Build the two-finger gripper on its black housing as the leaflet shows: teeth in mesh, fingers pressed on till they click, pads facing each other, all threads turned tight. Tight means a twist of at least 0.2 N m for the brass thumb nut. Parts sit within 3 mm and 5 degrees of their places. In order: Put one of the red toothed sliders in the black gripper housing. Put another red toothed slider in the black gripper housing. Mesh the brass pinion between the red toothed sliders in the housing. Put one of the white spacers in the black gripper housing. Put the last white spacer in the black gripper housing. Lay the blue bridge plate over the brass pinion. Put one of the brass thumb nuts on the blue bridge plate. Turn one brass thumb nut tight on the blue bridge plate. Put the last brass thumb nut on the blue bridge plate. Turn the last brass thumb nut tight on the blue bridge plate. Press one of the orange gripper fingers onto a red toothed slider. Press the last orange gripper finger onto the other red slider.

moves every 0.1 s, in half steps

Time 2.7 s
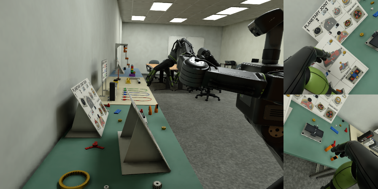C512 R570548582500600501402500518096t515488623i521606624m504606625r487607622l472604602e649546601 L521541506500600500599500483096t515512623i521394624m504394625r487393622l472396602e544516429

R501498497 L501498497
R501492497 L501492497
R501478497e500482500 L503478497e501480504
R501460497e500466500 L503460497e501464502
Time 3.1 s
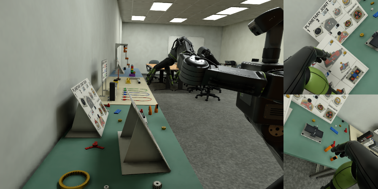C512 R570547582500600500402500518096t515488623i521606624m504606625r487607622l472604602e649544601 L521539506500600500599500483096t515512623i521394624m504394625r487393622l472396602e544515429

R501452497e500456500 L501452497e501454502
R503456497e500460500 L501458497e501460502
R503466497e501470497 L501466497e501466502
R501480497e497486497 L503482497
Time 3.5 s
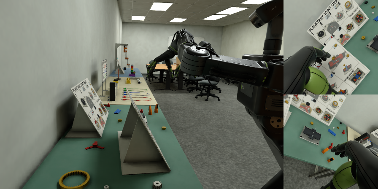C512 R570537582500600500402500518096t515488623i521606624m504606625r487607622l472604602e649535601 L521530506500600500599500483096t515512623i521394624m504394625r487393622l472396602e544506429

R501494497e499500498
hold
hold
hold
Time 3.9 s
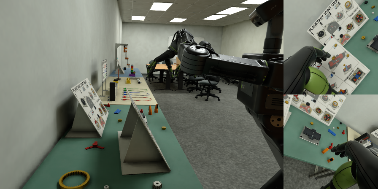C512 R570537582500600500402500518096t515488623i521606624m504606625r487607622l472604602e649535601 L521530506500600500599500483096t515512623i521394624m504394625r487393622l472396602e544505429

L501496497 E501501
E512512
E529529
E538539
E532532
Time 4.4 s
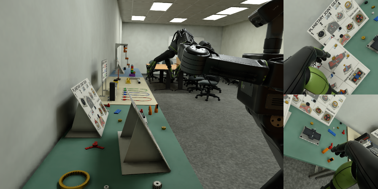C512 R570537582500600500402500518096t515488623i521606624m504606625r487607622l472604602e649535601 L521530506500600500599500483096t515512623i521394624m504394625r487393622l472396602e544505429

hold
hold
hold
hold
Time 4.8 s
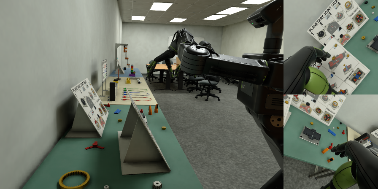C512 R570537582500600500402500518096t515488623i521606624m504606625r487607622l472604602e649535601 L521530506500600500599500483096t515512623i521394624m504394625r487393622l472396602e544505429

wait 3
Ri499500500m500495500r500499500
Ri497500500m500471496r500482501l500495503
Ri495500500m501447477r501452490l503467506
Rm502449460r502438461l507440489
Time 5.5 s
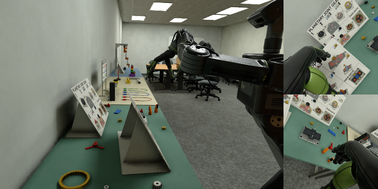C512 R570537582500600500402500518080t515488623i517605624m505562611r488569617l474581609e649535601 L521530506500600500599500483096t515512623i521394624m504394625r487393622l472396602e544505429

Ri497500500m502470456r502458450l507444460
Rr501484463l502473455
Rm500499490r501498482l501495473
Rm500500497l500501490
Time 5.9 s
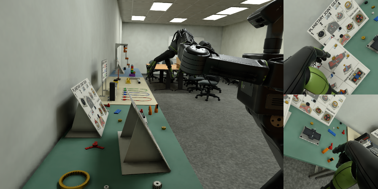C512 R570537582500600500402500518071t515488623i515605624m506544576r490540571l478539564e649535601 L521530506500600500599500483096t515512623i521394624m504394625r487393622l472396602e544505429

Rr500500495l501500496
Rr500500498 B503495503
Rr500501499 B508487508
Rl500500499 B514476515
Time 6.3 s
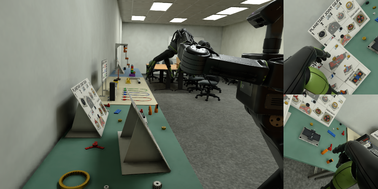C512 R567537583500600501401500516072t515488623i515605624m506544574r490540566l479539560e647535603 L519529507500600501599500485096t515512623i521394624m504394625r487393622l472396602e544505431

B520467520
B526459525
B530453529
B532449532
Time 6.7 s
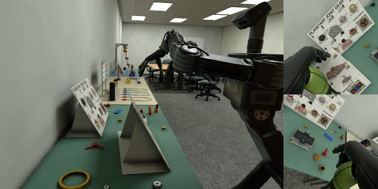C512 R550537598500600500400500509072t515488623i515605624m506544574r490540566l479539560e629535621 L508530519500600500600500492096t515512623i521394624m504394625r487393622l472396602e539505442

B533448532
B533448532
B531450531
B528455529
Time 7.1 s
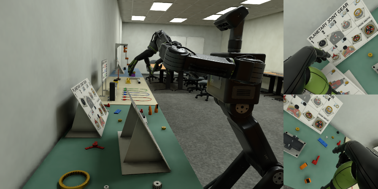C512 R527537613500600500400500499072t515488623i515605624m506544574r490540566l479539560e605535644 L493530530500600500600500502096t515512623i521394624m504394625r487393622l472396602e532505456

B525461525
B520468520
B514477514
B507488507
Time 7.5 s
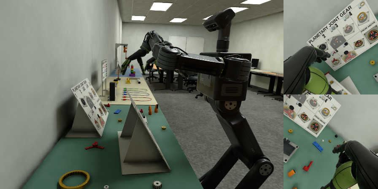C512 R515538620500600500400500494072t515488623i515605624m506544574r490540566l479539560e588535656 L485530535500600500600500507096t515512623i521394624m504394625r487393622l472396602e527505464

hold
hold
hold
hold
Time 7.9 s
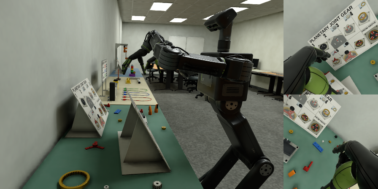C512 R515537619500600501400500494072t515488623i515605624m506544574r490540566l479539560e587535657 L486529534500600501600500507096t515512623i521394624m504394625r487393622l472396602e526505465

hold
hold
hold
hold
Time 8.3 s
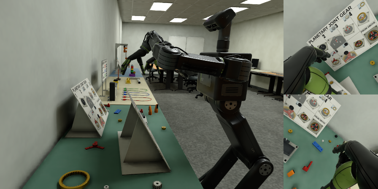C512 R514537620500600500400500494072t515488623i515605624m506544574r490540566l479539560e587535657 L485530535500600500600500507096t515512623i521394624m504394625r487393622l472396602e526505465

hold
hold
R496518498500494500500t500511501i500484501
R490542497500484500500
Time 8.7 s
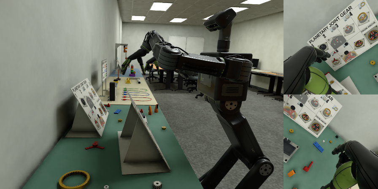C512 R514540620500600500400500490060t515494624i515595625m506544574r490540566l479539560e587536657 L485530535500600500600500507096t515512623i521394624m504394625r487393622l472396602e526505465

R488558497500466500500t500513500i500486500
R486564495500446500500t500512500i500487500
R486568495500436502500t500513500i500486500
R484572495500432502500t500514500i500487500
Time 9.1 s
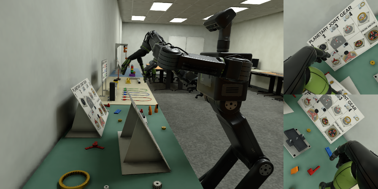C512 R510555619500600500412500453036t515510624i515577625m506544574r490540566l479539560e588548653 L485530535500600500600500507096t515512623i521394624m504394625r487393622l472396602e526505465

R484576495500430502500t500512500i500488500
R484574495500430502500t500510500i500494500
R482574495500430502500t500509500i500496500
R482572497500430502500t500502500i500499500
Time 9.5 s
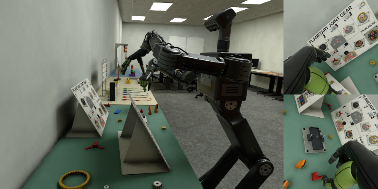C512 R507570618500600500442500419020t515521624i515570625m506544574r490540566l479539560e585551651 L485530535500600500600500507096t515512623i521394624m504394625r487393622l472396602e526505465

R484574497500430502500t501506499i501490498m500500499r500500499l500500499
R484572495500432502500t500503500i500497500m500499500l501500500
R484568495500436502500t500503500m500500501
R484560495502448502500t500503500i500499500m500500501
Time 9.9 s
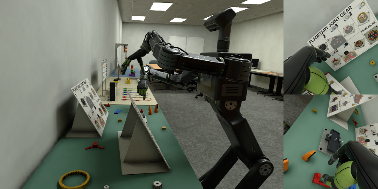C512 R503588618500600499493499400013t515526624i516566625m506543574r490540566l479539559e574554646 L485530535500600500600500507096t515512623i521394624m504394625r487393622l472396602e526505465

R486554497502470502500t501516496i502484495m500500498r500500498l500501498
R488546497t500504499i500496499m500500499r500500501l499500500
R496526498502498500500t500497501i499506502r500500501l500500501
R500506498t499492502m500500501
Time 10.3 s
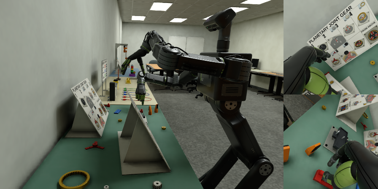C512 R500596618500600500502500400008t515530623i516563625m506543574r490540566l479539559e569557642 L485530535500600500600500507096t515512623i521394624m504394625r487393622l472396602e526505465

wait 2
R502498498
hold
R504496498
R504494496
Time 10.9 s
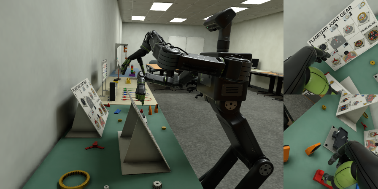C512 R500596618500600501502501400012t515527624i515566626m506543574r490540566l479539560e569557642 L485530535500600500600500507096t515512623i521394624m504394625r487393622l472396602e526505465

hold
hold
hold
R498502498
R494510498498500500500
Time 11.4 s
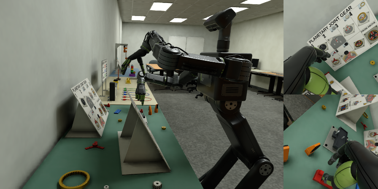C512 R500596617500600500502500400012t515527624i515566626m506543574r490540566l479539560e569557642 L485530535500600500600500507096t515512623i521394624m504394625r487393622l472396602e526505465

R494522498
R496530500
R498530498
R502524498
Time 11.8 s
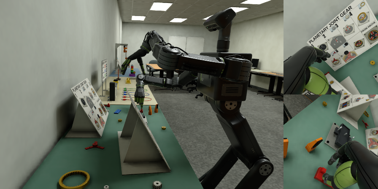C512 R499603617500600499502499400012t515527624i515566626m506543574r490540566l479539560e568559640 L485530535500600500600500507096t515512623i521394624m504394625r487393622l472396602e526505465

R504520498
R502518498
R500512498
R502506498
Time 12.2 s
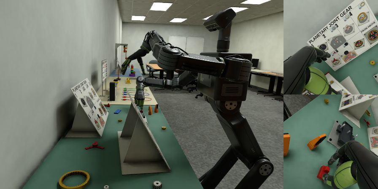C512 R499607618500600500502500400012t515527624i515566626m506543574r490540566l479539560e568561639 L485530535500600500600500507096t515512623i521394624m504394625r487393622l472396602e526505465

hold
R502498498
Rt500504501i500494500
hold
Rt500505500i500493500
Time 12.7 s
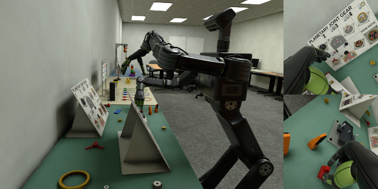C512 R499607618500600500502500400007t515530625i515561626m506543574r490540566l479539560e568561639 L485530535500600500600500507096t515512623i521394624m504394625r487393622l472396602e526505465

Rt500506500i501493500
Rt500506500i501494500
Rt500503500
Rt500505498i501494498m500500499r500500499l500500499
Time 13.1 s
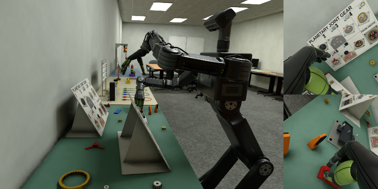C512 R499607617500600500502500400002t515533625i516557627m506543574r490540566l479539560e568561639 L485530535500600500600500507096t515512623i521394624m504394625r487393622l472396602e526505465

Rt501508497i502491496m500500497r500500497l500500497
Ri501491497
Rt501510497i501490497m500500497r500500497l501500497
Rm500500497r500500497
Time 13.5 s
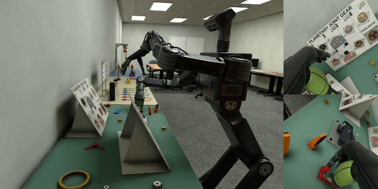C512 R499607618500600500502500400001t515534625i516556626m506543571r490540563l479539557e568561639 L485530535500600500600500507096t515512623i521394624m504394625r487393622l472396602e526505465

Rm500500497r500500497l501501498
Rm500500497r500500497l500500498
R502496498
R502488498m500500497r500501498l500501498
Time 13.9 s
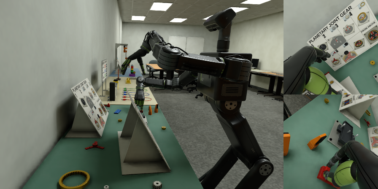C512 R499607617500600500502500400001t515534625i516556626m506544567r490540560l479539554e568561639 L485530535500600500600500507096t515512623i521394624m504394625r487393622l472396602e526505465

R502478496
R503470484500504502500
R502464472500512502500m500501499r499501499l500501499
R501456460500530500500
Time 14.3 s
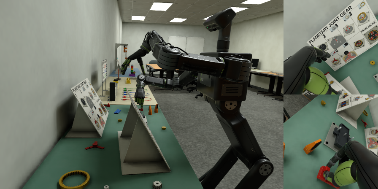C512 R499603615500600499500499400001t515534625i516556626m506544565r490541558l479541553e569560640 L485530535500600500600500507096t515512623i521394624m504394625r487393622l472396602e526505465

R501452452500546498500
R499452446500556498500
R500454440498562500500
R500458436498562500500e522514497
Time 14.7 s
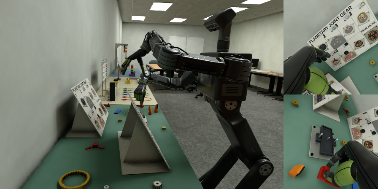C512 R498592604500600500460500408001t515534625i516556626m506545565r490542558l478541552e575561642 L485530535500600500600500507096t515512623i521394624m504394625r487393622l472396602e526505465

R498460434498562500500e511518491
R496466432498562500500e499522482
R499472428500562500500e488526475
R499476426500562498500e474530464
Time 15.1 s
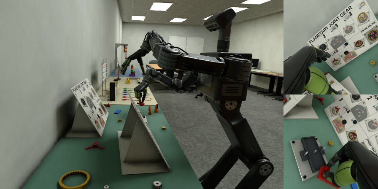C512 R497585589500600499424499435001t515534625i516556626m506545565r490542558l478541552e575566639 L485530535500600500600500507096t515512623i521394624m504394625r487393622l472396602e526505465

R499482426500562498500e463536450
R499490426500562500500e458542435
R499498426500560502500
R498506432500554502500
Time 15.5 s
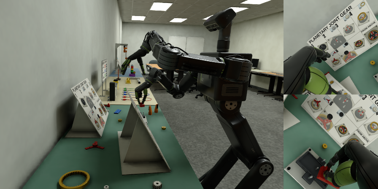C512 R497583574500600499403499475001t515534625i516556626m506545565r490542558l478541552e567574625 L485530535500600500600500507096t515512623i521394624m504394625r487393622l472396602e526505465

R498512438500544500500
R499520450500526500500
R498522462
R501514478
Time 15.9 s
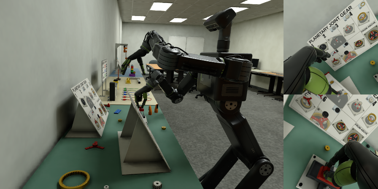C512 R496587563499600499400499496001t515534625i516556626m506545565r490542558l478541552e563579614 L485530535500600500600500507096t515512623i521394624m504394625r487393622l472396602e526505466

R503504492
hold
hold
R496500502500500502500
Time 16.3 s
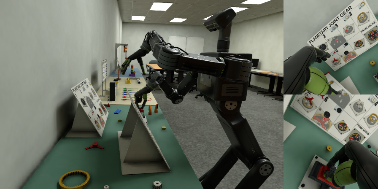C512 R496588562499600499400499496001t515534625i516556626m506545565r490542558l478541552e563580613 L485530535500600500600500507096t515512623i521394624m504394625r487393622l472396602e526505466

R492502503
R492506503502500504500
R492510503
R494516504502498504500
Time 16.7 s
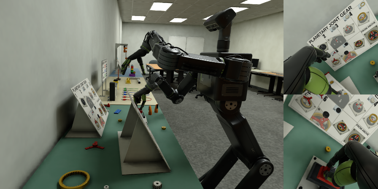C512 R494590563497600500400497496001t515534625i516556626m506545565r490542558l478541552e564580614 L485530535500600500600500507096t515512623i521394624m504394625r487393622l472396602e526505466

R496518502
R500518498500500504500
R502518498
R502518498
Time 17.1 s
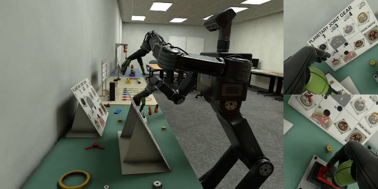C512 R493594563495600500400495495001t515534625i516556626m506545565r490542558l478541552e567581615 L485530535500600500600500507096t515512623i521394624m504394625r487393622l472396602e526505466

R502516498
R502514498
R502508498
R504504498
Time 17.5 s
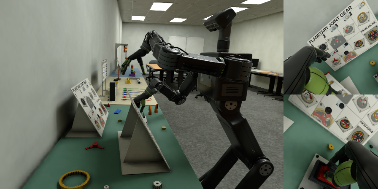C512 R493598563495600500400495496001t515534625i516556626m506545565r490542558l478541552e569581615 L485530535500600500600500507096t515512623i521394624m504394625r487393622l472396602e526505465

R508502499
hold
R504498498
hold
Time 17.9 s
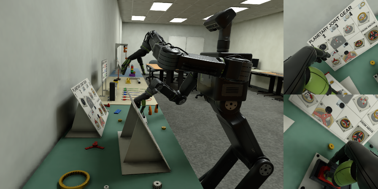C512 R493598563494600500400494496001t515534624i516556626m506545565r490542558l478541552e569582615 L485530535500600500600500507096t515512623i521394624m504394625r487393622l472396602e526505465

hold
R502498496
R502498494t501507499i501492498
Rt500502499i500497499
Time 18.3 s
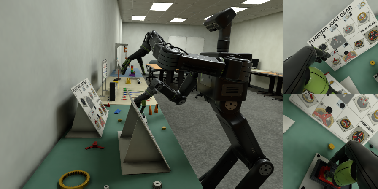C512 R493598563494600500400494496001t515534625i516557627m506545565r490542558l478541552e569582615 L485530535500600500600500507096t515512623i521394624m504394625r487393622l472396602e526505466

Rt500499500i500501500
R502500496t501497500i500503500
Rt500495500i499505500
Rt501491500i499510499m500498503r500500502l500499502
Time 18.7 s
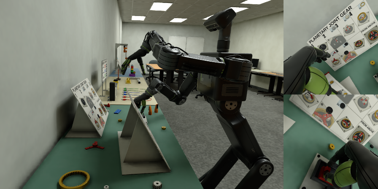C512 R493598563495600500400495496005t515532624i516559626m506545565r490542558l478541552e569582615 L485530535500600500600500507096t515512623i521394624m504394625r487393622l472396602e526505466

Rt500491500i499507499m500499505l501497503
Rt501492500i500504499m500500505r500499506l500498505
R502496498m500501504
R502490498t500502500i500499500m500501503r500499505l500500503
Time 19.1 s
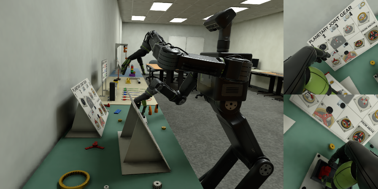C512 R494598562495600500400495496017t515523624i515566625m507544571r490541564l478539557e569582615 L485530535500600500600500507096t515512623i521394624m504394625r487393622l472396602e526505466

R502480498t500505500r500500502
R502468500m500500502r500500502l501500502
R500462502t500502500i500499500m500499502
R495468520502500500500i500501500
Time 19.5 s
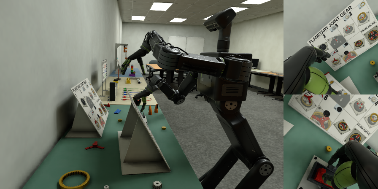C512 R493593563494600500400494496012t516527624i515566625m507544573r490540566l479539559e566581614 L485530535500600500600500507096t515512623i521394624m504394625r487393622l472396602e526505466

R485478541504500498500i500501500
R473482570508500499500
R466484592512500497500
R461484604516502497500
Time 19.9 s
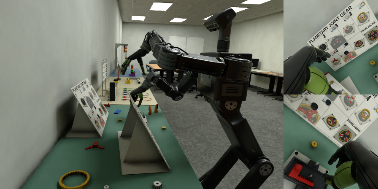C512 R488589577496600505400496495013t515527624i515566625m507543574r490540566l479539560e565576622 L485530535500600500600500507096t515512623i521394624m504394625r487393622l472396602e526505466

R461486606518502497500
R464490598516502497500
R468490586514500497500
R476492567512500499500
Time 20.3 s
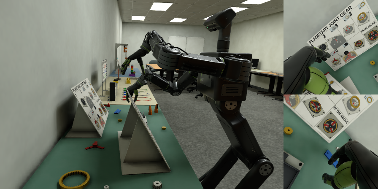C512 R479587601499598518400500496013t515527624i515566625m507543574r490540566l479539560e564568630 L485530535500600500600500507096t515512623i521394624m504394625r487393622l472396602e526505465

R483494549508502501500
R492496524504502500500
R500496506502500500500
hold
hold
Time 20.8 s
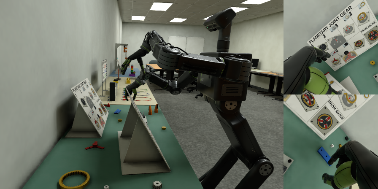C512 R477587606500598521400500496013t515527624i515566625m507543574r490540566l479539560e564566632 L485530535500600500600500507096t515512623i521394624m504394625r487393622l472396602e526505465

hold
B501500500
B507500500
B519499500
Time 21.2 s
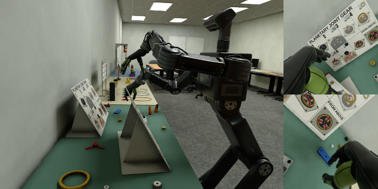C512 R476586606499598521400500497013t515527624i515566625m507543574r490540566l479539560e563566632 L484529535500600500600500507096t515512623i521394624m504394625r487393622l472396602e525505465

B531498501
B540498501
B545498501
B544498501
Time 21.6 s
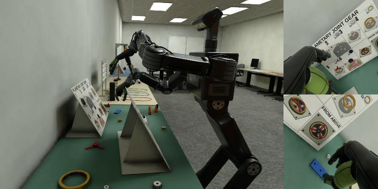C512 R458587605500598521400500496013t515527624i515566625m507543574r490540566l479539560e547566631 L465530534500600500600500507096t515512623i521394624m504394625r487393622l472396602e510505465

B537498501
B526499500
B514499500
hold
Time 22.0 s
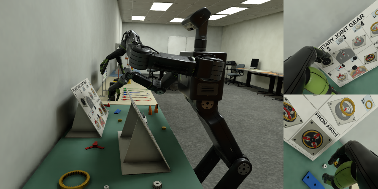C512 R448587605500598521400500496013t515527624i515566625m507543574r490540566l479539560e535566632 L455530534500600500600500508096t515512623i521394624m504394625r487393622l472396602e498505464

hold
hold
hold
hold
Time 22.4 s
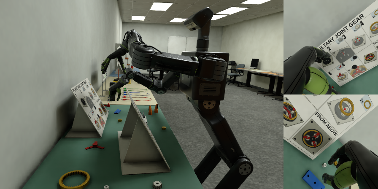C512 R449587605499598521400500496013t515527624i515566625m507543574r490540566l479539560e535566631 L456530534500600500600500508096t515512623i521394624m504394625r487393622l472396602e498505465

hold
hold
hold
hold
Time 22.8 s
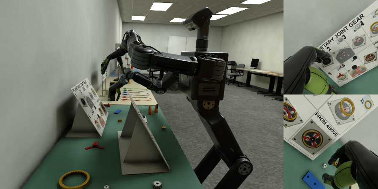C512 R449587605499598521400500496013t515527624i515566625m507543574r490540566l479539560e535566631 L456530534500600500600500508096t515512623i521394624m504394625r487393622l472396602e498505465

R495498522498500500500
R483500549496500500500
R474502580490500499500
R469502602486500501500
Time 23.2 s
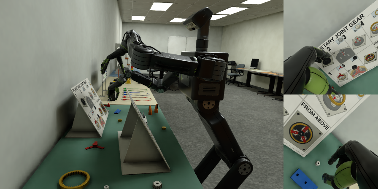C512 R444588617500599516400501496013t515527624i515566625m507543574r490540566l479539560e536564634 L456530534500600500600500508096t515512623i521394624m504394625r487393622l472396602e498505465

R464506618482500501500
R462512620480500501500
R467524608482500501500
R472534586488500501500
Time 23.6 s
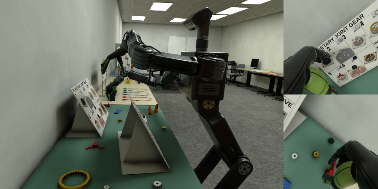C512 R437593641501600502400501496013t515527624i515566625m507543574r490540566l479539560e535559638 L456530534500600500600500508096t515512623i521394624m504394625r487393622l472396602e498505465

R480536561494500502500
R490532535
R497520514
hold
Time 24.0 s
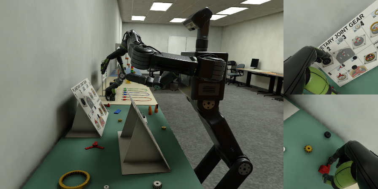C512 R434599649500600500400500496013t515527624i515566625m507543574r490540566l479539560e531558636 L456530534500600500600500508096t515512623i521394624m504394625r487393622l472396602e498505464

hold
hold
R496498500
R490500503
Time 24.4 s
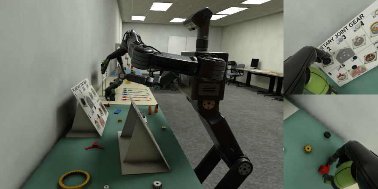C512 R434599649500600500400500496013t515527624i515566625m507543574r490540566l479539560e531558636 L456530534500600500600500508096t515512623i521394624m504394625r487393622l472396602e498505464

R488500503
R490502503
R494506502
R498510500
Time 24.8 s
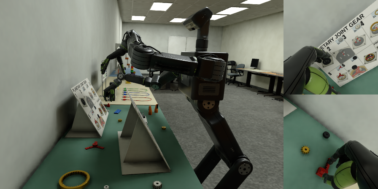C512 R431600650500600500400500496013t515527624i515566625m507543574r490540566l479539560e528557634 L456530534500600500600500508096t515512623i521394624m504394625r487393622l472396602e498505464

R500514498500502502500
R500518498
R502520498500500500500
R502516498
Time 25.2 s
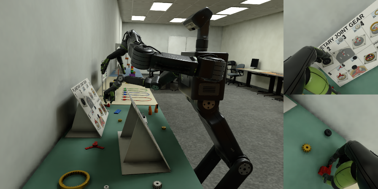C512 R431605650500600500400500496013t515527624i515566625m507543574r490540566l479539560e527558633 L456530534500600500600500508096t515512623i521394624m504394625r487393622l472396602e498505464

R502510496
R502506496
hold
hold
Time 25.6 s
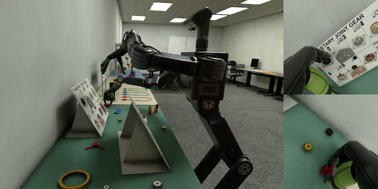C512 R430607650500600500400500496013t515527624i515566625m507543574r490540566l479539560e527559632 L456530534500600500600500508096t515512623i521394624m504394625r487393622l472396602e498505464

Rt499505500i500495500
hold
Rt500505500i500494500
Rt500504500i500494500
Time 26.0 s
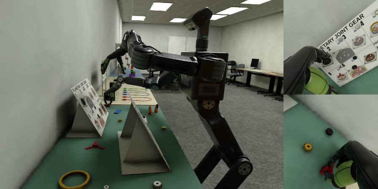C512 R430607650500600500400500496005t515532624i515561626m507543574r490540566l479539560e527559632 L456530534500600500600500508096t515512623i521394624m504394625r487393622l472396602e498505464

Rt500504500i501494500
Rt500504500i501494500
Rt500502499i500497499
Rt501506498i501493497m500500498r500500498l500500499
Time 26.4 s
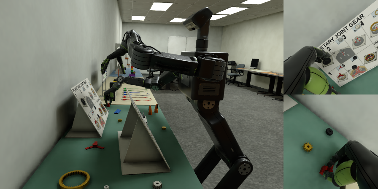C512 R430607650500600500400500496002t515534625i516557626m507543574r490540566l479539559e527559633 L456530534500600500600500508096t515512623i521394624m504394625r487393622l472396602e498505464

Rt501507498i501492497m500500497r500500497l501500497
Rt501509498m500500497
Rm500500497r500500497l501501497
Rt501508498m500500497r500500497
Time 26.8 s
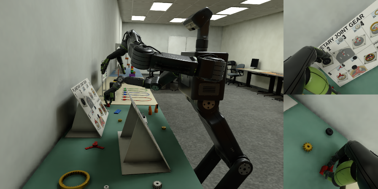C512 R430607650500600500400500496001t515535625i516557626m507543570r490540562l479539556e527559633 L456530534500600500600500508096t515512623i521394624m504394625r487393622l472396602e498505464

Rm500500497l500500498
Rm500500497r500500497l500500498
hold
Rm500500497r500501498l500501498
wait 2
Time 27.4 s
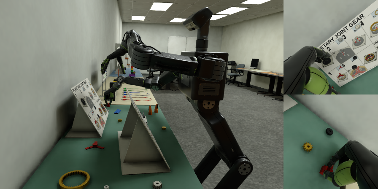C512 R430607650500600500400500496001t515535625i516557626m507544565r490541559l478540553e527559632 L456530534500600500600500508096t515512623i521394624m504394625r487393622l472396602e498505464

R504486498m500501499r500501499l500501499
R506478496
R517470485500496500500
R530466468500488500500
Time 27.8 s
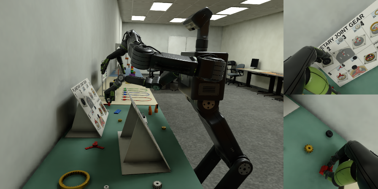C512 R432603648500600500400500494000t515536624i516556625m507545564r490542558l478541552e529559634 L456530534500600500600500508096t515512623i521394624m504394625r487393622l472396602e498505464

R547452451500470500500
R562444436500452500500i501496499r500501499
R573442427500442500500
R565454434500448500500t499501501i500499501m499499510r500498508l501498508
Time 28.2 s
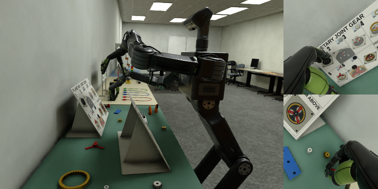C512 R443593636499600501406500465000t516540623i517552624m507545564r490543557l478541552e539558640 L456530534500600500600500508096t515512623i521394624m504394625r487393622l472396602e498505464

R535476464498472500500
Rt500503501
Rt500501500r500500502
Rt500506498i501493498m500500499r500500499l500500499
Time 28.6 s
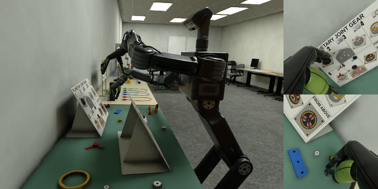C512 R447590632499600500411500454000t515540625i517552626m506544574r490540566l479539560e541558642 L456530534500600500600500508096t515512623i521394624m504394625r487393622l472396602e498505464

Rt501508497i502491497m500500497r500500497l500500497
Rt500505498i501495498r500500498l501500498
R493498508500504500500t500502499i500498499r500500499
R478500523500510500500t500495500i499506501m500500501r500500501l500500501
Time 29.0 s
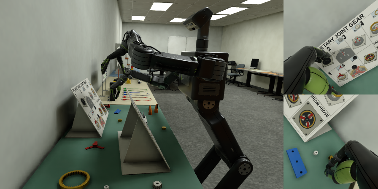C512 R447590633500600500411500455000t515540624i517551625m506544571r490540563l479539557e540558641 L456530534500600500600500508096t515512623i521394624m504394625r487393622l472396602e498505464

R466504534500526500500t500489500i498514500m500500503r500500502l500500502
R459508539500544500500t500488500i498514500
R459512539502552500500r500500502l500500501
R461514537502550500500
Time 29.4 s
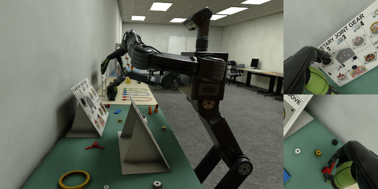C512 R437593642500600500401500486012t515528624i515565625m506544574r490540566l479539559e535558639 L456530534500600500600500508096t515512623i521394624m504394625r487393622l472396602e498505464

R468520530500534500500
R479528521
R489524511502504502500
R498510504
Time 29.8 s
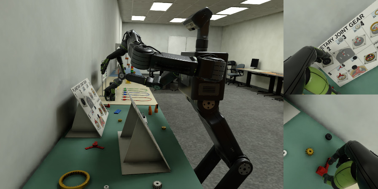C512 R433599647500600500400500496013t515527624i515566626m506544574r490540566l479539559e530558636 L456530534500600500600500508096t515512623i521394624m504394625r487393622l472396602e498505464

hold
hold
R498496498
R494500498500502500500
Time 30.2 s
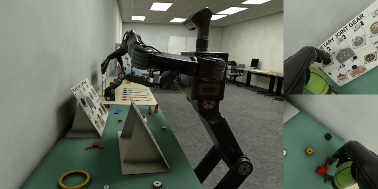C512 R433599647500600500400500496013t515527624i515566626m506544574r490540566l479539559e530558635 L456530534500600500600500508096t515512623i521394624m504394625r487393622l472396602e498505464

R492506495500504500500
R496512496
R500516498
R502522498
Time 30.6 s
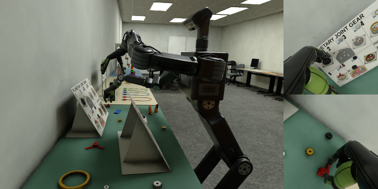C512 R431602646500600500400500498013t515527624i515566626m506544574r490540566l479539559e529559634 L456530534500600500600500508096t515512623i521394624m504394625r487393622l472396602e498505464

R502520498
R502516498
R502512498
R502508496
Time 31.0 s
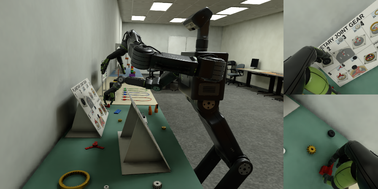C512 R431606646500600500400500498013t515527624i515566626m506544574r490540566l479539559e529560633 L456530534500600500600500508096t515512623i521394624m504394625r487393622l472396602e498505464

hold
hold
Rt500505500i501495500
hold
Rt500505500i500494500
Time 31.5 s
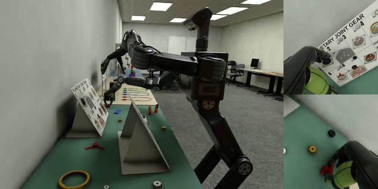C512 R431607646500600500400500498007t515530624i516562626m506544574r490540566l479539559e529560633 L456530534500600500600500508096t515512623i521394624m504394625r487393622l472396602e498505464

Rt500504500i500494500
Rt500504500i500494500
Rt500504500i501494500
Rt500502500i501496499
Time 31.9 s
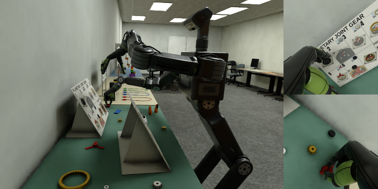C512 R431607646500600500400500498002t515533625i516558626m506544574r490540566l479539559e529560633 L456530534500600500600500508096t515512623i521394624m504394625r487393622l472396602e498505464

Rt500506498i501492497m500500498r500501498l500500498
Rm500500497r500500497
Rt501510497i501491497m500500497l501500497
Rm500500497r500500497
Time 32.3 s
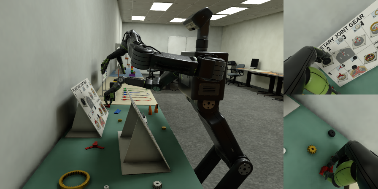C512 R431607646500600500400500498001t515534624i516556626m506544571r490540564l479539557e529560633 L456530534500600500600500508096t515512623i521394624m504394625r487393622l472396602e498505464

Rt501509498m500500497r500500497l501501498
Rm500500497r500500497l500500498
R502494498
R502488498m500500497r500501497l500500498
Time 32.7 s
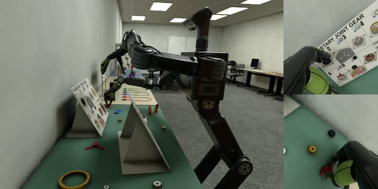C512 R431607646500600500400500498001t515534625i516556626m506544568r491540561l479540555e529560633 L456530534500600500600500508096t515512623i521394624m504394625r487393622l472396602e498505464

R504478496
R517470485500496500500
R532466472500490500500m500500498r499501499l500501499
R547454455500470500500
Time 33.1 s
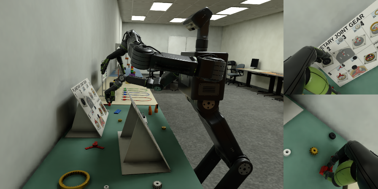C512 R434602643500600500400500495001t515534625i516556626m506544566r490541558l479540553e532560635 L456530534500600500600500508096t515512623i521394624m504394625r487393622l472396602e498505464

R560442440500452500500
R573440429500440500500
R577446423500436500500
R580456419500436500500
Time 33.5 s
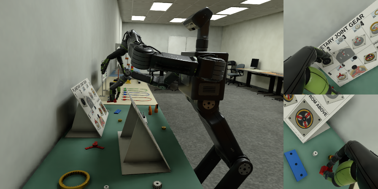C512 R448590629499600501410500456001t515534625i516556626m506544565r490542558l479541552e542558642 L456530534500600500600500508096t515512623i521394624m504394625r487393622l472396602e498505464

R582464417498436498500
R586470416498436498500
R586474416498436500500
R586478414498434500500
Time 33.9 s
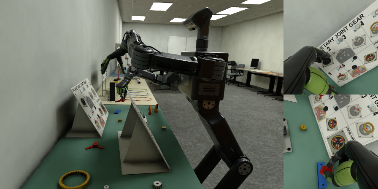C512 R465584612499600500439500421001t515534625i516556626m506544565r490542558l479541552e548557645 L456530534500600500600500508096t515512623i521394624m504394625r487393622l472396602e498505464

R584480416500434498500
R586488414500436498500
R584498416498438498500
R577514423498444498500
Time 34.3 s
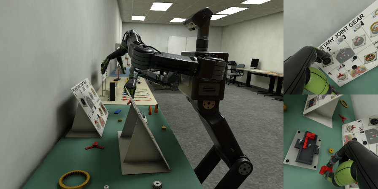C512 R483582594500600501482501402001t515534625i516556626m506544565r490542558l479541552e549557645 L456530534500600500600500508096t515512623i521394624m504394625r487393622l472396602e498505464

R565522434498454500500
R550524449498474500500 L502498498
R535520464
R519512481
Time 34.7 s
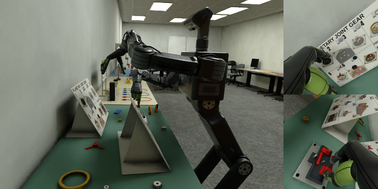C512 R494587583500600500503500400001t515534625i516556626m506544565r490542558l479541552e550561643 L456530534500600500600500508096t515512623i521394624m504394625r487393622l472396602e498505465

hold
R502498496
hold
R502498498
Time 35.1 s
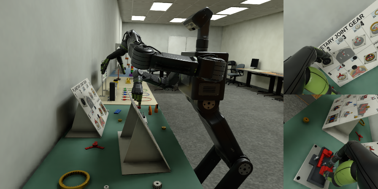C512 R494588582500600500503500400001t515534625i516556626m506544565r490542558l479541552e551561643 L456530534500600500600500508096t515512623i521394624m504394625r487393622l472396602e498505465

R498502500500498502500t502509498i501492498r500501499
R494508502500498504500
R492516501500500504500
R496524502500500504500
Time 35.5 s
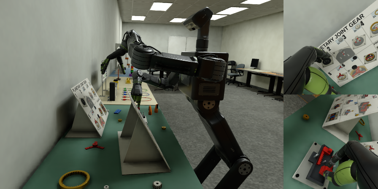C512 R493591583498600499504499400001t516534625i516557626m506544564r490542557l479541552e551562643 L456530534500600500600500508096t515512623i521394624m504394625r487393622l472396602e498505465

R498524500
R500520498502500502500
R502518498
R502516498
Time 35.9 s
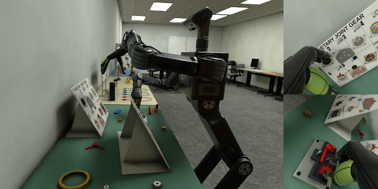C512 R493596583497600500504500400001t516534625i516557626m506544564r490542557l479541552e553563642 L456530534500600500600500508096t515512623i521394624m504394625r487393622l472396602e498505465

R502512498
R500508498
R498504498
R496502498
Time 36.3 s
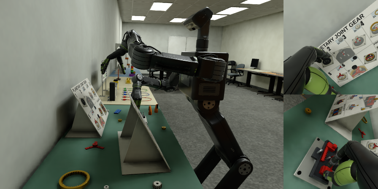C512 R492598583497600500504500400001t516534625i516557626m506544564r490542557l479541552e553564641 L456530534500600500600500508096t515512623i521394624m504394625r487393622l472396602e498505465

hold
hold
R502498498
hold
hold
hold
R502498498
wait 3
Rt501508497
Rt500504499i500496499
Rt500499500i500501500
Rt500498500i500502500
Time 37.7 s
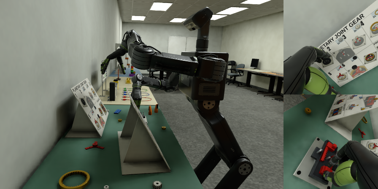C512 R492598583497600500504500400003t515533625i516558626m506544564r490542557l479541552e553564641 L456530534500600500600500508096t515512623i521394624m504394625r487393622l472396602e498505465

Rt500496500i499504500
Rt500492500i499510499m500500502r500500502l500500502
Rt500494500i499508499m500499505r500499504l500500503
Rt500498499i500505499l500499503
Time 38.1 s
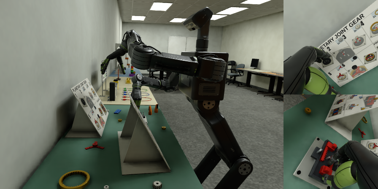C512 R492598583497600500504500400013t515526625i515566625m506543568r490542560l478541555e553564641 L456530534500600500600500508096t515512623i521394624m504394625r487393622l472396602e498505465

Rt500502500i500501500m500500502
R502492498t500502500i500499500m500500502r500500502l500500502
R502486498m500500502l500500503
R500476500m500500502r500500502l500500502
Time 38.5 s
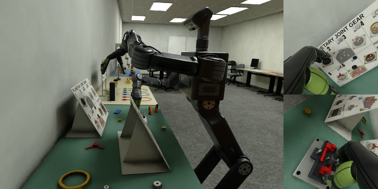C512 R492596583497600500504500400011t515528625i515566625m506543570r490541562l478540558e552564642 L456530534500600500600500508096t515512623i521394624m504394625r487393622l472396602e498505465

R500466500t500499500i500501500m500500502r500500502
R492462505500504500500t500492500i500507500m500500502r500500502l501500501
R479470515500506500500i500507500m500500502
R458480529500520500500m500500502r500499501
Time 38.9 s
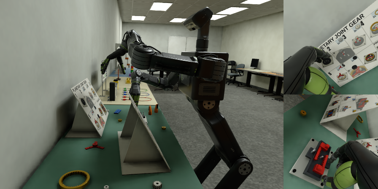C512 R489590584497600500502500400020t515522625i515571625m506543573r490541564l478540559e550562642 L456530534500600500600500508096t515512623i521394624m504394625r487393622l472396602e498505465

R439488544500540498500r500499501l500499501
R426494553500554498500
R418496559500560500500r500500501
R416496558500562500500r500500501
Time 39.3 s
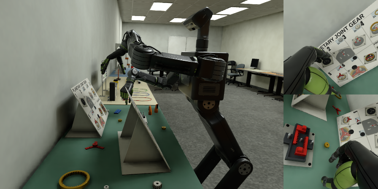C512 R474589596498600501467500406022t515520625i515573625m506543574r490540566l478539560e548560643 L456530534500600500600500508096t515512623i521394624m504394625r487393622l472396602e498505465

R416496558500562500500
R416496556500562500500
R418498557500560500500
R418500559502560500500
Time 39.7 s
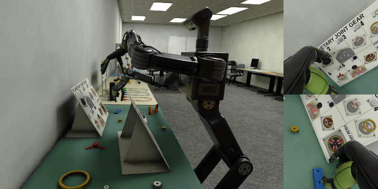C512 R454589610500600500425500434023t515520625i515573625m506543574r490540566l478539560e542560641 L456530534500600500600500508096t515512623i521394624m504394625r487393622l472396602e498505465

R416504558502562500500
R416512558500562500500
R420524555500562502500
R430534549502556502500
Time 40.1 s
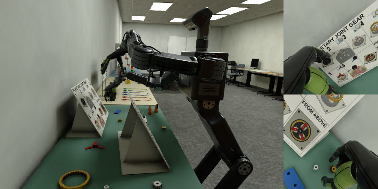C512 R436593623501600500404501474023t515520625i515573625m506543574r490540566l478539560e533560635 L456530534500600500600500508096t515512623i521394624m504394625r487393622l472396602e498505464

R441542542502548502500
R454542533502534502500
R466536522
R481524511
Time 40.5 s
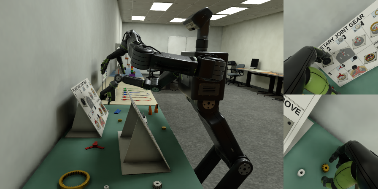C512 R427602630501600500400501493023t515520625i515573625m506543574r490540566l478539560e526561629 L456530534500600500600500508096t515512623i521394624m504394625r487393622l472396602e498505464

hold
R500498498
R502496498500500500500
hold
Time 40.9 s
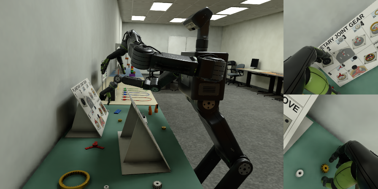C512 R426603630501600500400501493023t515520625i515573625m506543574r490540566l478539560e525561628 L456530534500600500600500508096t515512623i521394624m504394625r487393622l472396602e498505464

hold
R498498498500498500500
R494498502500492502500
R492500503500488502500
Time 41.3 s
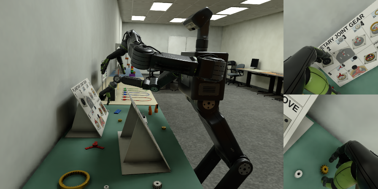C512 R425603630500600500401500489023t515520625i515573625m506543574r490540566l478539560e524561628 L456530534500600500600500508096t515512623i521394624m504394625r487393622l472396602e498505464

R492502503500488500500
R492504503500486500500
R492508503500486502500
R494514502502490502500
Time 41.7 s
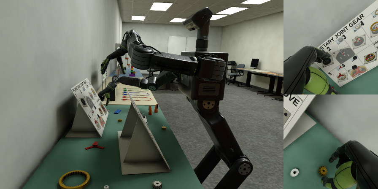C512 R423605632500600499402500479023t515520625i515573625m506543574r490540566l478539560e520559626 L456530534500600500600500508096t515512623i521394624m504394625r487393622l472396602e498505464

R498520500
R502522498500500500500
R502520498
R504516498
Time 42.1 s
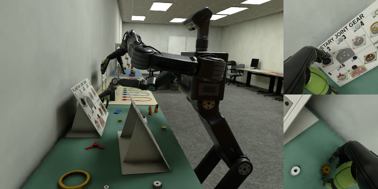C512 R422610632500600500402500478023t515520625i515573625m506543574r490540566l478539560e519559625 L456530534500600500600500508096t515512623i521394624m504394625r487393622l472396602e498505464

R502508498
R502504498
hold
hold
Rt500506500i500495500
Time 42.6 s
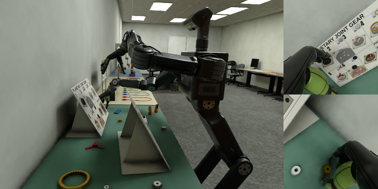C512 R422611632500600500402500479023t515520625i515573625m506543574r490540566l478539560e519559624 L456530534500600500600500508096t515512623i521394624m504394625r487393622l472396602e498505464

hold
Rt500506500i500495500
Rt500506500i500495500
Rt500506500i500495500
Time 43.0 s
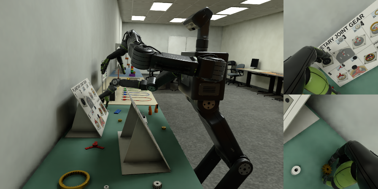C512 R422611632500600500402500479014t515525625i515566626m506543574r490540566l478539560e519559624 L456530534500600500600500508096t515512623i521394624m504394625r487393622l472396602e498505465

Rt500506500i500494500
Rt500502499i500496500
Rt500506498i500495498r500500499l501500499
Rt501510497i501493497m500500497r500500497l501500497
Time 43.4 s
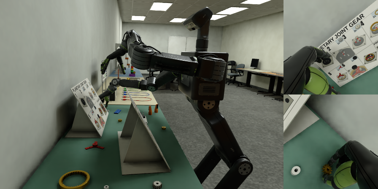C512 R422611632500600500402500478012t515527625i515564625m506543574r490540566l479539559e519559624 L456530534500600500600500508096t515512623i521394624m504394625r487393622l472396602e498505465

hold
Rm500500497r500500497l501500497
Rt500509498m500500497r500500497l501500497
Ri501493498m500500497r500500497
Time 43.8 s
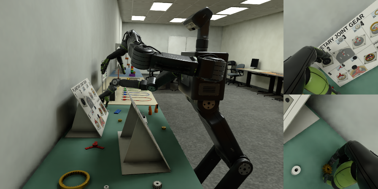C512 R422611632500600500402500479011t515528624i515564625m507543569r490540561l479539555e519559624 L456530534500600500600500508096t515512623i521394624m504394625r487393622l472396602e498505465

hold
Rm500500497r500501497l500501498
R502496498
R502488498
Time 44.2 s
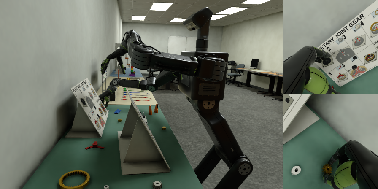C512 R422611632500600500402500478011t515528624i515564625m507543566r490541558l479540553e519559624 L456530534500600500600500508096t515512623i521394624m504394625r487393622l472396602e498505465

R506478496i501493499m500501498r499501499l500501499
R517466487500496500500
R534458474500488500500
R551442459500470500500
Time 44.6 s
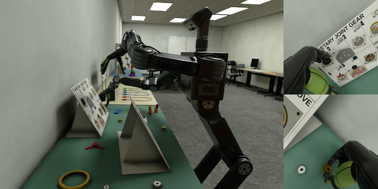C512 R425606629500600500403500475011t515528624i516565626m507544565r490542558l479541552e523560627 L456530534500600500600500508096t515512623i521394624m504394625r487393622l472396602e498505464

R564430446500454500500
R574430437500446500500
R583438429500442500500
R589452424498440500500
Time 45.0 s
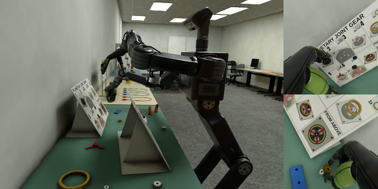C512 R440592617499600501419500442011t515528624i516565626m507544565r490542558l479541552e531560634 L456530534500600500600500508096t515512623i521394624m504394625r487393622l472396602e498505464

R593464422498440498500
R596478420498442498500
R598486418498442498500t502507499i501492498r500501499
R598492418500442498500
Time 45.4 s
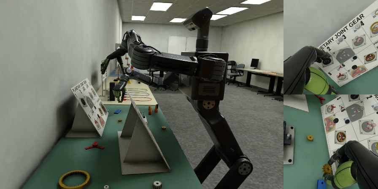C512 R462587598500600500455500411011t515528624i516565626m507544565r490542557l479541552e538561638 L456530534500600500600500508096t515512623i521394624m504394625r487393622l472396602e498505464

R596494420500442500500
R596502418498440500500
R594512420498442498500
R583522429498450498500
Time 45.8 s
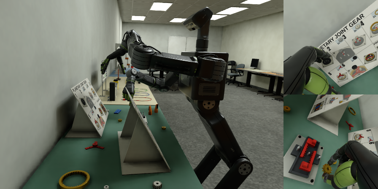C512 R482589581500600500495500400011t516528625i516564626m507544565r490542557l479541552e542563638 L456530534500600500600500508096t515512623i521394624m504394625r487393622l472396602e498505465

R570528439498460498500
R553526454500478498500
R536520468500492500500
R519510483
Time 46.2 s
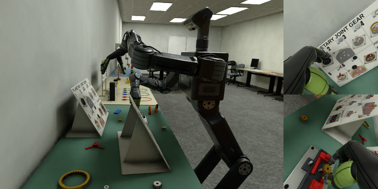C512 R492594573500600500510500400011t516528625i516564626m507544565r490542557l479541552e544567636 L456530534500600500600500508096t515512623i521394624m504394625r487393622l472396602e498505465

hold
R502498498
hold
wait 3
R502500500t500507498i501491497
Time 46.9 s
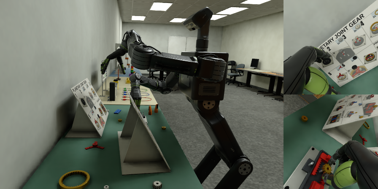C512 R492594572500600500509500400011t516528625i516564626m507544565r490542557l479541552e545567636 L456530534500600500600500508096t515512623i521394624m504394625r487393622l472396602e498505465

hold
hold
Rt500509498i501493498
hold
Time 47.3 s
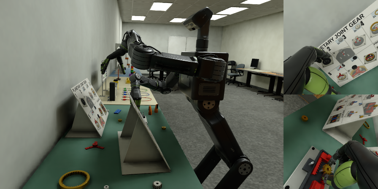C512 R492595573500600500509500400012t515527625i516563625m507544565r490542557l479541552e545567636 L456530534500600500600500508096t515512623i521394624m504394625r487393622l472396602e498505465

R502498496500496500500
R504500496500490500500
R506504496500484502500
R506508496498482502500
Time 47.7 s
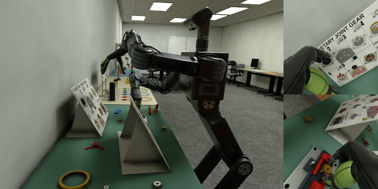C512 R492596572500600500518500402011t515527625i516564625m507544565r490542557l479541552e544567636 L456530534500600500600500508096t515512623i521394624m504394625r487393622l472396602e498505465

R504510498498488502500
R502508498
R502508498
R502508498
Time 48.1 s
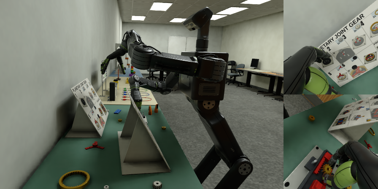C512 R493598572499600499521499402011t515527625i516564625m507544565r490542557l479541552e544568635 L456530534500600500600500508096t515512623i521394624m504394625r487393622l472396602e498505465

R502508498
R502508498
R502508498
R502508496
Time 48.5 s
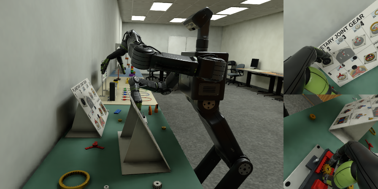C512 R493600572499600499521499402011t515527625i516563625m507544565r490542557l479541552e545568635 L456530534500600500600500508096t515512623i521394624m504394625r487393622l472396602e498505465

R502506496
R502506498
hold
hold
hold
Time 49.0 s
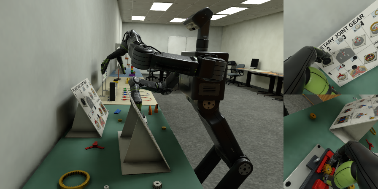C512 R493601572499600499521499402011t515527625i516563625m507544565r490542557l479541552e545569635 L456530534500600500600500508096t515512623i521394624m504394625r487393622l472396602e498505465

R502494498
R502486498
R502476498
R502470498
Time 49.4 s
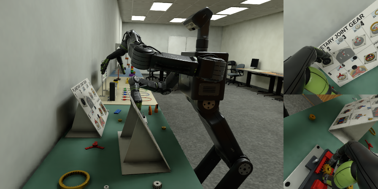C512 R493600572499600499521499402011t515527625i516563625m507544565r490542557l479541552e544568635 L456530534500600500600500508096t515512623i521394624m504394625r487393622l472396602e498505465

R502472498
R502478498e490500495
R502486498
R502494498
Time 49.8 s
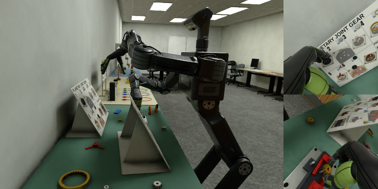C512 R493595572499600499521499402011t515527625i516563625m507544565r490542557l479541552e543568635 L456530534500600500600500508096t515512623i521394624m504394625r487393622l472396602e498505465

hold
hold
R506506500497500508500
R508514501495500516500
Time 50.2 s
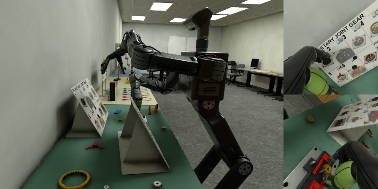C512 R493596572496600497521498402011t515527625i516563625m507544565r490542557l479541552e544568636 L456530534500600500600500508096t515512623i521394624m504394625r487393622l472396602e498505465

R506514500497500514500
R504510500
R502508498
R500508498
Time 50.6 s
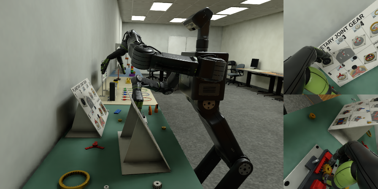C512 R493598573491600497521499402011t515527625i516563625m507544565r490542557l479541552e548568637 L456530534500600500600500507096t515512623i521394624m504394625r487393622l472396602e498505465

R500508498
R502508498t502509498
R504508498
R502506498
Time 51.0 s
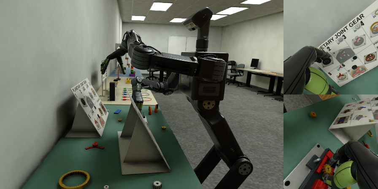C512 R493601573491600497521498402011t515527625i516563625m507544565r490542557l479541552e549569636 L456530534500600500600500508096t515512623i521394624m504394625r487393622l472396602e498505465

R502506498
R502506498
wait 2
R504502498
R506502498
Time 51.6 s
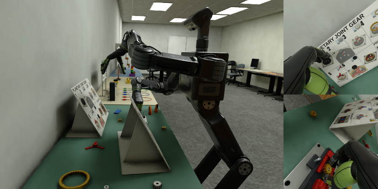C512 R493601573491600497521499402011t515527625i516563625m507544565r490542557l479541552e549569636 L456530534500600500600500508096t515512623i521394624m504394625r487393622l472396602e498505465

hold
hold
R504500498t502507499i501495499
Rt500502500i500498500
Rt500499500i500501500
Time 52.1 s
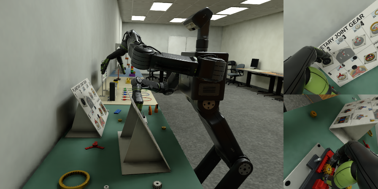C512 R493601573491600497521499402012t514527625i515564625m507544565r490542557l479541552e549569636 L456530534500600500600500508096t515512623i521394624m504394625r487393622l472396602e498505465

R502500498t500498500i500502500
R502492498
R502482498
R502472498
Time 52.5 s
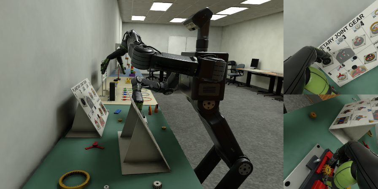C512 R493600573491600497521499402015t514525625i515566625m507544565r490542557l479541552e549569637 L456530534500600500600500508096t515512623i521394624m504394625r487393622l472396602e498505465

R502464498
R502454498i500501500m500499503r500498502l500499502
R502446498m500499505r500499504l500499504
R502450498t501501500i500501500m500500504l500499503
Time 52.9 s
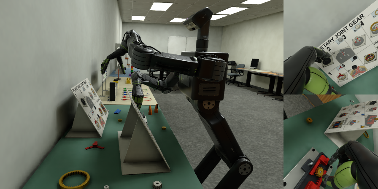C512 R493590572491600497521499402015t515525625i516567625m507543568r490541560l478540555e546566638 L456530534500600500600500508096t515512623i521394624m504394625r487393622l472396602e498505465

R502462498m500500502r500500502
R502478498t500501500i499501500m500500502r500500502l500500502
Rr500500502
Rm500500502r500500502
Rm500500502r500500502l501500502
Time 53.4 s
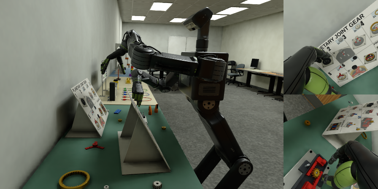C512 R493586572491600497521499402015t515526625i515568625m507543571r490541563l478540557e544564638 L456530534500600500600500508096t515512623i521394624m504394625r487393622l472396602e498505465

R502498496t500502500m499500504r500499503l501499503
R503500488500502498500t501507498i501495499m499500502r500499502l501500501
R501502480502506496500t500501500i500498500m500501502l500500501
R502506474502510494500t500505499i501495499m500501500l500500499
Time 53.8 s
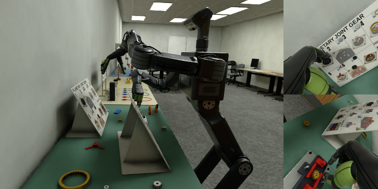C512 R493586571492600497520498402009t515530624i515566625m506543573r490540565l479539559e543565637 L456530534500600500600500508096t515512623i521394624m504394625r487393622l472396602e498505465

R502508474502510494500t500510498i501491498m500500498r500500497l500500498
R502514476502508496500t500498500i500501500m500500501r500500501l501500500
R502518476502508496500i499504501
R504524474502508494500r500500502
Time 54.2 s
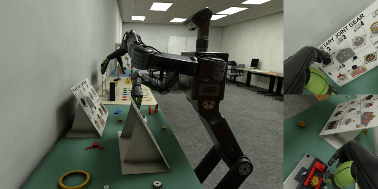C512 R493590566497600499513500401008t515531624i516564625m506543574r490540566l479539559e541568634 L456530534500600500600500508096t515512623i521394624m504394625r487393622l472396602e498505465

R504526476502508494500l500500501
R501524484
R502522494
R502520498
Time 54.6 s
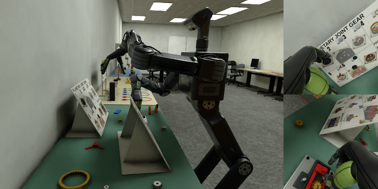C512 R493595562499600500509500400012t515528624i515566625m506543575r490540566l479539560e542570631 L456530534500600500600500508096t515512623i521394624m504394625r487393622l472396602e498505465

R502516500
R502510498
R502504498
hold
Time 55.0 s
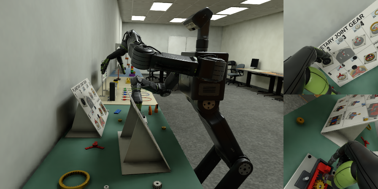C512 R493598563499600500509500400012t515528624i515566625m506543575r490540566l479539560e543571631 L456530534500600500600500508096t515512623i521394624m504394625r487393622l472396602e498505465

hold
R502498498t500505500i500496500
hold
Ri500496500
Rt500504500i501496500
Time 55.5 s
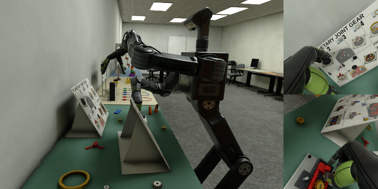C512 R493598563499600500509500400006t515532624i515562625m506543575r490540566l479539560e543571631 L456530534500600500600500508096t515512623i521394624m504394625r487393622l472396602e498505465

Ri501496500
Rt500503500i501496500
Ri500499500
Rt500505498i500495498m500500499r500500499l500500499
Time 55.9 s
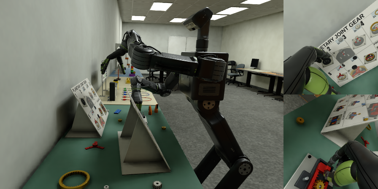C512 R493598563499600500509500400002t515534624i516559626m506543575r490540566l479539560e543571631 L456530534500600500600500508096t515512623i521394624m504394625r487393622l472396602e498505465

Rt501511496i502489496m500500497r500500497l500500497
Rt501516494i502484494l501500497
R502498498500502500500m500500497r500500497
R502498498500506500500m500500497r500500497l501501497e506506496
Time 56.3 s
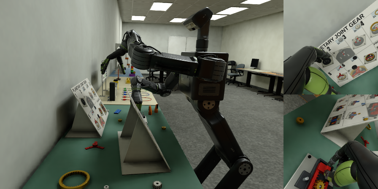C512 R493598563499600500509500400000t515536624i516558625m506544572r490540563l479539557e543571631 L456530534500600500600500508096t515512623i521394624m504394625r487393622l472396602e498505465

R504498498500508500500m500500497
Rt502515495m500500497r500500497l500500498
Rm500500497r500501497l500500498
hold
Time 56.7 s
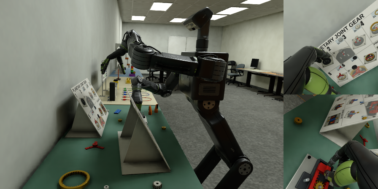C512 R494598563499600500505500400000t515536624i516558625m507544568r490540559l479540554e544572631 L456530534500600500600500508096t515512623i521394624m504394625r487393622l472396602e498505465

Rm500500497r500501498l500501498
Rt502511496i502489496m500500498
Rt501504499i501496499m500500501r500499500l500500501
R502496498t500499500i500501500r500499501
R502490498t500497500i500503500r500500501
R502482498t500495500i499504500
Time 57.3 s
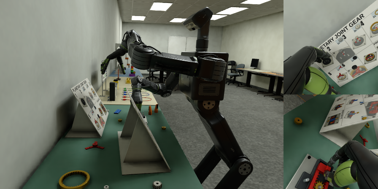C512 R494598563500600500505500400003t515534624i516560625m507544567r490540559l478540553e544572631 L456530534500600500600500508096t515512623i521394624m504394625r487393622l472396602e498505465

R502470498
R502462498t500497500i499503500m500500502r500500502l500500502
R502466498t500498500i500503500r500500504l500500503
R498478502t500497500i500504500m500500502l500500503
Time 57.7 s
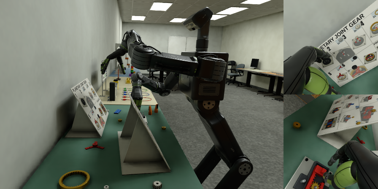C512 R494591562499600500505500400009t515530624i515563625m507544569r490540561l478540555e541570632 L456530534500600500600500508096t515512623i521394624m504394625r487393622l472396602e498505465

R483488515500502500500m500500502r500501503
R468492532500508500500m500500502r500500502l500500502
R446492554500522500500m499500502r500500502
R427492571502536500500m499500502r500500502
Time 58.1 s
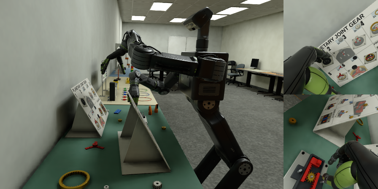C512 R487590569500600500497500400013t515527624i515566625m507544571r490541564l478540558e540567634 L456530534500600500600500508096t515512623i521394624m504394625r487393622l472396602e498505465

R416494581502544500500m500500502r500500502l501499502
R412494584500546500500m500500502
R412496586500546500500
R412496586502546502500m500500501
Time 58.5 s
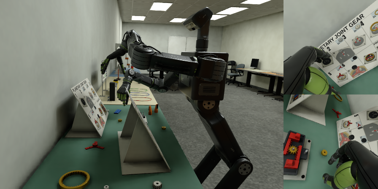C512 R470589585501600500469500405013t515527624i515567625m506544573r490541566l479539560e539563636 L456530534500600500600500508096t515512623i521394624m504394625r487393622l472396602e498505465

R412496586502548502500
R412498584500546502500
R410504584500546502500
R416514581502546500500
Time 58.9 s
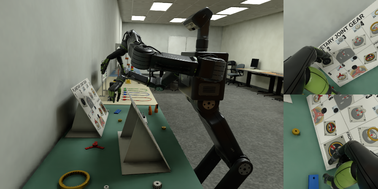C512 R451589604501600500439500421013t515527624i515567625m506544574r490541566l479539560e533560635 L456530534500600500600500508096t515512623i521394624m504394625r487393622l472396602e498505465

R433536566502542500500
R453558545502534502500
R474560522502518502500
R491550507
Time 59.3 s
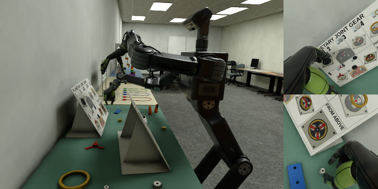C512 R437600618501600500419501441013t515527624i515567625m506544574r490541566l479539560e529561632 L456530534500600500600500508096t515512623i521394624m504394625r487393622l472396602e498505464

R500528500
hold
hold
hold
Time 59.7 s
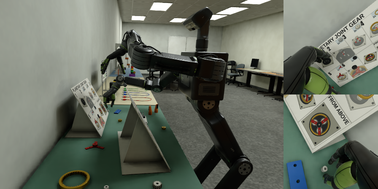C512 R437604618501600500419501441013t515527624i515567625m506544574r490541566l479539560e529562631 L456530534500600500600500508096t515512623i521394624m504394625r487393622l472396602e498505464

hold
R496498496500502500500
R492500495
R490504495
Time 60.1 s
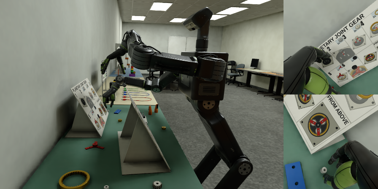C512 R436604618501600500419501442013t515527624i515567625m506544574r490541566l479539560e528562630 L456530534500600500600500508096t515512623i521394624m504394625r487393622l472396602e498505465

R494508496500502502500
R498516498
R502518498
R502518498
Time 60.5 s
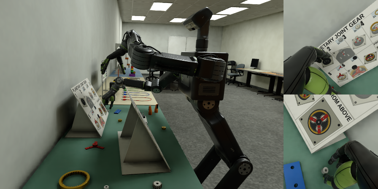C512 R435608618500600500418500442013t515527624i515567625m506544574r490541566l479539560e528563629 L456530534500600500600500508096t515512623i521394624m504394625r487393622l472396602e498505465

R502516498
R502510498
R502506498
hold
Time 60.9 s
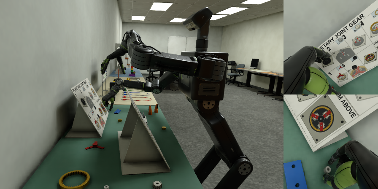C512 R435611618500600500418500442013t515527624i515567625m506544574r490541566l479539560e528564628 L456530534500600500600500508096t515512623i521394624m504394625r487393622l472396602e498505465

hold
Rt500503500i500496500
hold
Rt500503500i500496500
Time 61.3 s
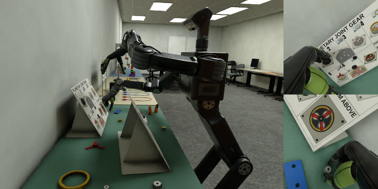C512 R435611618500600500418500442009t515530624i516563625m506544574r490541566l479539560e528564628 L456530534500600500600500508096t515512623i521394624m504394625r487393622l472396602e498505465

Rt500503500i500496500
Ri500496500
Rt500503500i500495500
Rt500503500i501495500
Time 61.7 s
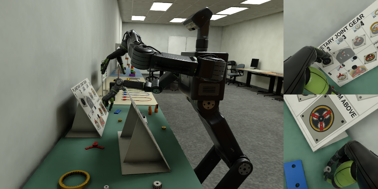C512 R435611618500600500418500442004t515532624i516560626m506544574r490541566l479539560e528564628 L456530534500600500600500508096t515512623i521394624m504394625r487393622l472396602e498505465

Rt500501500i500498499
Rt500502499i500497498m500500498r500500498l500500498
Rt500505499i500496499m500500497r500500497
Rm500500497l500500497
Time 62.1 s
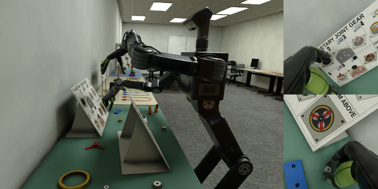C512 R435611618500600500418500442004t515532624i516559626m506544572r491541564l479539558e528564628 L456530534500600500600500508096t515512623i521394624m504394625r487393622l472396602e498505465

Rm500500497r499500497
hold
R502496498
R502488498
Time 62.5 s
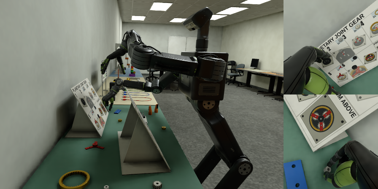C512 R435611618500600500418500442004t515533624i516559626m506544570r490540562l479539556e528564628 L456530534500600500600500508096t515512623i521394624m504394625r487393622l472396602e498505465

R502478498
R504462498500496500500
R506446494500490500500
R517426485500478500500
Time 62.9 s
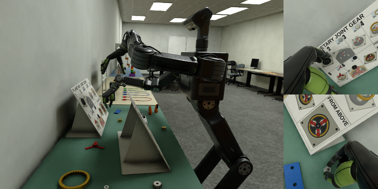C512 R435602617500600500421500438004t515533624i516559626m506544570r490540562l478539556e527562630 L456530534500600500600500508096t515512623i521394624m504394625r487393622l472396602e498505465

R530412472500464500500
R551424453500456500500
R571444433500452500500
R584468421500452498500
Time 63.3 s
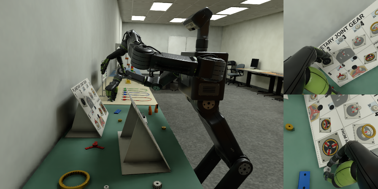C512 R447588606499600500445500417004t515533624i516559626m506544570r490540562l478539556e528559633 L456530534500600500600500508096t515512623i521394624m504394625r487393622l472396602e498505464

R590484418500452498500
R590492416498450498500
R590496416498452498500
R588502418500452498500
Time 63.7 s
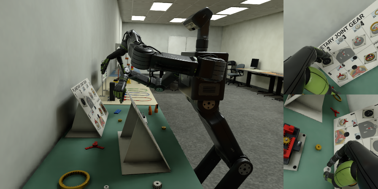C512 R465586589500600501477500403004t515533624i516559626m506544570r490540562l478539556e534562635 L456530534500600500600500508096t515512623i521394624m504394625r487393622l472396602e498505465

R586508420500452498500
R579520425498458498500
R566528436498466498500t502504499l500501499
R551530451498480498500e513526483
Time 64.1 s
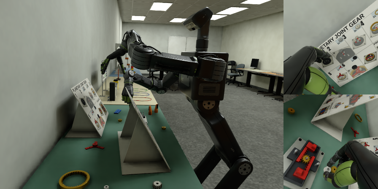C512 R480591575500600500505500400004t515533624i516559626m506544570r490540562l478540556e536566633 L456530534500600500600500508096t515512623i521394624m504394625r487393622l472396602e498505465

R534526466
R519516483
hold
Rt499503499l501500500
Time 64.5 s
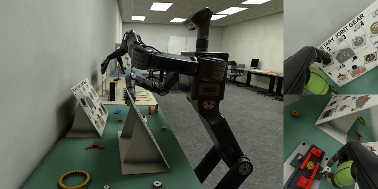C512 R483594572501600500506500400004t516533624i516559626m506544570r490541562l478540556e539569631 L456530534500600500600500508096t515512623i521394624m504394625r487393622l472396602e498505465

hold
hold
R504500498502500502500
R506502498502500504500
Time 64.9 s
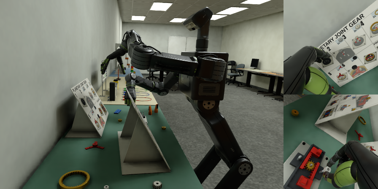C512 R484595572500600500506500400004t515532624i516559626m506544569r490541562l479540556e539569631 L456530534500600500600500508096t515512623i521394624m504394625r487393622l472396602e498505465

R506504500
R504506500
R502510498
R500512498
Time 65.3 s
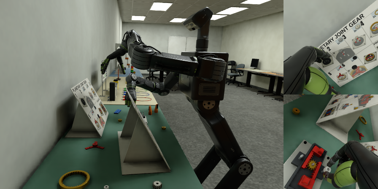C512 R484597572499600500506500400004t515532624i516559626m506544569r490541562l479540556e540569632 L456530534500600500600500508096t515512623i521394624m504394625r487393622l472396602e498505465

R500514498
R502516498
R502518498
R502516498
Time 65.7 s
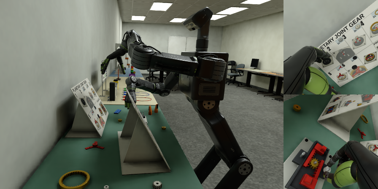C512 R484600572499600501506501400004t515532624i516559626m506544569r490541562l479540556e541570631 L456530534500600500600500508096t515512623i521394624m504394625r487393622l472396602e498505465

R502510498
R502504498
hold
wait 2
Lm500501500
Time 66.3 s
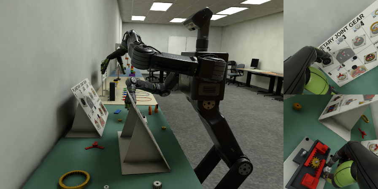C512 R484602572499600500506501400004t515532624i516559626m506544569r490541562l479540556e542571631 L456530534500600500600500508096t515512623i521394624m504394625r487393622l472396602e498505465

Li498500500m500515500r500508501l500501501
Li496500500m500547485r500538496l502520507
Li495500500m501554465r502562471l505552498
Lm502540454r502552451l507562471
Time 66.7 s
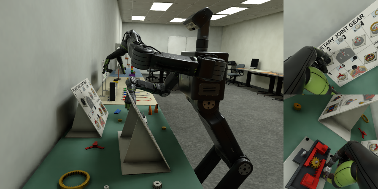C512 R484602572499600500506501400004t515532624i516559626m506544569r490541562l479540556e542571631 L456530534500600500600500508080t515512623i517394624m504440609r487436615l474422609e498505465

Li498500500m502516466r503524452l505539452
Ll502512464
Lm501501495l500499484
hold
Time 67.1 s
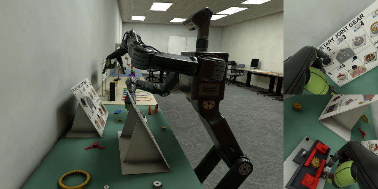C512 R484602572499600500506501400004t515532624i516559626m506544569r490541562l479540556e542571631 L456530534500600500600500508072t515512623i515395624m506456575r490460567l479461562e498505465

Rt500502499i500498499 Lr500500499l500499497
Rt499500500i500499500
Rt500498500i500502500
Rt500496500i499504500
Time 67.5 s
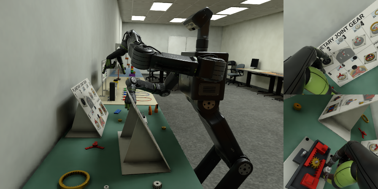C512 R484602572499600500506501400006t515531624i516559626m506544569r490541562l479540556e542571631 L456530534500600500600500508072t515512623i515394624m507456575r490460566l478461560e498505465

Rt500494500i499509499m500500501r500500501l500500501
Rt500496500i499507500m500500502r500500502l500500502
Rt500499500i500504500m500500502
Rm500500502r500500502l500500502
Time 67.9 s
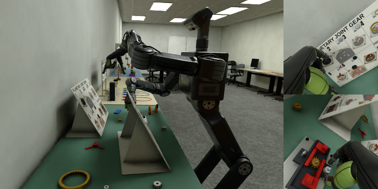C512 R484602572499600500506501400014t515526624i515567626m507544571r490541563l478540557e542571631 L456530534500600500600500508072t515512623i515394624m507456575r490460566l478461560e498505465

R502494498m500500502r500500502 L505496484t500489502i500511502e503490484
R502486498 L507494460e509476457
R502476498m500500502r500500502 L509490428500504500500t500486501i500513501e517468425
R502466496l501499501 L513488397500508500500t500490500i500511500e527480396
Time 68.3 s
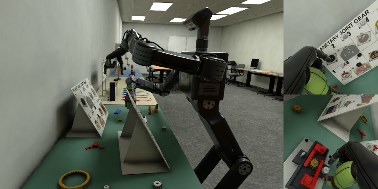C512 R484599572499600500506501400013t515527624i515567626m507544574r490540566l478540559e541570631 L457529524500600500600500506051t515498625i515409626m507456575r490460566l478461560e500501456

R502462496 L516486377500508500500t500491499i500510499e536496382
R502460498 L519486369500508500500t500491499i500510499
R501462508 L519488367500510498500t500490500i500512500
R502470524 L517492369500510498500t500489500i500512500
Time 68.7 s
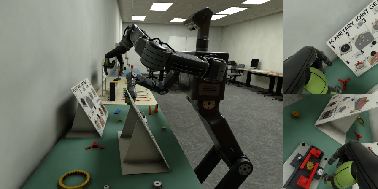C512 R484591573499600500506500400013t515527624i515567626m507544574r490540566l479539560e539568632 L461527496500600500600500499031t515486624i515423625m507456575r490460566l478461560e509502430

R505476550 L517494367500510500500t500490500i500512500
R505482577 L517496369500510500500t500491500i500505500
R505488597 L517498367500510498500t500492500i500504500
R507492607 L517498367500510498500t500495499i500508499m500500499r500500499
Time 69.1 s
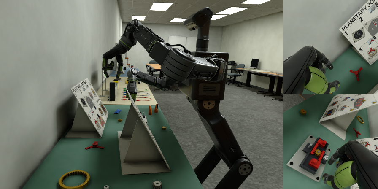C512 R484588590499600500506500400013t515527624i515567626m507544574r490540566l479539560e544562640 L464526467500600501600500491016t515475624i516432625m507456575r490460566l478461560e526508410

R507494611e536470534 L517498369500510500500t500497500i500502500r499500500
R506496613 L517498367500510500500t501491498i501508498r500500499l501500499
R505496605 L517498365500510500500t501480494i502517494m500500497r500500497l501500497
R506496595 L515498367498510500500t499501501i499497501m499500500r500500501l500501500
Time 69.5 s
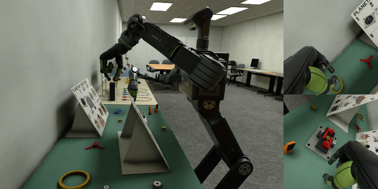C512 R485587613499600500506500400013t515527624i515567626m507544574r490540566l479539560e551555647 L468526439500600501599500484000t516461621i517446622m507456572r490460564l479460558e545513398

R505496577 L515500369498510500500t499508502
R504496558 L517498367500510500500m500500502r500500502l500500502
R504496536 L517504367500510500500
R503498516 L517512369500510500500
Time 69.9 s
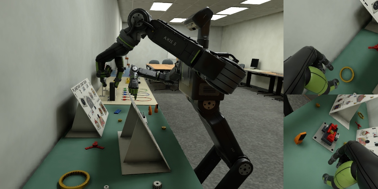C512 R486587624499600500506500400013t515527624i515567626m507544574r490540566l479539560e553551650 L471527414500600501598500478012t515472624i515434626m506456574r490460566l479461560e558514394

L514540387500510500500
L510578412500510502500
L508610446498510502500
L506624476498510500500
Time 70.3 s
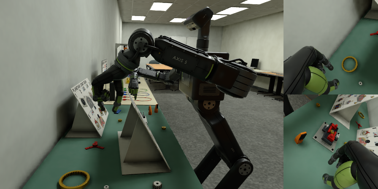C512 R486587624499600501506501400013t515527624i515567626m507544574r490540566l479539560e553551650 L473546394500600500595500470013t515473624i515434626m506456574r490460566l479461560e565517392

L502630498500510500500
L502632504500510500500
L502632502500510502500
L500630500500510502500e492512499
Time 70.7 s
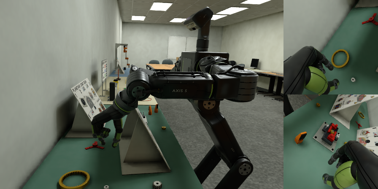C512 R486587624499600501506501400013t515527624i515567626m507544574r490540566l479539560e553551650 L473574394500600500593500463013t515473624i515434626m506456574r490460566l479461560e568520392

L502624502500508502500e480516503
L502610502500508502500e478524504
L504594502500506500500e481532507
L502568500e484524505
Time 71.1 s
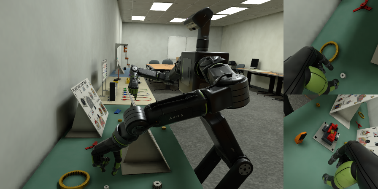C512 R486587624499600501506501400013t515527624i515567626m507544574r490540566l479539560e553551650 L473595394500600500591500458013t515473624i515434626m506456574r490460566l479461560e564525393

L502542500
L500514502
hold
hold
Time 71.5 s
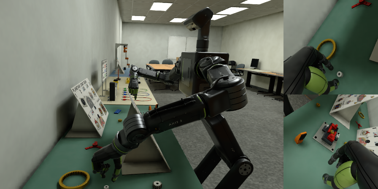C512 R486587624499600501506501400013t515527624i515567626m507544574r490540566l479539560e553551650 L473601394500600500591500458013t515473624i515434626m506456574r490460566l479461560e562527393

L502498500
hold
hold
R502500502 L504496500
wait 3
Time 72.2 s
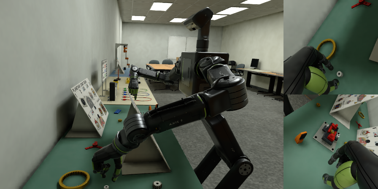C512 R486587624499600501506501400013t515527624i515567626m507544574r490540566l479539560e553551650 L473601394500600500591500458013t515473624i515434626m506456574r490460566l479461560e563527393

L496502504
L490508505
L490518505
L494526504
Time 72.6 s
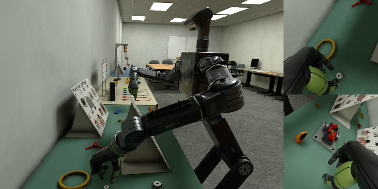C512 R486587624499600501506501400013t515527624i515567626m507544574r490540566l479539560e553551650 L471604394500600500591500458013t515473624i515434626m506456574r490460566l479461560e561528394

L498526502
L500522502
L502518500
L502516500
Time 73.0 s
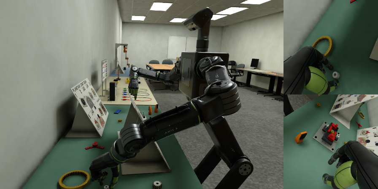C512 R486587624499600501506501400013t515527624i515567626m507544574r490540566l479539560e553551650 L471608395500600500591500458013t515473624i515434626m506456574r490460566l479461560e559531395

L502512500
L502506500
hold
L502498500
Lt500495500i501506500
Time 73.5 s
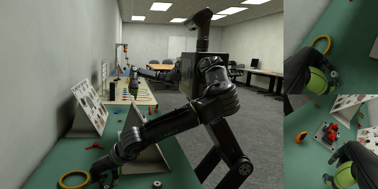C512 R486587624499600501506501400013t515527624i515567626m507544574r490540566l479539560e553551650 L471610394500600500591500458013t515473624i515434626m506456574r490460566l479461560e558532395

hold
Li501506500
Lt500496500i500506500
Li500506500
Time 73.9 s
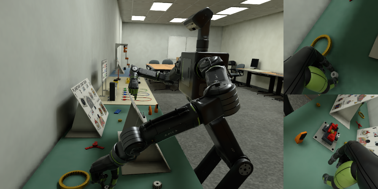C512 R486587624499600501506501400013t515527624i515567626m507544574r490540566l479539560e553551650 L471611394500600500591500458005t515468624i516441626m506456574r490460566l479461560e558532395

Lt500499500i500503499
Lt500497499i501504498m500500498r500500498l500500498
Lm500500497r500500497
Lt501493499i501505499m500500497r500500497l501500497
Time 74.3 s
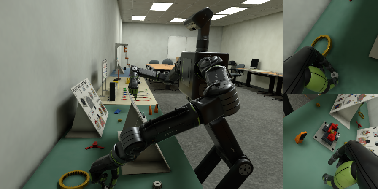C512 R486587624499600501506501400013t515527624i515567626m507544574r490540566l479539560e553551650 L471610394500600500591500458005t515469624i516442626m507456572r490460564l478461558e558532395

Lt500494499m500500497r500499498
hold
R502496500 L502496502
R500490500500508500500 L502490502
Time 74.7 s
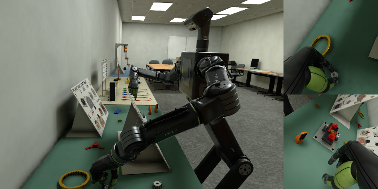C512 R486587624499600501506501400013t515527624i515567626m507544574r490540566l479539560e553551650 L471610395500600500591500458004t515468625i516441626m507456570r490459562l479461556e558532395

R500484500500518502500 L500478500
R502486500500536502500 L502460500
R504488500500550500500 L502440500
R504490500498558500500 L502410500500502500500
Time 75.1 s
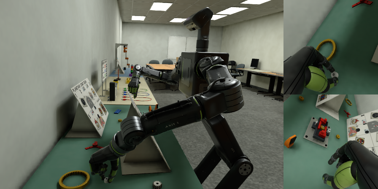C512 R486584624499600501482501402013t515527624i515567626m507544574r490540566l479539560e559551651 L471603395500600500591500458004t515468625i516441626m507456570r490459562l479461556e560529394

R502490500498558500500 L502386500500504500500
R502490502500554500500 L502372500500504500500
R502490502500550500500 L502366500500504500500
R502492500500540500500 L502362500500506500500
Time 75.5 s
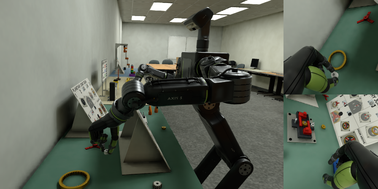C512 R486582624499600501441500419013t515527624i515567626m507544574r490540566l479539560e568555650 L471573395499600500589501455004t515468625i516441626m507456570r490459562l479461556e565522393

R502494500500526500500 L502364498500506498500
R500496500500514500500 L502364500500504498500e484478501
L502366504500504500500e476476502
L503366514498506500500e468476506
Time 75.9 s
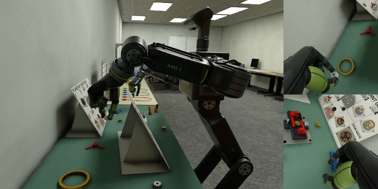C512 R486582624499600501434500425013t515527624i515567626m507544574r490540566l479539560e570556649 L471545395499600500588501452004t515468625i516441626m507456570r490459562l479461556e562517393

L504376534e463476510
L503402570500504500500e474480506
L505436605500504500500e484488505
L506468625500504498500e484490505
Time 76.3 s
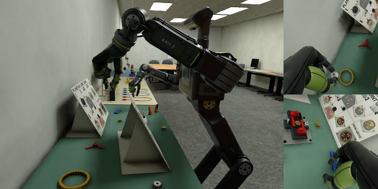C512 R486582624500600501434500425013t515527624i515567626m507544574r490540566l479539560e570556649 L471527409499600500586500450004t515468625i516441626m507456570r490459562l479461556e556513394

L507488631500504498500
R502498500 L507496635500506500500
L507500635
L507500635502504500500
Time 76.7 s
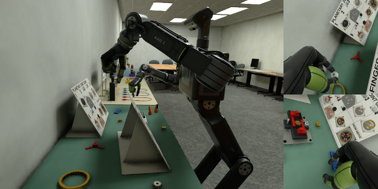C512 R486582624499600501434500425013t515527624i515567626m507544574r490540566l479539560e570556649 L472526437500600499585499447004t515468625i516441626m507456570r490459562l479461556e551513396

L507500635502504500500
L505498633500504500500
L507498635500506500500e429482537
L507498633
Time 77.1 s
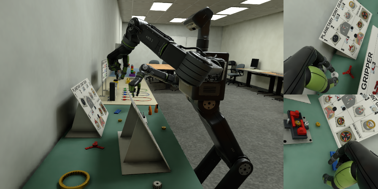C512 R486582624499600501434500425013t515527624i515567626m507544574r490540566l479539560e570556649 L472526466500600499583499444004t515468625i516441626m507456570r490459562l479461556e537511402

L507498631502504500500
L507498631502504500500
L507498631500504502500
L507498633500504502500e424474585
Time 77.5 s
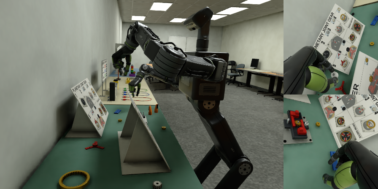C512 R486582625499600501434500425013t515527624i515567626m507544574r490540566l479539560e570556649 L473526499500600499581499441004t515468625i516441626m507456570r490459562l479461556e520507416

L507498633502504500500e432472592
L505498631502504500500
L505502629502504502500
L507512627500506502500
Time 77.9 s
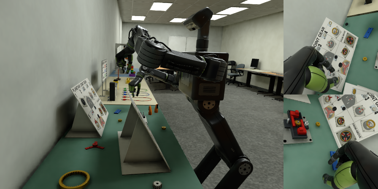C512 R486582625500600501434500425013t515527624i515567626m507544574r490540566l479539560e570556649 L474527528500600500579500439004t515468625i516441626m507456570r490459562l479461556e506501438

L508528621
L506564595502504500500
L504596562502504500500e481546547
L502608526502504500500e489556517
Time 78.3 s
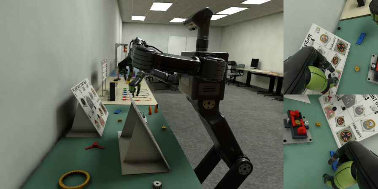C512 R486582625500600501434500425013t515527624i515567626m507544574r490540566l479539560e570556649 L474539546501600499577499436004t515468625i516441626m507456570r490459562l479461556e499506455

L502600504502504502500e496554498
L502580496
L502558496502502500500
L502526498
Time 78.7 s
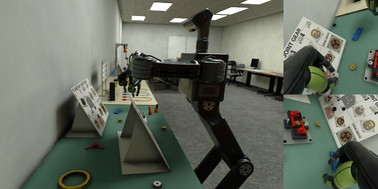C512 R486582625499600501434500425013t515527624i515567626m507544574r490540566l479539560e570557649 L474558547500600500575500434004t515468625i516441626m507456570r490459562l479461556e499515454

L502510498
hold
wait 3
R502496496 L502496496
R504496496
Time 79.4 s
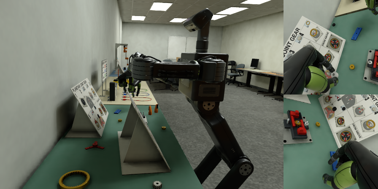C512 R486582625499600501434500425013t515527624i515567626m507544574r490540566l479539560e570557649 L474559547500600500575500434004t515468625i516441626m507456570r490459562l479461556e499516454

L502498496
hold
Lt501495499m500500499r500500499l500499499
hold
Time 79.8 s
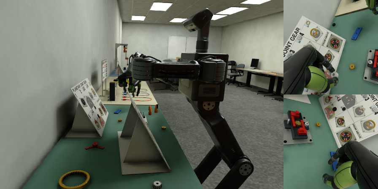C512 R486582624499600501434500425013t515527624i515567626m507544574r490540566l479539560e570557649 L474559546500600500575500434004t515468625i516441626m507456570r490459562l479460556e499516453

B497497500
B489490500
B477480500
B467471500
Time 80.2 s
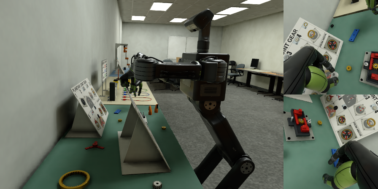C512 R491582629500600501434501425013t515527624i515567626m507544574r490540566l479539560e575557653 L479559551501600501575500434004t515468625i516441626m507456569r490459562l479460556e503516458

B460464499
B457462499
B458464499
B465469500
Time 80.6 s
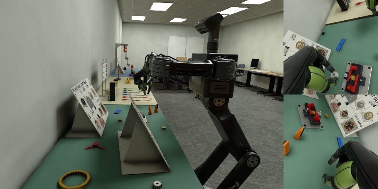C512 R510582648499600500434500425013t515527624i515567626m507544574r490540566l479539560e592557670 L498558571500600500575500434004t515468625i516441626m507456569r490459562l479460556e519516475

B475478500
B488489500
L493500489
hold
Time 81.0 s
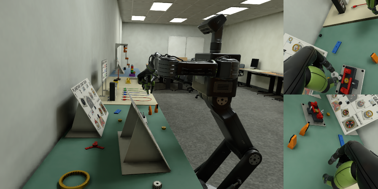C512 R514582652499600501434500425013t515527624i515567626m507544574r490540566l479539560e597557677 L502559574500600500575500434004t515468625i516441626m507456569r490459562l479460556e526517480

hold
hold
hold
hold
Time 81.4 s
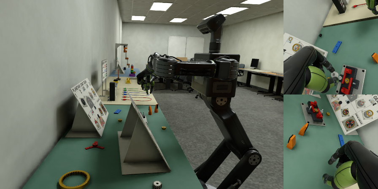C512 R513582652499600501434500425013t515527624i515567626m507544574r490540566l479539560e598557676 L501559574500600500575500434004t515468625i516441626m507456569r490459562l479460556e525516481

hold
hold
hold
L502500498
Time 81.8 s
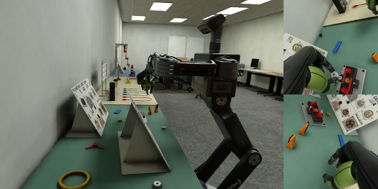C512 R513582652499600501434500425013t515527624i515567626m507544574r490540566l479539560e597557677 L501559574500600500575500434004t515468625i516441626m507456569r490459562l479460556e526516481

L504516498500502500500
L506536498500508500500
L506554496500524500500
L506566494500540500500
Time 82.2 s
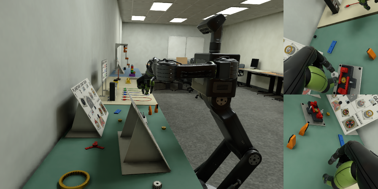C512 R513582652499600501434500425013t515527624i515567626m507544574r490540566l479539560e597557677 L502568574500600500567500425004t515468625i516441626m507456569r490459562l479460556e526521480

L506574494502550500500
L506576494502552500500
L506570496500544500500e506534496
L506566496500534500500e504526502
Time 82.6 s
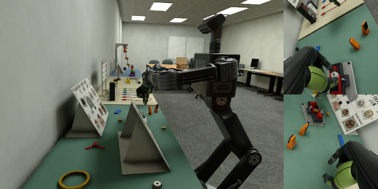C512 R513582652499600501434500425013t515527624i515567626m507544574r490540566l479539560e597557677 L503582573501600500540499409004t515468625i516441626m507456569r490459562l479460556e528530477

L506552498502520500500e504526502
L504538496
L502520496
L502506496
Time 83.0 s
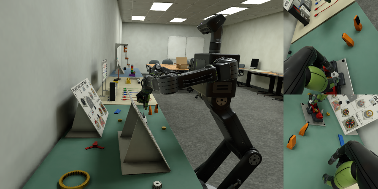C512 R513582652499600501434500425013t515527624i515567626m507544574r490540566l479539560e597557677 L503592573500600500532500405004t515468625i516441626m507456569r490459562l479460556e529535477

hold
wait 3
L502496500
hold
hold
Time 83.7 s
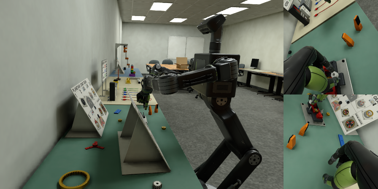C512 R513582652499600501434500425013t515527624i515567626m507544574r490540566l479539560e597557677 L503591573501600500532500405004t515468625i516441626m507456569r490459562l479460556e529535477

hold
L496500498
L492502497500498500500
L490504497
L490506497
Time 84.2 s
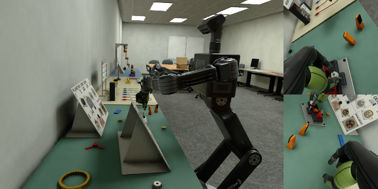C512 R513582652499600501434500425013t515527624i515567626m507544574r490540566l479539560e597557677 L502592573501600500533500406004t515468625i516441626m507456569r490459562l479460556e529535477

L494510498
L498514498
L500514498
L500510498
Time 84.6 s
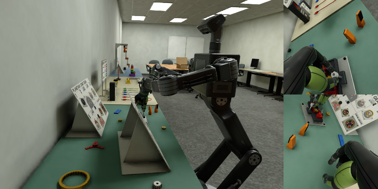C512 R513582652499600501434500425013t515527624i515567626m507544574r490540566l479539560e597557677 L501595573501600500533500406004t515468625i516441626m507456569r490459562l479460556e529537478

L502508500
L502510500
L502516498
L502518498
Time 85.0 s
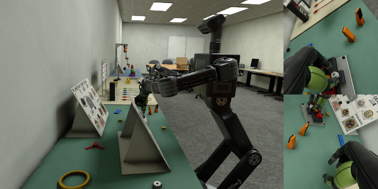C512 R513582652499600501434500425013t515527624i515567626m507544574r490540566l479539560e597557677 L500597573501600500533500406004t516468625i516442626m507456569r490459562l479460556e529539478

L502518498
L502516498
L500510498
L500504498
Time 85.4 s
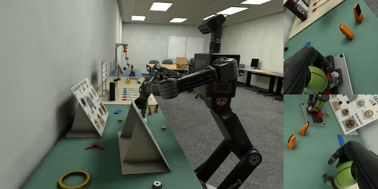C512 R513582652499600501434500425013t515527624i515567626m507544574r490540566l479539560e597557677 L501602573501600500533500406004t516468625i516442626m507456569r490459562l479460556e530541479

hold
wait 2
Rt500499500i499501500
Rt500491502i499511502
Rt500477502i499525501
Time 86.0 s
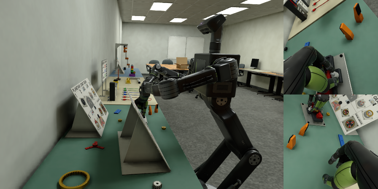C512 R513582652499600501434500425017t515524625i515570626m507544574r490540566l479539560e597557677 L501602573501600500533500406004t516468625i516442626m507456569r490459562l479460556e530541479

Rt501470500i500532498
Rt500471497i501525497
Ri501514497
hold
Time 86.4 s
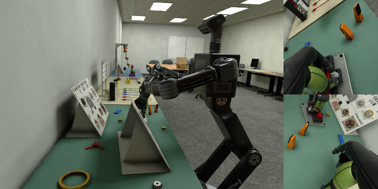C512 R513582652499600501434500425065t515493624i515602625m507544574r490540566l479539560e597557677 L501602573501600500533500406004t516468625i516442626m507456569r490459562l479460556e530541479

Rt500497499
Ri500501500
hold
hold
Lt499497499i500502499
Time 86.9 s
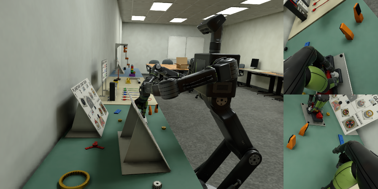C512 R513582652499600501434500425072t515487623i515605624m507544574r490540566l479539560e597557677 L501602573501600500533500406004t516468625i516442626m507456569r490459562l479460556e530541479

Lt500501500i500501500
Lt500502500i500498500
Lt500504500i499495500
Lt500507500i499490500m500500501r500500501l500500501
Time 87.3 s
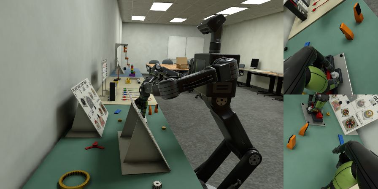C512 R513582652499600501434500425072t515487623i515605624m507544574r490540566l479539560e597557677 L501602573501600500533500406008t515472625i516441625m507456569r490459562l479460556e530541479

Lt500504500i499489500m500500502r500500502l500500502
Lt500500499i498489500m500501503r500501503l500501503
L500498500i498490500m500501503r500500502
R490502493500502500500t500516501i500488501 L500494500500498500500i497491500m500500502r500500502
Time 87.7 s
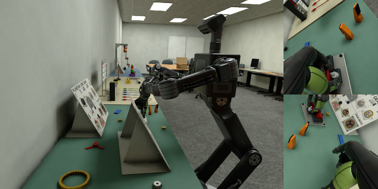C512 R513582652499600501434500425071t515488623i515604624m507544574r490540566l479539560e597557677 L501602573501600500533500406012t516473624i516435624m507457572r490459565l479461558e530541479

R473506482500506500500 L498486500m500500502l500500501
R448512467500518500500t500514497i500488499 L500476500i499498501
R427518453500536500500t500509492i500488488 L504468498i500504501
R411524446500550500500t501512484i501486483e435514484 L504462496i501506500
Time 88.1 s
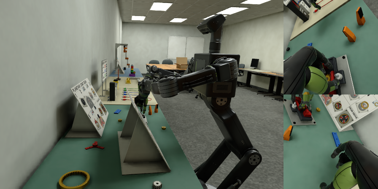C512 R503585646501600501424501435043t515507621i515587622m507544574r490540566l479539559e590556677 L500598573501600500534500406015t516473624i514429626m507457574r490459566l478461559e529539478

R402526439500556502500t501509486i501490485e420538463 L504460498
R400528437500558502500t500502498i500501501r500500499e411552444 L505464488
R398528437500558502500t500502499i500500501m500500498r500500497l500500498e407556428 L506470470i500501500
R398526437500558502500t499500499i500500498m499500500r500500499l501500500e405554414 L508466446
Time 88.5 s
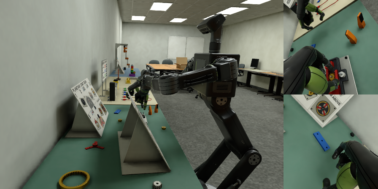C512 R481592634501600501404502471032t516514611i516580613m507544574r490540565l479539559e571565666 L501591570501600500534500406013t516473624i515433625m507457574r490459566l478461559e529535475

R398528435500558504500t499502497i500497495m500500499r500500499l500500499 L511456427
R408534440500554504500t500501499i500499498m500500498r500500498l500500499 L512448411e527464422
R423542449500548502500m500500497l500501498 L512442403
R446546464502534502500t500500499i500498499m500500501r500500502l500500501 L514442403
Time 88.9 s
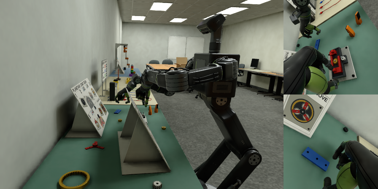C512 R460601621501600500401501512029t516516609i516577608m506544571r490540563l478540557e554572647 L503579550500600500534500406013t516473624i515433625m507457574r490459566l478461559e535528459

R469546478502516502500t500500499m500500501r500500501l501500501 L515442401
R489536491t500499500m500500502r500500502l500499502 L515442401500502498500
Rt500501500i500499500m500500499r500500499l501500500 L515442401
Rt500499500m500500501r500500501l500500501 L512446407
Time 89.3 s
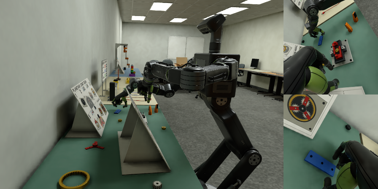C512 R457607619500600500401500516028t515516608i516575607m506544573r490540565l479539559e552574641 L505568531501600501534500406013t516473624i515433625m507457574r490459566l478461559e547523442

Rt500501500i500499500m500500499r500500499l500500499 L509450416e551478453
Rt501501498i500502500m500500502r500500501l500500501 L508460432e540478467
L507468448
R502500500 L504480468
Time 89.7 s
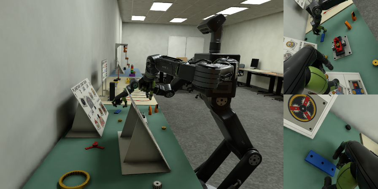C512 R457607619500600500401500516027t516518606i516576607m506544574r490540566l479539560e552574641 L507559515501600501534500406013t516473624i515433625m507457574r490459566l478461559e557519433

L503490488
L502498498
hold
L502498500
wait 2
R502498502
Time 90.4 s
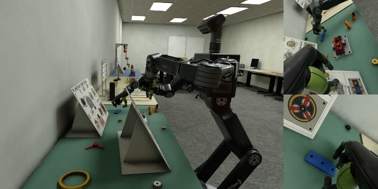C512 R457607619500600500401500516027t517518606i516577607m506544575r490540566l479539560e552574641 L507559514501600500533500406013t516473624i515433625m507457574r490459566l478461559e558519433

hold
hold
R502496502
hold
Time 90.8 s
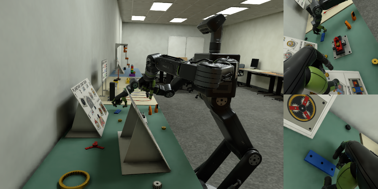C512 R457607620500600500401500516027t517518606i516577607m506544575r490540566l479539560e552574641 L507559514501600500534500406013t516473624i515433625m507457574r490459566l478461559e558519433

hold
R496500500
R492500501
R490502503
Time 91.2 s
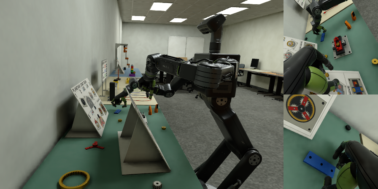C512 R456608620500600500401500516027t517518606i516577607m506544575r490540566l479539560e551574641 L507559514501600500534500406013t516473624i515433625m507457574r490459566l478461559e558519433

R490506503
R492508501498498500500
R496510502
R500516502
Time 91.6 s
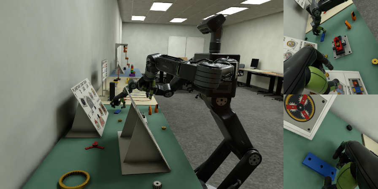C512 R454610620500600500401500515027t517518606i516577607m506544575r490540566l479539560e550574640 L507559514501600500533500406013t516473624i515433625m507457574r490459566l478461559e558519433

R502524500
R502524500
R502520500
R502514500
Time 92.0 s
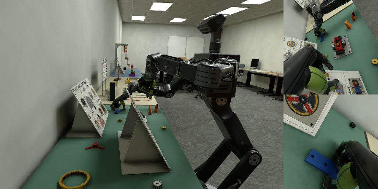C512 R454615620500600500401501515027t517518606i516577607m506544575r490540566l479539560e551575639 L507559514501600500533500406013t516473624i515433625m507457574r490459566l478461559e558519433

R502508500
hold
hold
Rt500505500i500495501
hold
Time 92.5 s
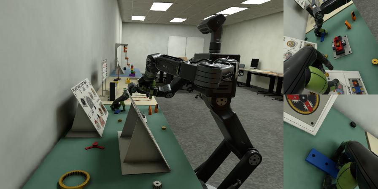C512 R454616620500600500401500515026t516519606i516576607m506544575r490540566l479539560e551575639 L507559514501600500534500406013t516473624i515433625m507457574r490459566l478461559e558519433

hold
Ri500495500
Ri500495500
Rt500501500i500495500
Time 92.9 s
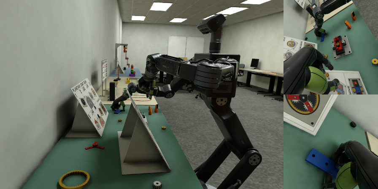C512 R454616620500600500401500515018t517523606i517569607m506544575r490540566l479539560e551575639 L507559514501600500534500406013t516473624i515433625m507457574r490459566l478461559e558519433

Rt501503500i501495500
Rt500499500i500499500
Rt500505498i501495498m500500498r500500499l500500499
Rt501510497i502491496m500500497r500500497l501500497
Rt501514495i502488494m500500497
Rt501513496m500500497r500500497l501501497
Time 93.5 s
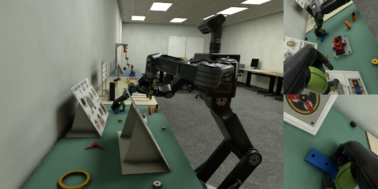C512 R454616620500600500401500515016t517524606i518567607m506544572r490540563l479539557e551575639 L507559514501600500533500406013t516473624i515433625m507457574r490459566l478461559e558519433

Rt501514495i502486494m500500497r500500497l501501497
R502488500m500500497
R502478500m500500497r500500497l500500498
R500464502
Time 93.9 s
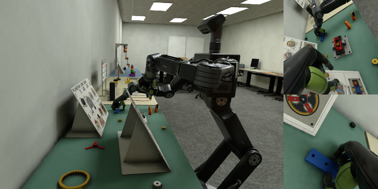C512 R454614620500600500401500515016t517525607i517567608m506544568r490540560l479540554e551575639 L507559514501600500534500406013t516473624i515433625m507457574r490459566l478461559e558519433

R502460500m500500497r500501497l500500498
R502472500
Rm500500497r500501498l500501498
hold
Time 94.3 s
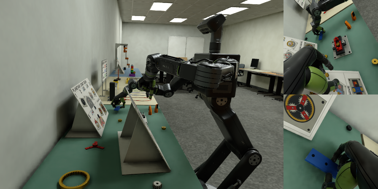C512 R454609620500600500401500515016t517525607i517567608m506544565r490541557l479540552e550574640 L507559514501600500533500406013t516473624i515433625m507457574r490459566l478461559e558519433

hold
Rm500501499r499501499l500501499
R504494498
R509482491500496500500
R515466481500488500500r500502499
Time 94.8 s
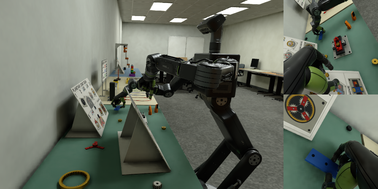C512 R454609620500600500401500515016t517525607i517567608m506545563r490542556l478542551e550574640 L507559514501600500534500406013t516473624i515433625m507457574r490459566l478461559e558519433

R520452473500470500500
R524448470500452500500
R528446464498440500500
R531450458498438500500
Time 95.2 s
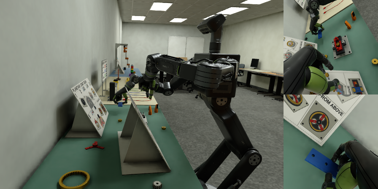C512 R459598613501600500401501483016t517525607i517567608m506545563r490543555l478542550e550571645 L507559514501600500533500406013t516473624i515433625m507457574r490459566l478461559e558519433

R535454452498436498500
R537460448498436498500
R538468446498436498500
R540476442498436498500
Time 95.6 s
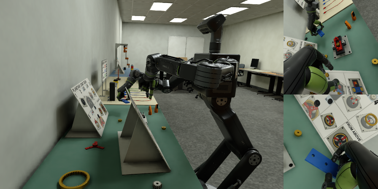C512 R466590602502600500419501441016t517525607i517567608m506545563r490543555l478542550e548567647 L507559514501600500534500406013t516473624i515433625m507457574r490459566l478461559e558519433

R542484441498436498500
R542488441498436498500
R542494441500436498500
R542500441500436498500
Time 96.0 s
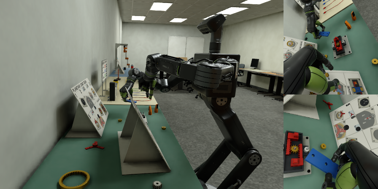C512 R474588591503600501450502413016t517525607i517567608m506545563r490543555l478542550e544565644 L507559514501600500534500406013t516473624i515433625m507457574r490459566l478461559e558519433

R542506441500438498500
R542512443500440498500
R537518448500446498500
R535522454500456498500
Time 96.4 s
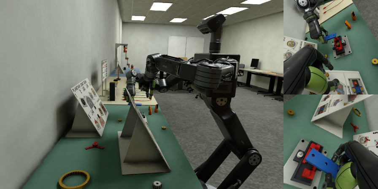C512 R483590578504600503494503400016t517525607i517567608m506545563r490543555l478542550e539565637 L507559514501600500533500406013t516473624i515433625m507457574r490459566l478461559e558519433

R529524462500474500500
R522524469
R515514483
hold
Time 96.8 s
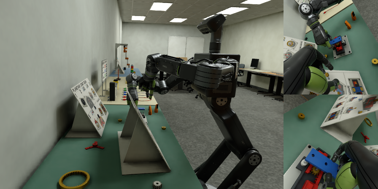C512 R488596570504600504510503401016t517525607i517567608m506545563r490543555l478542550e539567633 L507559514501600500533500406013t516473624i515433625m507457574r490459566l478461559e558519433

hold
hold
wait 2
R502500502
hold
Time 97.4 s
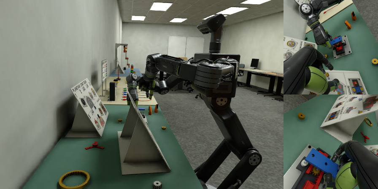C512 R488596571504600503510503401016t517525607i517567608m506545563r490543555l478542550e539567633 L507559514501600500534500406013t516473624i515433625m507457574r490459566l478461559e558519433

hold
hold
R504500506
R505506510
R505514510
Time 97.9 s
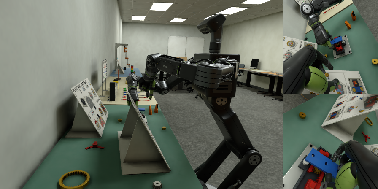C512 R488597572504600503510503401016t517525607i517567608m506545563r490543555l478542550e540567634 L507559514501600500534500406013t516473624i515433625m507457574r490459566l478461559e558519433

R505520508500500498500
R504518504
R502512502
R502508500
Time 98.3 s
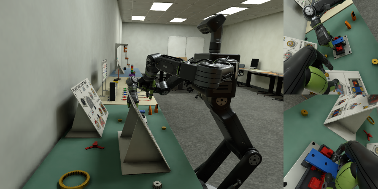C512 R489601573505600504510503401016t517525607i517567608m506545563r490543555l478542550e541568634 L507559514501600500534500406013t516473624i515433625m507457574r490459566l478461559e558519433

R502506500
R502506500
R502506500
R502508502
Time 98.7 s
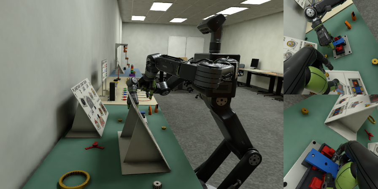C512 R489603572505600504510503401016t517525607i517567608m506545563r490543555l478542550e542569634 L507559514501600500534500406013t516473624i515433625m507457574r490459566l478461559e558519433

R502506502
R502506500
R502504500t500514494i503485493
hold
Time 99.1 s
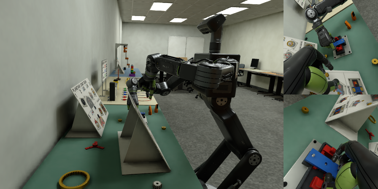C512 R489604572505600504510503401016t517525607i517567608m506545563r490543555l478542550e542569634 L507559514501600500533500406013t516473624i515433625m507457574r490459566l478461559e558519433

hold
Rt500507497i501492497
R502498502t499500500i499500500
Rt500498500i500502500
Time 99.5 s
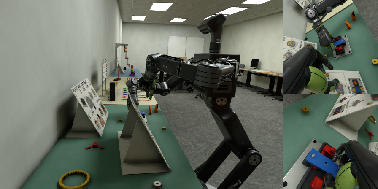C512 R489604572505600504510503401017t517525607i517568608m506545563r490543555l478542550e542569634 L507559514501600500534500406013t516473624i515433625m507457574r490459566l478461559e558519433

R502496500t500495501i500504500
R502490500t499494500i499506499m500499503r500499502l500499501
R502480502t499494500m500499507r500496504l501498505
R502468502t499499499m500498507r500499505l500499504
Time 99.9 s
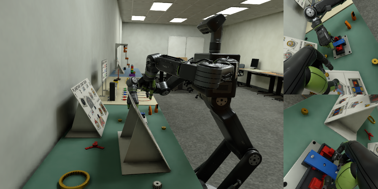C512 R489603572505600504510503401025t516519607i516574607m506544566r490542557l478541552e541569634 L507559514501600500534500406013t516473624i515433625m507457574r490459566l478461559e558519433

R502456502m500500506r500499503l501498504
R502446500m500500504r500501504l501499504
R502442500i500499500m500500503r500500504l501499504
R502448500m500500502
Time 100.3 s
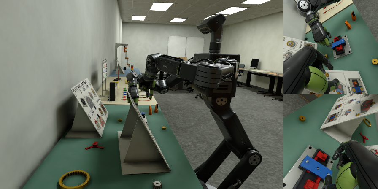C512 R489591572504600504510503401024t516519606i516574607m506543573r490541564l479539558e539566635 L507559514501600500533500406013t516473624i515433625m507457574r490459566l478461559e558519433

R502462502r500500502
R502478502l500500501
Rr500499501
Rr500499501
R502498500
hold
Rt501499504i500504506m500500505
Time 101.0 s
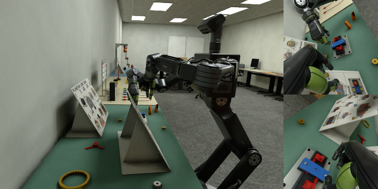C512 R489587572505600504510503401024t516519606i516574607m506543574r490540566l479539560e537564635 L507559514501600500534500406013t516473624i515433625m507457574r490459566l478461559e558519433

Rt502491513i501514515m499502521
Rt503480517i504524516m498523542
Rt498473512i506525509m500555544
Rt498478504i505513503m501553527
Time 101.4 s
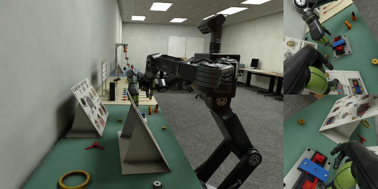C512 R489587572505600504510503401069t518499624i520600625m504567619r490540566l479539560e537564635 L507559514501600500534500406013t516473624i515433625m507457574r490459566l478461559e558519433

Rt498489499i504504500m502536508
Rt499496499i502502499m501516499
hold
R506498498t499506501i500494501m500496499
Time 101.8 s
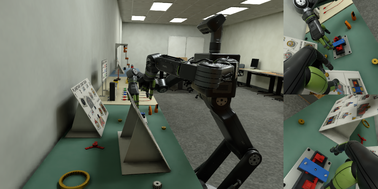C512 R489587572505600504510503401096t515488623i523603625m506605625r490540566l479539560e537564635 L507559514501600500534500406013t516473624i515433625m507457574r490459566l478461559e558519433

R521498485500498502500t500511501i500490500m500488500
R542500469500496502500t500515501m500488500
R568502448500492502500t500512500i501495498m500488500
R585502433498486502500t500512500i501492499m500488500
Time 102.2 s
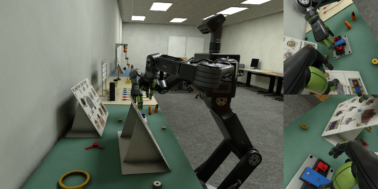C512 R494588568504600504512503401076t515502625i523592626m506593625r490540566l479539560e539567634 L507559514501600500534500406013t516473624i515433625m507457574r490459566l478461559e558519433

R597502424498484502500t500513500i500489500m500488500
R601502420496482502500t500512500i500488500m500488500
R601512420496482502500t500511500i500488500m500489500
R597522424496484502500t500502500i500495500m500495500
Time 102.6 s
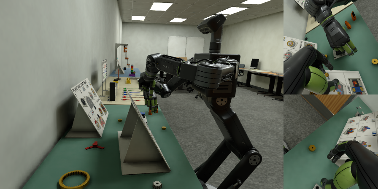C512 R515588551501600502524502403047t515516624i524579625m506577625r490540566l479539560e543573627 L507559514501600500534500406013t516473624i515433625m507457574r490459566l478461559e558519433

R584536435496486502500t500502500i500495500m500497500
R570548448496488502500i500499500
R551548463498492500500t500509498i499495499m500495498r500500499l500501499
R532538478t500504499i500497499m500497499r500500501l501500500
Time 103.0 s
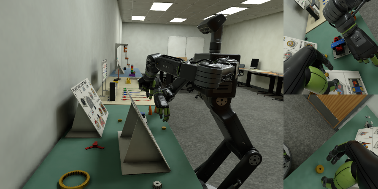C512 R532598537500600500533500406036t515521624i524573625m506572625r490540565l479539559e548580621 L507559514501600501533500406013t516473624i515433625m507457574r490459566l478461559e558519433

R515520491t501511498i499493499m500494499r500500498l500500498
R506506498t500497501i500501501m500502501r500500501l500500501
hold
R502498502m500504501
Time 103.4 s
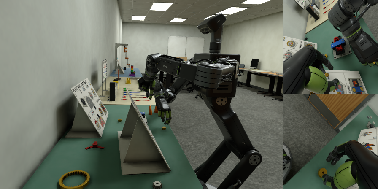C512 R534601535500600500534500406032t515524624i523571625m506571625r490540566l478539560e550581620 L507559514501600501534500406013t516473624i515433625m507457574r490459566l478461559e558519433

hold
R498500502
R496504502
R496508502
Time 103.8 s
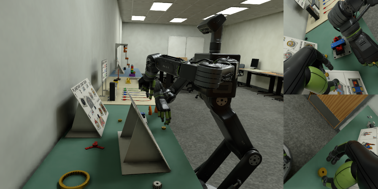C512 R533602535500600500534500406035t515522624i523572626m506572625r490540566l478539560e550581620 L507559514501600501533500406013t516473624i515433625m507457574r490459566l478461559e558519433

R498514502
R500520504
R500526502
R502526502
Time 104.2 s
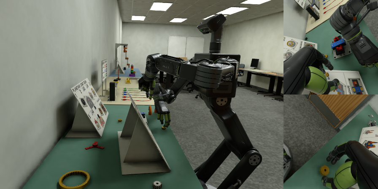C512 R533606535500600500534500406035t515521624i523572626m506572625r490540566l478539560e551582621 L507559514501600501534500406013t516473624i515433625m507457574r490459566l478461559e558519433

R502522502
R502514502
R502508502
R502504502
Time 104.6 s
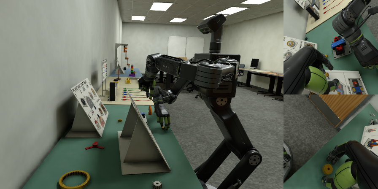C512 R533610535500600500534500406035t515521624i523572626m506572625r490540566l478539560e552583621 L507559514501600501534500406013t516473624i515433625m507457574r490459566l478461559e558519433

hold
hold
Rt500505500i500494500m500495500
hold
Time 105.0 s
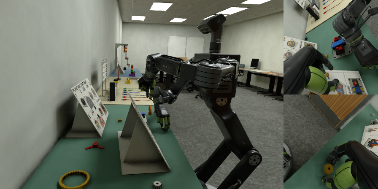C512 R533611535500600500534500406033t515522624i523571626m506571625r490540566l478539560e553583621 L507559514501600501534500406013t516473624i515433625m507457574r490459566l478461559e558519433

Rt500505500i500494500m500495500
Rt500504500i500494500m500495500
Rt500504500i500494500m500495500
Rt500504500i500494500m500495500
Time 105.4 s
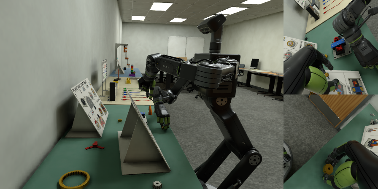C512 R533611535500600500534500406021t515527625i524563626m506564625r490540566l478539560e553583621 L507559514501600501534500406013t516473624i515433625m507457574r490459566l478461559e558519433

Rt500499500i500499499m500497500
Rt500505499i500496499m500499499r500500499l500500499
Rt501510497i499495498m500497498r500500497l501500497
Rt501512497i499494498
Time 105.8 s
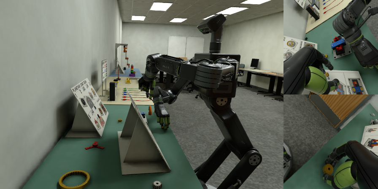C512 R533611535500600500534500406019t515528624i524562626m506563625r490540564l479539558e553583621 L507559514501600501534500406013t516473624i515433625m507457574r490459566l478461559e558519433

Rr500500497l501501497
Ri499493498m500496498r500500497l501500497
Rr500500497l500500498
Rr500500497l500500498
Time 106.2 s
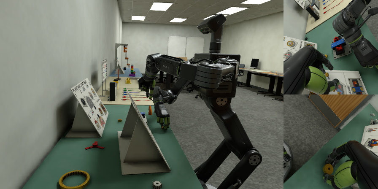C512 R533611535500600500534500406018t515528624i524562626m506562625r490540561l479540555e553583621 L507559514501600501533500406013t516473624i515433625m507457574r490459566l478461559e558519433

hold
R502496502m500496499r500501497l500501498
R502488502
R500480502
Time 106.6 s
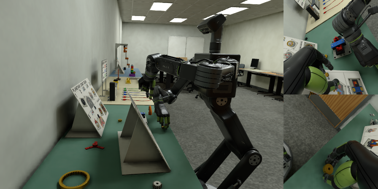C512 R533609535500600500534500406019t515528624i524562626m506563625r490541558l479541553e552583621 L507559514501600501533500406013t516473624i515433625m507457574r490459566l478461559e558519433

R489468509r500501498l500501498
R477456519
R460440533500498500500
R447430543500496500500t501511497r499502499
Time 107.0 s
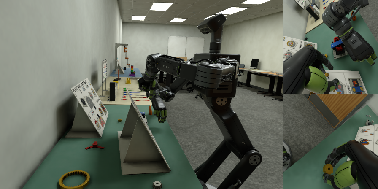C512 R528601539500600500534500406019t515528624i524562626m506563625r490542556l478541551e548579623 L507559514501600501534500406013t516473624i515433625m507457574r490459566l478461559e558519433

R432432554500496500500
R422442561500496500500t501512497
R413456566500496500500m500495498
R409470570500496500500
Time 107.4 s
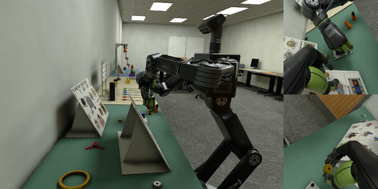C512 R511589551500600500537500407018t515529624i524562626m506563625r490543556l478542551e539570627 L507559514501600501534500406013t516473624i515433625m507457574r490459566l478461559e558519433

R409488572500496500500
R409500570500496500500
R418516563500496500500
R432526554
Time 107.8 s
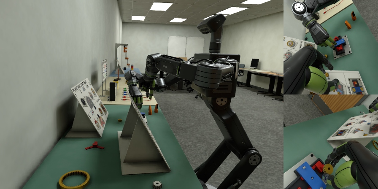C512 R490590567501600499540499408018t515529624i524562626m507563625r490543556l478542551e534562630 L507559514501600500534500406013t516473624i515433625m507457574r490459566l478461559e558519433

R451528539500498500500
R468524526
R485514513500500502500
hold
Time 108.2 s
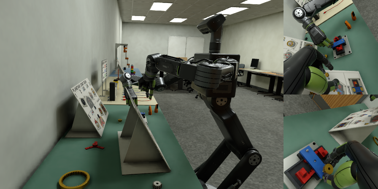C512 R484595572501600499541499409018t515529624i524562626m507563625r490543556l478542551e533560629 L507559514501600500534500406013t516473624i515433625m507457574r490459566l478461559e559519433

hold
hold
R502502500500500502500t502512497
R502504500500500504500
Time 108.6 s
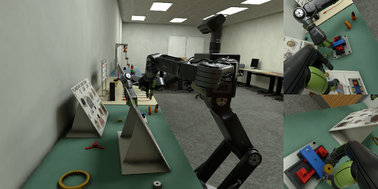C512 R484595572500600499540499409018t515529624i524562626m507562625r490543556l478542551e533560630 L507559514501600500534500406013t516473624i515433625m507457574r490459566l478461559e559519433

R504506500
R504504500
R502504502
R502504502
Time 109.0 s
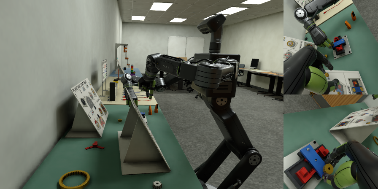C512 R484596572499600499541499409018t516529624i524562626m507562625r490543556l478542551e533561630 L507559514501600500534500406013t516473624i515433625m507457574r490459566l478461559e559519433

R502506502
hold
R502506502
hold
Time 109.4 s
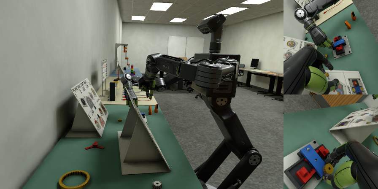C512 R484596572499600499541499409018t516529624i524562626m507562625r490543556l478542551e533561630 L507559514501600501534500406013t516473624i515433625m507457574r490459566l478461559e558519433

hold
R502502502
R502498502
R502494502
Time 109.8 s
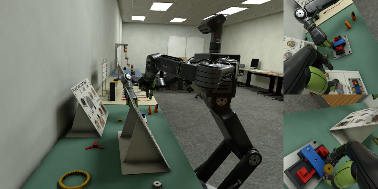C512 R484596572499600499541500409018t516529624i524562626m507562625r490543556l478542551e533561630 L507559514501600501534500406013t516473624i515433625m507457574r490459566l478461559e558519433

R502490502
R502488500
R502490500
hold
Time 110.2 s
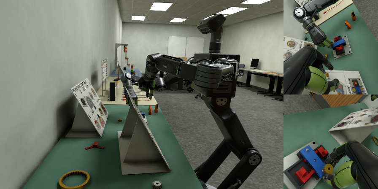C512 R484595572499600499541500409018t516529624i524562626m507562625r490543556l478542551e533561630 L507559514501600500533500406013t516473624i515433625m507457574r490459566l478461559e558519433

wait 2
R504500502
R504502502
R504504502
R502504500
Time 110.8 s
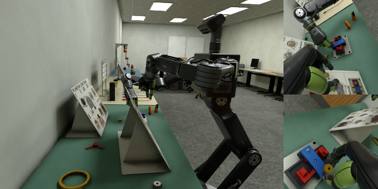C512 R484595572499600499541499409018t516529624i524562626m507562625r490543556l478542551e533561630 L507559514501600500534500406013t516473624i515433625m507457574r490459566l478461559e559519433

R502504500
R502504500
R502504502
hold
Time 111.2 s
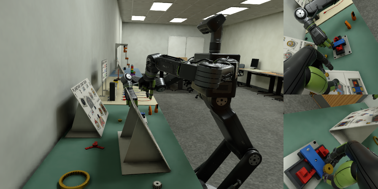C512 R484596572499600499541499409018t516529624i524562626m507562625r490543556l478542551e534561630 L507559514501600500534500406013t516473624i515433625m507457574r490459566l478461559e558519433

hold
R502500502
R502496502
R502492502
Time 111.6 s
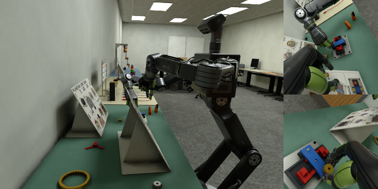C512 R484596572499600499541500409018t516529624i524562626m507562625r490543556l478542551e533561630 L507559514501600500534500406013t516473624i515433625m507457574r490459566l478461559e558519433

R502488502
R502486500
R504490500
hold
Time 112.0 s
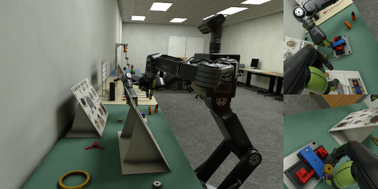C512 R484594572499600499541500409018t516529624i524562626m507562625r490543556l478542551e533561630 L507559514501600500533500406013t516473624i515433625m507457574r490459566l478461559e558519433

R502496502
hold
hold
R502504500502502500500
R502508502
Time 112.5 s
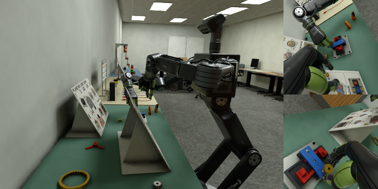C512 R484594572499600499540500409018t516529624i524562626m507562625r490543556l478542551e533561630 L507559514501600500534500406013t516473624i515433625m507457574r490459566l478461559e558519433

R502508502502500502500
R502506502
R502504500
R502502500
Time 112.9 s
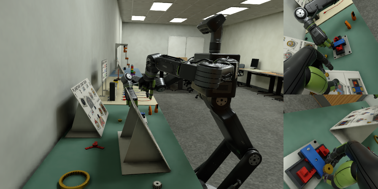C512 R484596572498600501540501408018t516529624i524562626m507562625r490543556l478542551e534561630 L507559514501600500534500406013t516473624i515433625m507457574r490459566l478461559e559519433

R502502500
R502502500
hold
hold
R502500500500530500500
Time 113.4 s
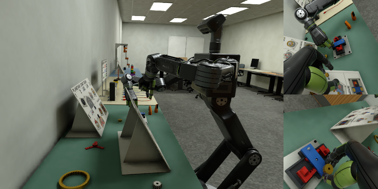C512 R484597572498600501540501408018t516528624i524562626m507562625r490543556l478542551e534561630 L507559514501600500533500406013t516473624i515433625m507457574r490459566l478461559e558519433

R504500500500558502500t500513497m499496499
R504500500500570502500
R502500500500572502500
R502500500500572500500
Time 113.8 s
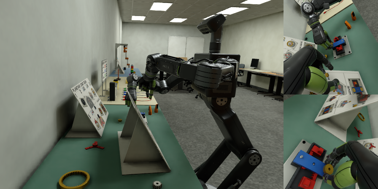C512 R484597572498600502494502400018t514528624i524561625m506562625r490543556l478542551e541567637 L507559514501600500533500406013t516473624i515433625m507457574r490459566l478461559e558519433

R502500500498572500500e539530513
R502502500498572502500
R502500502500566502500t502510498i499495499m500497499
R502500502500542500500t501503500i500499500m500499500
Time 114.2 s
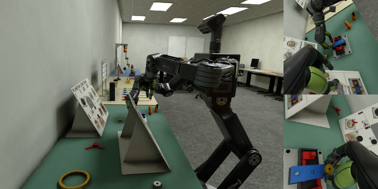C512 R484597572498600502446501416018t514529624i524561626m506563625r490543556l478542551e549573639 L507559514501600500534500406013t516473624i515433625m507457574r490459566l478461559e558518433

R500500500500516500500t500499500i500501500m500501500
Rt500497500i500503500m500503500
R502500502t500496500i500504500m500504500
R502500502
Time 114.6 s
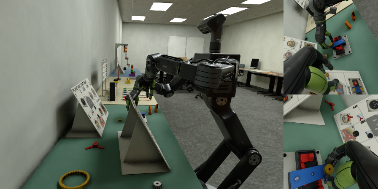C512 R484597572498600502440501420025t514525625i524564626m506566626r490543556l478542551e550574639 L507559514501600500534500406013t516473624i515433625m507457574r490459566l478461559e558518433

Rt501500500i500504500m500502500r500499502l500499501
Rr500498504l500499504
R506498498r500497505l500499503
R525496488498500500500t501501500r500499506l501499505
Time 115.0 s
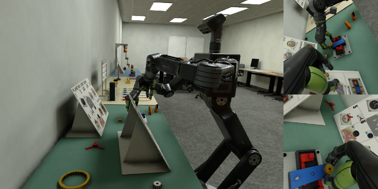C512 R484597572498600502440501420028t514525625i524568626m506567626r490541559l478540553e550574639 L507559514501600500533500406013t516473624i515433625m507457574r490459566l478461559e558518433

R542494477
R537494490r500500504l500500503
R519496511l500500502
R492498528498500498500r500500502
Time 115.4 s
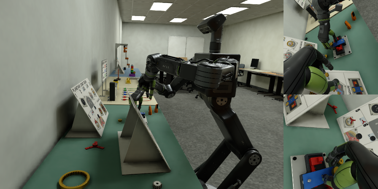C512 R490596570498600501440500420027t515525625i524568626m506568626r490540565l478540558e553575640 L507559514501600501533500406013t516473624i515433625m507457574r490459566l478461559e558518433

R468498534
R451496541l501500501
R449498543
R456498527i499497499m500493498
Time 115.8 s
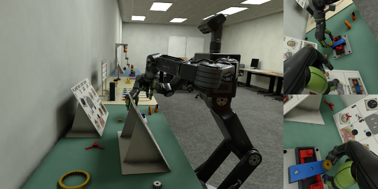C512 R482596576499600500441500419030t515525625i526574627m506569626r490541566l479540559e550573642 L507559514501600501534500406013t516473624i515433625m507457574r490459566l478461559e558518433

R468498506i498493498m500498499
R487496477m501500500
R509498458i499500500m500501500
R535498452i500501501
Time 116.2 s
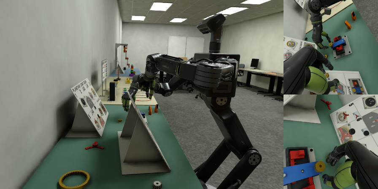C512 R479596573499600500440500420026t515525625i523567625m506567625r490541566l479540559e547572638 L507559514501600500533500406013t516473624i515433625m507457574r490459566l478461559e558518433

R555498457
R562500470
R555500488t507508499
R531498514t502503499
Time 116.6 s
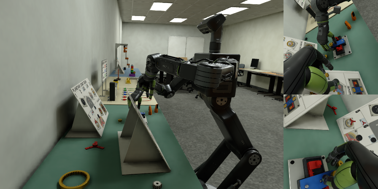C512 R490596567499600500440500420027t515525625i524568626m506568625r490541566l479540559e551575638 L507559514501600500533500406013t516473624i515433625m507457574r490459566l478461559e559518433

R508498529t500501500
R482500535
R464498536
R451496539
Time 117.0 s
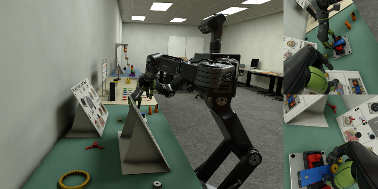C512 R489596572499600500441499419028t515526625i524568626m507571626r490541566l479540559e552574641 L507559514501600501534500406013t516473624i515433625m507457574r490459566l478461559e559518433

R451498541
R458500527i499497499m499494499
R470500506i499494499m500499500
R489496477
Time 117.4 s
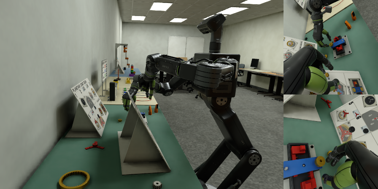C512 R478597577500600500440500420026t515526625i524568625m506567625r490541566l479540559e548571641 L507559514501600500533500406013t516473624i515433625m507457574r490459566l478461559e558518433

R509496460i500499500
R535498452i500501500
R555498455i500501500
R562500470
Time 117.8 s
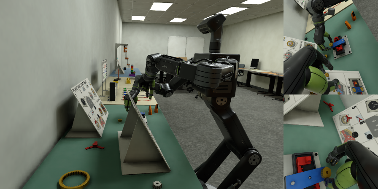C512 R484596569499600501440500420033t509519625i524568625m506567625r490541566l479540559e549573638 L507559514501600500533500406013t516473624i515433625m507457574r490459566l478461559e558518433

R555500488t508507499
R531500512t502503499
R508498527e513502515
R482498535t499499500
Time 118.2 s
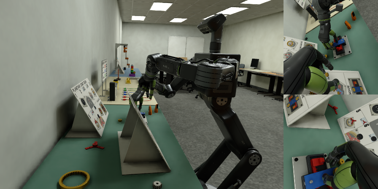C512 R491597570499600500440500420026t516527624i524568625m506567625r490541566l479540559e553575640 L507559514501600501534500406013t516473624i515433625m507457574r490459566l478461559e559518433

R463498538
R453496539
R451498541
R458500527m499494498
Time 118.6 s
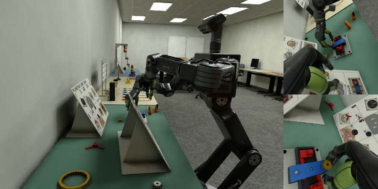C512 R482596576499600500441500419030t515526624i525573626m506569626r490541566l479540559e550573641 L507559514501600501534500406013t516473624i515433625m507457574r490459566l478461559e558518433

R468500506i499494499m500499499
R487496477
R511496459m500501501
R535498452i500501500
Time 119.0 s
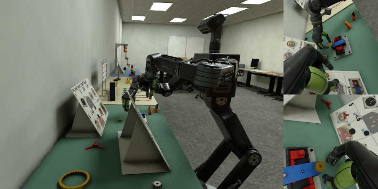C512 R479597573499600500440500420027t515525624i524567625m506568625r490541566l479540559e547572638 L507559514501600500533500406013t516473624i515433625m507457574r490459566l478461559e558518433

R555500455i500501500
R562500470t505503500
R555500488t508508500
R531500514t502503500
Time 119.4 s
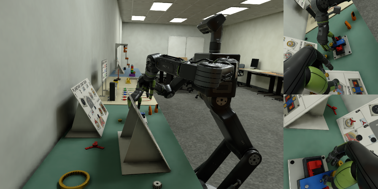C512 R490597567499600500440500420028t515525624i524568625m506568626r490541566l479540559e551575638 L507559514501600500533500406013t516473624i515433625m507457574r490459566l478461559e559518433

R508498529
R482498535t499500500
R464498536
R453498539
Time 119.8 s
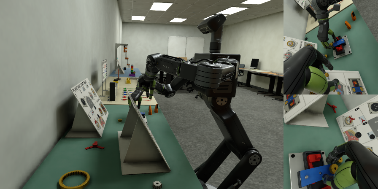C512 R487596572499600500441499419030t515526624i524568625m507573627r490541566l479540559e552574641 L507559514501600501534500406013t516473624i515433625m507457574r490459566l478461559e559518433

R451498541m499494498
R458498527i499497500m500494498
R470500506i498494499m500499499
R489498477
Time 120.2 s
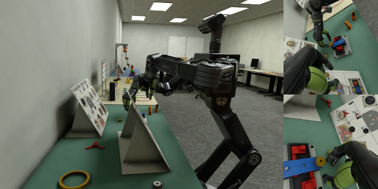C512 R478597577500600500440500420026t515526624i524568625m506567625r490541566l479540559e548571641 L507559514501600500533500406013t516473624i515433625m507457574r490459566l478461559e558518433

R509498460
R535498452i501501500
R555498455
R562498470m500500501
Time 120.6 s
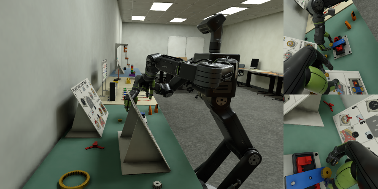C512 R484597569499600501440500420033t509519625i524568625m506568625r490541566l479540559e549574638 L507559514501600500533500406013t516473624i515433625m507457574r490459566l478461559e558518433

R553498485t508508499
R530500498t502503499
R512500501
Rt499499500
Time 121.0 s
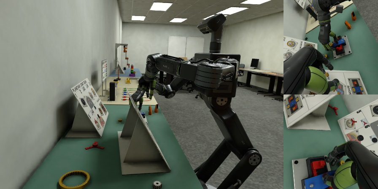C512 R491597567499600500440500420026t516527624i524568625m506568626r490541566l479540559e552576639 L507559514501600501534500406013t516473624i515433625m507457574r490459566l478461559e559518433

hold
R502498504
R501498516
R496498530502498500500
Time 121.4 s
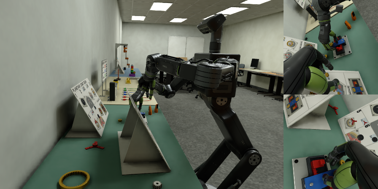C512 R491597568499600500440500420027t515526624i524568625m506568626r490541566l479540559e552575640 L507559514501600501533500406013t516473624i515433625m507457574r490459566l478461559e558518433

R480498537
R464498536
R451498541
R451500541m499493497
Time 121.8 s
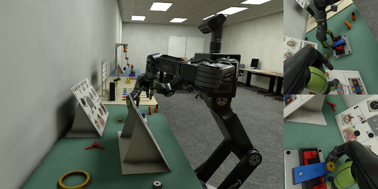C512 R484597575499600501442500419031t515526624i525572626m507571627r490541566l479540559e550573642 L507559514501600501534500406013t516473624i515433625m507457574r490459566l478461559e559518433

R458498525i498496500m500495498
R468498504i498493499m500499499
R490498475i499498500m500501501
R511498461
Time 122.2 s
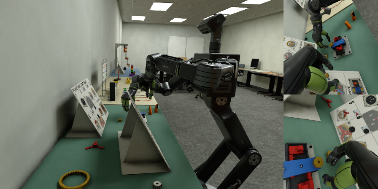C512 R478597576500600501441501419026t515526624i523567625m506567625r490541566l479540559e547571640 L507559515501600500533500406013t516473624i515433625m507457574r490459566l478461559e558518433

R535498452i500501500
R555498455
R562500470498500500500
R555500488t508508500
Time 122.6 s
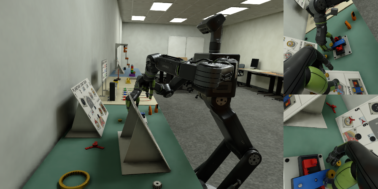C512 R485597568499600501441501419033t511520624i523568625m506568626r490541566l479540559e550574638 L507559515501600500533500406013t516473624i515433625m507457574r490459566l478461559e558518433

R531498514t503504500
R508498529t500501500
R482498535
R464498536
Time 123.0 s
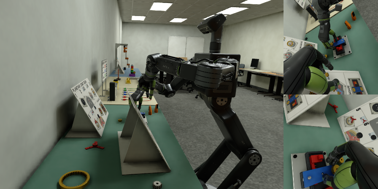C512 R489597571499600501441500419027t515526624i523568625m507569626r490541566l479540559e552574642 L507559514501600501534500406013t516473624i515433625m507457574r490459566l478461559e558518433

R451498541
R451498541m499493498
R458498525i499496499
R470498504i499493499m500499499
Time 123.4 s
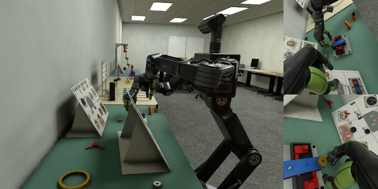C512 R481597578499600501441500419028t515526624i524571626m506568625r490541566l479540559e549571642 L507559514501600501534500406013t516473624i515433625m507457574r490459566l478461559e558518433

R489498477i500498500
R509498460m500501500
R535498452i500501500e506518476
R555500457
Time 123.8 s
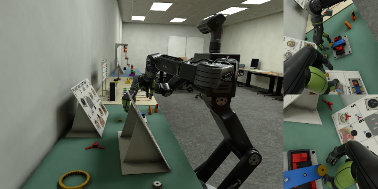C512 R480597571499600501441501419028t511524624i523567625m506568625r490541566l479540559e547572638 L507559514501600500533500406013t516473624i515433625m507457574r490459566l478461559e558518433

R562498470
R555498488t509507500
R531498512t503503500
R508500527
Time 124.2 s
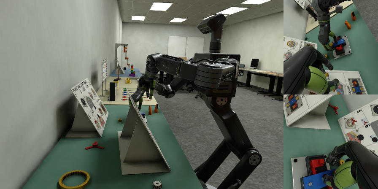C512 R490597568499600501441500419027t515526624i523568625m506568625r490541566l479540559e552575639 L507559514501600501534500406013t516473624i515433625m507457574r490459566l478461559e559518433

R482500535t499500500
R463498538
R453496541
R451498541m499493499
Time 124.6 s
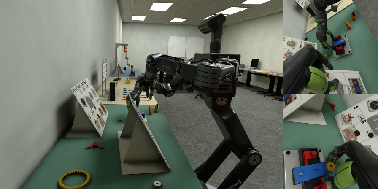C512 R486597574499600500442500419030t515526624i524569625m507574626r490541566l479540559e551573642 L507559514501600501534500406013t516473624i515433625m507457574r490459566l478461559e559518433

R456498525
R470498504i499494499m500499500
R489498477i500498500
R511498461m500501500
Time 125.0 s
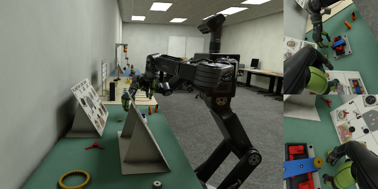C512 R478597576499600501441500419026t515526624i523567625m506567625r490541566l479540559e547571639 L507559515501600500533500406013t516473624i515433625m507457574r490459566l478461559e558518433

R535498452i500501500
R555498455
R562500470t505502500
R555500488t509508500
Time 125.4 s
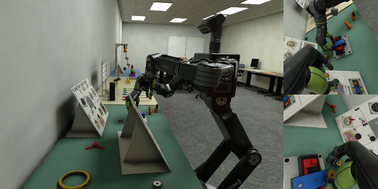C512 R487597568499600501441500419030t513523625i523568625m506568625r490541566l479540559e550574638 L507559515501600500533500406013t516473624i515433625m507457574r490459566l478461559e558518433

R531498512t503504500
R508498529t500501500
R484500537
R464498536
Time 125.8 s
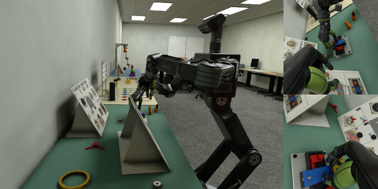C512 R490597571499600501441500419027t516526625i523568625m507568625r490541566l479540559e552574642 L507559514501600501534500406013t516473624i515433625m507457574r490459566l478461559e558518433

R451498539
R451498541m499493498
R458498527i499496500m499495499
R470498504i499494500m500499500
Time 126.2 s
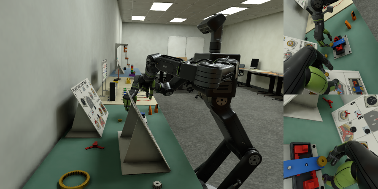C512 R479597578499600501441500419027t515526624i524569625m506567625r490541566l479540559e549571642 L507559514501600501534500406013t516473624i515433625m507457574r490459566l478461559e558518433

R490498475i500498500
R509496460m500501500
R535498452i500501500
R555500457
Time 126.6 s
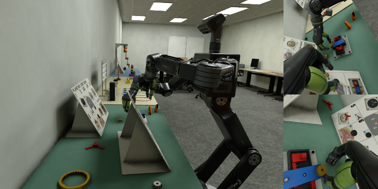C512 R479597572499600501441500419026t515526625i523567625m506567625r490541566l479540559e547572638 L507559514501600500533500406013t516473624i515433625m507457574r490459566l478461559e558518433

R564500470
R557500486t509507500
R531498512
R506498528t501501500
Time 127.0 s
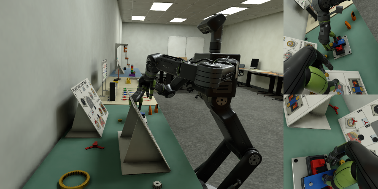C512 R491597568499600501441500419027t516526625i523568626m506568625r490541566l479540559e552575640 L508559514501600501534500406013t516473624i515433625m507457574r490459566l478461559e559518433

R482498535t499500500
R464500536
R451498541
R449498543m499494499
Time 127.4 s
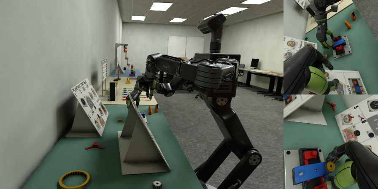C512 R484597574499600501442500419030t515526625i524572626m507571626r490541566l479540559e551573642 L507559514501600501534500406013t516473624i515433625m507457574r490459566l478461559e559518433

R458498525i499496499m500495499
R472498504i499494499m500499500
R510496477
R540496465i501500500m500501500
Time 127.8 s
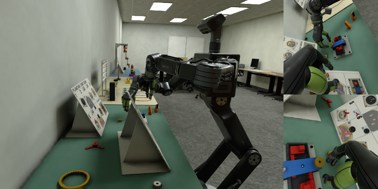C512 R479597576499600501441500419026t515526625i523567625m506567625r490541566l479540559e548571641 L507559515501600500533500406013t516473624i515433625m507457574r490459566l478461559e558518433

R538498472i500501500
hold
R502498500
hold
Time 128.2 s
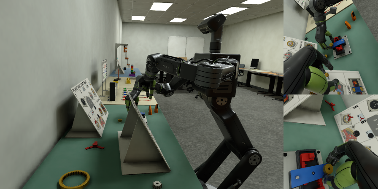C512 R484597572499600501441500419027t515526625i523568625m506568625r490541566l479540559e549573640 L507559514501600500534500406013t516473624i515433625m507457574r490459566l478461559e558518433

hold
hold
R504498500
Rt500506500i500495500m500495500
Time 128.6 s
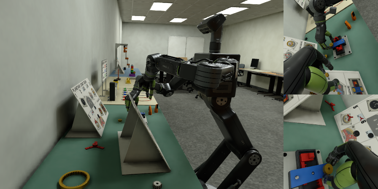C512 R484597572499600501441500419027t515526625i523568625m506568625r490541566l479540559e549573640 L507559514501600500533500406013t516473624i515433625m507457574r490459566l478461559e558518433

hold
R502498502t500506500i500495500m500495500
Rt500500499i500495500m500499500
Rt501509497i500496499m500496498
Rt502522493i499491497m499490496r500500497l500500498
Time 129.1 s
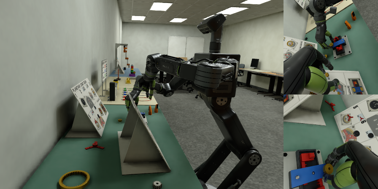C512 R484597572499600501441500419020t515529624i524563626m506564625r490541566l479540559e550573640 L507559514501600500534500406013t516473624i515433625m507457574r490459566l478461559e558518433

Rt504532487i498486494m499485493
Rt503526491i498489496m499489495r500500497l501500497
Rm500489495r500500497
Rl501500498
Rr500500497l500500498
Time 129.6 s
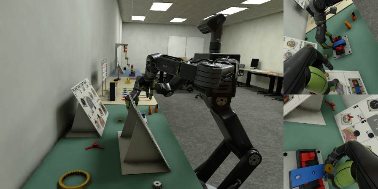C512 R484598572499600501441500419017t515531624i524562625m506563625r490540561l479540555e550573640 L507559514501600500534500406013t516473624i515433625m507457574r490459566l478461559e558518433

hold
Rt503526490i498488496m499488495r500501497l500500498
hold
Rt503528490r500501497l500501498
R502498500498502500500t503528489i498487495l500501498
R502498500498512502500r500501498
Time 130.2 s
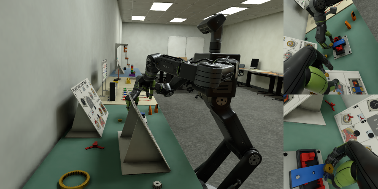C512 R484598572499600501441500419017t515531624i524562625m506563625r490541557l478541552e550573640 L507559514501600500533500406013t516473624i515433625m507457574r490459566l478461559e558518433

R500498500500524502500t503529488m500487494l500501499
R500498500500530500500
R500498500500530500500t505532486i497485494m500485493r499501500
R500498500500530500500t507534484i497485494m499483492
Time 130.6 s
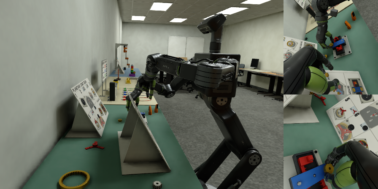C512 R484598572499600500428500430016t512531624i524562625m506564625r490542556l478542551e552575639 L507559514501600500534500406013t516473624i515433625m507457574r490459566l478461559e558518433

R500498502500530500500
R500498502500530500500
R500498502500532500500t509534485e508518476
R500498502500532502500
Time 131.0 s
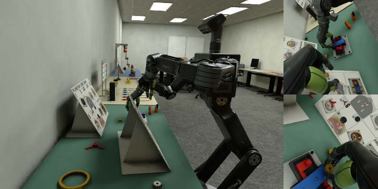C512 R484598572499600500414499450016t512531624i524561625m506564625r489543556l478542551e553578636 L507559514501600500534500406013t516473624i515433625m507457574r490459566l478461559e558518433

R500498502500530502500
R500498502500522500500
R500498502500516500500
R500498502500512500500
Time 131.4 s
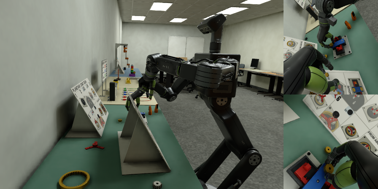C512 R484598572499600500407499463016t512531624i524561625m506564625r489543556l478542551e554580632 L507559514501600501534500406013t516473624i515433625m507457574r490459566l478461559e558519433

R502498502500498500500
Rt510535484i497484494
hold
hold
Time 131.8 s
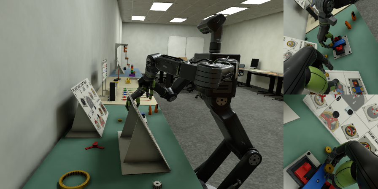C512 R484598572499600500407499463016t513531624i525561625m506564625r489543556l478542551e554580633 L507559514501600500533500406013t516473624i515433625m507457574r490459566l478461559e558519433

hold
R502498500500508500500
R502498500500514500500t510534484
R502498500500518500500
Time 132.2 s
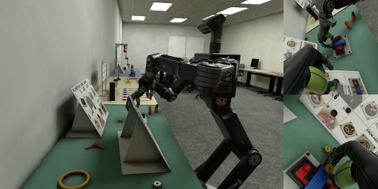C512 R484598572499600500405499468016t512531624i525561625m506564625r489543556l478542551e554581632 L507559514501600500534500406013t516473624i515433625m507457574r490459566l478461559e558518433

R502498502500518500500
R502498502500518500500
R502498502500518500500t512534484i495484493
R502498500500518500500
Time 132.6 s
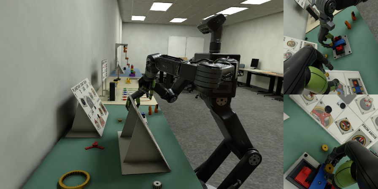C512 R484598572499600500402499480016t513532624i524561625m506564625r489543556l478542551e555582629 L507559514501600501534500406013t516473624i515433625m507457574r490459566l478461559e558518433

R502498502500516500500
R502498502500510500500
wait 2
Rt506518494i499491497m500491496
Rt499500500i500499500m500499500
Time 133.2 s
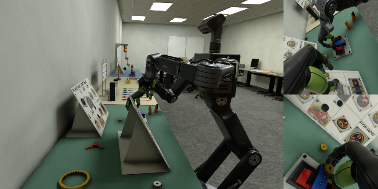C512 R484598572499600500401499486017t513531624i523563625m505564625r489543556l478542551e555582627 L507559514501600501534500406013t516473624i515433625m507457574r490459566l478461559e558518433

Rt500498500i500502500m500502500
Rt501496500i499504500m500504500
Rt502493500i500507500m500506500r500499502l500499501
Rt502493500i500507500m500506500r500499504l501497503
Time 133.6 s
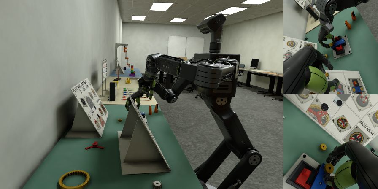C512 R484598572499600500401499487029t514525624i523569625m505570625r490542557l478541552e555582627 L507559514501600501534500406013t516473624i515433625m507457574r490459566l478461559e558518433

Rt501497500i501504500m501501500l501498505
Rt501500500i501500500r500499506l501499503
R500494500l500500502
R502486500r500499505l500500502
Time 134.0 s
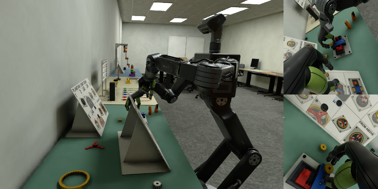C512 R484597572499600500401499487031t515524624i524570625m506570625r490541564l478539556e554582627 L507559514501600500534500406013t516473624i515433625m507457574r490459566l478461559e558518433

R502476502r500500502
R502466502r500500502l501500502
R496458500500498500500t500498500i500502500m500503500l501500502
R488458495500496500500
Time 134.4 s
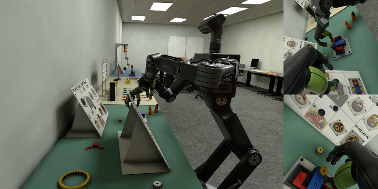C512 R484590572499600500401499486033t515523624i524571625m506571625r490540566l479539559e551580626 L507559514501600500534500406013t516473624i515433625m507457574r490459566l478461559e558518433

R479458491500484500500m500502500l500500501
R465454486500466500500l500500501
R453464481500454500500
R445486476498448500500
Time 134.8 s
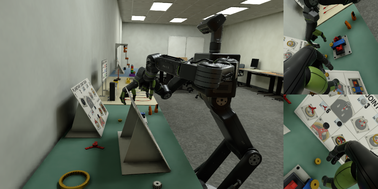C512 R475582568500600501408500461035t514522624i524572625m506572625r490540566l478539560e543574625 L507559514501600500534500406013t516473624i515433625m507457574r490459566l478461559e558518433

R447516479498446500500
R459544483498446500500
R475560490500450502500
R484564495500458502500
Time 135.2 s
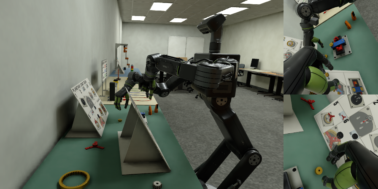C512 R467592564500600501429500430035t515522624i524572625m506572625r490540566l478539560e539570625 L507559514501600500533500406013t516473624i515433625m507457574r490459566l478461559e558518433

R490558497498472502500
R494548498498486500500
R498532498
R500514500
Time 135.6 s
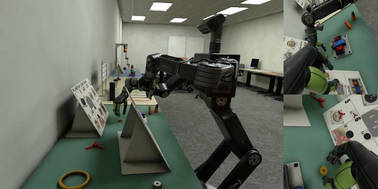C512 R465601564501600500436500423035t515522624i524572625m506572625r490540566l478539560e539571624 L507559514501600500534500406013t516473624i515433625m507457574r490459566l478461559e559518433

hold
hold
hold
R498500500
R494502500
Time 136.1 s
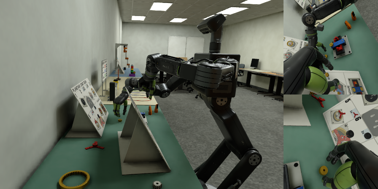C512 R465602564500600500436500423035t515522624i524572625m506572625r490540566l478539560e540571623 L507559514501600500534500406013t516473624i515433625m507457574r490459566l478461559e559518433

R494506500500500502500
R496512500
R500522502
R502526502
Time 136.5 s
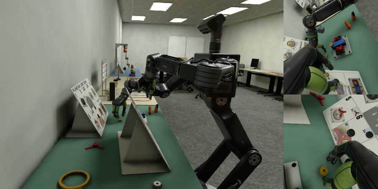C512 R464605563500600500436500423035t515522624i524572625m506572625r490540566l478539560e540571623 L507559514501600501534500406013t516473624i515433625m507457574r490459566l478461559e558518433

R502524502
R502520502
R502514500
R502510500
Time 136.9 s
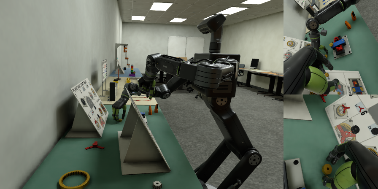C512 R464610563500600500436500423035t515522624i524572625m506572625r490540566l478539560e541573622 L507559514501600500533500406013t516473624i515433625m507457574r490459566l478461559e558518433

hold
R502500502
Rt500504500i500496500m500495500
hold
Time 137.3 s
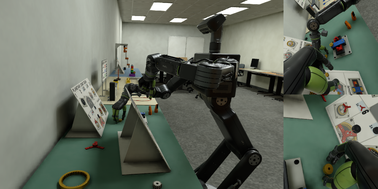C512 R464611563500600500436500423034t515523624i524571625m506571625r490540566l478539560e541573622 L507559514501600501533500406013t516473624i515433625m507457574r490459566l478461559e558518433

Rt500504500i500496500m500495500
Rt500504500i500496500m500495500
Ri500496500m500495500
Rt500504500i500496500m500495500
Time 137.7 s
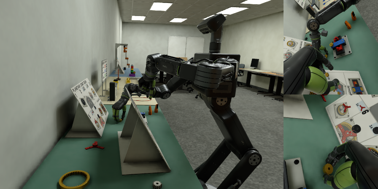C512 R464611563500600500436500423023t515527624i524566625m506565625r490540566l478539560e541573622 L507559514501600501534500406013t516473624i515433625m507457574r490459566l478461559e558518433

Rt500499500i500495500m500499500
Ri500495500
Rt500502500i499500500m500498499
Rt501509498i499500499m500496498r500500498l500500499
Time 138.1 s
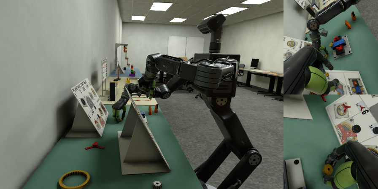C512 R464610563500600500436500423022t514526624i524562626m506564626r490540566l478539560e541573622 L507559514501600501534500406013t516473624i515433625m507457574r490459566l478461559e558518433

Rr500500497l501500497
Rt501507498i500498499m500497499
Ri500497499m500496499r500500497l501501497
Rt500507498i500496499m500495498r500500497
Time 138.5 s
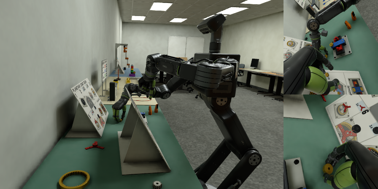C512 R464611563500600500436500423020t515529624i524564625m507563625r490540563l479539556e541573622 L507559514501600501534500406013t516473624i515433625m507457574r490459566l478461559e558518433

Rl500500498
R502496502t500508498r500500497l500500498
R502488502l500501498
R502478502t501509498r500501497l500501498
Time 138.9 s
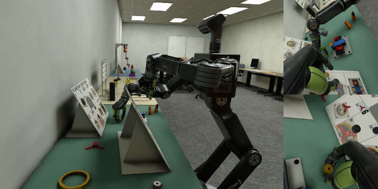C512 R464610563500600500436500423019t515529624i524563625m507563625r490540560l479540554e541573622 L507559514501600501533500406013t516473624i515433625m507457574r490459566l478461559e558518433

R502464502500496500500l500501498
R506452502500488500500m499495498r500501498l500501498
R514436503500470500500r500501498
R524428506500454500500t501509498i499496499l500501499
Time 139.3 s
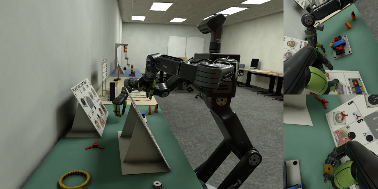C512 R465600564500600500445500417019t515529624i524563625m506563625r490541557l478541551e538569624 L507559514501600501533500406013t516473624i515433625m507457574r490459566l478461559e559518433

R541430513500442500500t501510498m500494498r500501499
R561438518500438500500t501511498i499495499r500501499
R575456521500436500500
R583474523498436500500
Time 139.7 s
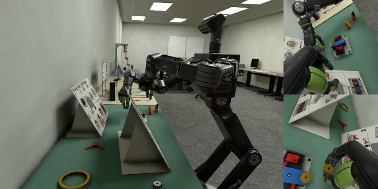C512 R476588567499600500485500401019t515529624i524563625m506563625r490543556l478542551e536564629 L507559514501600501533500406013t516473624i515433625m507457574r490459566l478461559e559518433

R589492524498436498500
R587502524500438498500
R579514521500444498500
R569524519500454498500
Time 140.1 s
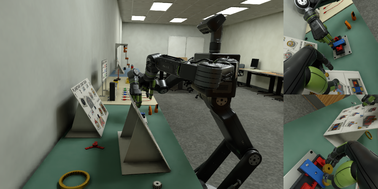C512 R491588571499600499524500403019t515529624i524563625m506563625r490543556l478542551e539566635 L507559514501600501534500406013t516473624i515433625m507457574r490459566l478461559e559518433

R553530514500474498500
R539530511500490498500
R522520507
hold
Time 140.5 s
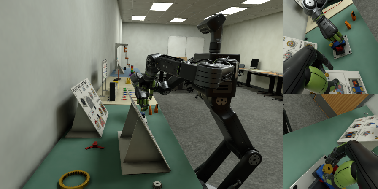C512 R501594573500600499540499408019t515529624i524563625m506563625r490543556l478542551e544569638 L507559514501600500534500406013t516473624i515433625m507457574r490459566l478461559e558518433

hold
hold
hold
hold
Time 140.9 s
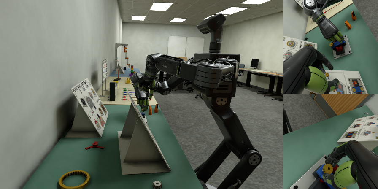C512 R501594573500600499540499408019t515529624i524563625m506563625r490543556l478542551e544569638 L507559514501600500534500406013t516473624i515433625m507457574r490459566l478461559e558518433

R504502498504500500500
R504506498506500502500
R504506498
R504506500
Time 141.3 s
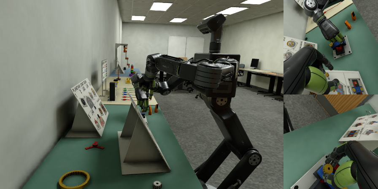C512 R502596573499600502540502408019t515529624i524563625m506563625r490543556l478542551e543569637 L507559514501600500533500406013t516473624i515433625m507457574r490459566l478461559e558518433

R502504502
R502506502
R502506502
R502506502
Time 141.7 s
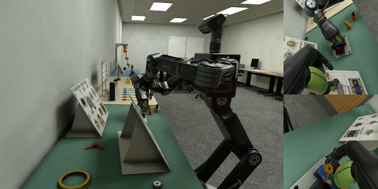C512 R502596573499600502540502408018t515529624i524563625m506563625r490543556l478542551e544569637 L507559514501600500534500406013t516473624i515433625m507457574r490459566l478461559e558518433

R502506502
hold
hold
R502502502
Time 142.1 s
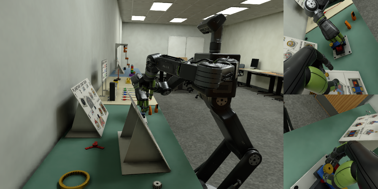C512 R502596573499600502540502408018t515529624i524563625m506563625r490543556l478542551e544569637 L507559514501600500534500406013t516473624i515433625m507457574r490459566l478461559e558519433

R502498502
R502494502
R502492502
R502490502
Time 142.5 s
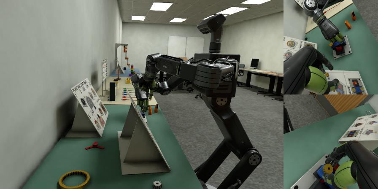C512 R502595573499600502540502408019t515529624i524563625m506563625r490543556l478542551e543569637 L507559514501600500533500406013t516473624i515433625m507457574r490459566l478461559e558519433

R504490502
R504492502
hold
hold
hold
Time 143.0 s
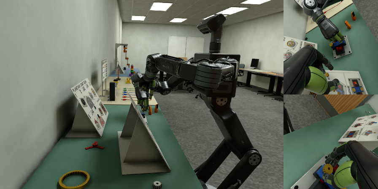C512 R502594573499600502540502408019t515529624i524563625m506563625r490543556l478542551e543569637 L507559514501600500533500406013t516473624i515433625m507457574r490459566l478461559e558518433

R502502500
R502506502498498500500
R502508502
R500504502498500500500
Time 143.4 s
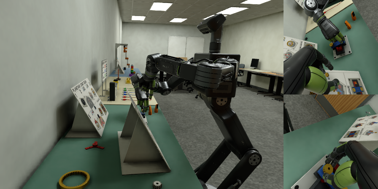C512 R502596573499600501541501409019t515529624i524563625m506563625r490543556l478542551e544569637 L507559514501600500534500406013t516473624i515433625m507457574r490459566l478461559e558518433

R502504500
R502504500
hold
R502502500t500511497
hold
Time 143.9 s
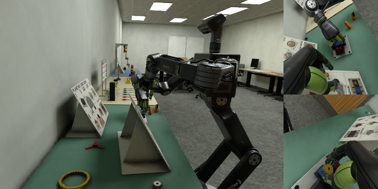C512 R502597573499600501541501409018t515529624i524562625m506562625r490543556l478542551e544570638 L507559514501600500534500406013t516473624i515433625m507457574r490459566l478461559e558518433

hold
R502502500500530500500
R502502498500558500500
R502502500500570500500
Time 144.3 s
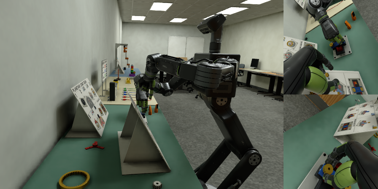C512 R502597573499600501515501401018t514528624i524562625m506562625r490543556l478542551e548572640 L507559514501600500533500406013t516473624i515433625m507457574r490459566l478461559e558518433

R502502500500572500500i499497499m500496499
R502502500500574500500
R502502500500572500500
R500502500500572500500e538528497
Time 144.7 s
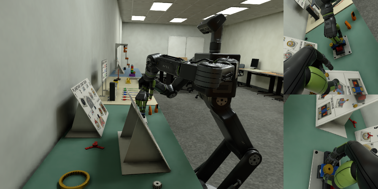C512 R502597573500600501464501407018t513529624i523562625m506562625r490543556l478542551e556576644 L507559514501600500534500406013t516473624i515433625m507457574r490459566l478461559e558519433

R500502500500568500500t502509498m500496499
R502502500498544500500t501503500i500499500m500499500
Rt500499500i500501500m500501500
Rt500497500i500504500m500503500
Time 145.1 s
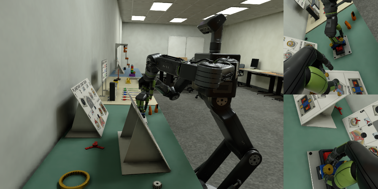C512 R502597573500600500441500419021t513527625i523563625m506563625r490543556l478542551e561580642 L507559514501600500534500406013t516473624i515433625m507457574r490459566l478461559e558519433

Rt500497500m500504500
hold
Rt501500500m500502500r500499501l500499501
Ri500501501r500497503
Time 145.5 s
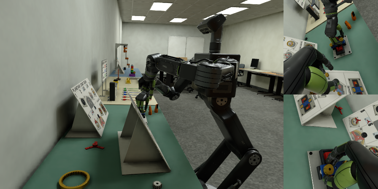C512 R502597573500600500441500419026t513525625i523566625m506567625r490542556l478541551e561580642 L507559514501600500534500406013t516473624i515433625m507457574r490459566l478461559e558519433

R506498500t502501500i500502501m500501500r500498506l501498505
R523496487l501499503
R540496477i500501500r500500503l501499506
R537496488r500500502
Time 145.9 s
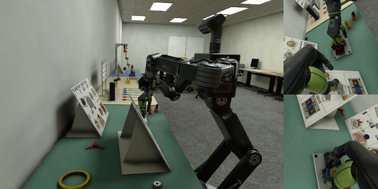C512 R507597570500600500441500419027t515526625i523568626m506568625r490540562l479540557e563581642 L507559514501600500534500406013t516473624i515433625m507457574r490459566l478461559e558519433

R519496511r500500502l500499504
R490498529r500500502
R466498534r500500502
R451498537r500500502
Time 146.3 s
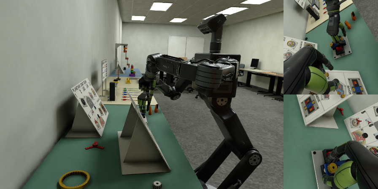C512 R504596575500600500442500419030t515526625i524568626m507574627r490540565l478539560e563580644 L507559514501600501534500406013t516473624i515433625m507457574r490459566l478461559e558519433

R449500539
R456500525500502502500m499494498
R470500504i499494499m500499500
R489496477i500498499
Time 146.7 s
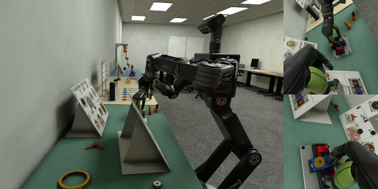C512 R496597578500600500441500419027t515526625i524568626m506567625r490540566l478539560e560578645 L507559515501600500533500406013t516473624i515433625m507457574r490459566l478461559e558519433

R509496460
R535498452i500501500
R553498457
R562500470t506503500
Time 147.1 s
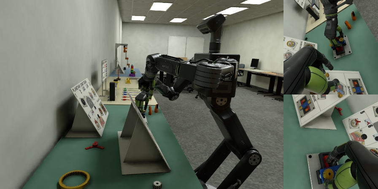C512 R503597569500600500441500419033t510519625i524568625m507568626r490540566l478539560e560580641 L507559515501600500533500406013t516473624i515433625m507457574r490459566l478461559e558519433

R557498488t510509499
R531498512t503504499
R508498527t500501500e515498515
R482500535
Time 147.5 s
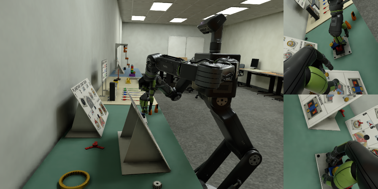C512 R508597572499600500441500419026t516526624i524568625m507568626r490540566l478539560e565581643 L507559514501600501534500406013t516473624i515433625m507457574r490459566l478461559e558519433

R463500538
R453498539
R451500539m498494498
R458500523m499495498
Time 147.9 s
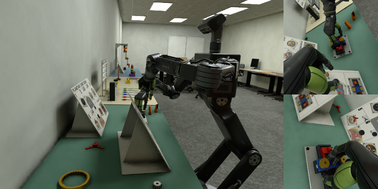C512 R498597578500600500441500419028t515526625i524570626m506568625r490540566l478539560e562578646 L507559514501600501534500406013t516473624i515433625m507457574r490459566l478461559e558519433

R470498502i499494499m500499499
R489496477i500498500
R509498460m500501501
R535498454i500501500
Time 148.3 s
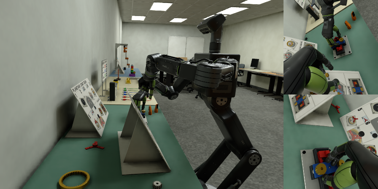C512 R497597573500600500441500419027t513525625i524567625m506568625r490540566l478539560e559579642 L507559514501600500533500406013t516473624i515433625m507457574r490459566l478461559e558518433

R555498457
R562498470
R555498486t509509499
R533498512t503504499
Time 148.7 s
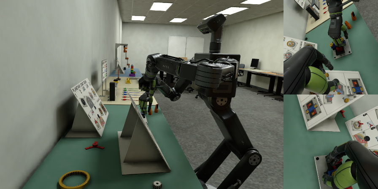C512 R508597569499600500441500419027t516526624i524568625m506568626r490540566l478539560e563581641 L507559514501600500534500406013t516473624i515433625m507457574r490459566l478461559e558518433

R510500527t500501500
R482500535t499499500
R461500538
R453496539
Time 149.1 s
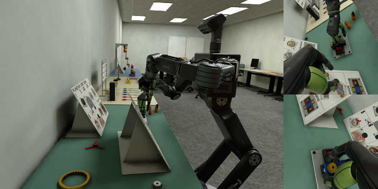C512 R504597575500600500442499419030t515526624i524569625m507573627r490540566l478539560e564580645 L507559514501600501534500406013t516473624i515433625m507457574r490459566l478461559e558519433

R453498539m499494498
R458498523m500495498
R470500502i499494499m500499499
R487498477i500498500
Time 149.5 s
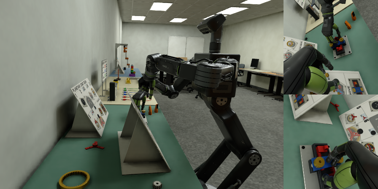C512 R496597578500600500441500419027t515526624i524568625m506567625r490540566l478539560e560577645 L507559514501600500533500406013t516473624i515433625m507457574r490459566l478461559e558519433

R509498460
R535498454e502518470
R555498455
R562498470m500500501
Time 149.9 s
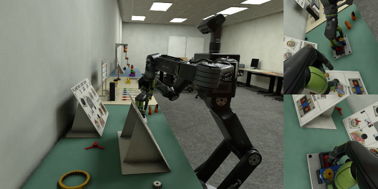C512 R503597569500600500441500419033t510519624i524567625m506568625r490540566l478539560e560580641 L507559515501600500533500406013t516473624i515433625m507457574r490459566l478461559e558519433

R557498486t510509500
R533498512t503504500
R508498529
R482500535t499500500
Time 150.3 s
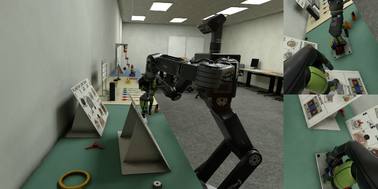C512 R508597572499600500441500419026t516526624i524567625m506568626r490540566l478539560e565581643 L507559514501600501534500406013t516473624i515433625m507457574r490459566l478461559e558519433

R464500536
R453498539
R451500539m499494498
R458498525
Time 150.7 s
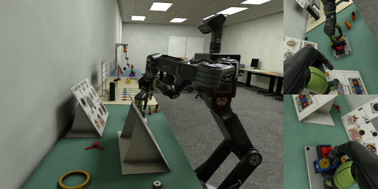C512 R499597578500600500441500419027t515526624i524570626m506568625r490540566l478539560e562578646 L507559514501600501534500406013t516473624i515433625m507457574r490459566l478461559e558519433

R470498504m500499499
R487498477
R509498458m500501500
R535498452
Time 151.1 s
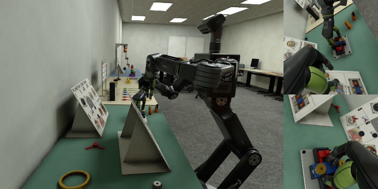C512 R496597574500600500441500419026t515526624i524568625m506567625r490540566l478539560e559578642 L507559514501600500533500406013t516473624i515433625m507457574r490459566l478461559e558519433

R555498455
R564498470
R557498484t510509500
R530498498t504504500
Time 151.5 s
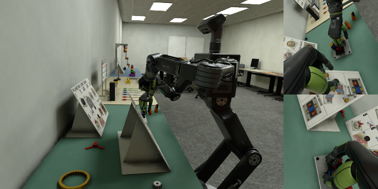C512 R508597568499600500441500419026t516526624i524568625m506568625r490540566l478539560e563581641 L508559514501600500534500406013t516473624i515433625m507457574r490459566l478461559e558519433

R512500501t501501500
Rt499499500
hold
R502498504
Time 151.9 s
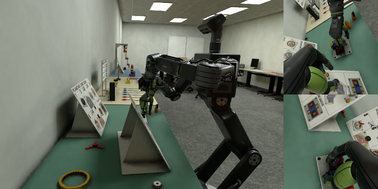C512 R508597568500600500441500419027t515526624i524568625m506568625r490540566l478539560e563581642 L507559514501600500534500406013t516473624i515433625m507457574r490459566l478461559e558519433

R501496516502500498500
R498496530
R480496537500502498500
R464498536
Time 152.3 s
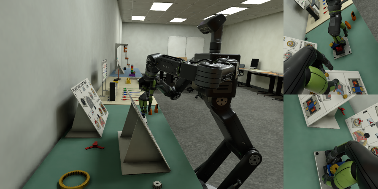C512 R506597573501600500441501419029t515525624i524568625m507573626r490540566l478539560e564580645 L507559514501600501534500406013t516473624i515433625m507457574r490459566l478461559e558519433

R451498541e488488507
R451500541m499493499
R458500525
R470500502i498494499m500499500
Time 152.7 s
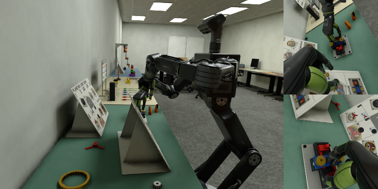C512 R496597579501600501440501420027t515525624i524568626m506567625r490540566l478539560e561577646 L507559514501600500533500406013t516473624i515433625m507457574r490459566l478461559e558519433

R488498475i500499500
R509498460
R535496454
R555498455
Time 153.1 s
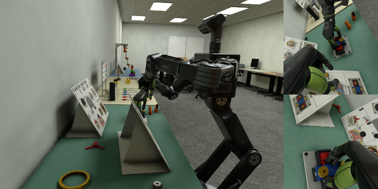C512 R498597573501600501440501420029t511524624i524568626m506568625r490540566l478539560e558579641 L507559514501600500533500406013t516473624i515433625m507457574r490459566l478461559e558518433

R562498472
R555498488t509508500
R531498512t503504500
R510500527t500501500
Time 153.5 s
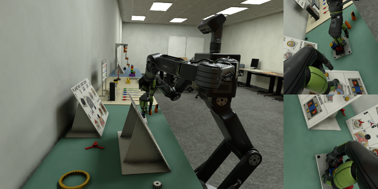C512 R508597570501600501440501420026t516526625i524568626m506568625r490540566l478539560e563581642 L507559514501600501534500406013t516473624i515433625m507457574r490459566l478461559e558518433

R482498535
R464498536
R451498541
R451500541m499493498
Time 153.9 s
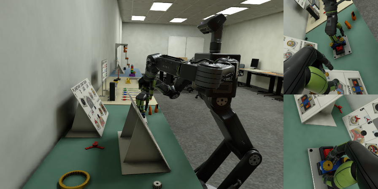C512 R501597577501600500441501419030t515526625i525573626m507569626r490540566l478539560e562578646 L507559514501600501534500406013t516473624i515433625m507457574r490459566l478461559e558519433

R458500525
R470500504i498494499m500499500
R489498477
R509498460i500500499
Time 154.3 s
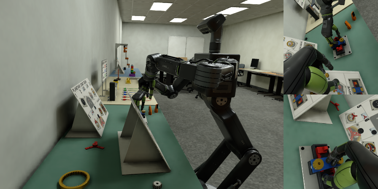C512 R496597576501600501441501420026t515526625i523567625m506567625r490540566l478539560e558577644 L507559515501600500533500406013t516473624i515433625m507457574r490459566l478461559e558519433

R535498452i500501500m500501500
R555498455e514522477
R562498470e523520489
R555498488t509508499e526512502
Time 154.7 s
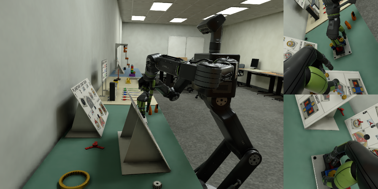C512 R505597569501600501441501420030t513523625i523568625m506568625r490540566l478539560e561581640 L507559515501600500533500406013t516473624i515433625m507457574r490459566l478461559e558519433

R531498512t503504499
R508498527t500501500
R482498535
R463500538
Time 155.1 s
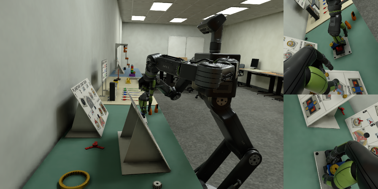C512 R506597573501600500441501419029t515526624i523568625m507572626r490540566l478539560e564580644 L507559514501600501534500406013t516473624i515433625m507457574r490459566l478461559e558518433

R451498541
R453500539m499493499
R458500525i499495499
R470500502i499494499m500499500
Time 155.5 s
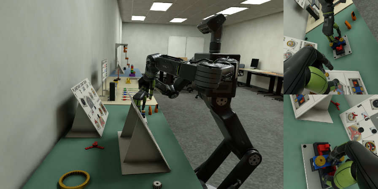C512 R496597579501600501440501420027t515526625i523568625m506567625r490540566l478539560e560577646 L507559514501600500533500406013t516473624i515433625m507457574r490459566l478461559e558519433

R490498475i500498500
R509498460
R535496454i500501500
R555498455
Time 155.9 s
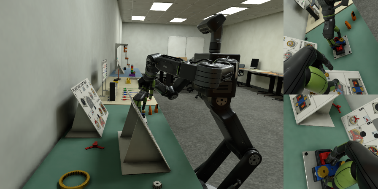C512 R499597572501600501440502420030t508522625i523567625m507567625r490540566l478539560e558579642 L507559514501600500533500406013t516473624i515433625m507457574r490459566l478461559e558518433

R562498470
R557498488t510508500
R531498512t504504499
R508498527t501501500
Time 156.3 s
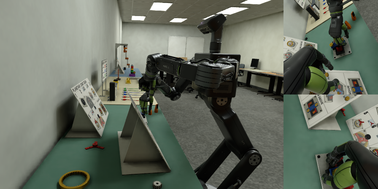C512 R508597570501600501440501420026t516526625i523568625m507567625r490540566l478539560e563581643 L508559514501600501534500406013t516473624i515433625m507457574r490459566l478461559e558518433

R482498535t499499500
R464500536t499499500
R451500541
R453500541
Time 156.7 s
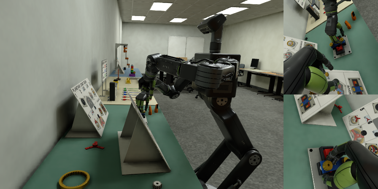C512 R502597576501600500441501419031t515526624i524572626m507571626r490540566l478539560e562578646 L507559514501600501534500406013t516473624i515433625m507457574r490459566l478461559e558519433

R458500525m499496498
R470498502i499494499m500499499
R487498477i500498500
R509498460m500501501
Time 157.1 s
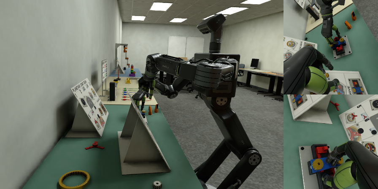C512 R496597576501600501440501420026t515526624i523567625m507567625r490540566l478539560e558577644 L507559515501600500533500406013t516473624i515433625m507457574r490459566l478461559e558518433

R537498452i500501500
R555498455e515522479
R562498470e523520489
R557498486t510508500e526514502
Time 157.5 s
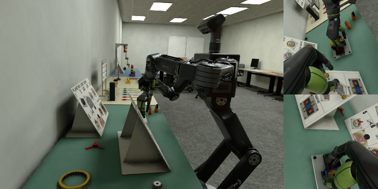C512 R504597569501600501441501420031t513522625i523568625m506568626r490540566l478539560e561580641 L507559515501600500533500406013t516473624i515433625m507457574r490459566l478461559e558519433

R531498512
R508498527t501501500
R482498535t499500500
R463500538t499499500
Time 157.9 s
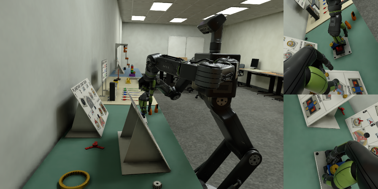C512 R506597573501600500441501419028t516526624i523568625m507571626r490540566l478539560e564580645 L507559514501600501534500406013t516473624i515433625m507457574r490459566l478461559e558519433

R451500541
R451500541m499493498
R456498527m499494498
R474498502i499494499m500499499
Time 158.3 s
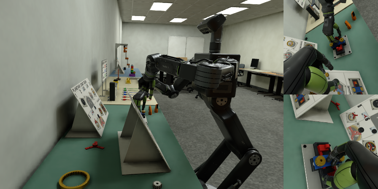C512 R496597579501600501440501420027t515526624i523569625m506567625r490540566l478539560e560577646 L507559514501600500533500406013t516473624i515433625m507457574r490459566l478461559e558519433

R510498477i500498500m500501500
R540498465
R538498472i500501500
hold
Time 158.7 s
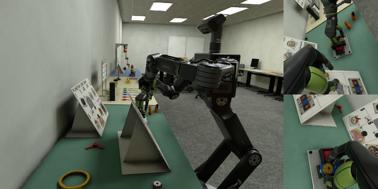C512 R502597574501600501440501420027t515526624i523568625m506568625r490540566l478539560e561579644 L507559514501600501533500406013t516473624i515433625m507457574r490459566l478461559e558519433

R502498500
hold
hold
hold
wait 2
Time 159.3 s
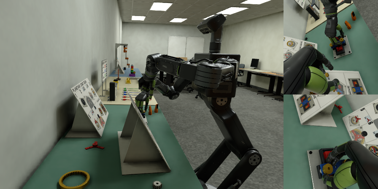C512 R502597574501600501440501420027t515526624i523568625m506568625r490540566l478539560e561579644 L507559514501600500533500406013t516473624i515433625m507457574r490459566l478461559e558519433

R502498500
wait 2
R504498500500500502500
R506496500500500504500t500505500i500496500m500496500
hold
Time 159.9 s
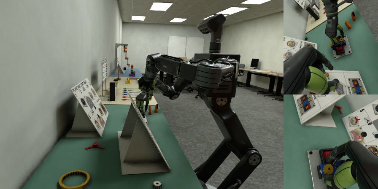C512 R502597573499600501441500420023t515528624i523566625m506566625r490540566l478539560e561579644 L507559514501600500534500406013t516473624i515433625m507457574r490459566l478461559e558519433

Rt500505500i500496500m500496500
Rt500499500i500496500m500501500
Ri500496500m500501500
Rt501513497i499495499m500494498r500500499l501500499
Rt502524492i499491496m499488496r500500497l501500497
Rt501517495i499493497m500492497
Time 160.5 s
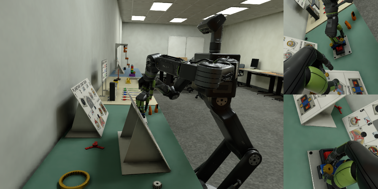C512 R502597573500600501440500420018t516530624i523563625m506564625r490540564l479539558e561579644 L507559514501600500534500406013t516473624i515433625m507457574r490459566l478461559e558519433

Rt501519494i499492497m500492497r500500497l501500497
Rt501522492i498490497m500490496r500500497l501501497
Rt501524491m499489495r500500497
Rr500500497l500500498
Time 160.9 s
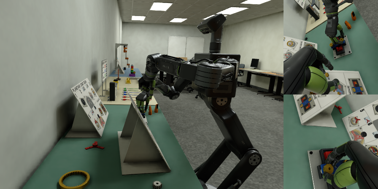C512 R502597573500600501440500420017t516531624i524563625m506564625r491540560l479540554e561579644 L507559514501600500534500406013t516473624i515433625m507457574r490459566l478461559e558519433

Rt502525491i498488496m500488495r500501497l500500498
R500498500t502523491i498489496l500500498
Rl500501498
Rm499489496r499501498
R500498500500512500500t502527490i498488496m499488495l500501499
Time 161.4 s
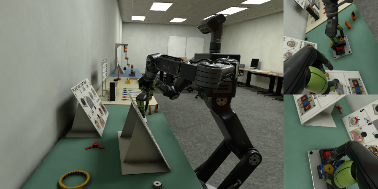C512 R502597573499600501440500420017t516530624i523562625m507564625r490541557l479540552e561579644 L507559514501600500534500406013t516473624i515433625m507457574r490459566l478461559e558519433

R500498500500524500500t502530488i498487495m499486494r499501499l500501499
R500498500500530502500t503533485i498485494m499485493r500502499
R500498500500530502500l500501500
R500498500500530500500i498486495
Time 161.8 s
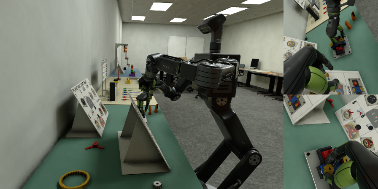C512 R502597573499600501428500431017t514531624i524562624m506563625r490542556l478541551e563581642 L507559514501600500533500406013t516473624i515433625m507457574r490459566l478461559e558519433

R498498500500530500500
R498498502500530502500
R498498502500530502500
R498498502500524500500t509533486m500484493
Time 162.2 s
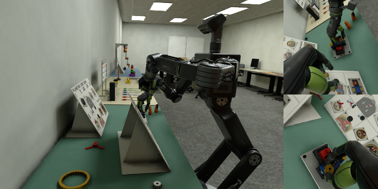C512 R502597573499600501414500449016t511531624i524561624m506564625r490543556l478542551e565584638 L507559514501600500534500406013t516473624i515433625m507457574r490459566l478461559e558519433

R498498502500516500500
R498498502500512500500
R500498502500512500500
R500498502500510502500
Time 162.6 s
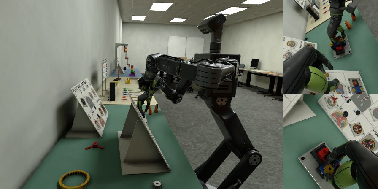C512 R502597573500600501409500458016t512531624i524560624m507564625r490543556l478542551e565585636 L507559514501600500534500406013t516473624i515433625m507457574r490459566l478461559e558519433

R500498502500510502500t510534485
R500498502500512500500
R500498502500512500500
R500498502500510500500t511534485
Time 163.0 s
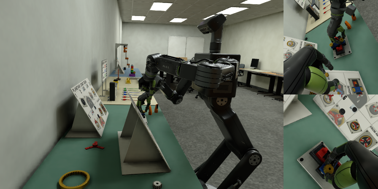C512 R502597573499600501406500465016t512531624i524560624m507564625r490543556l478542551e566586634 L507559514501600500534500406013t516473624i515433625m507457574r490459566l478461559e558519433

R500498502500510500500
R500498502500512500500
R500498502500512502500
R500498502500512502500t512534484m498484492
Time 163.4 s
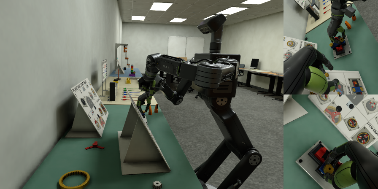C512 R502597573499600500404499472016t512531624i524561624m507564625r490543556l478542551e566587632 L507559514501600500534500406013t516473624i515433625m507457574r490459566l478461559e558519433

R500498502500510500500
R500498502500510500500
R500498502500512500500
R502498502500498500500
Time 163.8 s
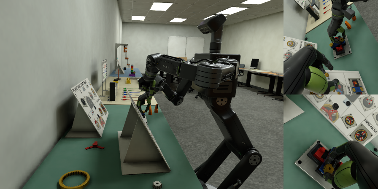C512 R502597573499600501403499477016t514531624i524561624m505563624r490543556l478542551e566588630 L507559514501600500534500406013t516473624i515433625m507457574r490459566l478461559e558519433

hold
hold
hold
hold
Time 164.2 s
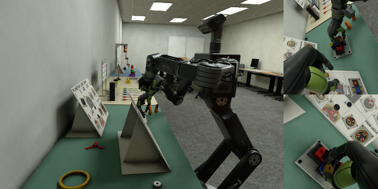C512 R502597573499600501403500475016t515531624i524562625m505563624r490543556l478542551e566587631 L507559514501600500533500406013t516473624i515433625m507457574r490459566l478461559e558519433

R500498500500508500500t510533485i497485494
R500498500500514500500
R502498500500518500500
R500498500500518500500
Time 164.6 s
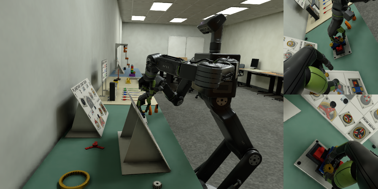C512 R502597573499600501402500482016t514531624i525561625m505563624r490543556l478542551e566588629 L507559514501600500534500406013t516473624i515433625m507457574r490459566l478461559e558519433

R500498500500518500500
R502498500500518500500
R502498500500518500500
R500498500500518500500
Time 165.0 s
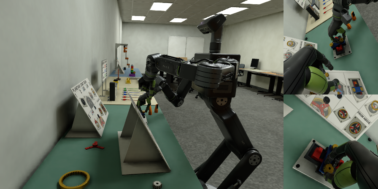C512 R502597573500600501400500496016t514531624i525561624m505563624r490543556l478542551e567589626 L507559514501600500534500406013t516473624i515433625m507457574r490459566l478461559e558519433

hold
hold
R502498502498508502500
R502498502498516502500t512533485m500484493
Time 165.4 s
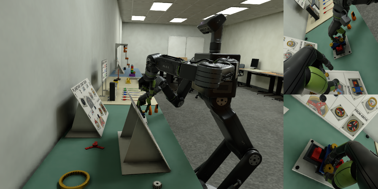C512 R502597573499600500400499500016t514531624i525561624m505563624r490543556l478542551e567589624 L507559514501600500534500406013t516473624i515433625m507457574r490459566l478461559e558519433

R500498500500518500500
R500498500500518500500
R500498500500512500500
hold
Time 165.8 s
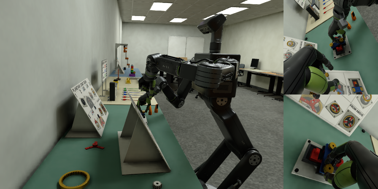C512 R502597573499600500401499511016t513531624i525561624m506564625r490543556l478542551e567590621 L507559514501600500533500406013t516473624i515433625m507457574r490459566l478461559e558519433

Rt513533484i496485494
hold
Rt511526490i497489496m500487494
R502498502t504509498i500496499m500495499
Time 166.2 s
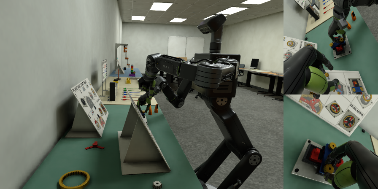C512 R502597573499600500401499511017t513531624i524561624m506564625r490543556l478542551e567590621 L507559514501600501534500406013t516473624i515433625m507457574r490459566l478461559e558519433

Rt500499500i501501500m500501500
Rt500497500i501503500m500503500
Rt500496500i500505500m500505500
Rt502494500i500507500m500507500r500498504l501498502
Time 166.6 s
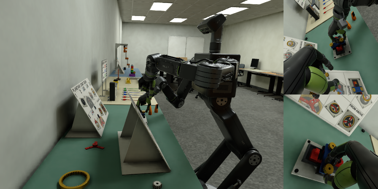C512 R502597573499600500401499512023t513528624i525564625m506567625r490543556l478542551e567590621 L507559514501600501533500406013t516473624i515433625m507457574r490459566l478461559e558519433

Ri499505500m500503500r500499504l500499503
Rt502498500r500498507l501498506
Ri499501500
R502490502r500500503l500500502
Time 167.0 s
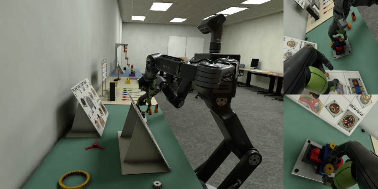C512 R502597573499600500401499512031t515524624i524570625m506570625r490540563l479539557e567590621 L507559514501600501534500406013t516473624i515433625m507457574r490459566l478461559e558519433

R502482502i500500501r500500502l500500502
R502470502r500500502
R502460500
R502448500r500500501l500500501e460482493
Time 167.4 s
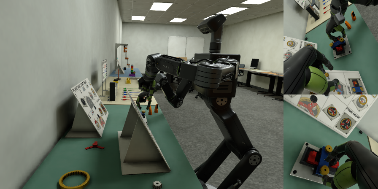C512 R502592573499600500401499512031t515524624i524570626m506570625r490541565l479539559e563589619 L507559514501600500534500406013t516473624i515433625m507457574r490459566l478461559e558519433

R500440498500498500500e437464518
R500448500e401418578
R502464504e397392601
R503482512500502498500e437422568
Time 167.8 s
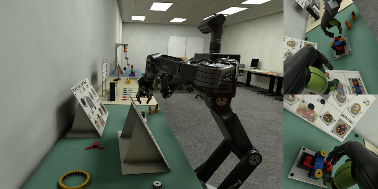C512 R502581573498600501401498511031t515524624i524569626m506570625r490541566l478539559e546574632 L507559514501600501534500406013t516473624i515433625m507457574r490459566l478461559e558519433

Re478470523
hold
R502498498500500500500
hold
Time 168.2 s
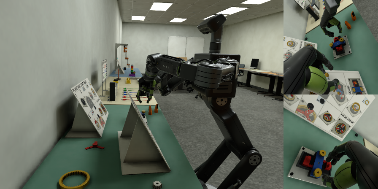C512 R502581573499600501401499512031t515524624i524569626m506570625r490541566l478539559e543570634 L507559514501600501533500406013t516473624i515433625m507457574r490459566l478461559e558519433

hold
Rt500498501i500504501m500497499
R502498502t500488502i498515502m499485490
Rt500476501i497525501m499475471
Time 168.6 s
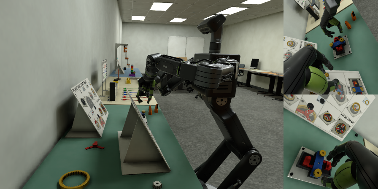C512 R502581573499600501401499512035t515520625i524576627m506564622r490541566l478539559e543570634 L507559514501600500534500406013t516473624i515433625m507457574r490459566l478461559e558519433

Rt500472499i493527498m500479460
Rt500476497i494521496m501490464
Ri495511497m501497483
Rm501499494
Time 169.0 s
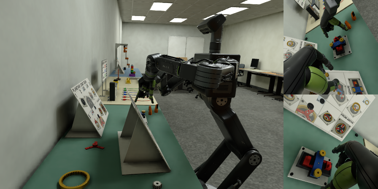C512 R502581573499600501401499512069t515490624i516605624m506543578r490541566l478539559e543570634 L507559514501600500533500406013t516473624i515433625m507457574r490459566l478461559e558519433

Rm500500496
hold
Rm500501498
hold
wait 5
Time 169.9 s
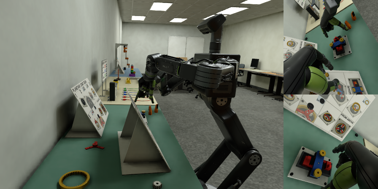C512 R502581573499600501401499512072t515488623i515606624m506544574r490541566l478539559e543570634 L507559514501600500534500406013t516473624i515433625m507457574r490459566l478461559e558519433

R509500519500496500500t500512502i499486502
R518500537500486500500t500516502i499482502
R523502548500468500500t500514501i500485501
R523504552498450500500t500509500i500489500
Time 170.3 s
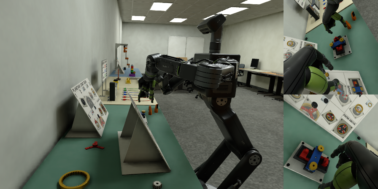C512 R505581579499600501400499500048t515503625i515589626m506544574r490541566l478539559e548570644 L507559514501600501534500406013t516473624i515433625m507457574r490459566l478461559e558519433

R525504554498438500500t500508499i500489500
R525504554500434500500t500510500i500489500
R525506554500434500500t500510500i500489500
R525508554498434498500t500510500i500494500
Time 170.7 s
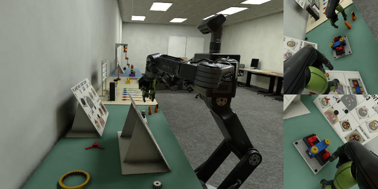C512 R510583590499600501411500454031t515514625i515575626m506544574r490541566l478539559e563559666 L507559514501600500534500406013t516473624i515433625m507457574r490459566l478461559e558519433

R525512552498434498500t500509500i500495500
R523514552498434500500t500501499i501494499
R519518545498442500500t501512497i502483496m500500498r500500498l501500499
R517522541498452500500t500504499i500495499m500500499r500499500l501500500
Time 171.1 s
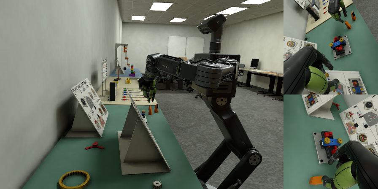C512 R515587602500600500445500417012t516525623i516562623m506544573r490541565l479539559e575545679 L507559514501600500534500406013t516473624i515433625m507457574r490459566l478461559e558519433

R516528535498472500500t501513498i501491498m500500498r500500499l500500499
R514530529t500497501i499509502m500500501r500500501l500500501
R509520517r500500501
Rt499494502
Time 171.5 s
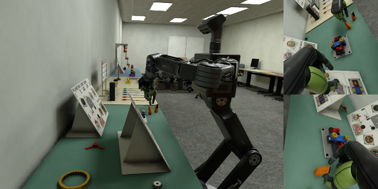C512 R517592607500600499452499412016t516525624i516568625m506544574r490540566l479539559e580539682 L507559515501600500534500406013t516473624i515433625m507457574r490459566l478461559e558519433

R502500500
hold
hold
R496500498502496500500
R492502495502492500500
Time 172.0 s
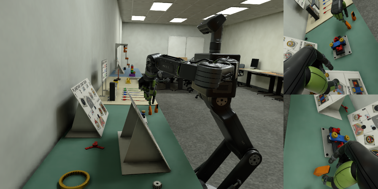C512 R516592607500600500453500412018t515524625i515570625m506544574r490540566l479539560e579540682 L507559514501600500534500406013t516473624i515433625m507457574r490459566l478461559e558519433

R490506493500492500500
R492510495500492500500
R498522498
R500530500
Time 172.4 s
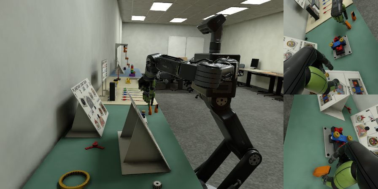C512 R514596606500600500457500410018t515524625i515570625m506544574r490540566l479539560e577544680 L507559514501600500533500406013t516473624i515433625m507457574r490459566l478461559e558519433

R502530500
R502528500
R502520498
R502510498
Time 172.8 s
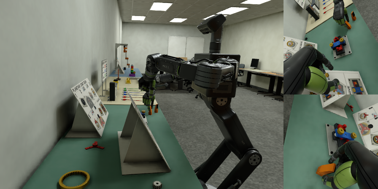C512 R514602606500600500457500410018t515524625i515570625m506544574r490540566l479539560e578546679 L507559514501600500533500406013t516473624i515433625m507457574r490459566l478461559e558519433

R502504500
R502500500
hold
Rt500507500i500496500
hold
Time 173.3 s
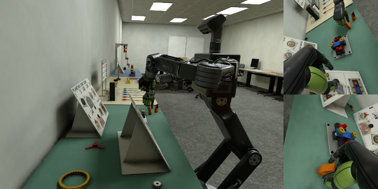C512 R515602607500600500457500410018t515524625i515570625m506544574r490540566l479539560e578547679 L507559514501600500534500406013t516473624i515433625m507457574r490459566l478461559e558519433

Rt500507500i500495500
Rt500506499i500495500
Rt500506499i500495500
Rt500501500i500499500
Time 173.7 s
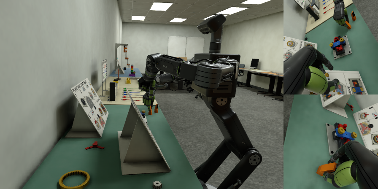C512 R514602607500600500457500410007t515532625i515564626m506544574r490540566l479539560e578547679 L507559514501600500534500406013t516473624i515433625m507457574r490459566l478461559e558519433

Rt501513496i502487496m500500499r500500499l500500499
Rt503526490i504475490m500500497r500500497l500500497
Rt504534484i506467484
Rm500500497r500500497l501500497
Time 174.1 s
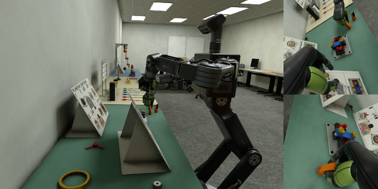C512 R514602607500600500457500410004t515534624i515563625m506544572r490540563l479539557e578547679 L507559514501600500534500406013t516473624i515433625m507457574r490459566l478461559e558519433

Rt504533484i507467484m500500497r500500497
Rm500500497r500500497l501501498
Rm500500497r500500497l500501498
hold
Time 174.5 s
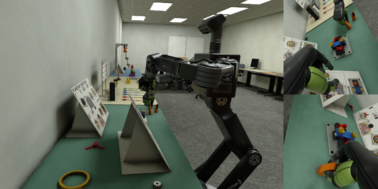C512 R514602607500600500457500410004t515535624i515563625m507544568r490540560l479540554e578547679 L507559514501600500533500406013t516473624i515433625m507457574r490459566l478461559e558519433

R502490498m500500497r500501497l500500498
R500478498
R497466490500504500500m500500497l500501498
R493458478500512500500
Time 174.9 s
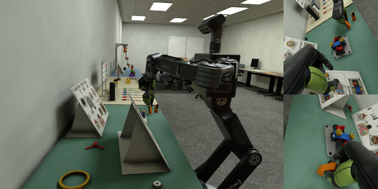C512 R514599606501600500456500410004t515535624i515563625m507544565r491541557l479541552e577546679 L507559514501600500534500406013t516473624i515433625m507457574r490459566l478461559e558519433

R486446463500528500500m500501498r499501499
R481438455500544500500
R476436444500556500500
R472440434498560500500i507466483r500502499
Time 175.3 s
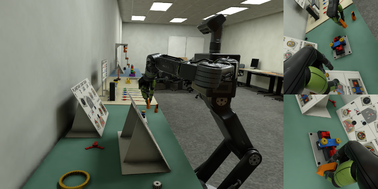C512 R510587596501600500432500426004t515535624i515563625m507545563r490542556l478541551e569551675 L507559514501600500534500406013t516473624i515433625m507457574r490459566l478461559e558519433

R467450426498562500500
R463460419498562502500
R461474415500560502500
R463490415500560500500
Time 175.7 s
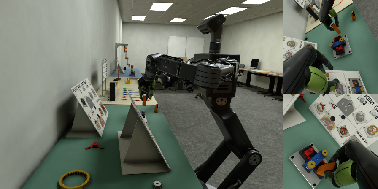C512 R501578580499600498407499464004t515535624i515563625m507545563r490543556l478541551e550563654 L507559514501600500534500406013t516473624i515433625m507457574r490459566l478461559e558519433

R467506422500554502500
R472518434500542502500
R481528451500524500500
R488528467
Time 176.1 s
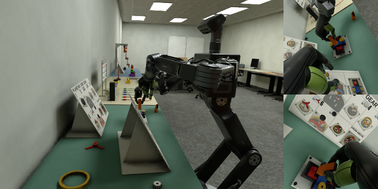C512 R495581566498600498400498493004t515535624i515563625m507545563r490543556l478541551e541568633 L507559514501600500533500406013t516473624i515433625m507457574r490459566l478461559e558519433

R495518484
R498506496
hold
hold
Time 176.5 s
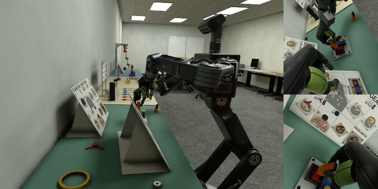C512 R494584563499600498400498494004t515535624i515563625m507545563r490543556l478541551e540569631 L507559514501600500533500406013t516473624i515433625m507457574r490459566l478461559e558519433

R504502504500500506500
R504508504499500510500
R502512504
R500512502t503532485
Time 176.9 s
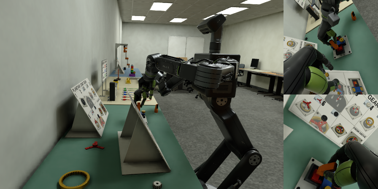C512 R494586563494600498400494494004t515535624i515563625m507545563r490543556l478541551e542570633 L507559514501600501534500406013t516473624i515433625m507457574r490459566l478461559e558519433

R500514502
R502516502
R502510502
hold
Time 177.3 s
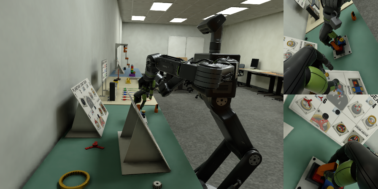C512 R494589563494600498400494494004t515535624i515563625m507545563r490543556l478541551e544572633 L507559514501600501534500406013t516473624i515433625m507457574r490459566l478461559e558519433

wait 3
R502498502
hold
hold
R502500502
R502506502
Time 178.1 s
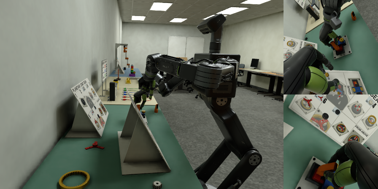C512 R494589563494600498400494494004t515535624i515563625m507545563r490543556l478541551e544572633 L507559514501600501534500406013t516473624i515433625m507457574r490459566l478461559e558519433

R500512502
R500514502
R502516502
R502518502
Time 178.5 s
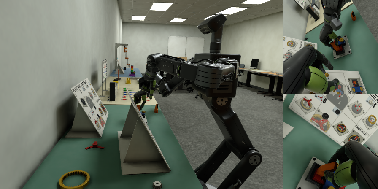C512 R494590563493600497400493494004t515535624i515563625m507545563r490543556l478541551e544572634 L508558514501600501534500406013t516473624i515433625m507457574r490459566l478461559e558519433

R502520502502500498500
R502520502
R502520504t505533484i507467484
R502522504
hold
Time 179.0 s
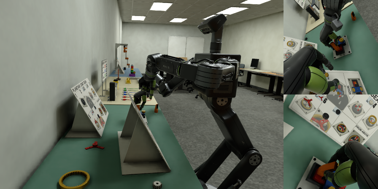C512 R494590563493600498400493494004t515535624i515563625m507545563r490543556l478541551e544572633 L508559514501600501533500406013t516473624i515433625m507457574r490459566l478461559e558519433

hold
R502508504
R502498504
R502498502
R506498502
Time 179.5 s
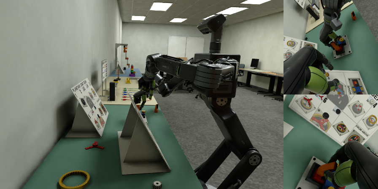C512 R493590563494600498400494494004t515535624i515563625m507545563r490543556l478541551e544572633 L507559514501600501534500406013t516473624i515433625m507457574r490459566l478461559e558519433

hold
hold
R504498502
hold
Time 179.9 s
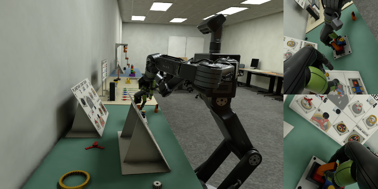C512 R494590563494600498400494494004t515535624i515563625m507545563r490543556l478541551e544572633 L507559514501600501534500406013t516473624i515433625m507457574r490459566l478461559e558519433

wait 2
Rt502517494i503482494
Rt499500500i500499500
Rt500498500i500502500
Rt500496500i500504500
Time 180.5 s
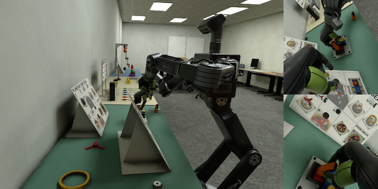C512 R494590563494600498400494494007t515533624i515565626m507545563r490543556l478541551e544572633 L507559514501600501534500406013t516473624i515433625m507457574r490459566l478461559e558519433

Rt500491500i500507500m500500502r500499502l500499502
Rt500491500m500499505r500496503l500499504
Rt500494500i500501500m500500506r500499505l500499503
Rt500498500m500500506r500499503l501499505
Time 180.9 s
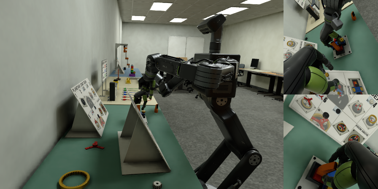C512 R494590563494600499400494494018t515524624i515571626m507544568r490541560l478540555e544572633 L507559514501600500534500406013t516473624i515433625m507457574r490459566l478461559e558519433

R502492502m499500506r500500502
R502484502m499499504r500501504l501499504
R502472500m500499503r500501504l500500502
R502460500r500500502
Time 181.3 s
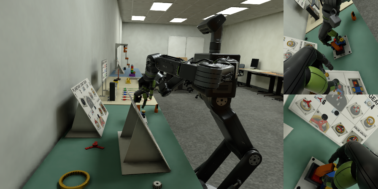C512 R494586563494600498400494494018t515524624i515570626m506543573r490541564l479539559e543571633 L507559514501600500534500406013t516473624i515433625m507457574r490459566l478461559e558519433

R500454502m500500501r500499501
R500456500r500499501
R509462511500496500500i500501500
R520470531500494500500r500500501
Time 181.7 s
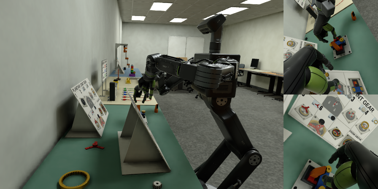C512 R494578564494600498400494493018t515524624i515570626m506543574r490540565l479539559e540568631 L507559514501600501534500406013t516473624i515433625m507457574r490459566l478461559e558519433

R534472560500486500500
R551470585500472498500e541476601
R561472602502462496500
R567478613502458494500
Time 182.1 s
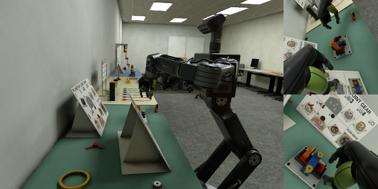C512 R506572583496600498404496472018t515524624i515571626m506543574r490540566l479539559e548564651 L507559514501600501533500406013t516473624i515433625m507457574r490459566l478461559e558518433

R567486609500458494500
R562494598500462496500
R556500588500466498500
R542506565500474498500
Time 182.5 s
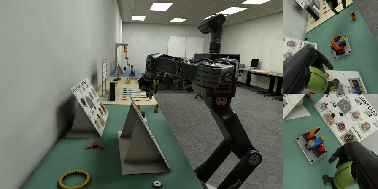C512 R518571604498600499415498447018t515524624i515571626m506543574r490540566l479539559e574546678 L507559515501600500533500406013t516473624i515433625m507457574r490459566l478461559e558519433

R527510542502482498500
R518516531502488498500
R516516529500488498500
R520516525500486498500e516318507
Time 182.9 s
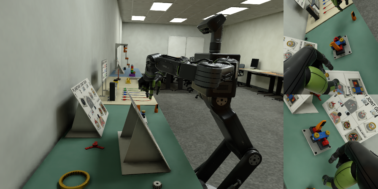C512 R522575611500600500422500438018t515524624i515571626m506543574r490540566l479539559e586520686 L507559515501600500533500406013t516473624i515433625m507457574r490459566l478461559e558519433

R520514525500486498500e505354488
R520518531500488500500
R525540540500482500500
R529564546500476500500
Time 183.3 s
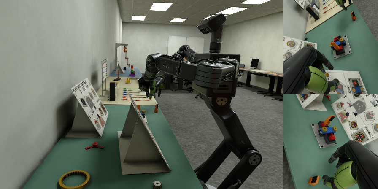C512 R526580617501600500428501430018t515524624i515571626m506543574r490540566l479539559e587496684 L507559514501600500534500406013t516473624i515433625m507457574r490459566l478461559e558519433

R523564540500484500500
R516550525
R509524511502498500500
R506506502
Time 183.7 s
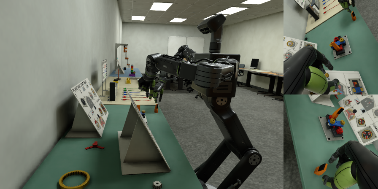C512 R530591623501600501434501425018t515524624i515571626m506543574r490540566l479539559e586496684 L507559515501600500533500406013t516473624i515433625m507457574r490459566l478461559e558519433

hold
hold
R502498498
hold
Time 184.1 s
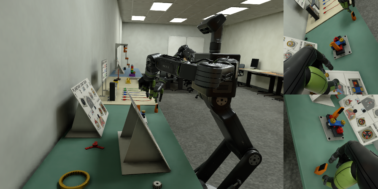C512 R530591623501600501434501425018t515524624i515571626m506543574r490540566l479539559e586496684 L507559514501600500533500406013t516473624i515433625m507457574r490459566l478461559e558519433

R498498496498498500500
R494500494498496500500
R493506491498494502500
R493510491498492502500
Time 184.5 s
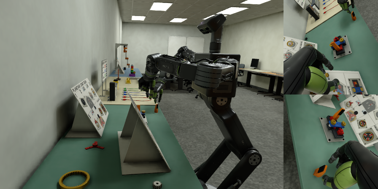C512 R528592622500600499437500423018t515524624i515571626m506543574r490540566l479539559e585499684 L507559514501600500534500406013t516473624i515433625m507457574r490459566l478461559e558519433

R496518494
R498528498500498500500
R500532500
R502528500
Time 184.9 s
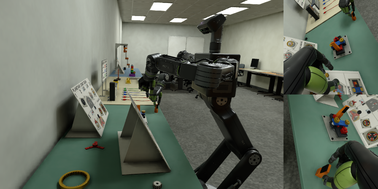C512 R528598621501600499438500421018t515524624i515571626m506543574r490540566l479539559e585508686 L507559515501600500534500406013t516473624i515433625m507457574r490459566l478461559e558519433

R502522500
R502516498
R502508498
hold
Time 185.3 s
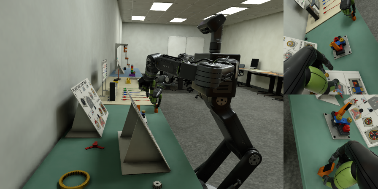C512 R528602621501600499438500421018t515524624i515571626m506543574r490540566l479539559e586513686 L507559515501600500534500406013t516473624i515433625m507457574r490459566l478461559e558519433

hold
Rt501504500i500494499
hold
Rt500504500i500495500
Rt500504500i500496500
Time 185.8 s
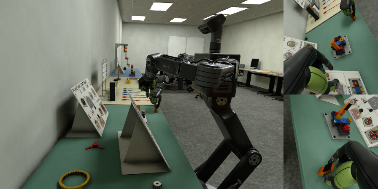C512 R528602621501600499438500422011t515528624i515565625m506543574r490540566l479539559e586513686 L507559514501600500534500406013t516473624i515433625m507457574r490459566l478461559e558519433

Ri500496500
Rt500504500i500495500
Rt500504500i500498500
Rt501506498i501494498
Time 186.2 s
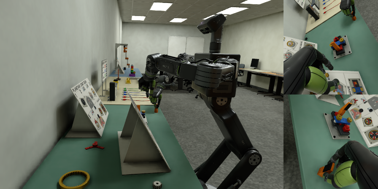C512 R528602621501600499438500422007t515530625i515563626m506543574r490540566l479539559e586513686 L507559514501600500534500406013t516473624i515433625m507457574r490459566l478461559e558519433

Rt502519494i503481493m500500497r500500498l500500498
Rt503530487i505470486r500500497
Rt503532485i506469484m500500497l501500497
Rt504533485i506468484m500500497r500500497
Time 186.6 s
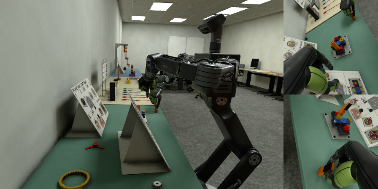C512 R528602621501600499438500422004t515533624i517561625m506543571r490540563l479539557e586513686 L507559515501600500534500406013t516473624i515433625m507457574r490459566l478461559e558519433

Rm500500497r500500497l501501498
Rm500500497l501501498
Rm500500497r500500497l500500498
Rm500500497l500500498
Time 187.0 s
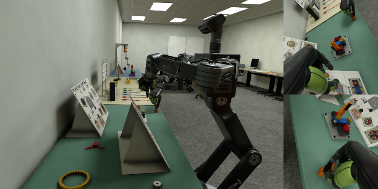C512 R528602621501600499438500422004t515533624i516561625m506544567r491540559l479540554e586513686 L507559514501600500533500406013t516473624i515433625m507457574r490459566l478461559e558519433

hold
R502498498m500500497r499501498l500501498
R502498496
hold
Rm500501499r500501499l500501499
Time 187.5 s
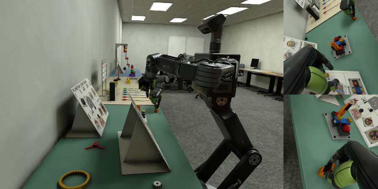C512 R528602621501600499438500422004t515533624i516561625m506544564r490541557l478541552e586513686 L507559514501600500534500406013t516473624i515433625m507457574r490459566l478461559e558519433

hold
hold
R502488498r500501499
R500480496
R491472485500504500500
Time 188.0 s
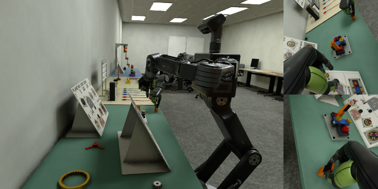C512 R528600621501600499438500422005t515533624i516561625m506545563r490542556l478542551e586511686 L507559515501600500534500406013t516473624i515433625m507457574r490459566l478461559e558519433

R478464470500510500500
R461454453500526500500
R448446442500544500500
R440444438500554500500
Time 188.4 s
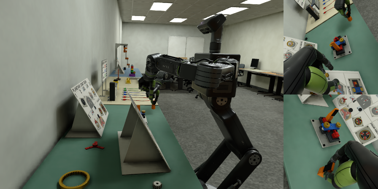C512 R520591612501600499424500434005t515533624i516561625m506545563r490542556l478542551e586531685 L507559514501600500534500406013t516473624i515433625m507457574r490459566l478461559e558519433

R436444432500556500500
R433450423502556500500
R427454417502558502500
R427470417502556502500
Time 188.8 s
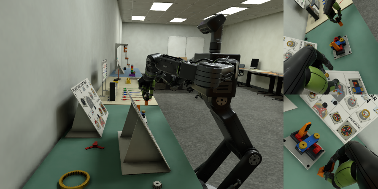C512 R505581597500600498404500472005t515533624i516561625m506545563r490542556l478542551e564562665 L507559515501600500533500406013t516473624i515433625m507457574r490459566l478461559e558519433

R435492422500550502500
R450512439500532500500
R469524460502514500500
R483522479
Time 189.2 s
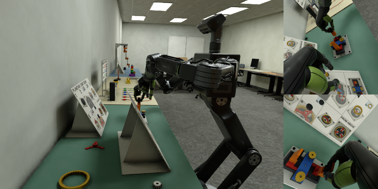C512 R494581584500600498400500496005t515533624i516561625m506545563r490542556l478542551e549569646 L507559514501600500534500406013t516473624i515433625m507457574r490459566l478461559e558518433

hold
R500500500
hold
hold
R502502502500500502500
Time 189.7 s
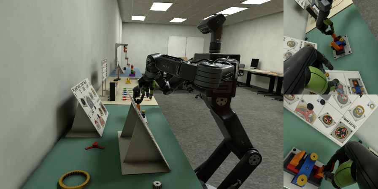C512 R492584582499600499400499497005t515533624i516561625m506545563r490542556l478542551e549570645 L507559514501600500534500406013t516473624i515433625m507457574r490459566l478461559e558518433

R502508506500502504500
R502510506500504504500
R502512504
R502514500
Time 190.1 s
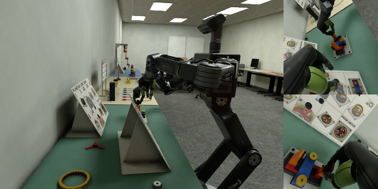C512 R492586583497600499400497498005t515533624i516561625m506545563r490542556l478542551e551571645 L507559514501600500534500406013t516473624i515433625m507457574r490459566l478461559e558518433

R502518500
R500512500t506532485
R502504502
hold
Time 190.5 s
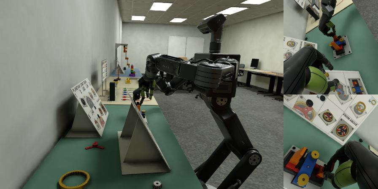C512 R492589583497600499400497498005t516533624i516561625m506545563r490542556l478542551e552571646 L507559514501600500534500406013t516473624i515433625m507457574r490459566l478461559e558518433

hold
R500498500
hold
R502500500
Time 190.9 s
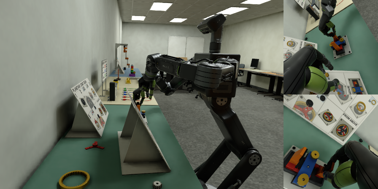C512 R492589583497600499400497498005t516533624i516561625m506545563r490542556l478542551e552572646 L507559514501600500534500406013t516473624i515433625m507457574r490459566l478461559e558518433

R502504500
R502510500
R500514502
R500516502
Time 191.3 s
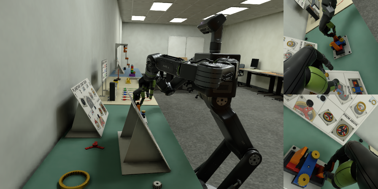C512 R492589583497600498400496498005t516533624i516561625m506545563r490542556l478542551e553572646 L508558514501600500533500406013t516473624i515433625m507457574r490459566l478461559e558518433

R500518502
R500520502
hold
R502520502t504532485
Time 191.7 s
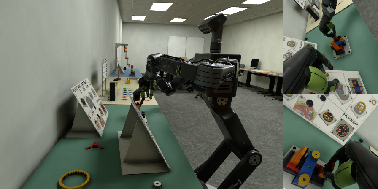C512 R492590583496600498400496498005t515533624i516561625m506545563r490542556l478542551e553572646 L508558514501600500533500406013t516473624i515433625m507457574r490459566l478461559e558519433

hold
hold
R500520502
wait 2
R500508502
R500498502
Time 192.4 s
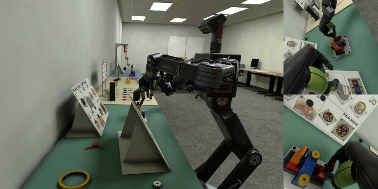C512 R492590583497600498400497498005t515533623i516561625m506545563r490542556l478542551e553572646 L508559514501600500534500406013t516473624i515433625m507457574r490459566l478461559e558519433

R500498504
R502498504
hold
hold
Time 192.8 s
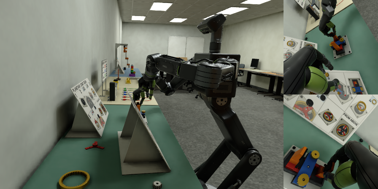C512 R492589583497600499400497498005t515533623i516561625m506545563r490542556l478542551e552572646 L507559514501600500534500406013t516473624i515433625m507457574r490459566l478461559e558519433

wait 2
Rt502517495i503483494
Rt500501500i500499500
Rt500498500i500502500
Rt500497500i500504500
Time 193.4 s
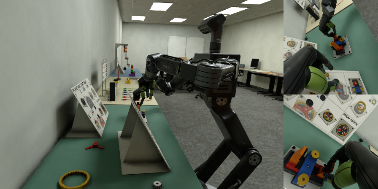C512 R492589583497600499400497498008t515530624i516562625m506545563r490542556l478542551e552572646 L507559514501600500534500406013t516473624i515433625m507457574r490459566l478461559e558518433

Rt500494500i500507500m500500502r500499502l500499501
Rt500494500m500497504r500497503l500500503
Rm500498507r500498506l500499503
Rt500499500m500499507r500499504l501497504
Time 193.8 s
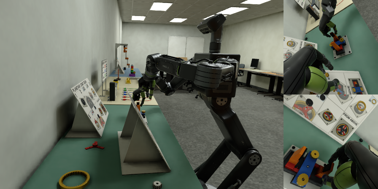C512 R492590583497600499400497499016t515524624i516569625m507542567r490540560l478541554e553572646 L507559514501600500533500406013t516473624i515433625m507457574r490459566l478461559e558518433

R502492500m500501506r500500503l501498505
R502484500r500500502
R502472500r500500502
R502460500m500501501r500500502l500500502
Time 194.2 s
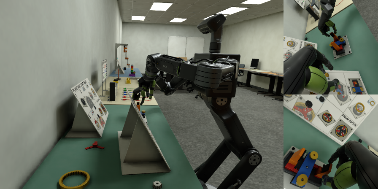C512 R492587583497600499400497498017t515524624i516569625m507543573r490540563l479539558e551571645 L507559514501600500533500406013t516473624i515433625m507457574r490459566l478461559e558518433

R502454500r500500502
R502456500r500500502
R505460508t500487501i500513500
R513464521t500481501i500519500
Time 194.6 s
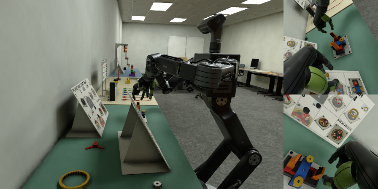C512 R492578583497600498400497499021t515522624i516573626m507544574r490540566l478539560e547568644 L507559514501600500534500406013t516473624i515433625m507457574r490459566l478461559e558518433

R524456536t500484500
R533442550e503470542
R536436559e504448560
R536438558i499500500e507432571
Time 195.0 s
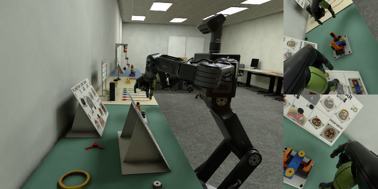C512 R498567593497600498400497498045t515506624i516588625m507544574r490540566l479539560e548562653 L507559514501600501533500406013t516473624i515433625m507457574r490459566l478461559e558519433

R531446550e510428565
R524460536e511440549
R517474521e510460533
R507488509
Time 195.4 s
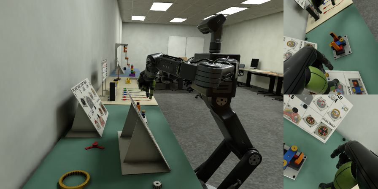C512 R503558601497600498400497499045t515506624i515588625m507544574r490540566l479539560e550549664 L507559514501600500534500406013t516473624i515433625m507457574r490459566l478461559e558519433

hold
hold
hold
hold
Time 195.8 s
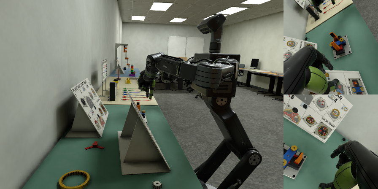C512 R503558601497600498400497499045t515506624i515588625m507544574r490540566l479539560e551549665 L507559514501600500534500406013t516473624i515433625m507457574r490459566l478461559e558519433

hold
hold
hold
hold
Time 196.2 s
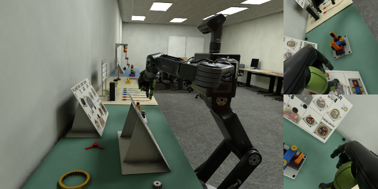C512 R503558601497600498400497499045t515506624i515588625m507544574r490540566l479539560e551549665 L507559514501600500533500406013t516473624i515433625m507457574r490459566l478461559e558518433

hold
hold
hold
hold
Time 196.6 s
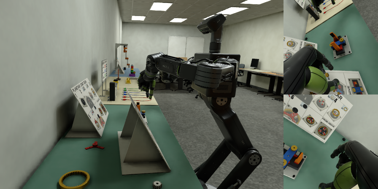C512 R503558601497600498400497499045t515506624i515588625m507544574r490540566l479539560e551549665 L507559514501600500533500406013t516473624i515433625m507457574r490459566l478461559e558518433

done
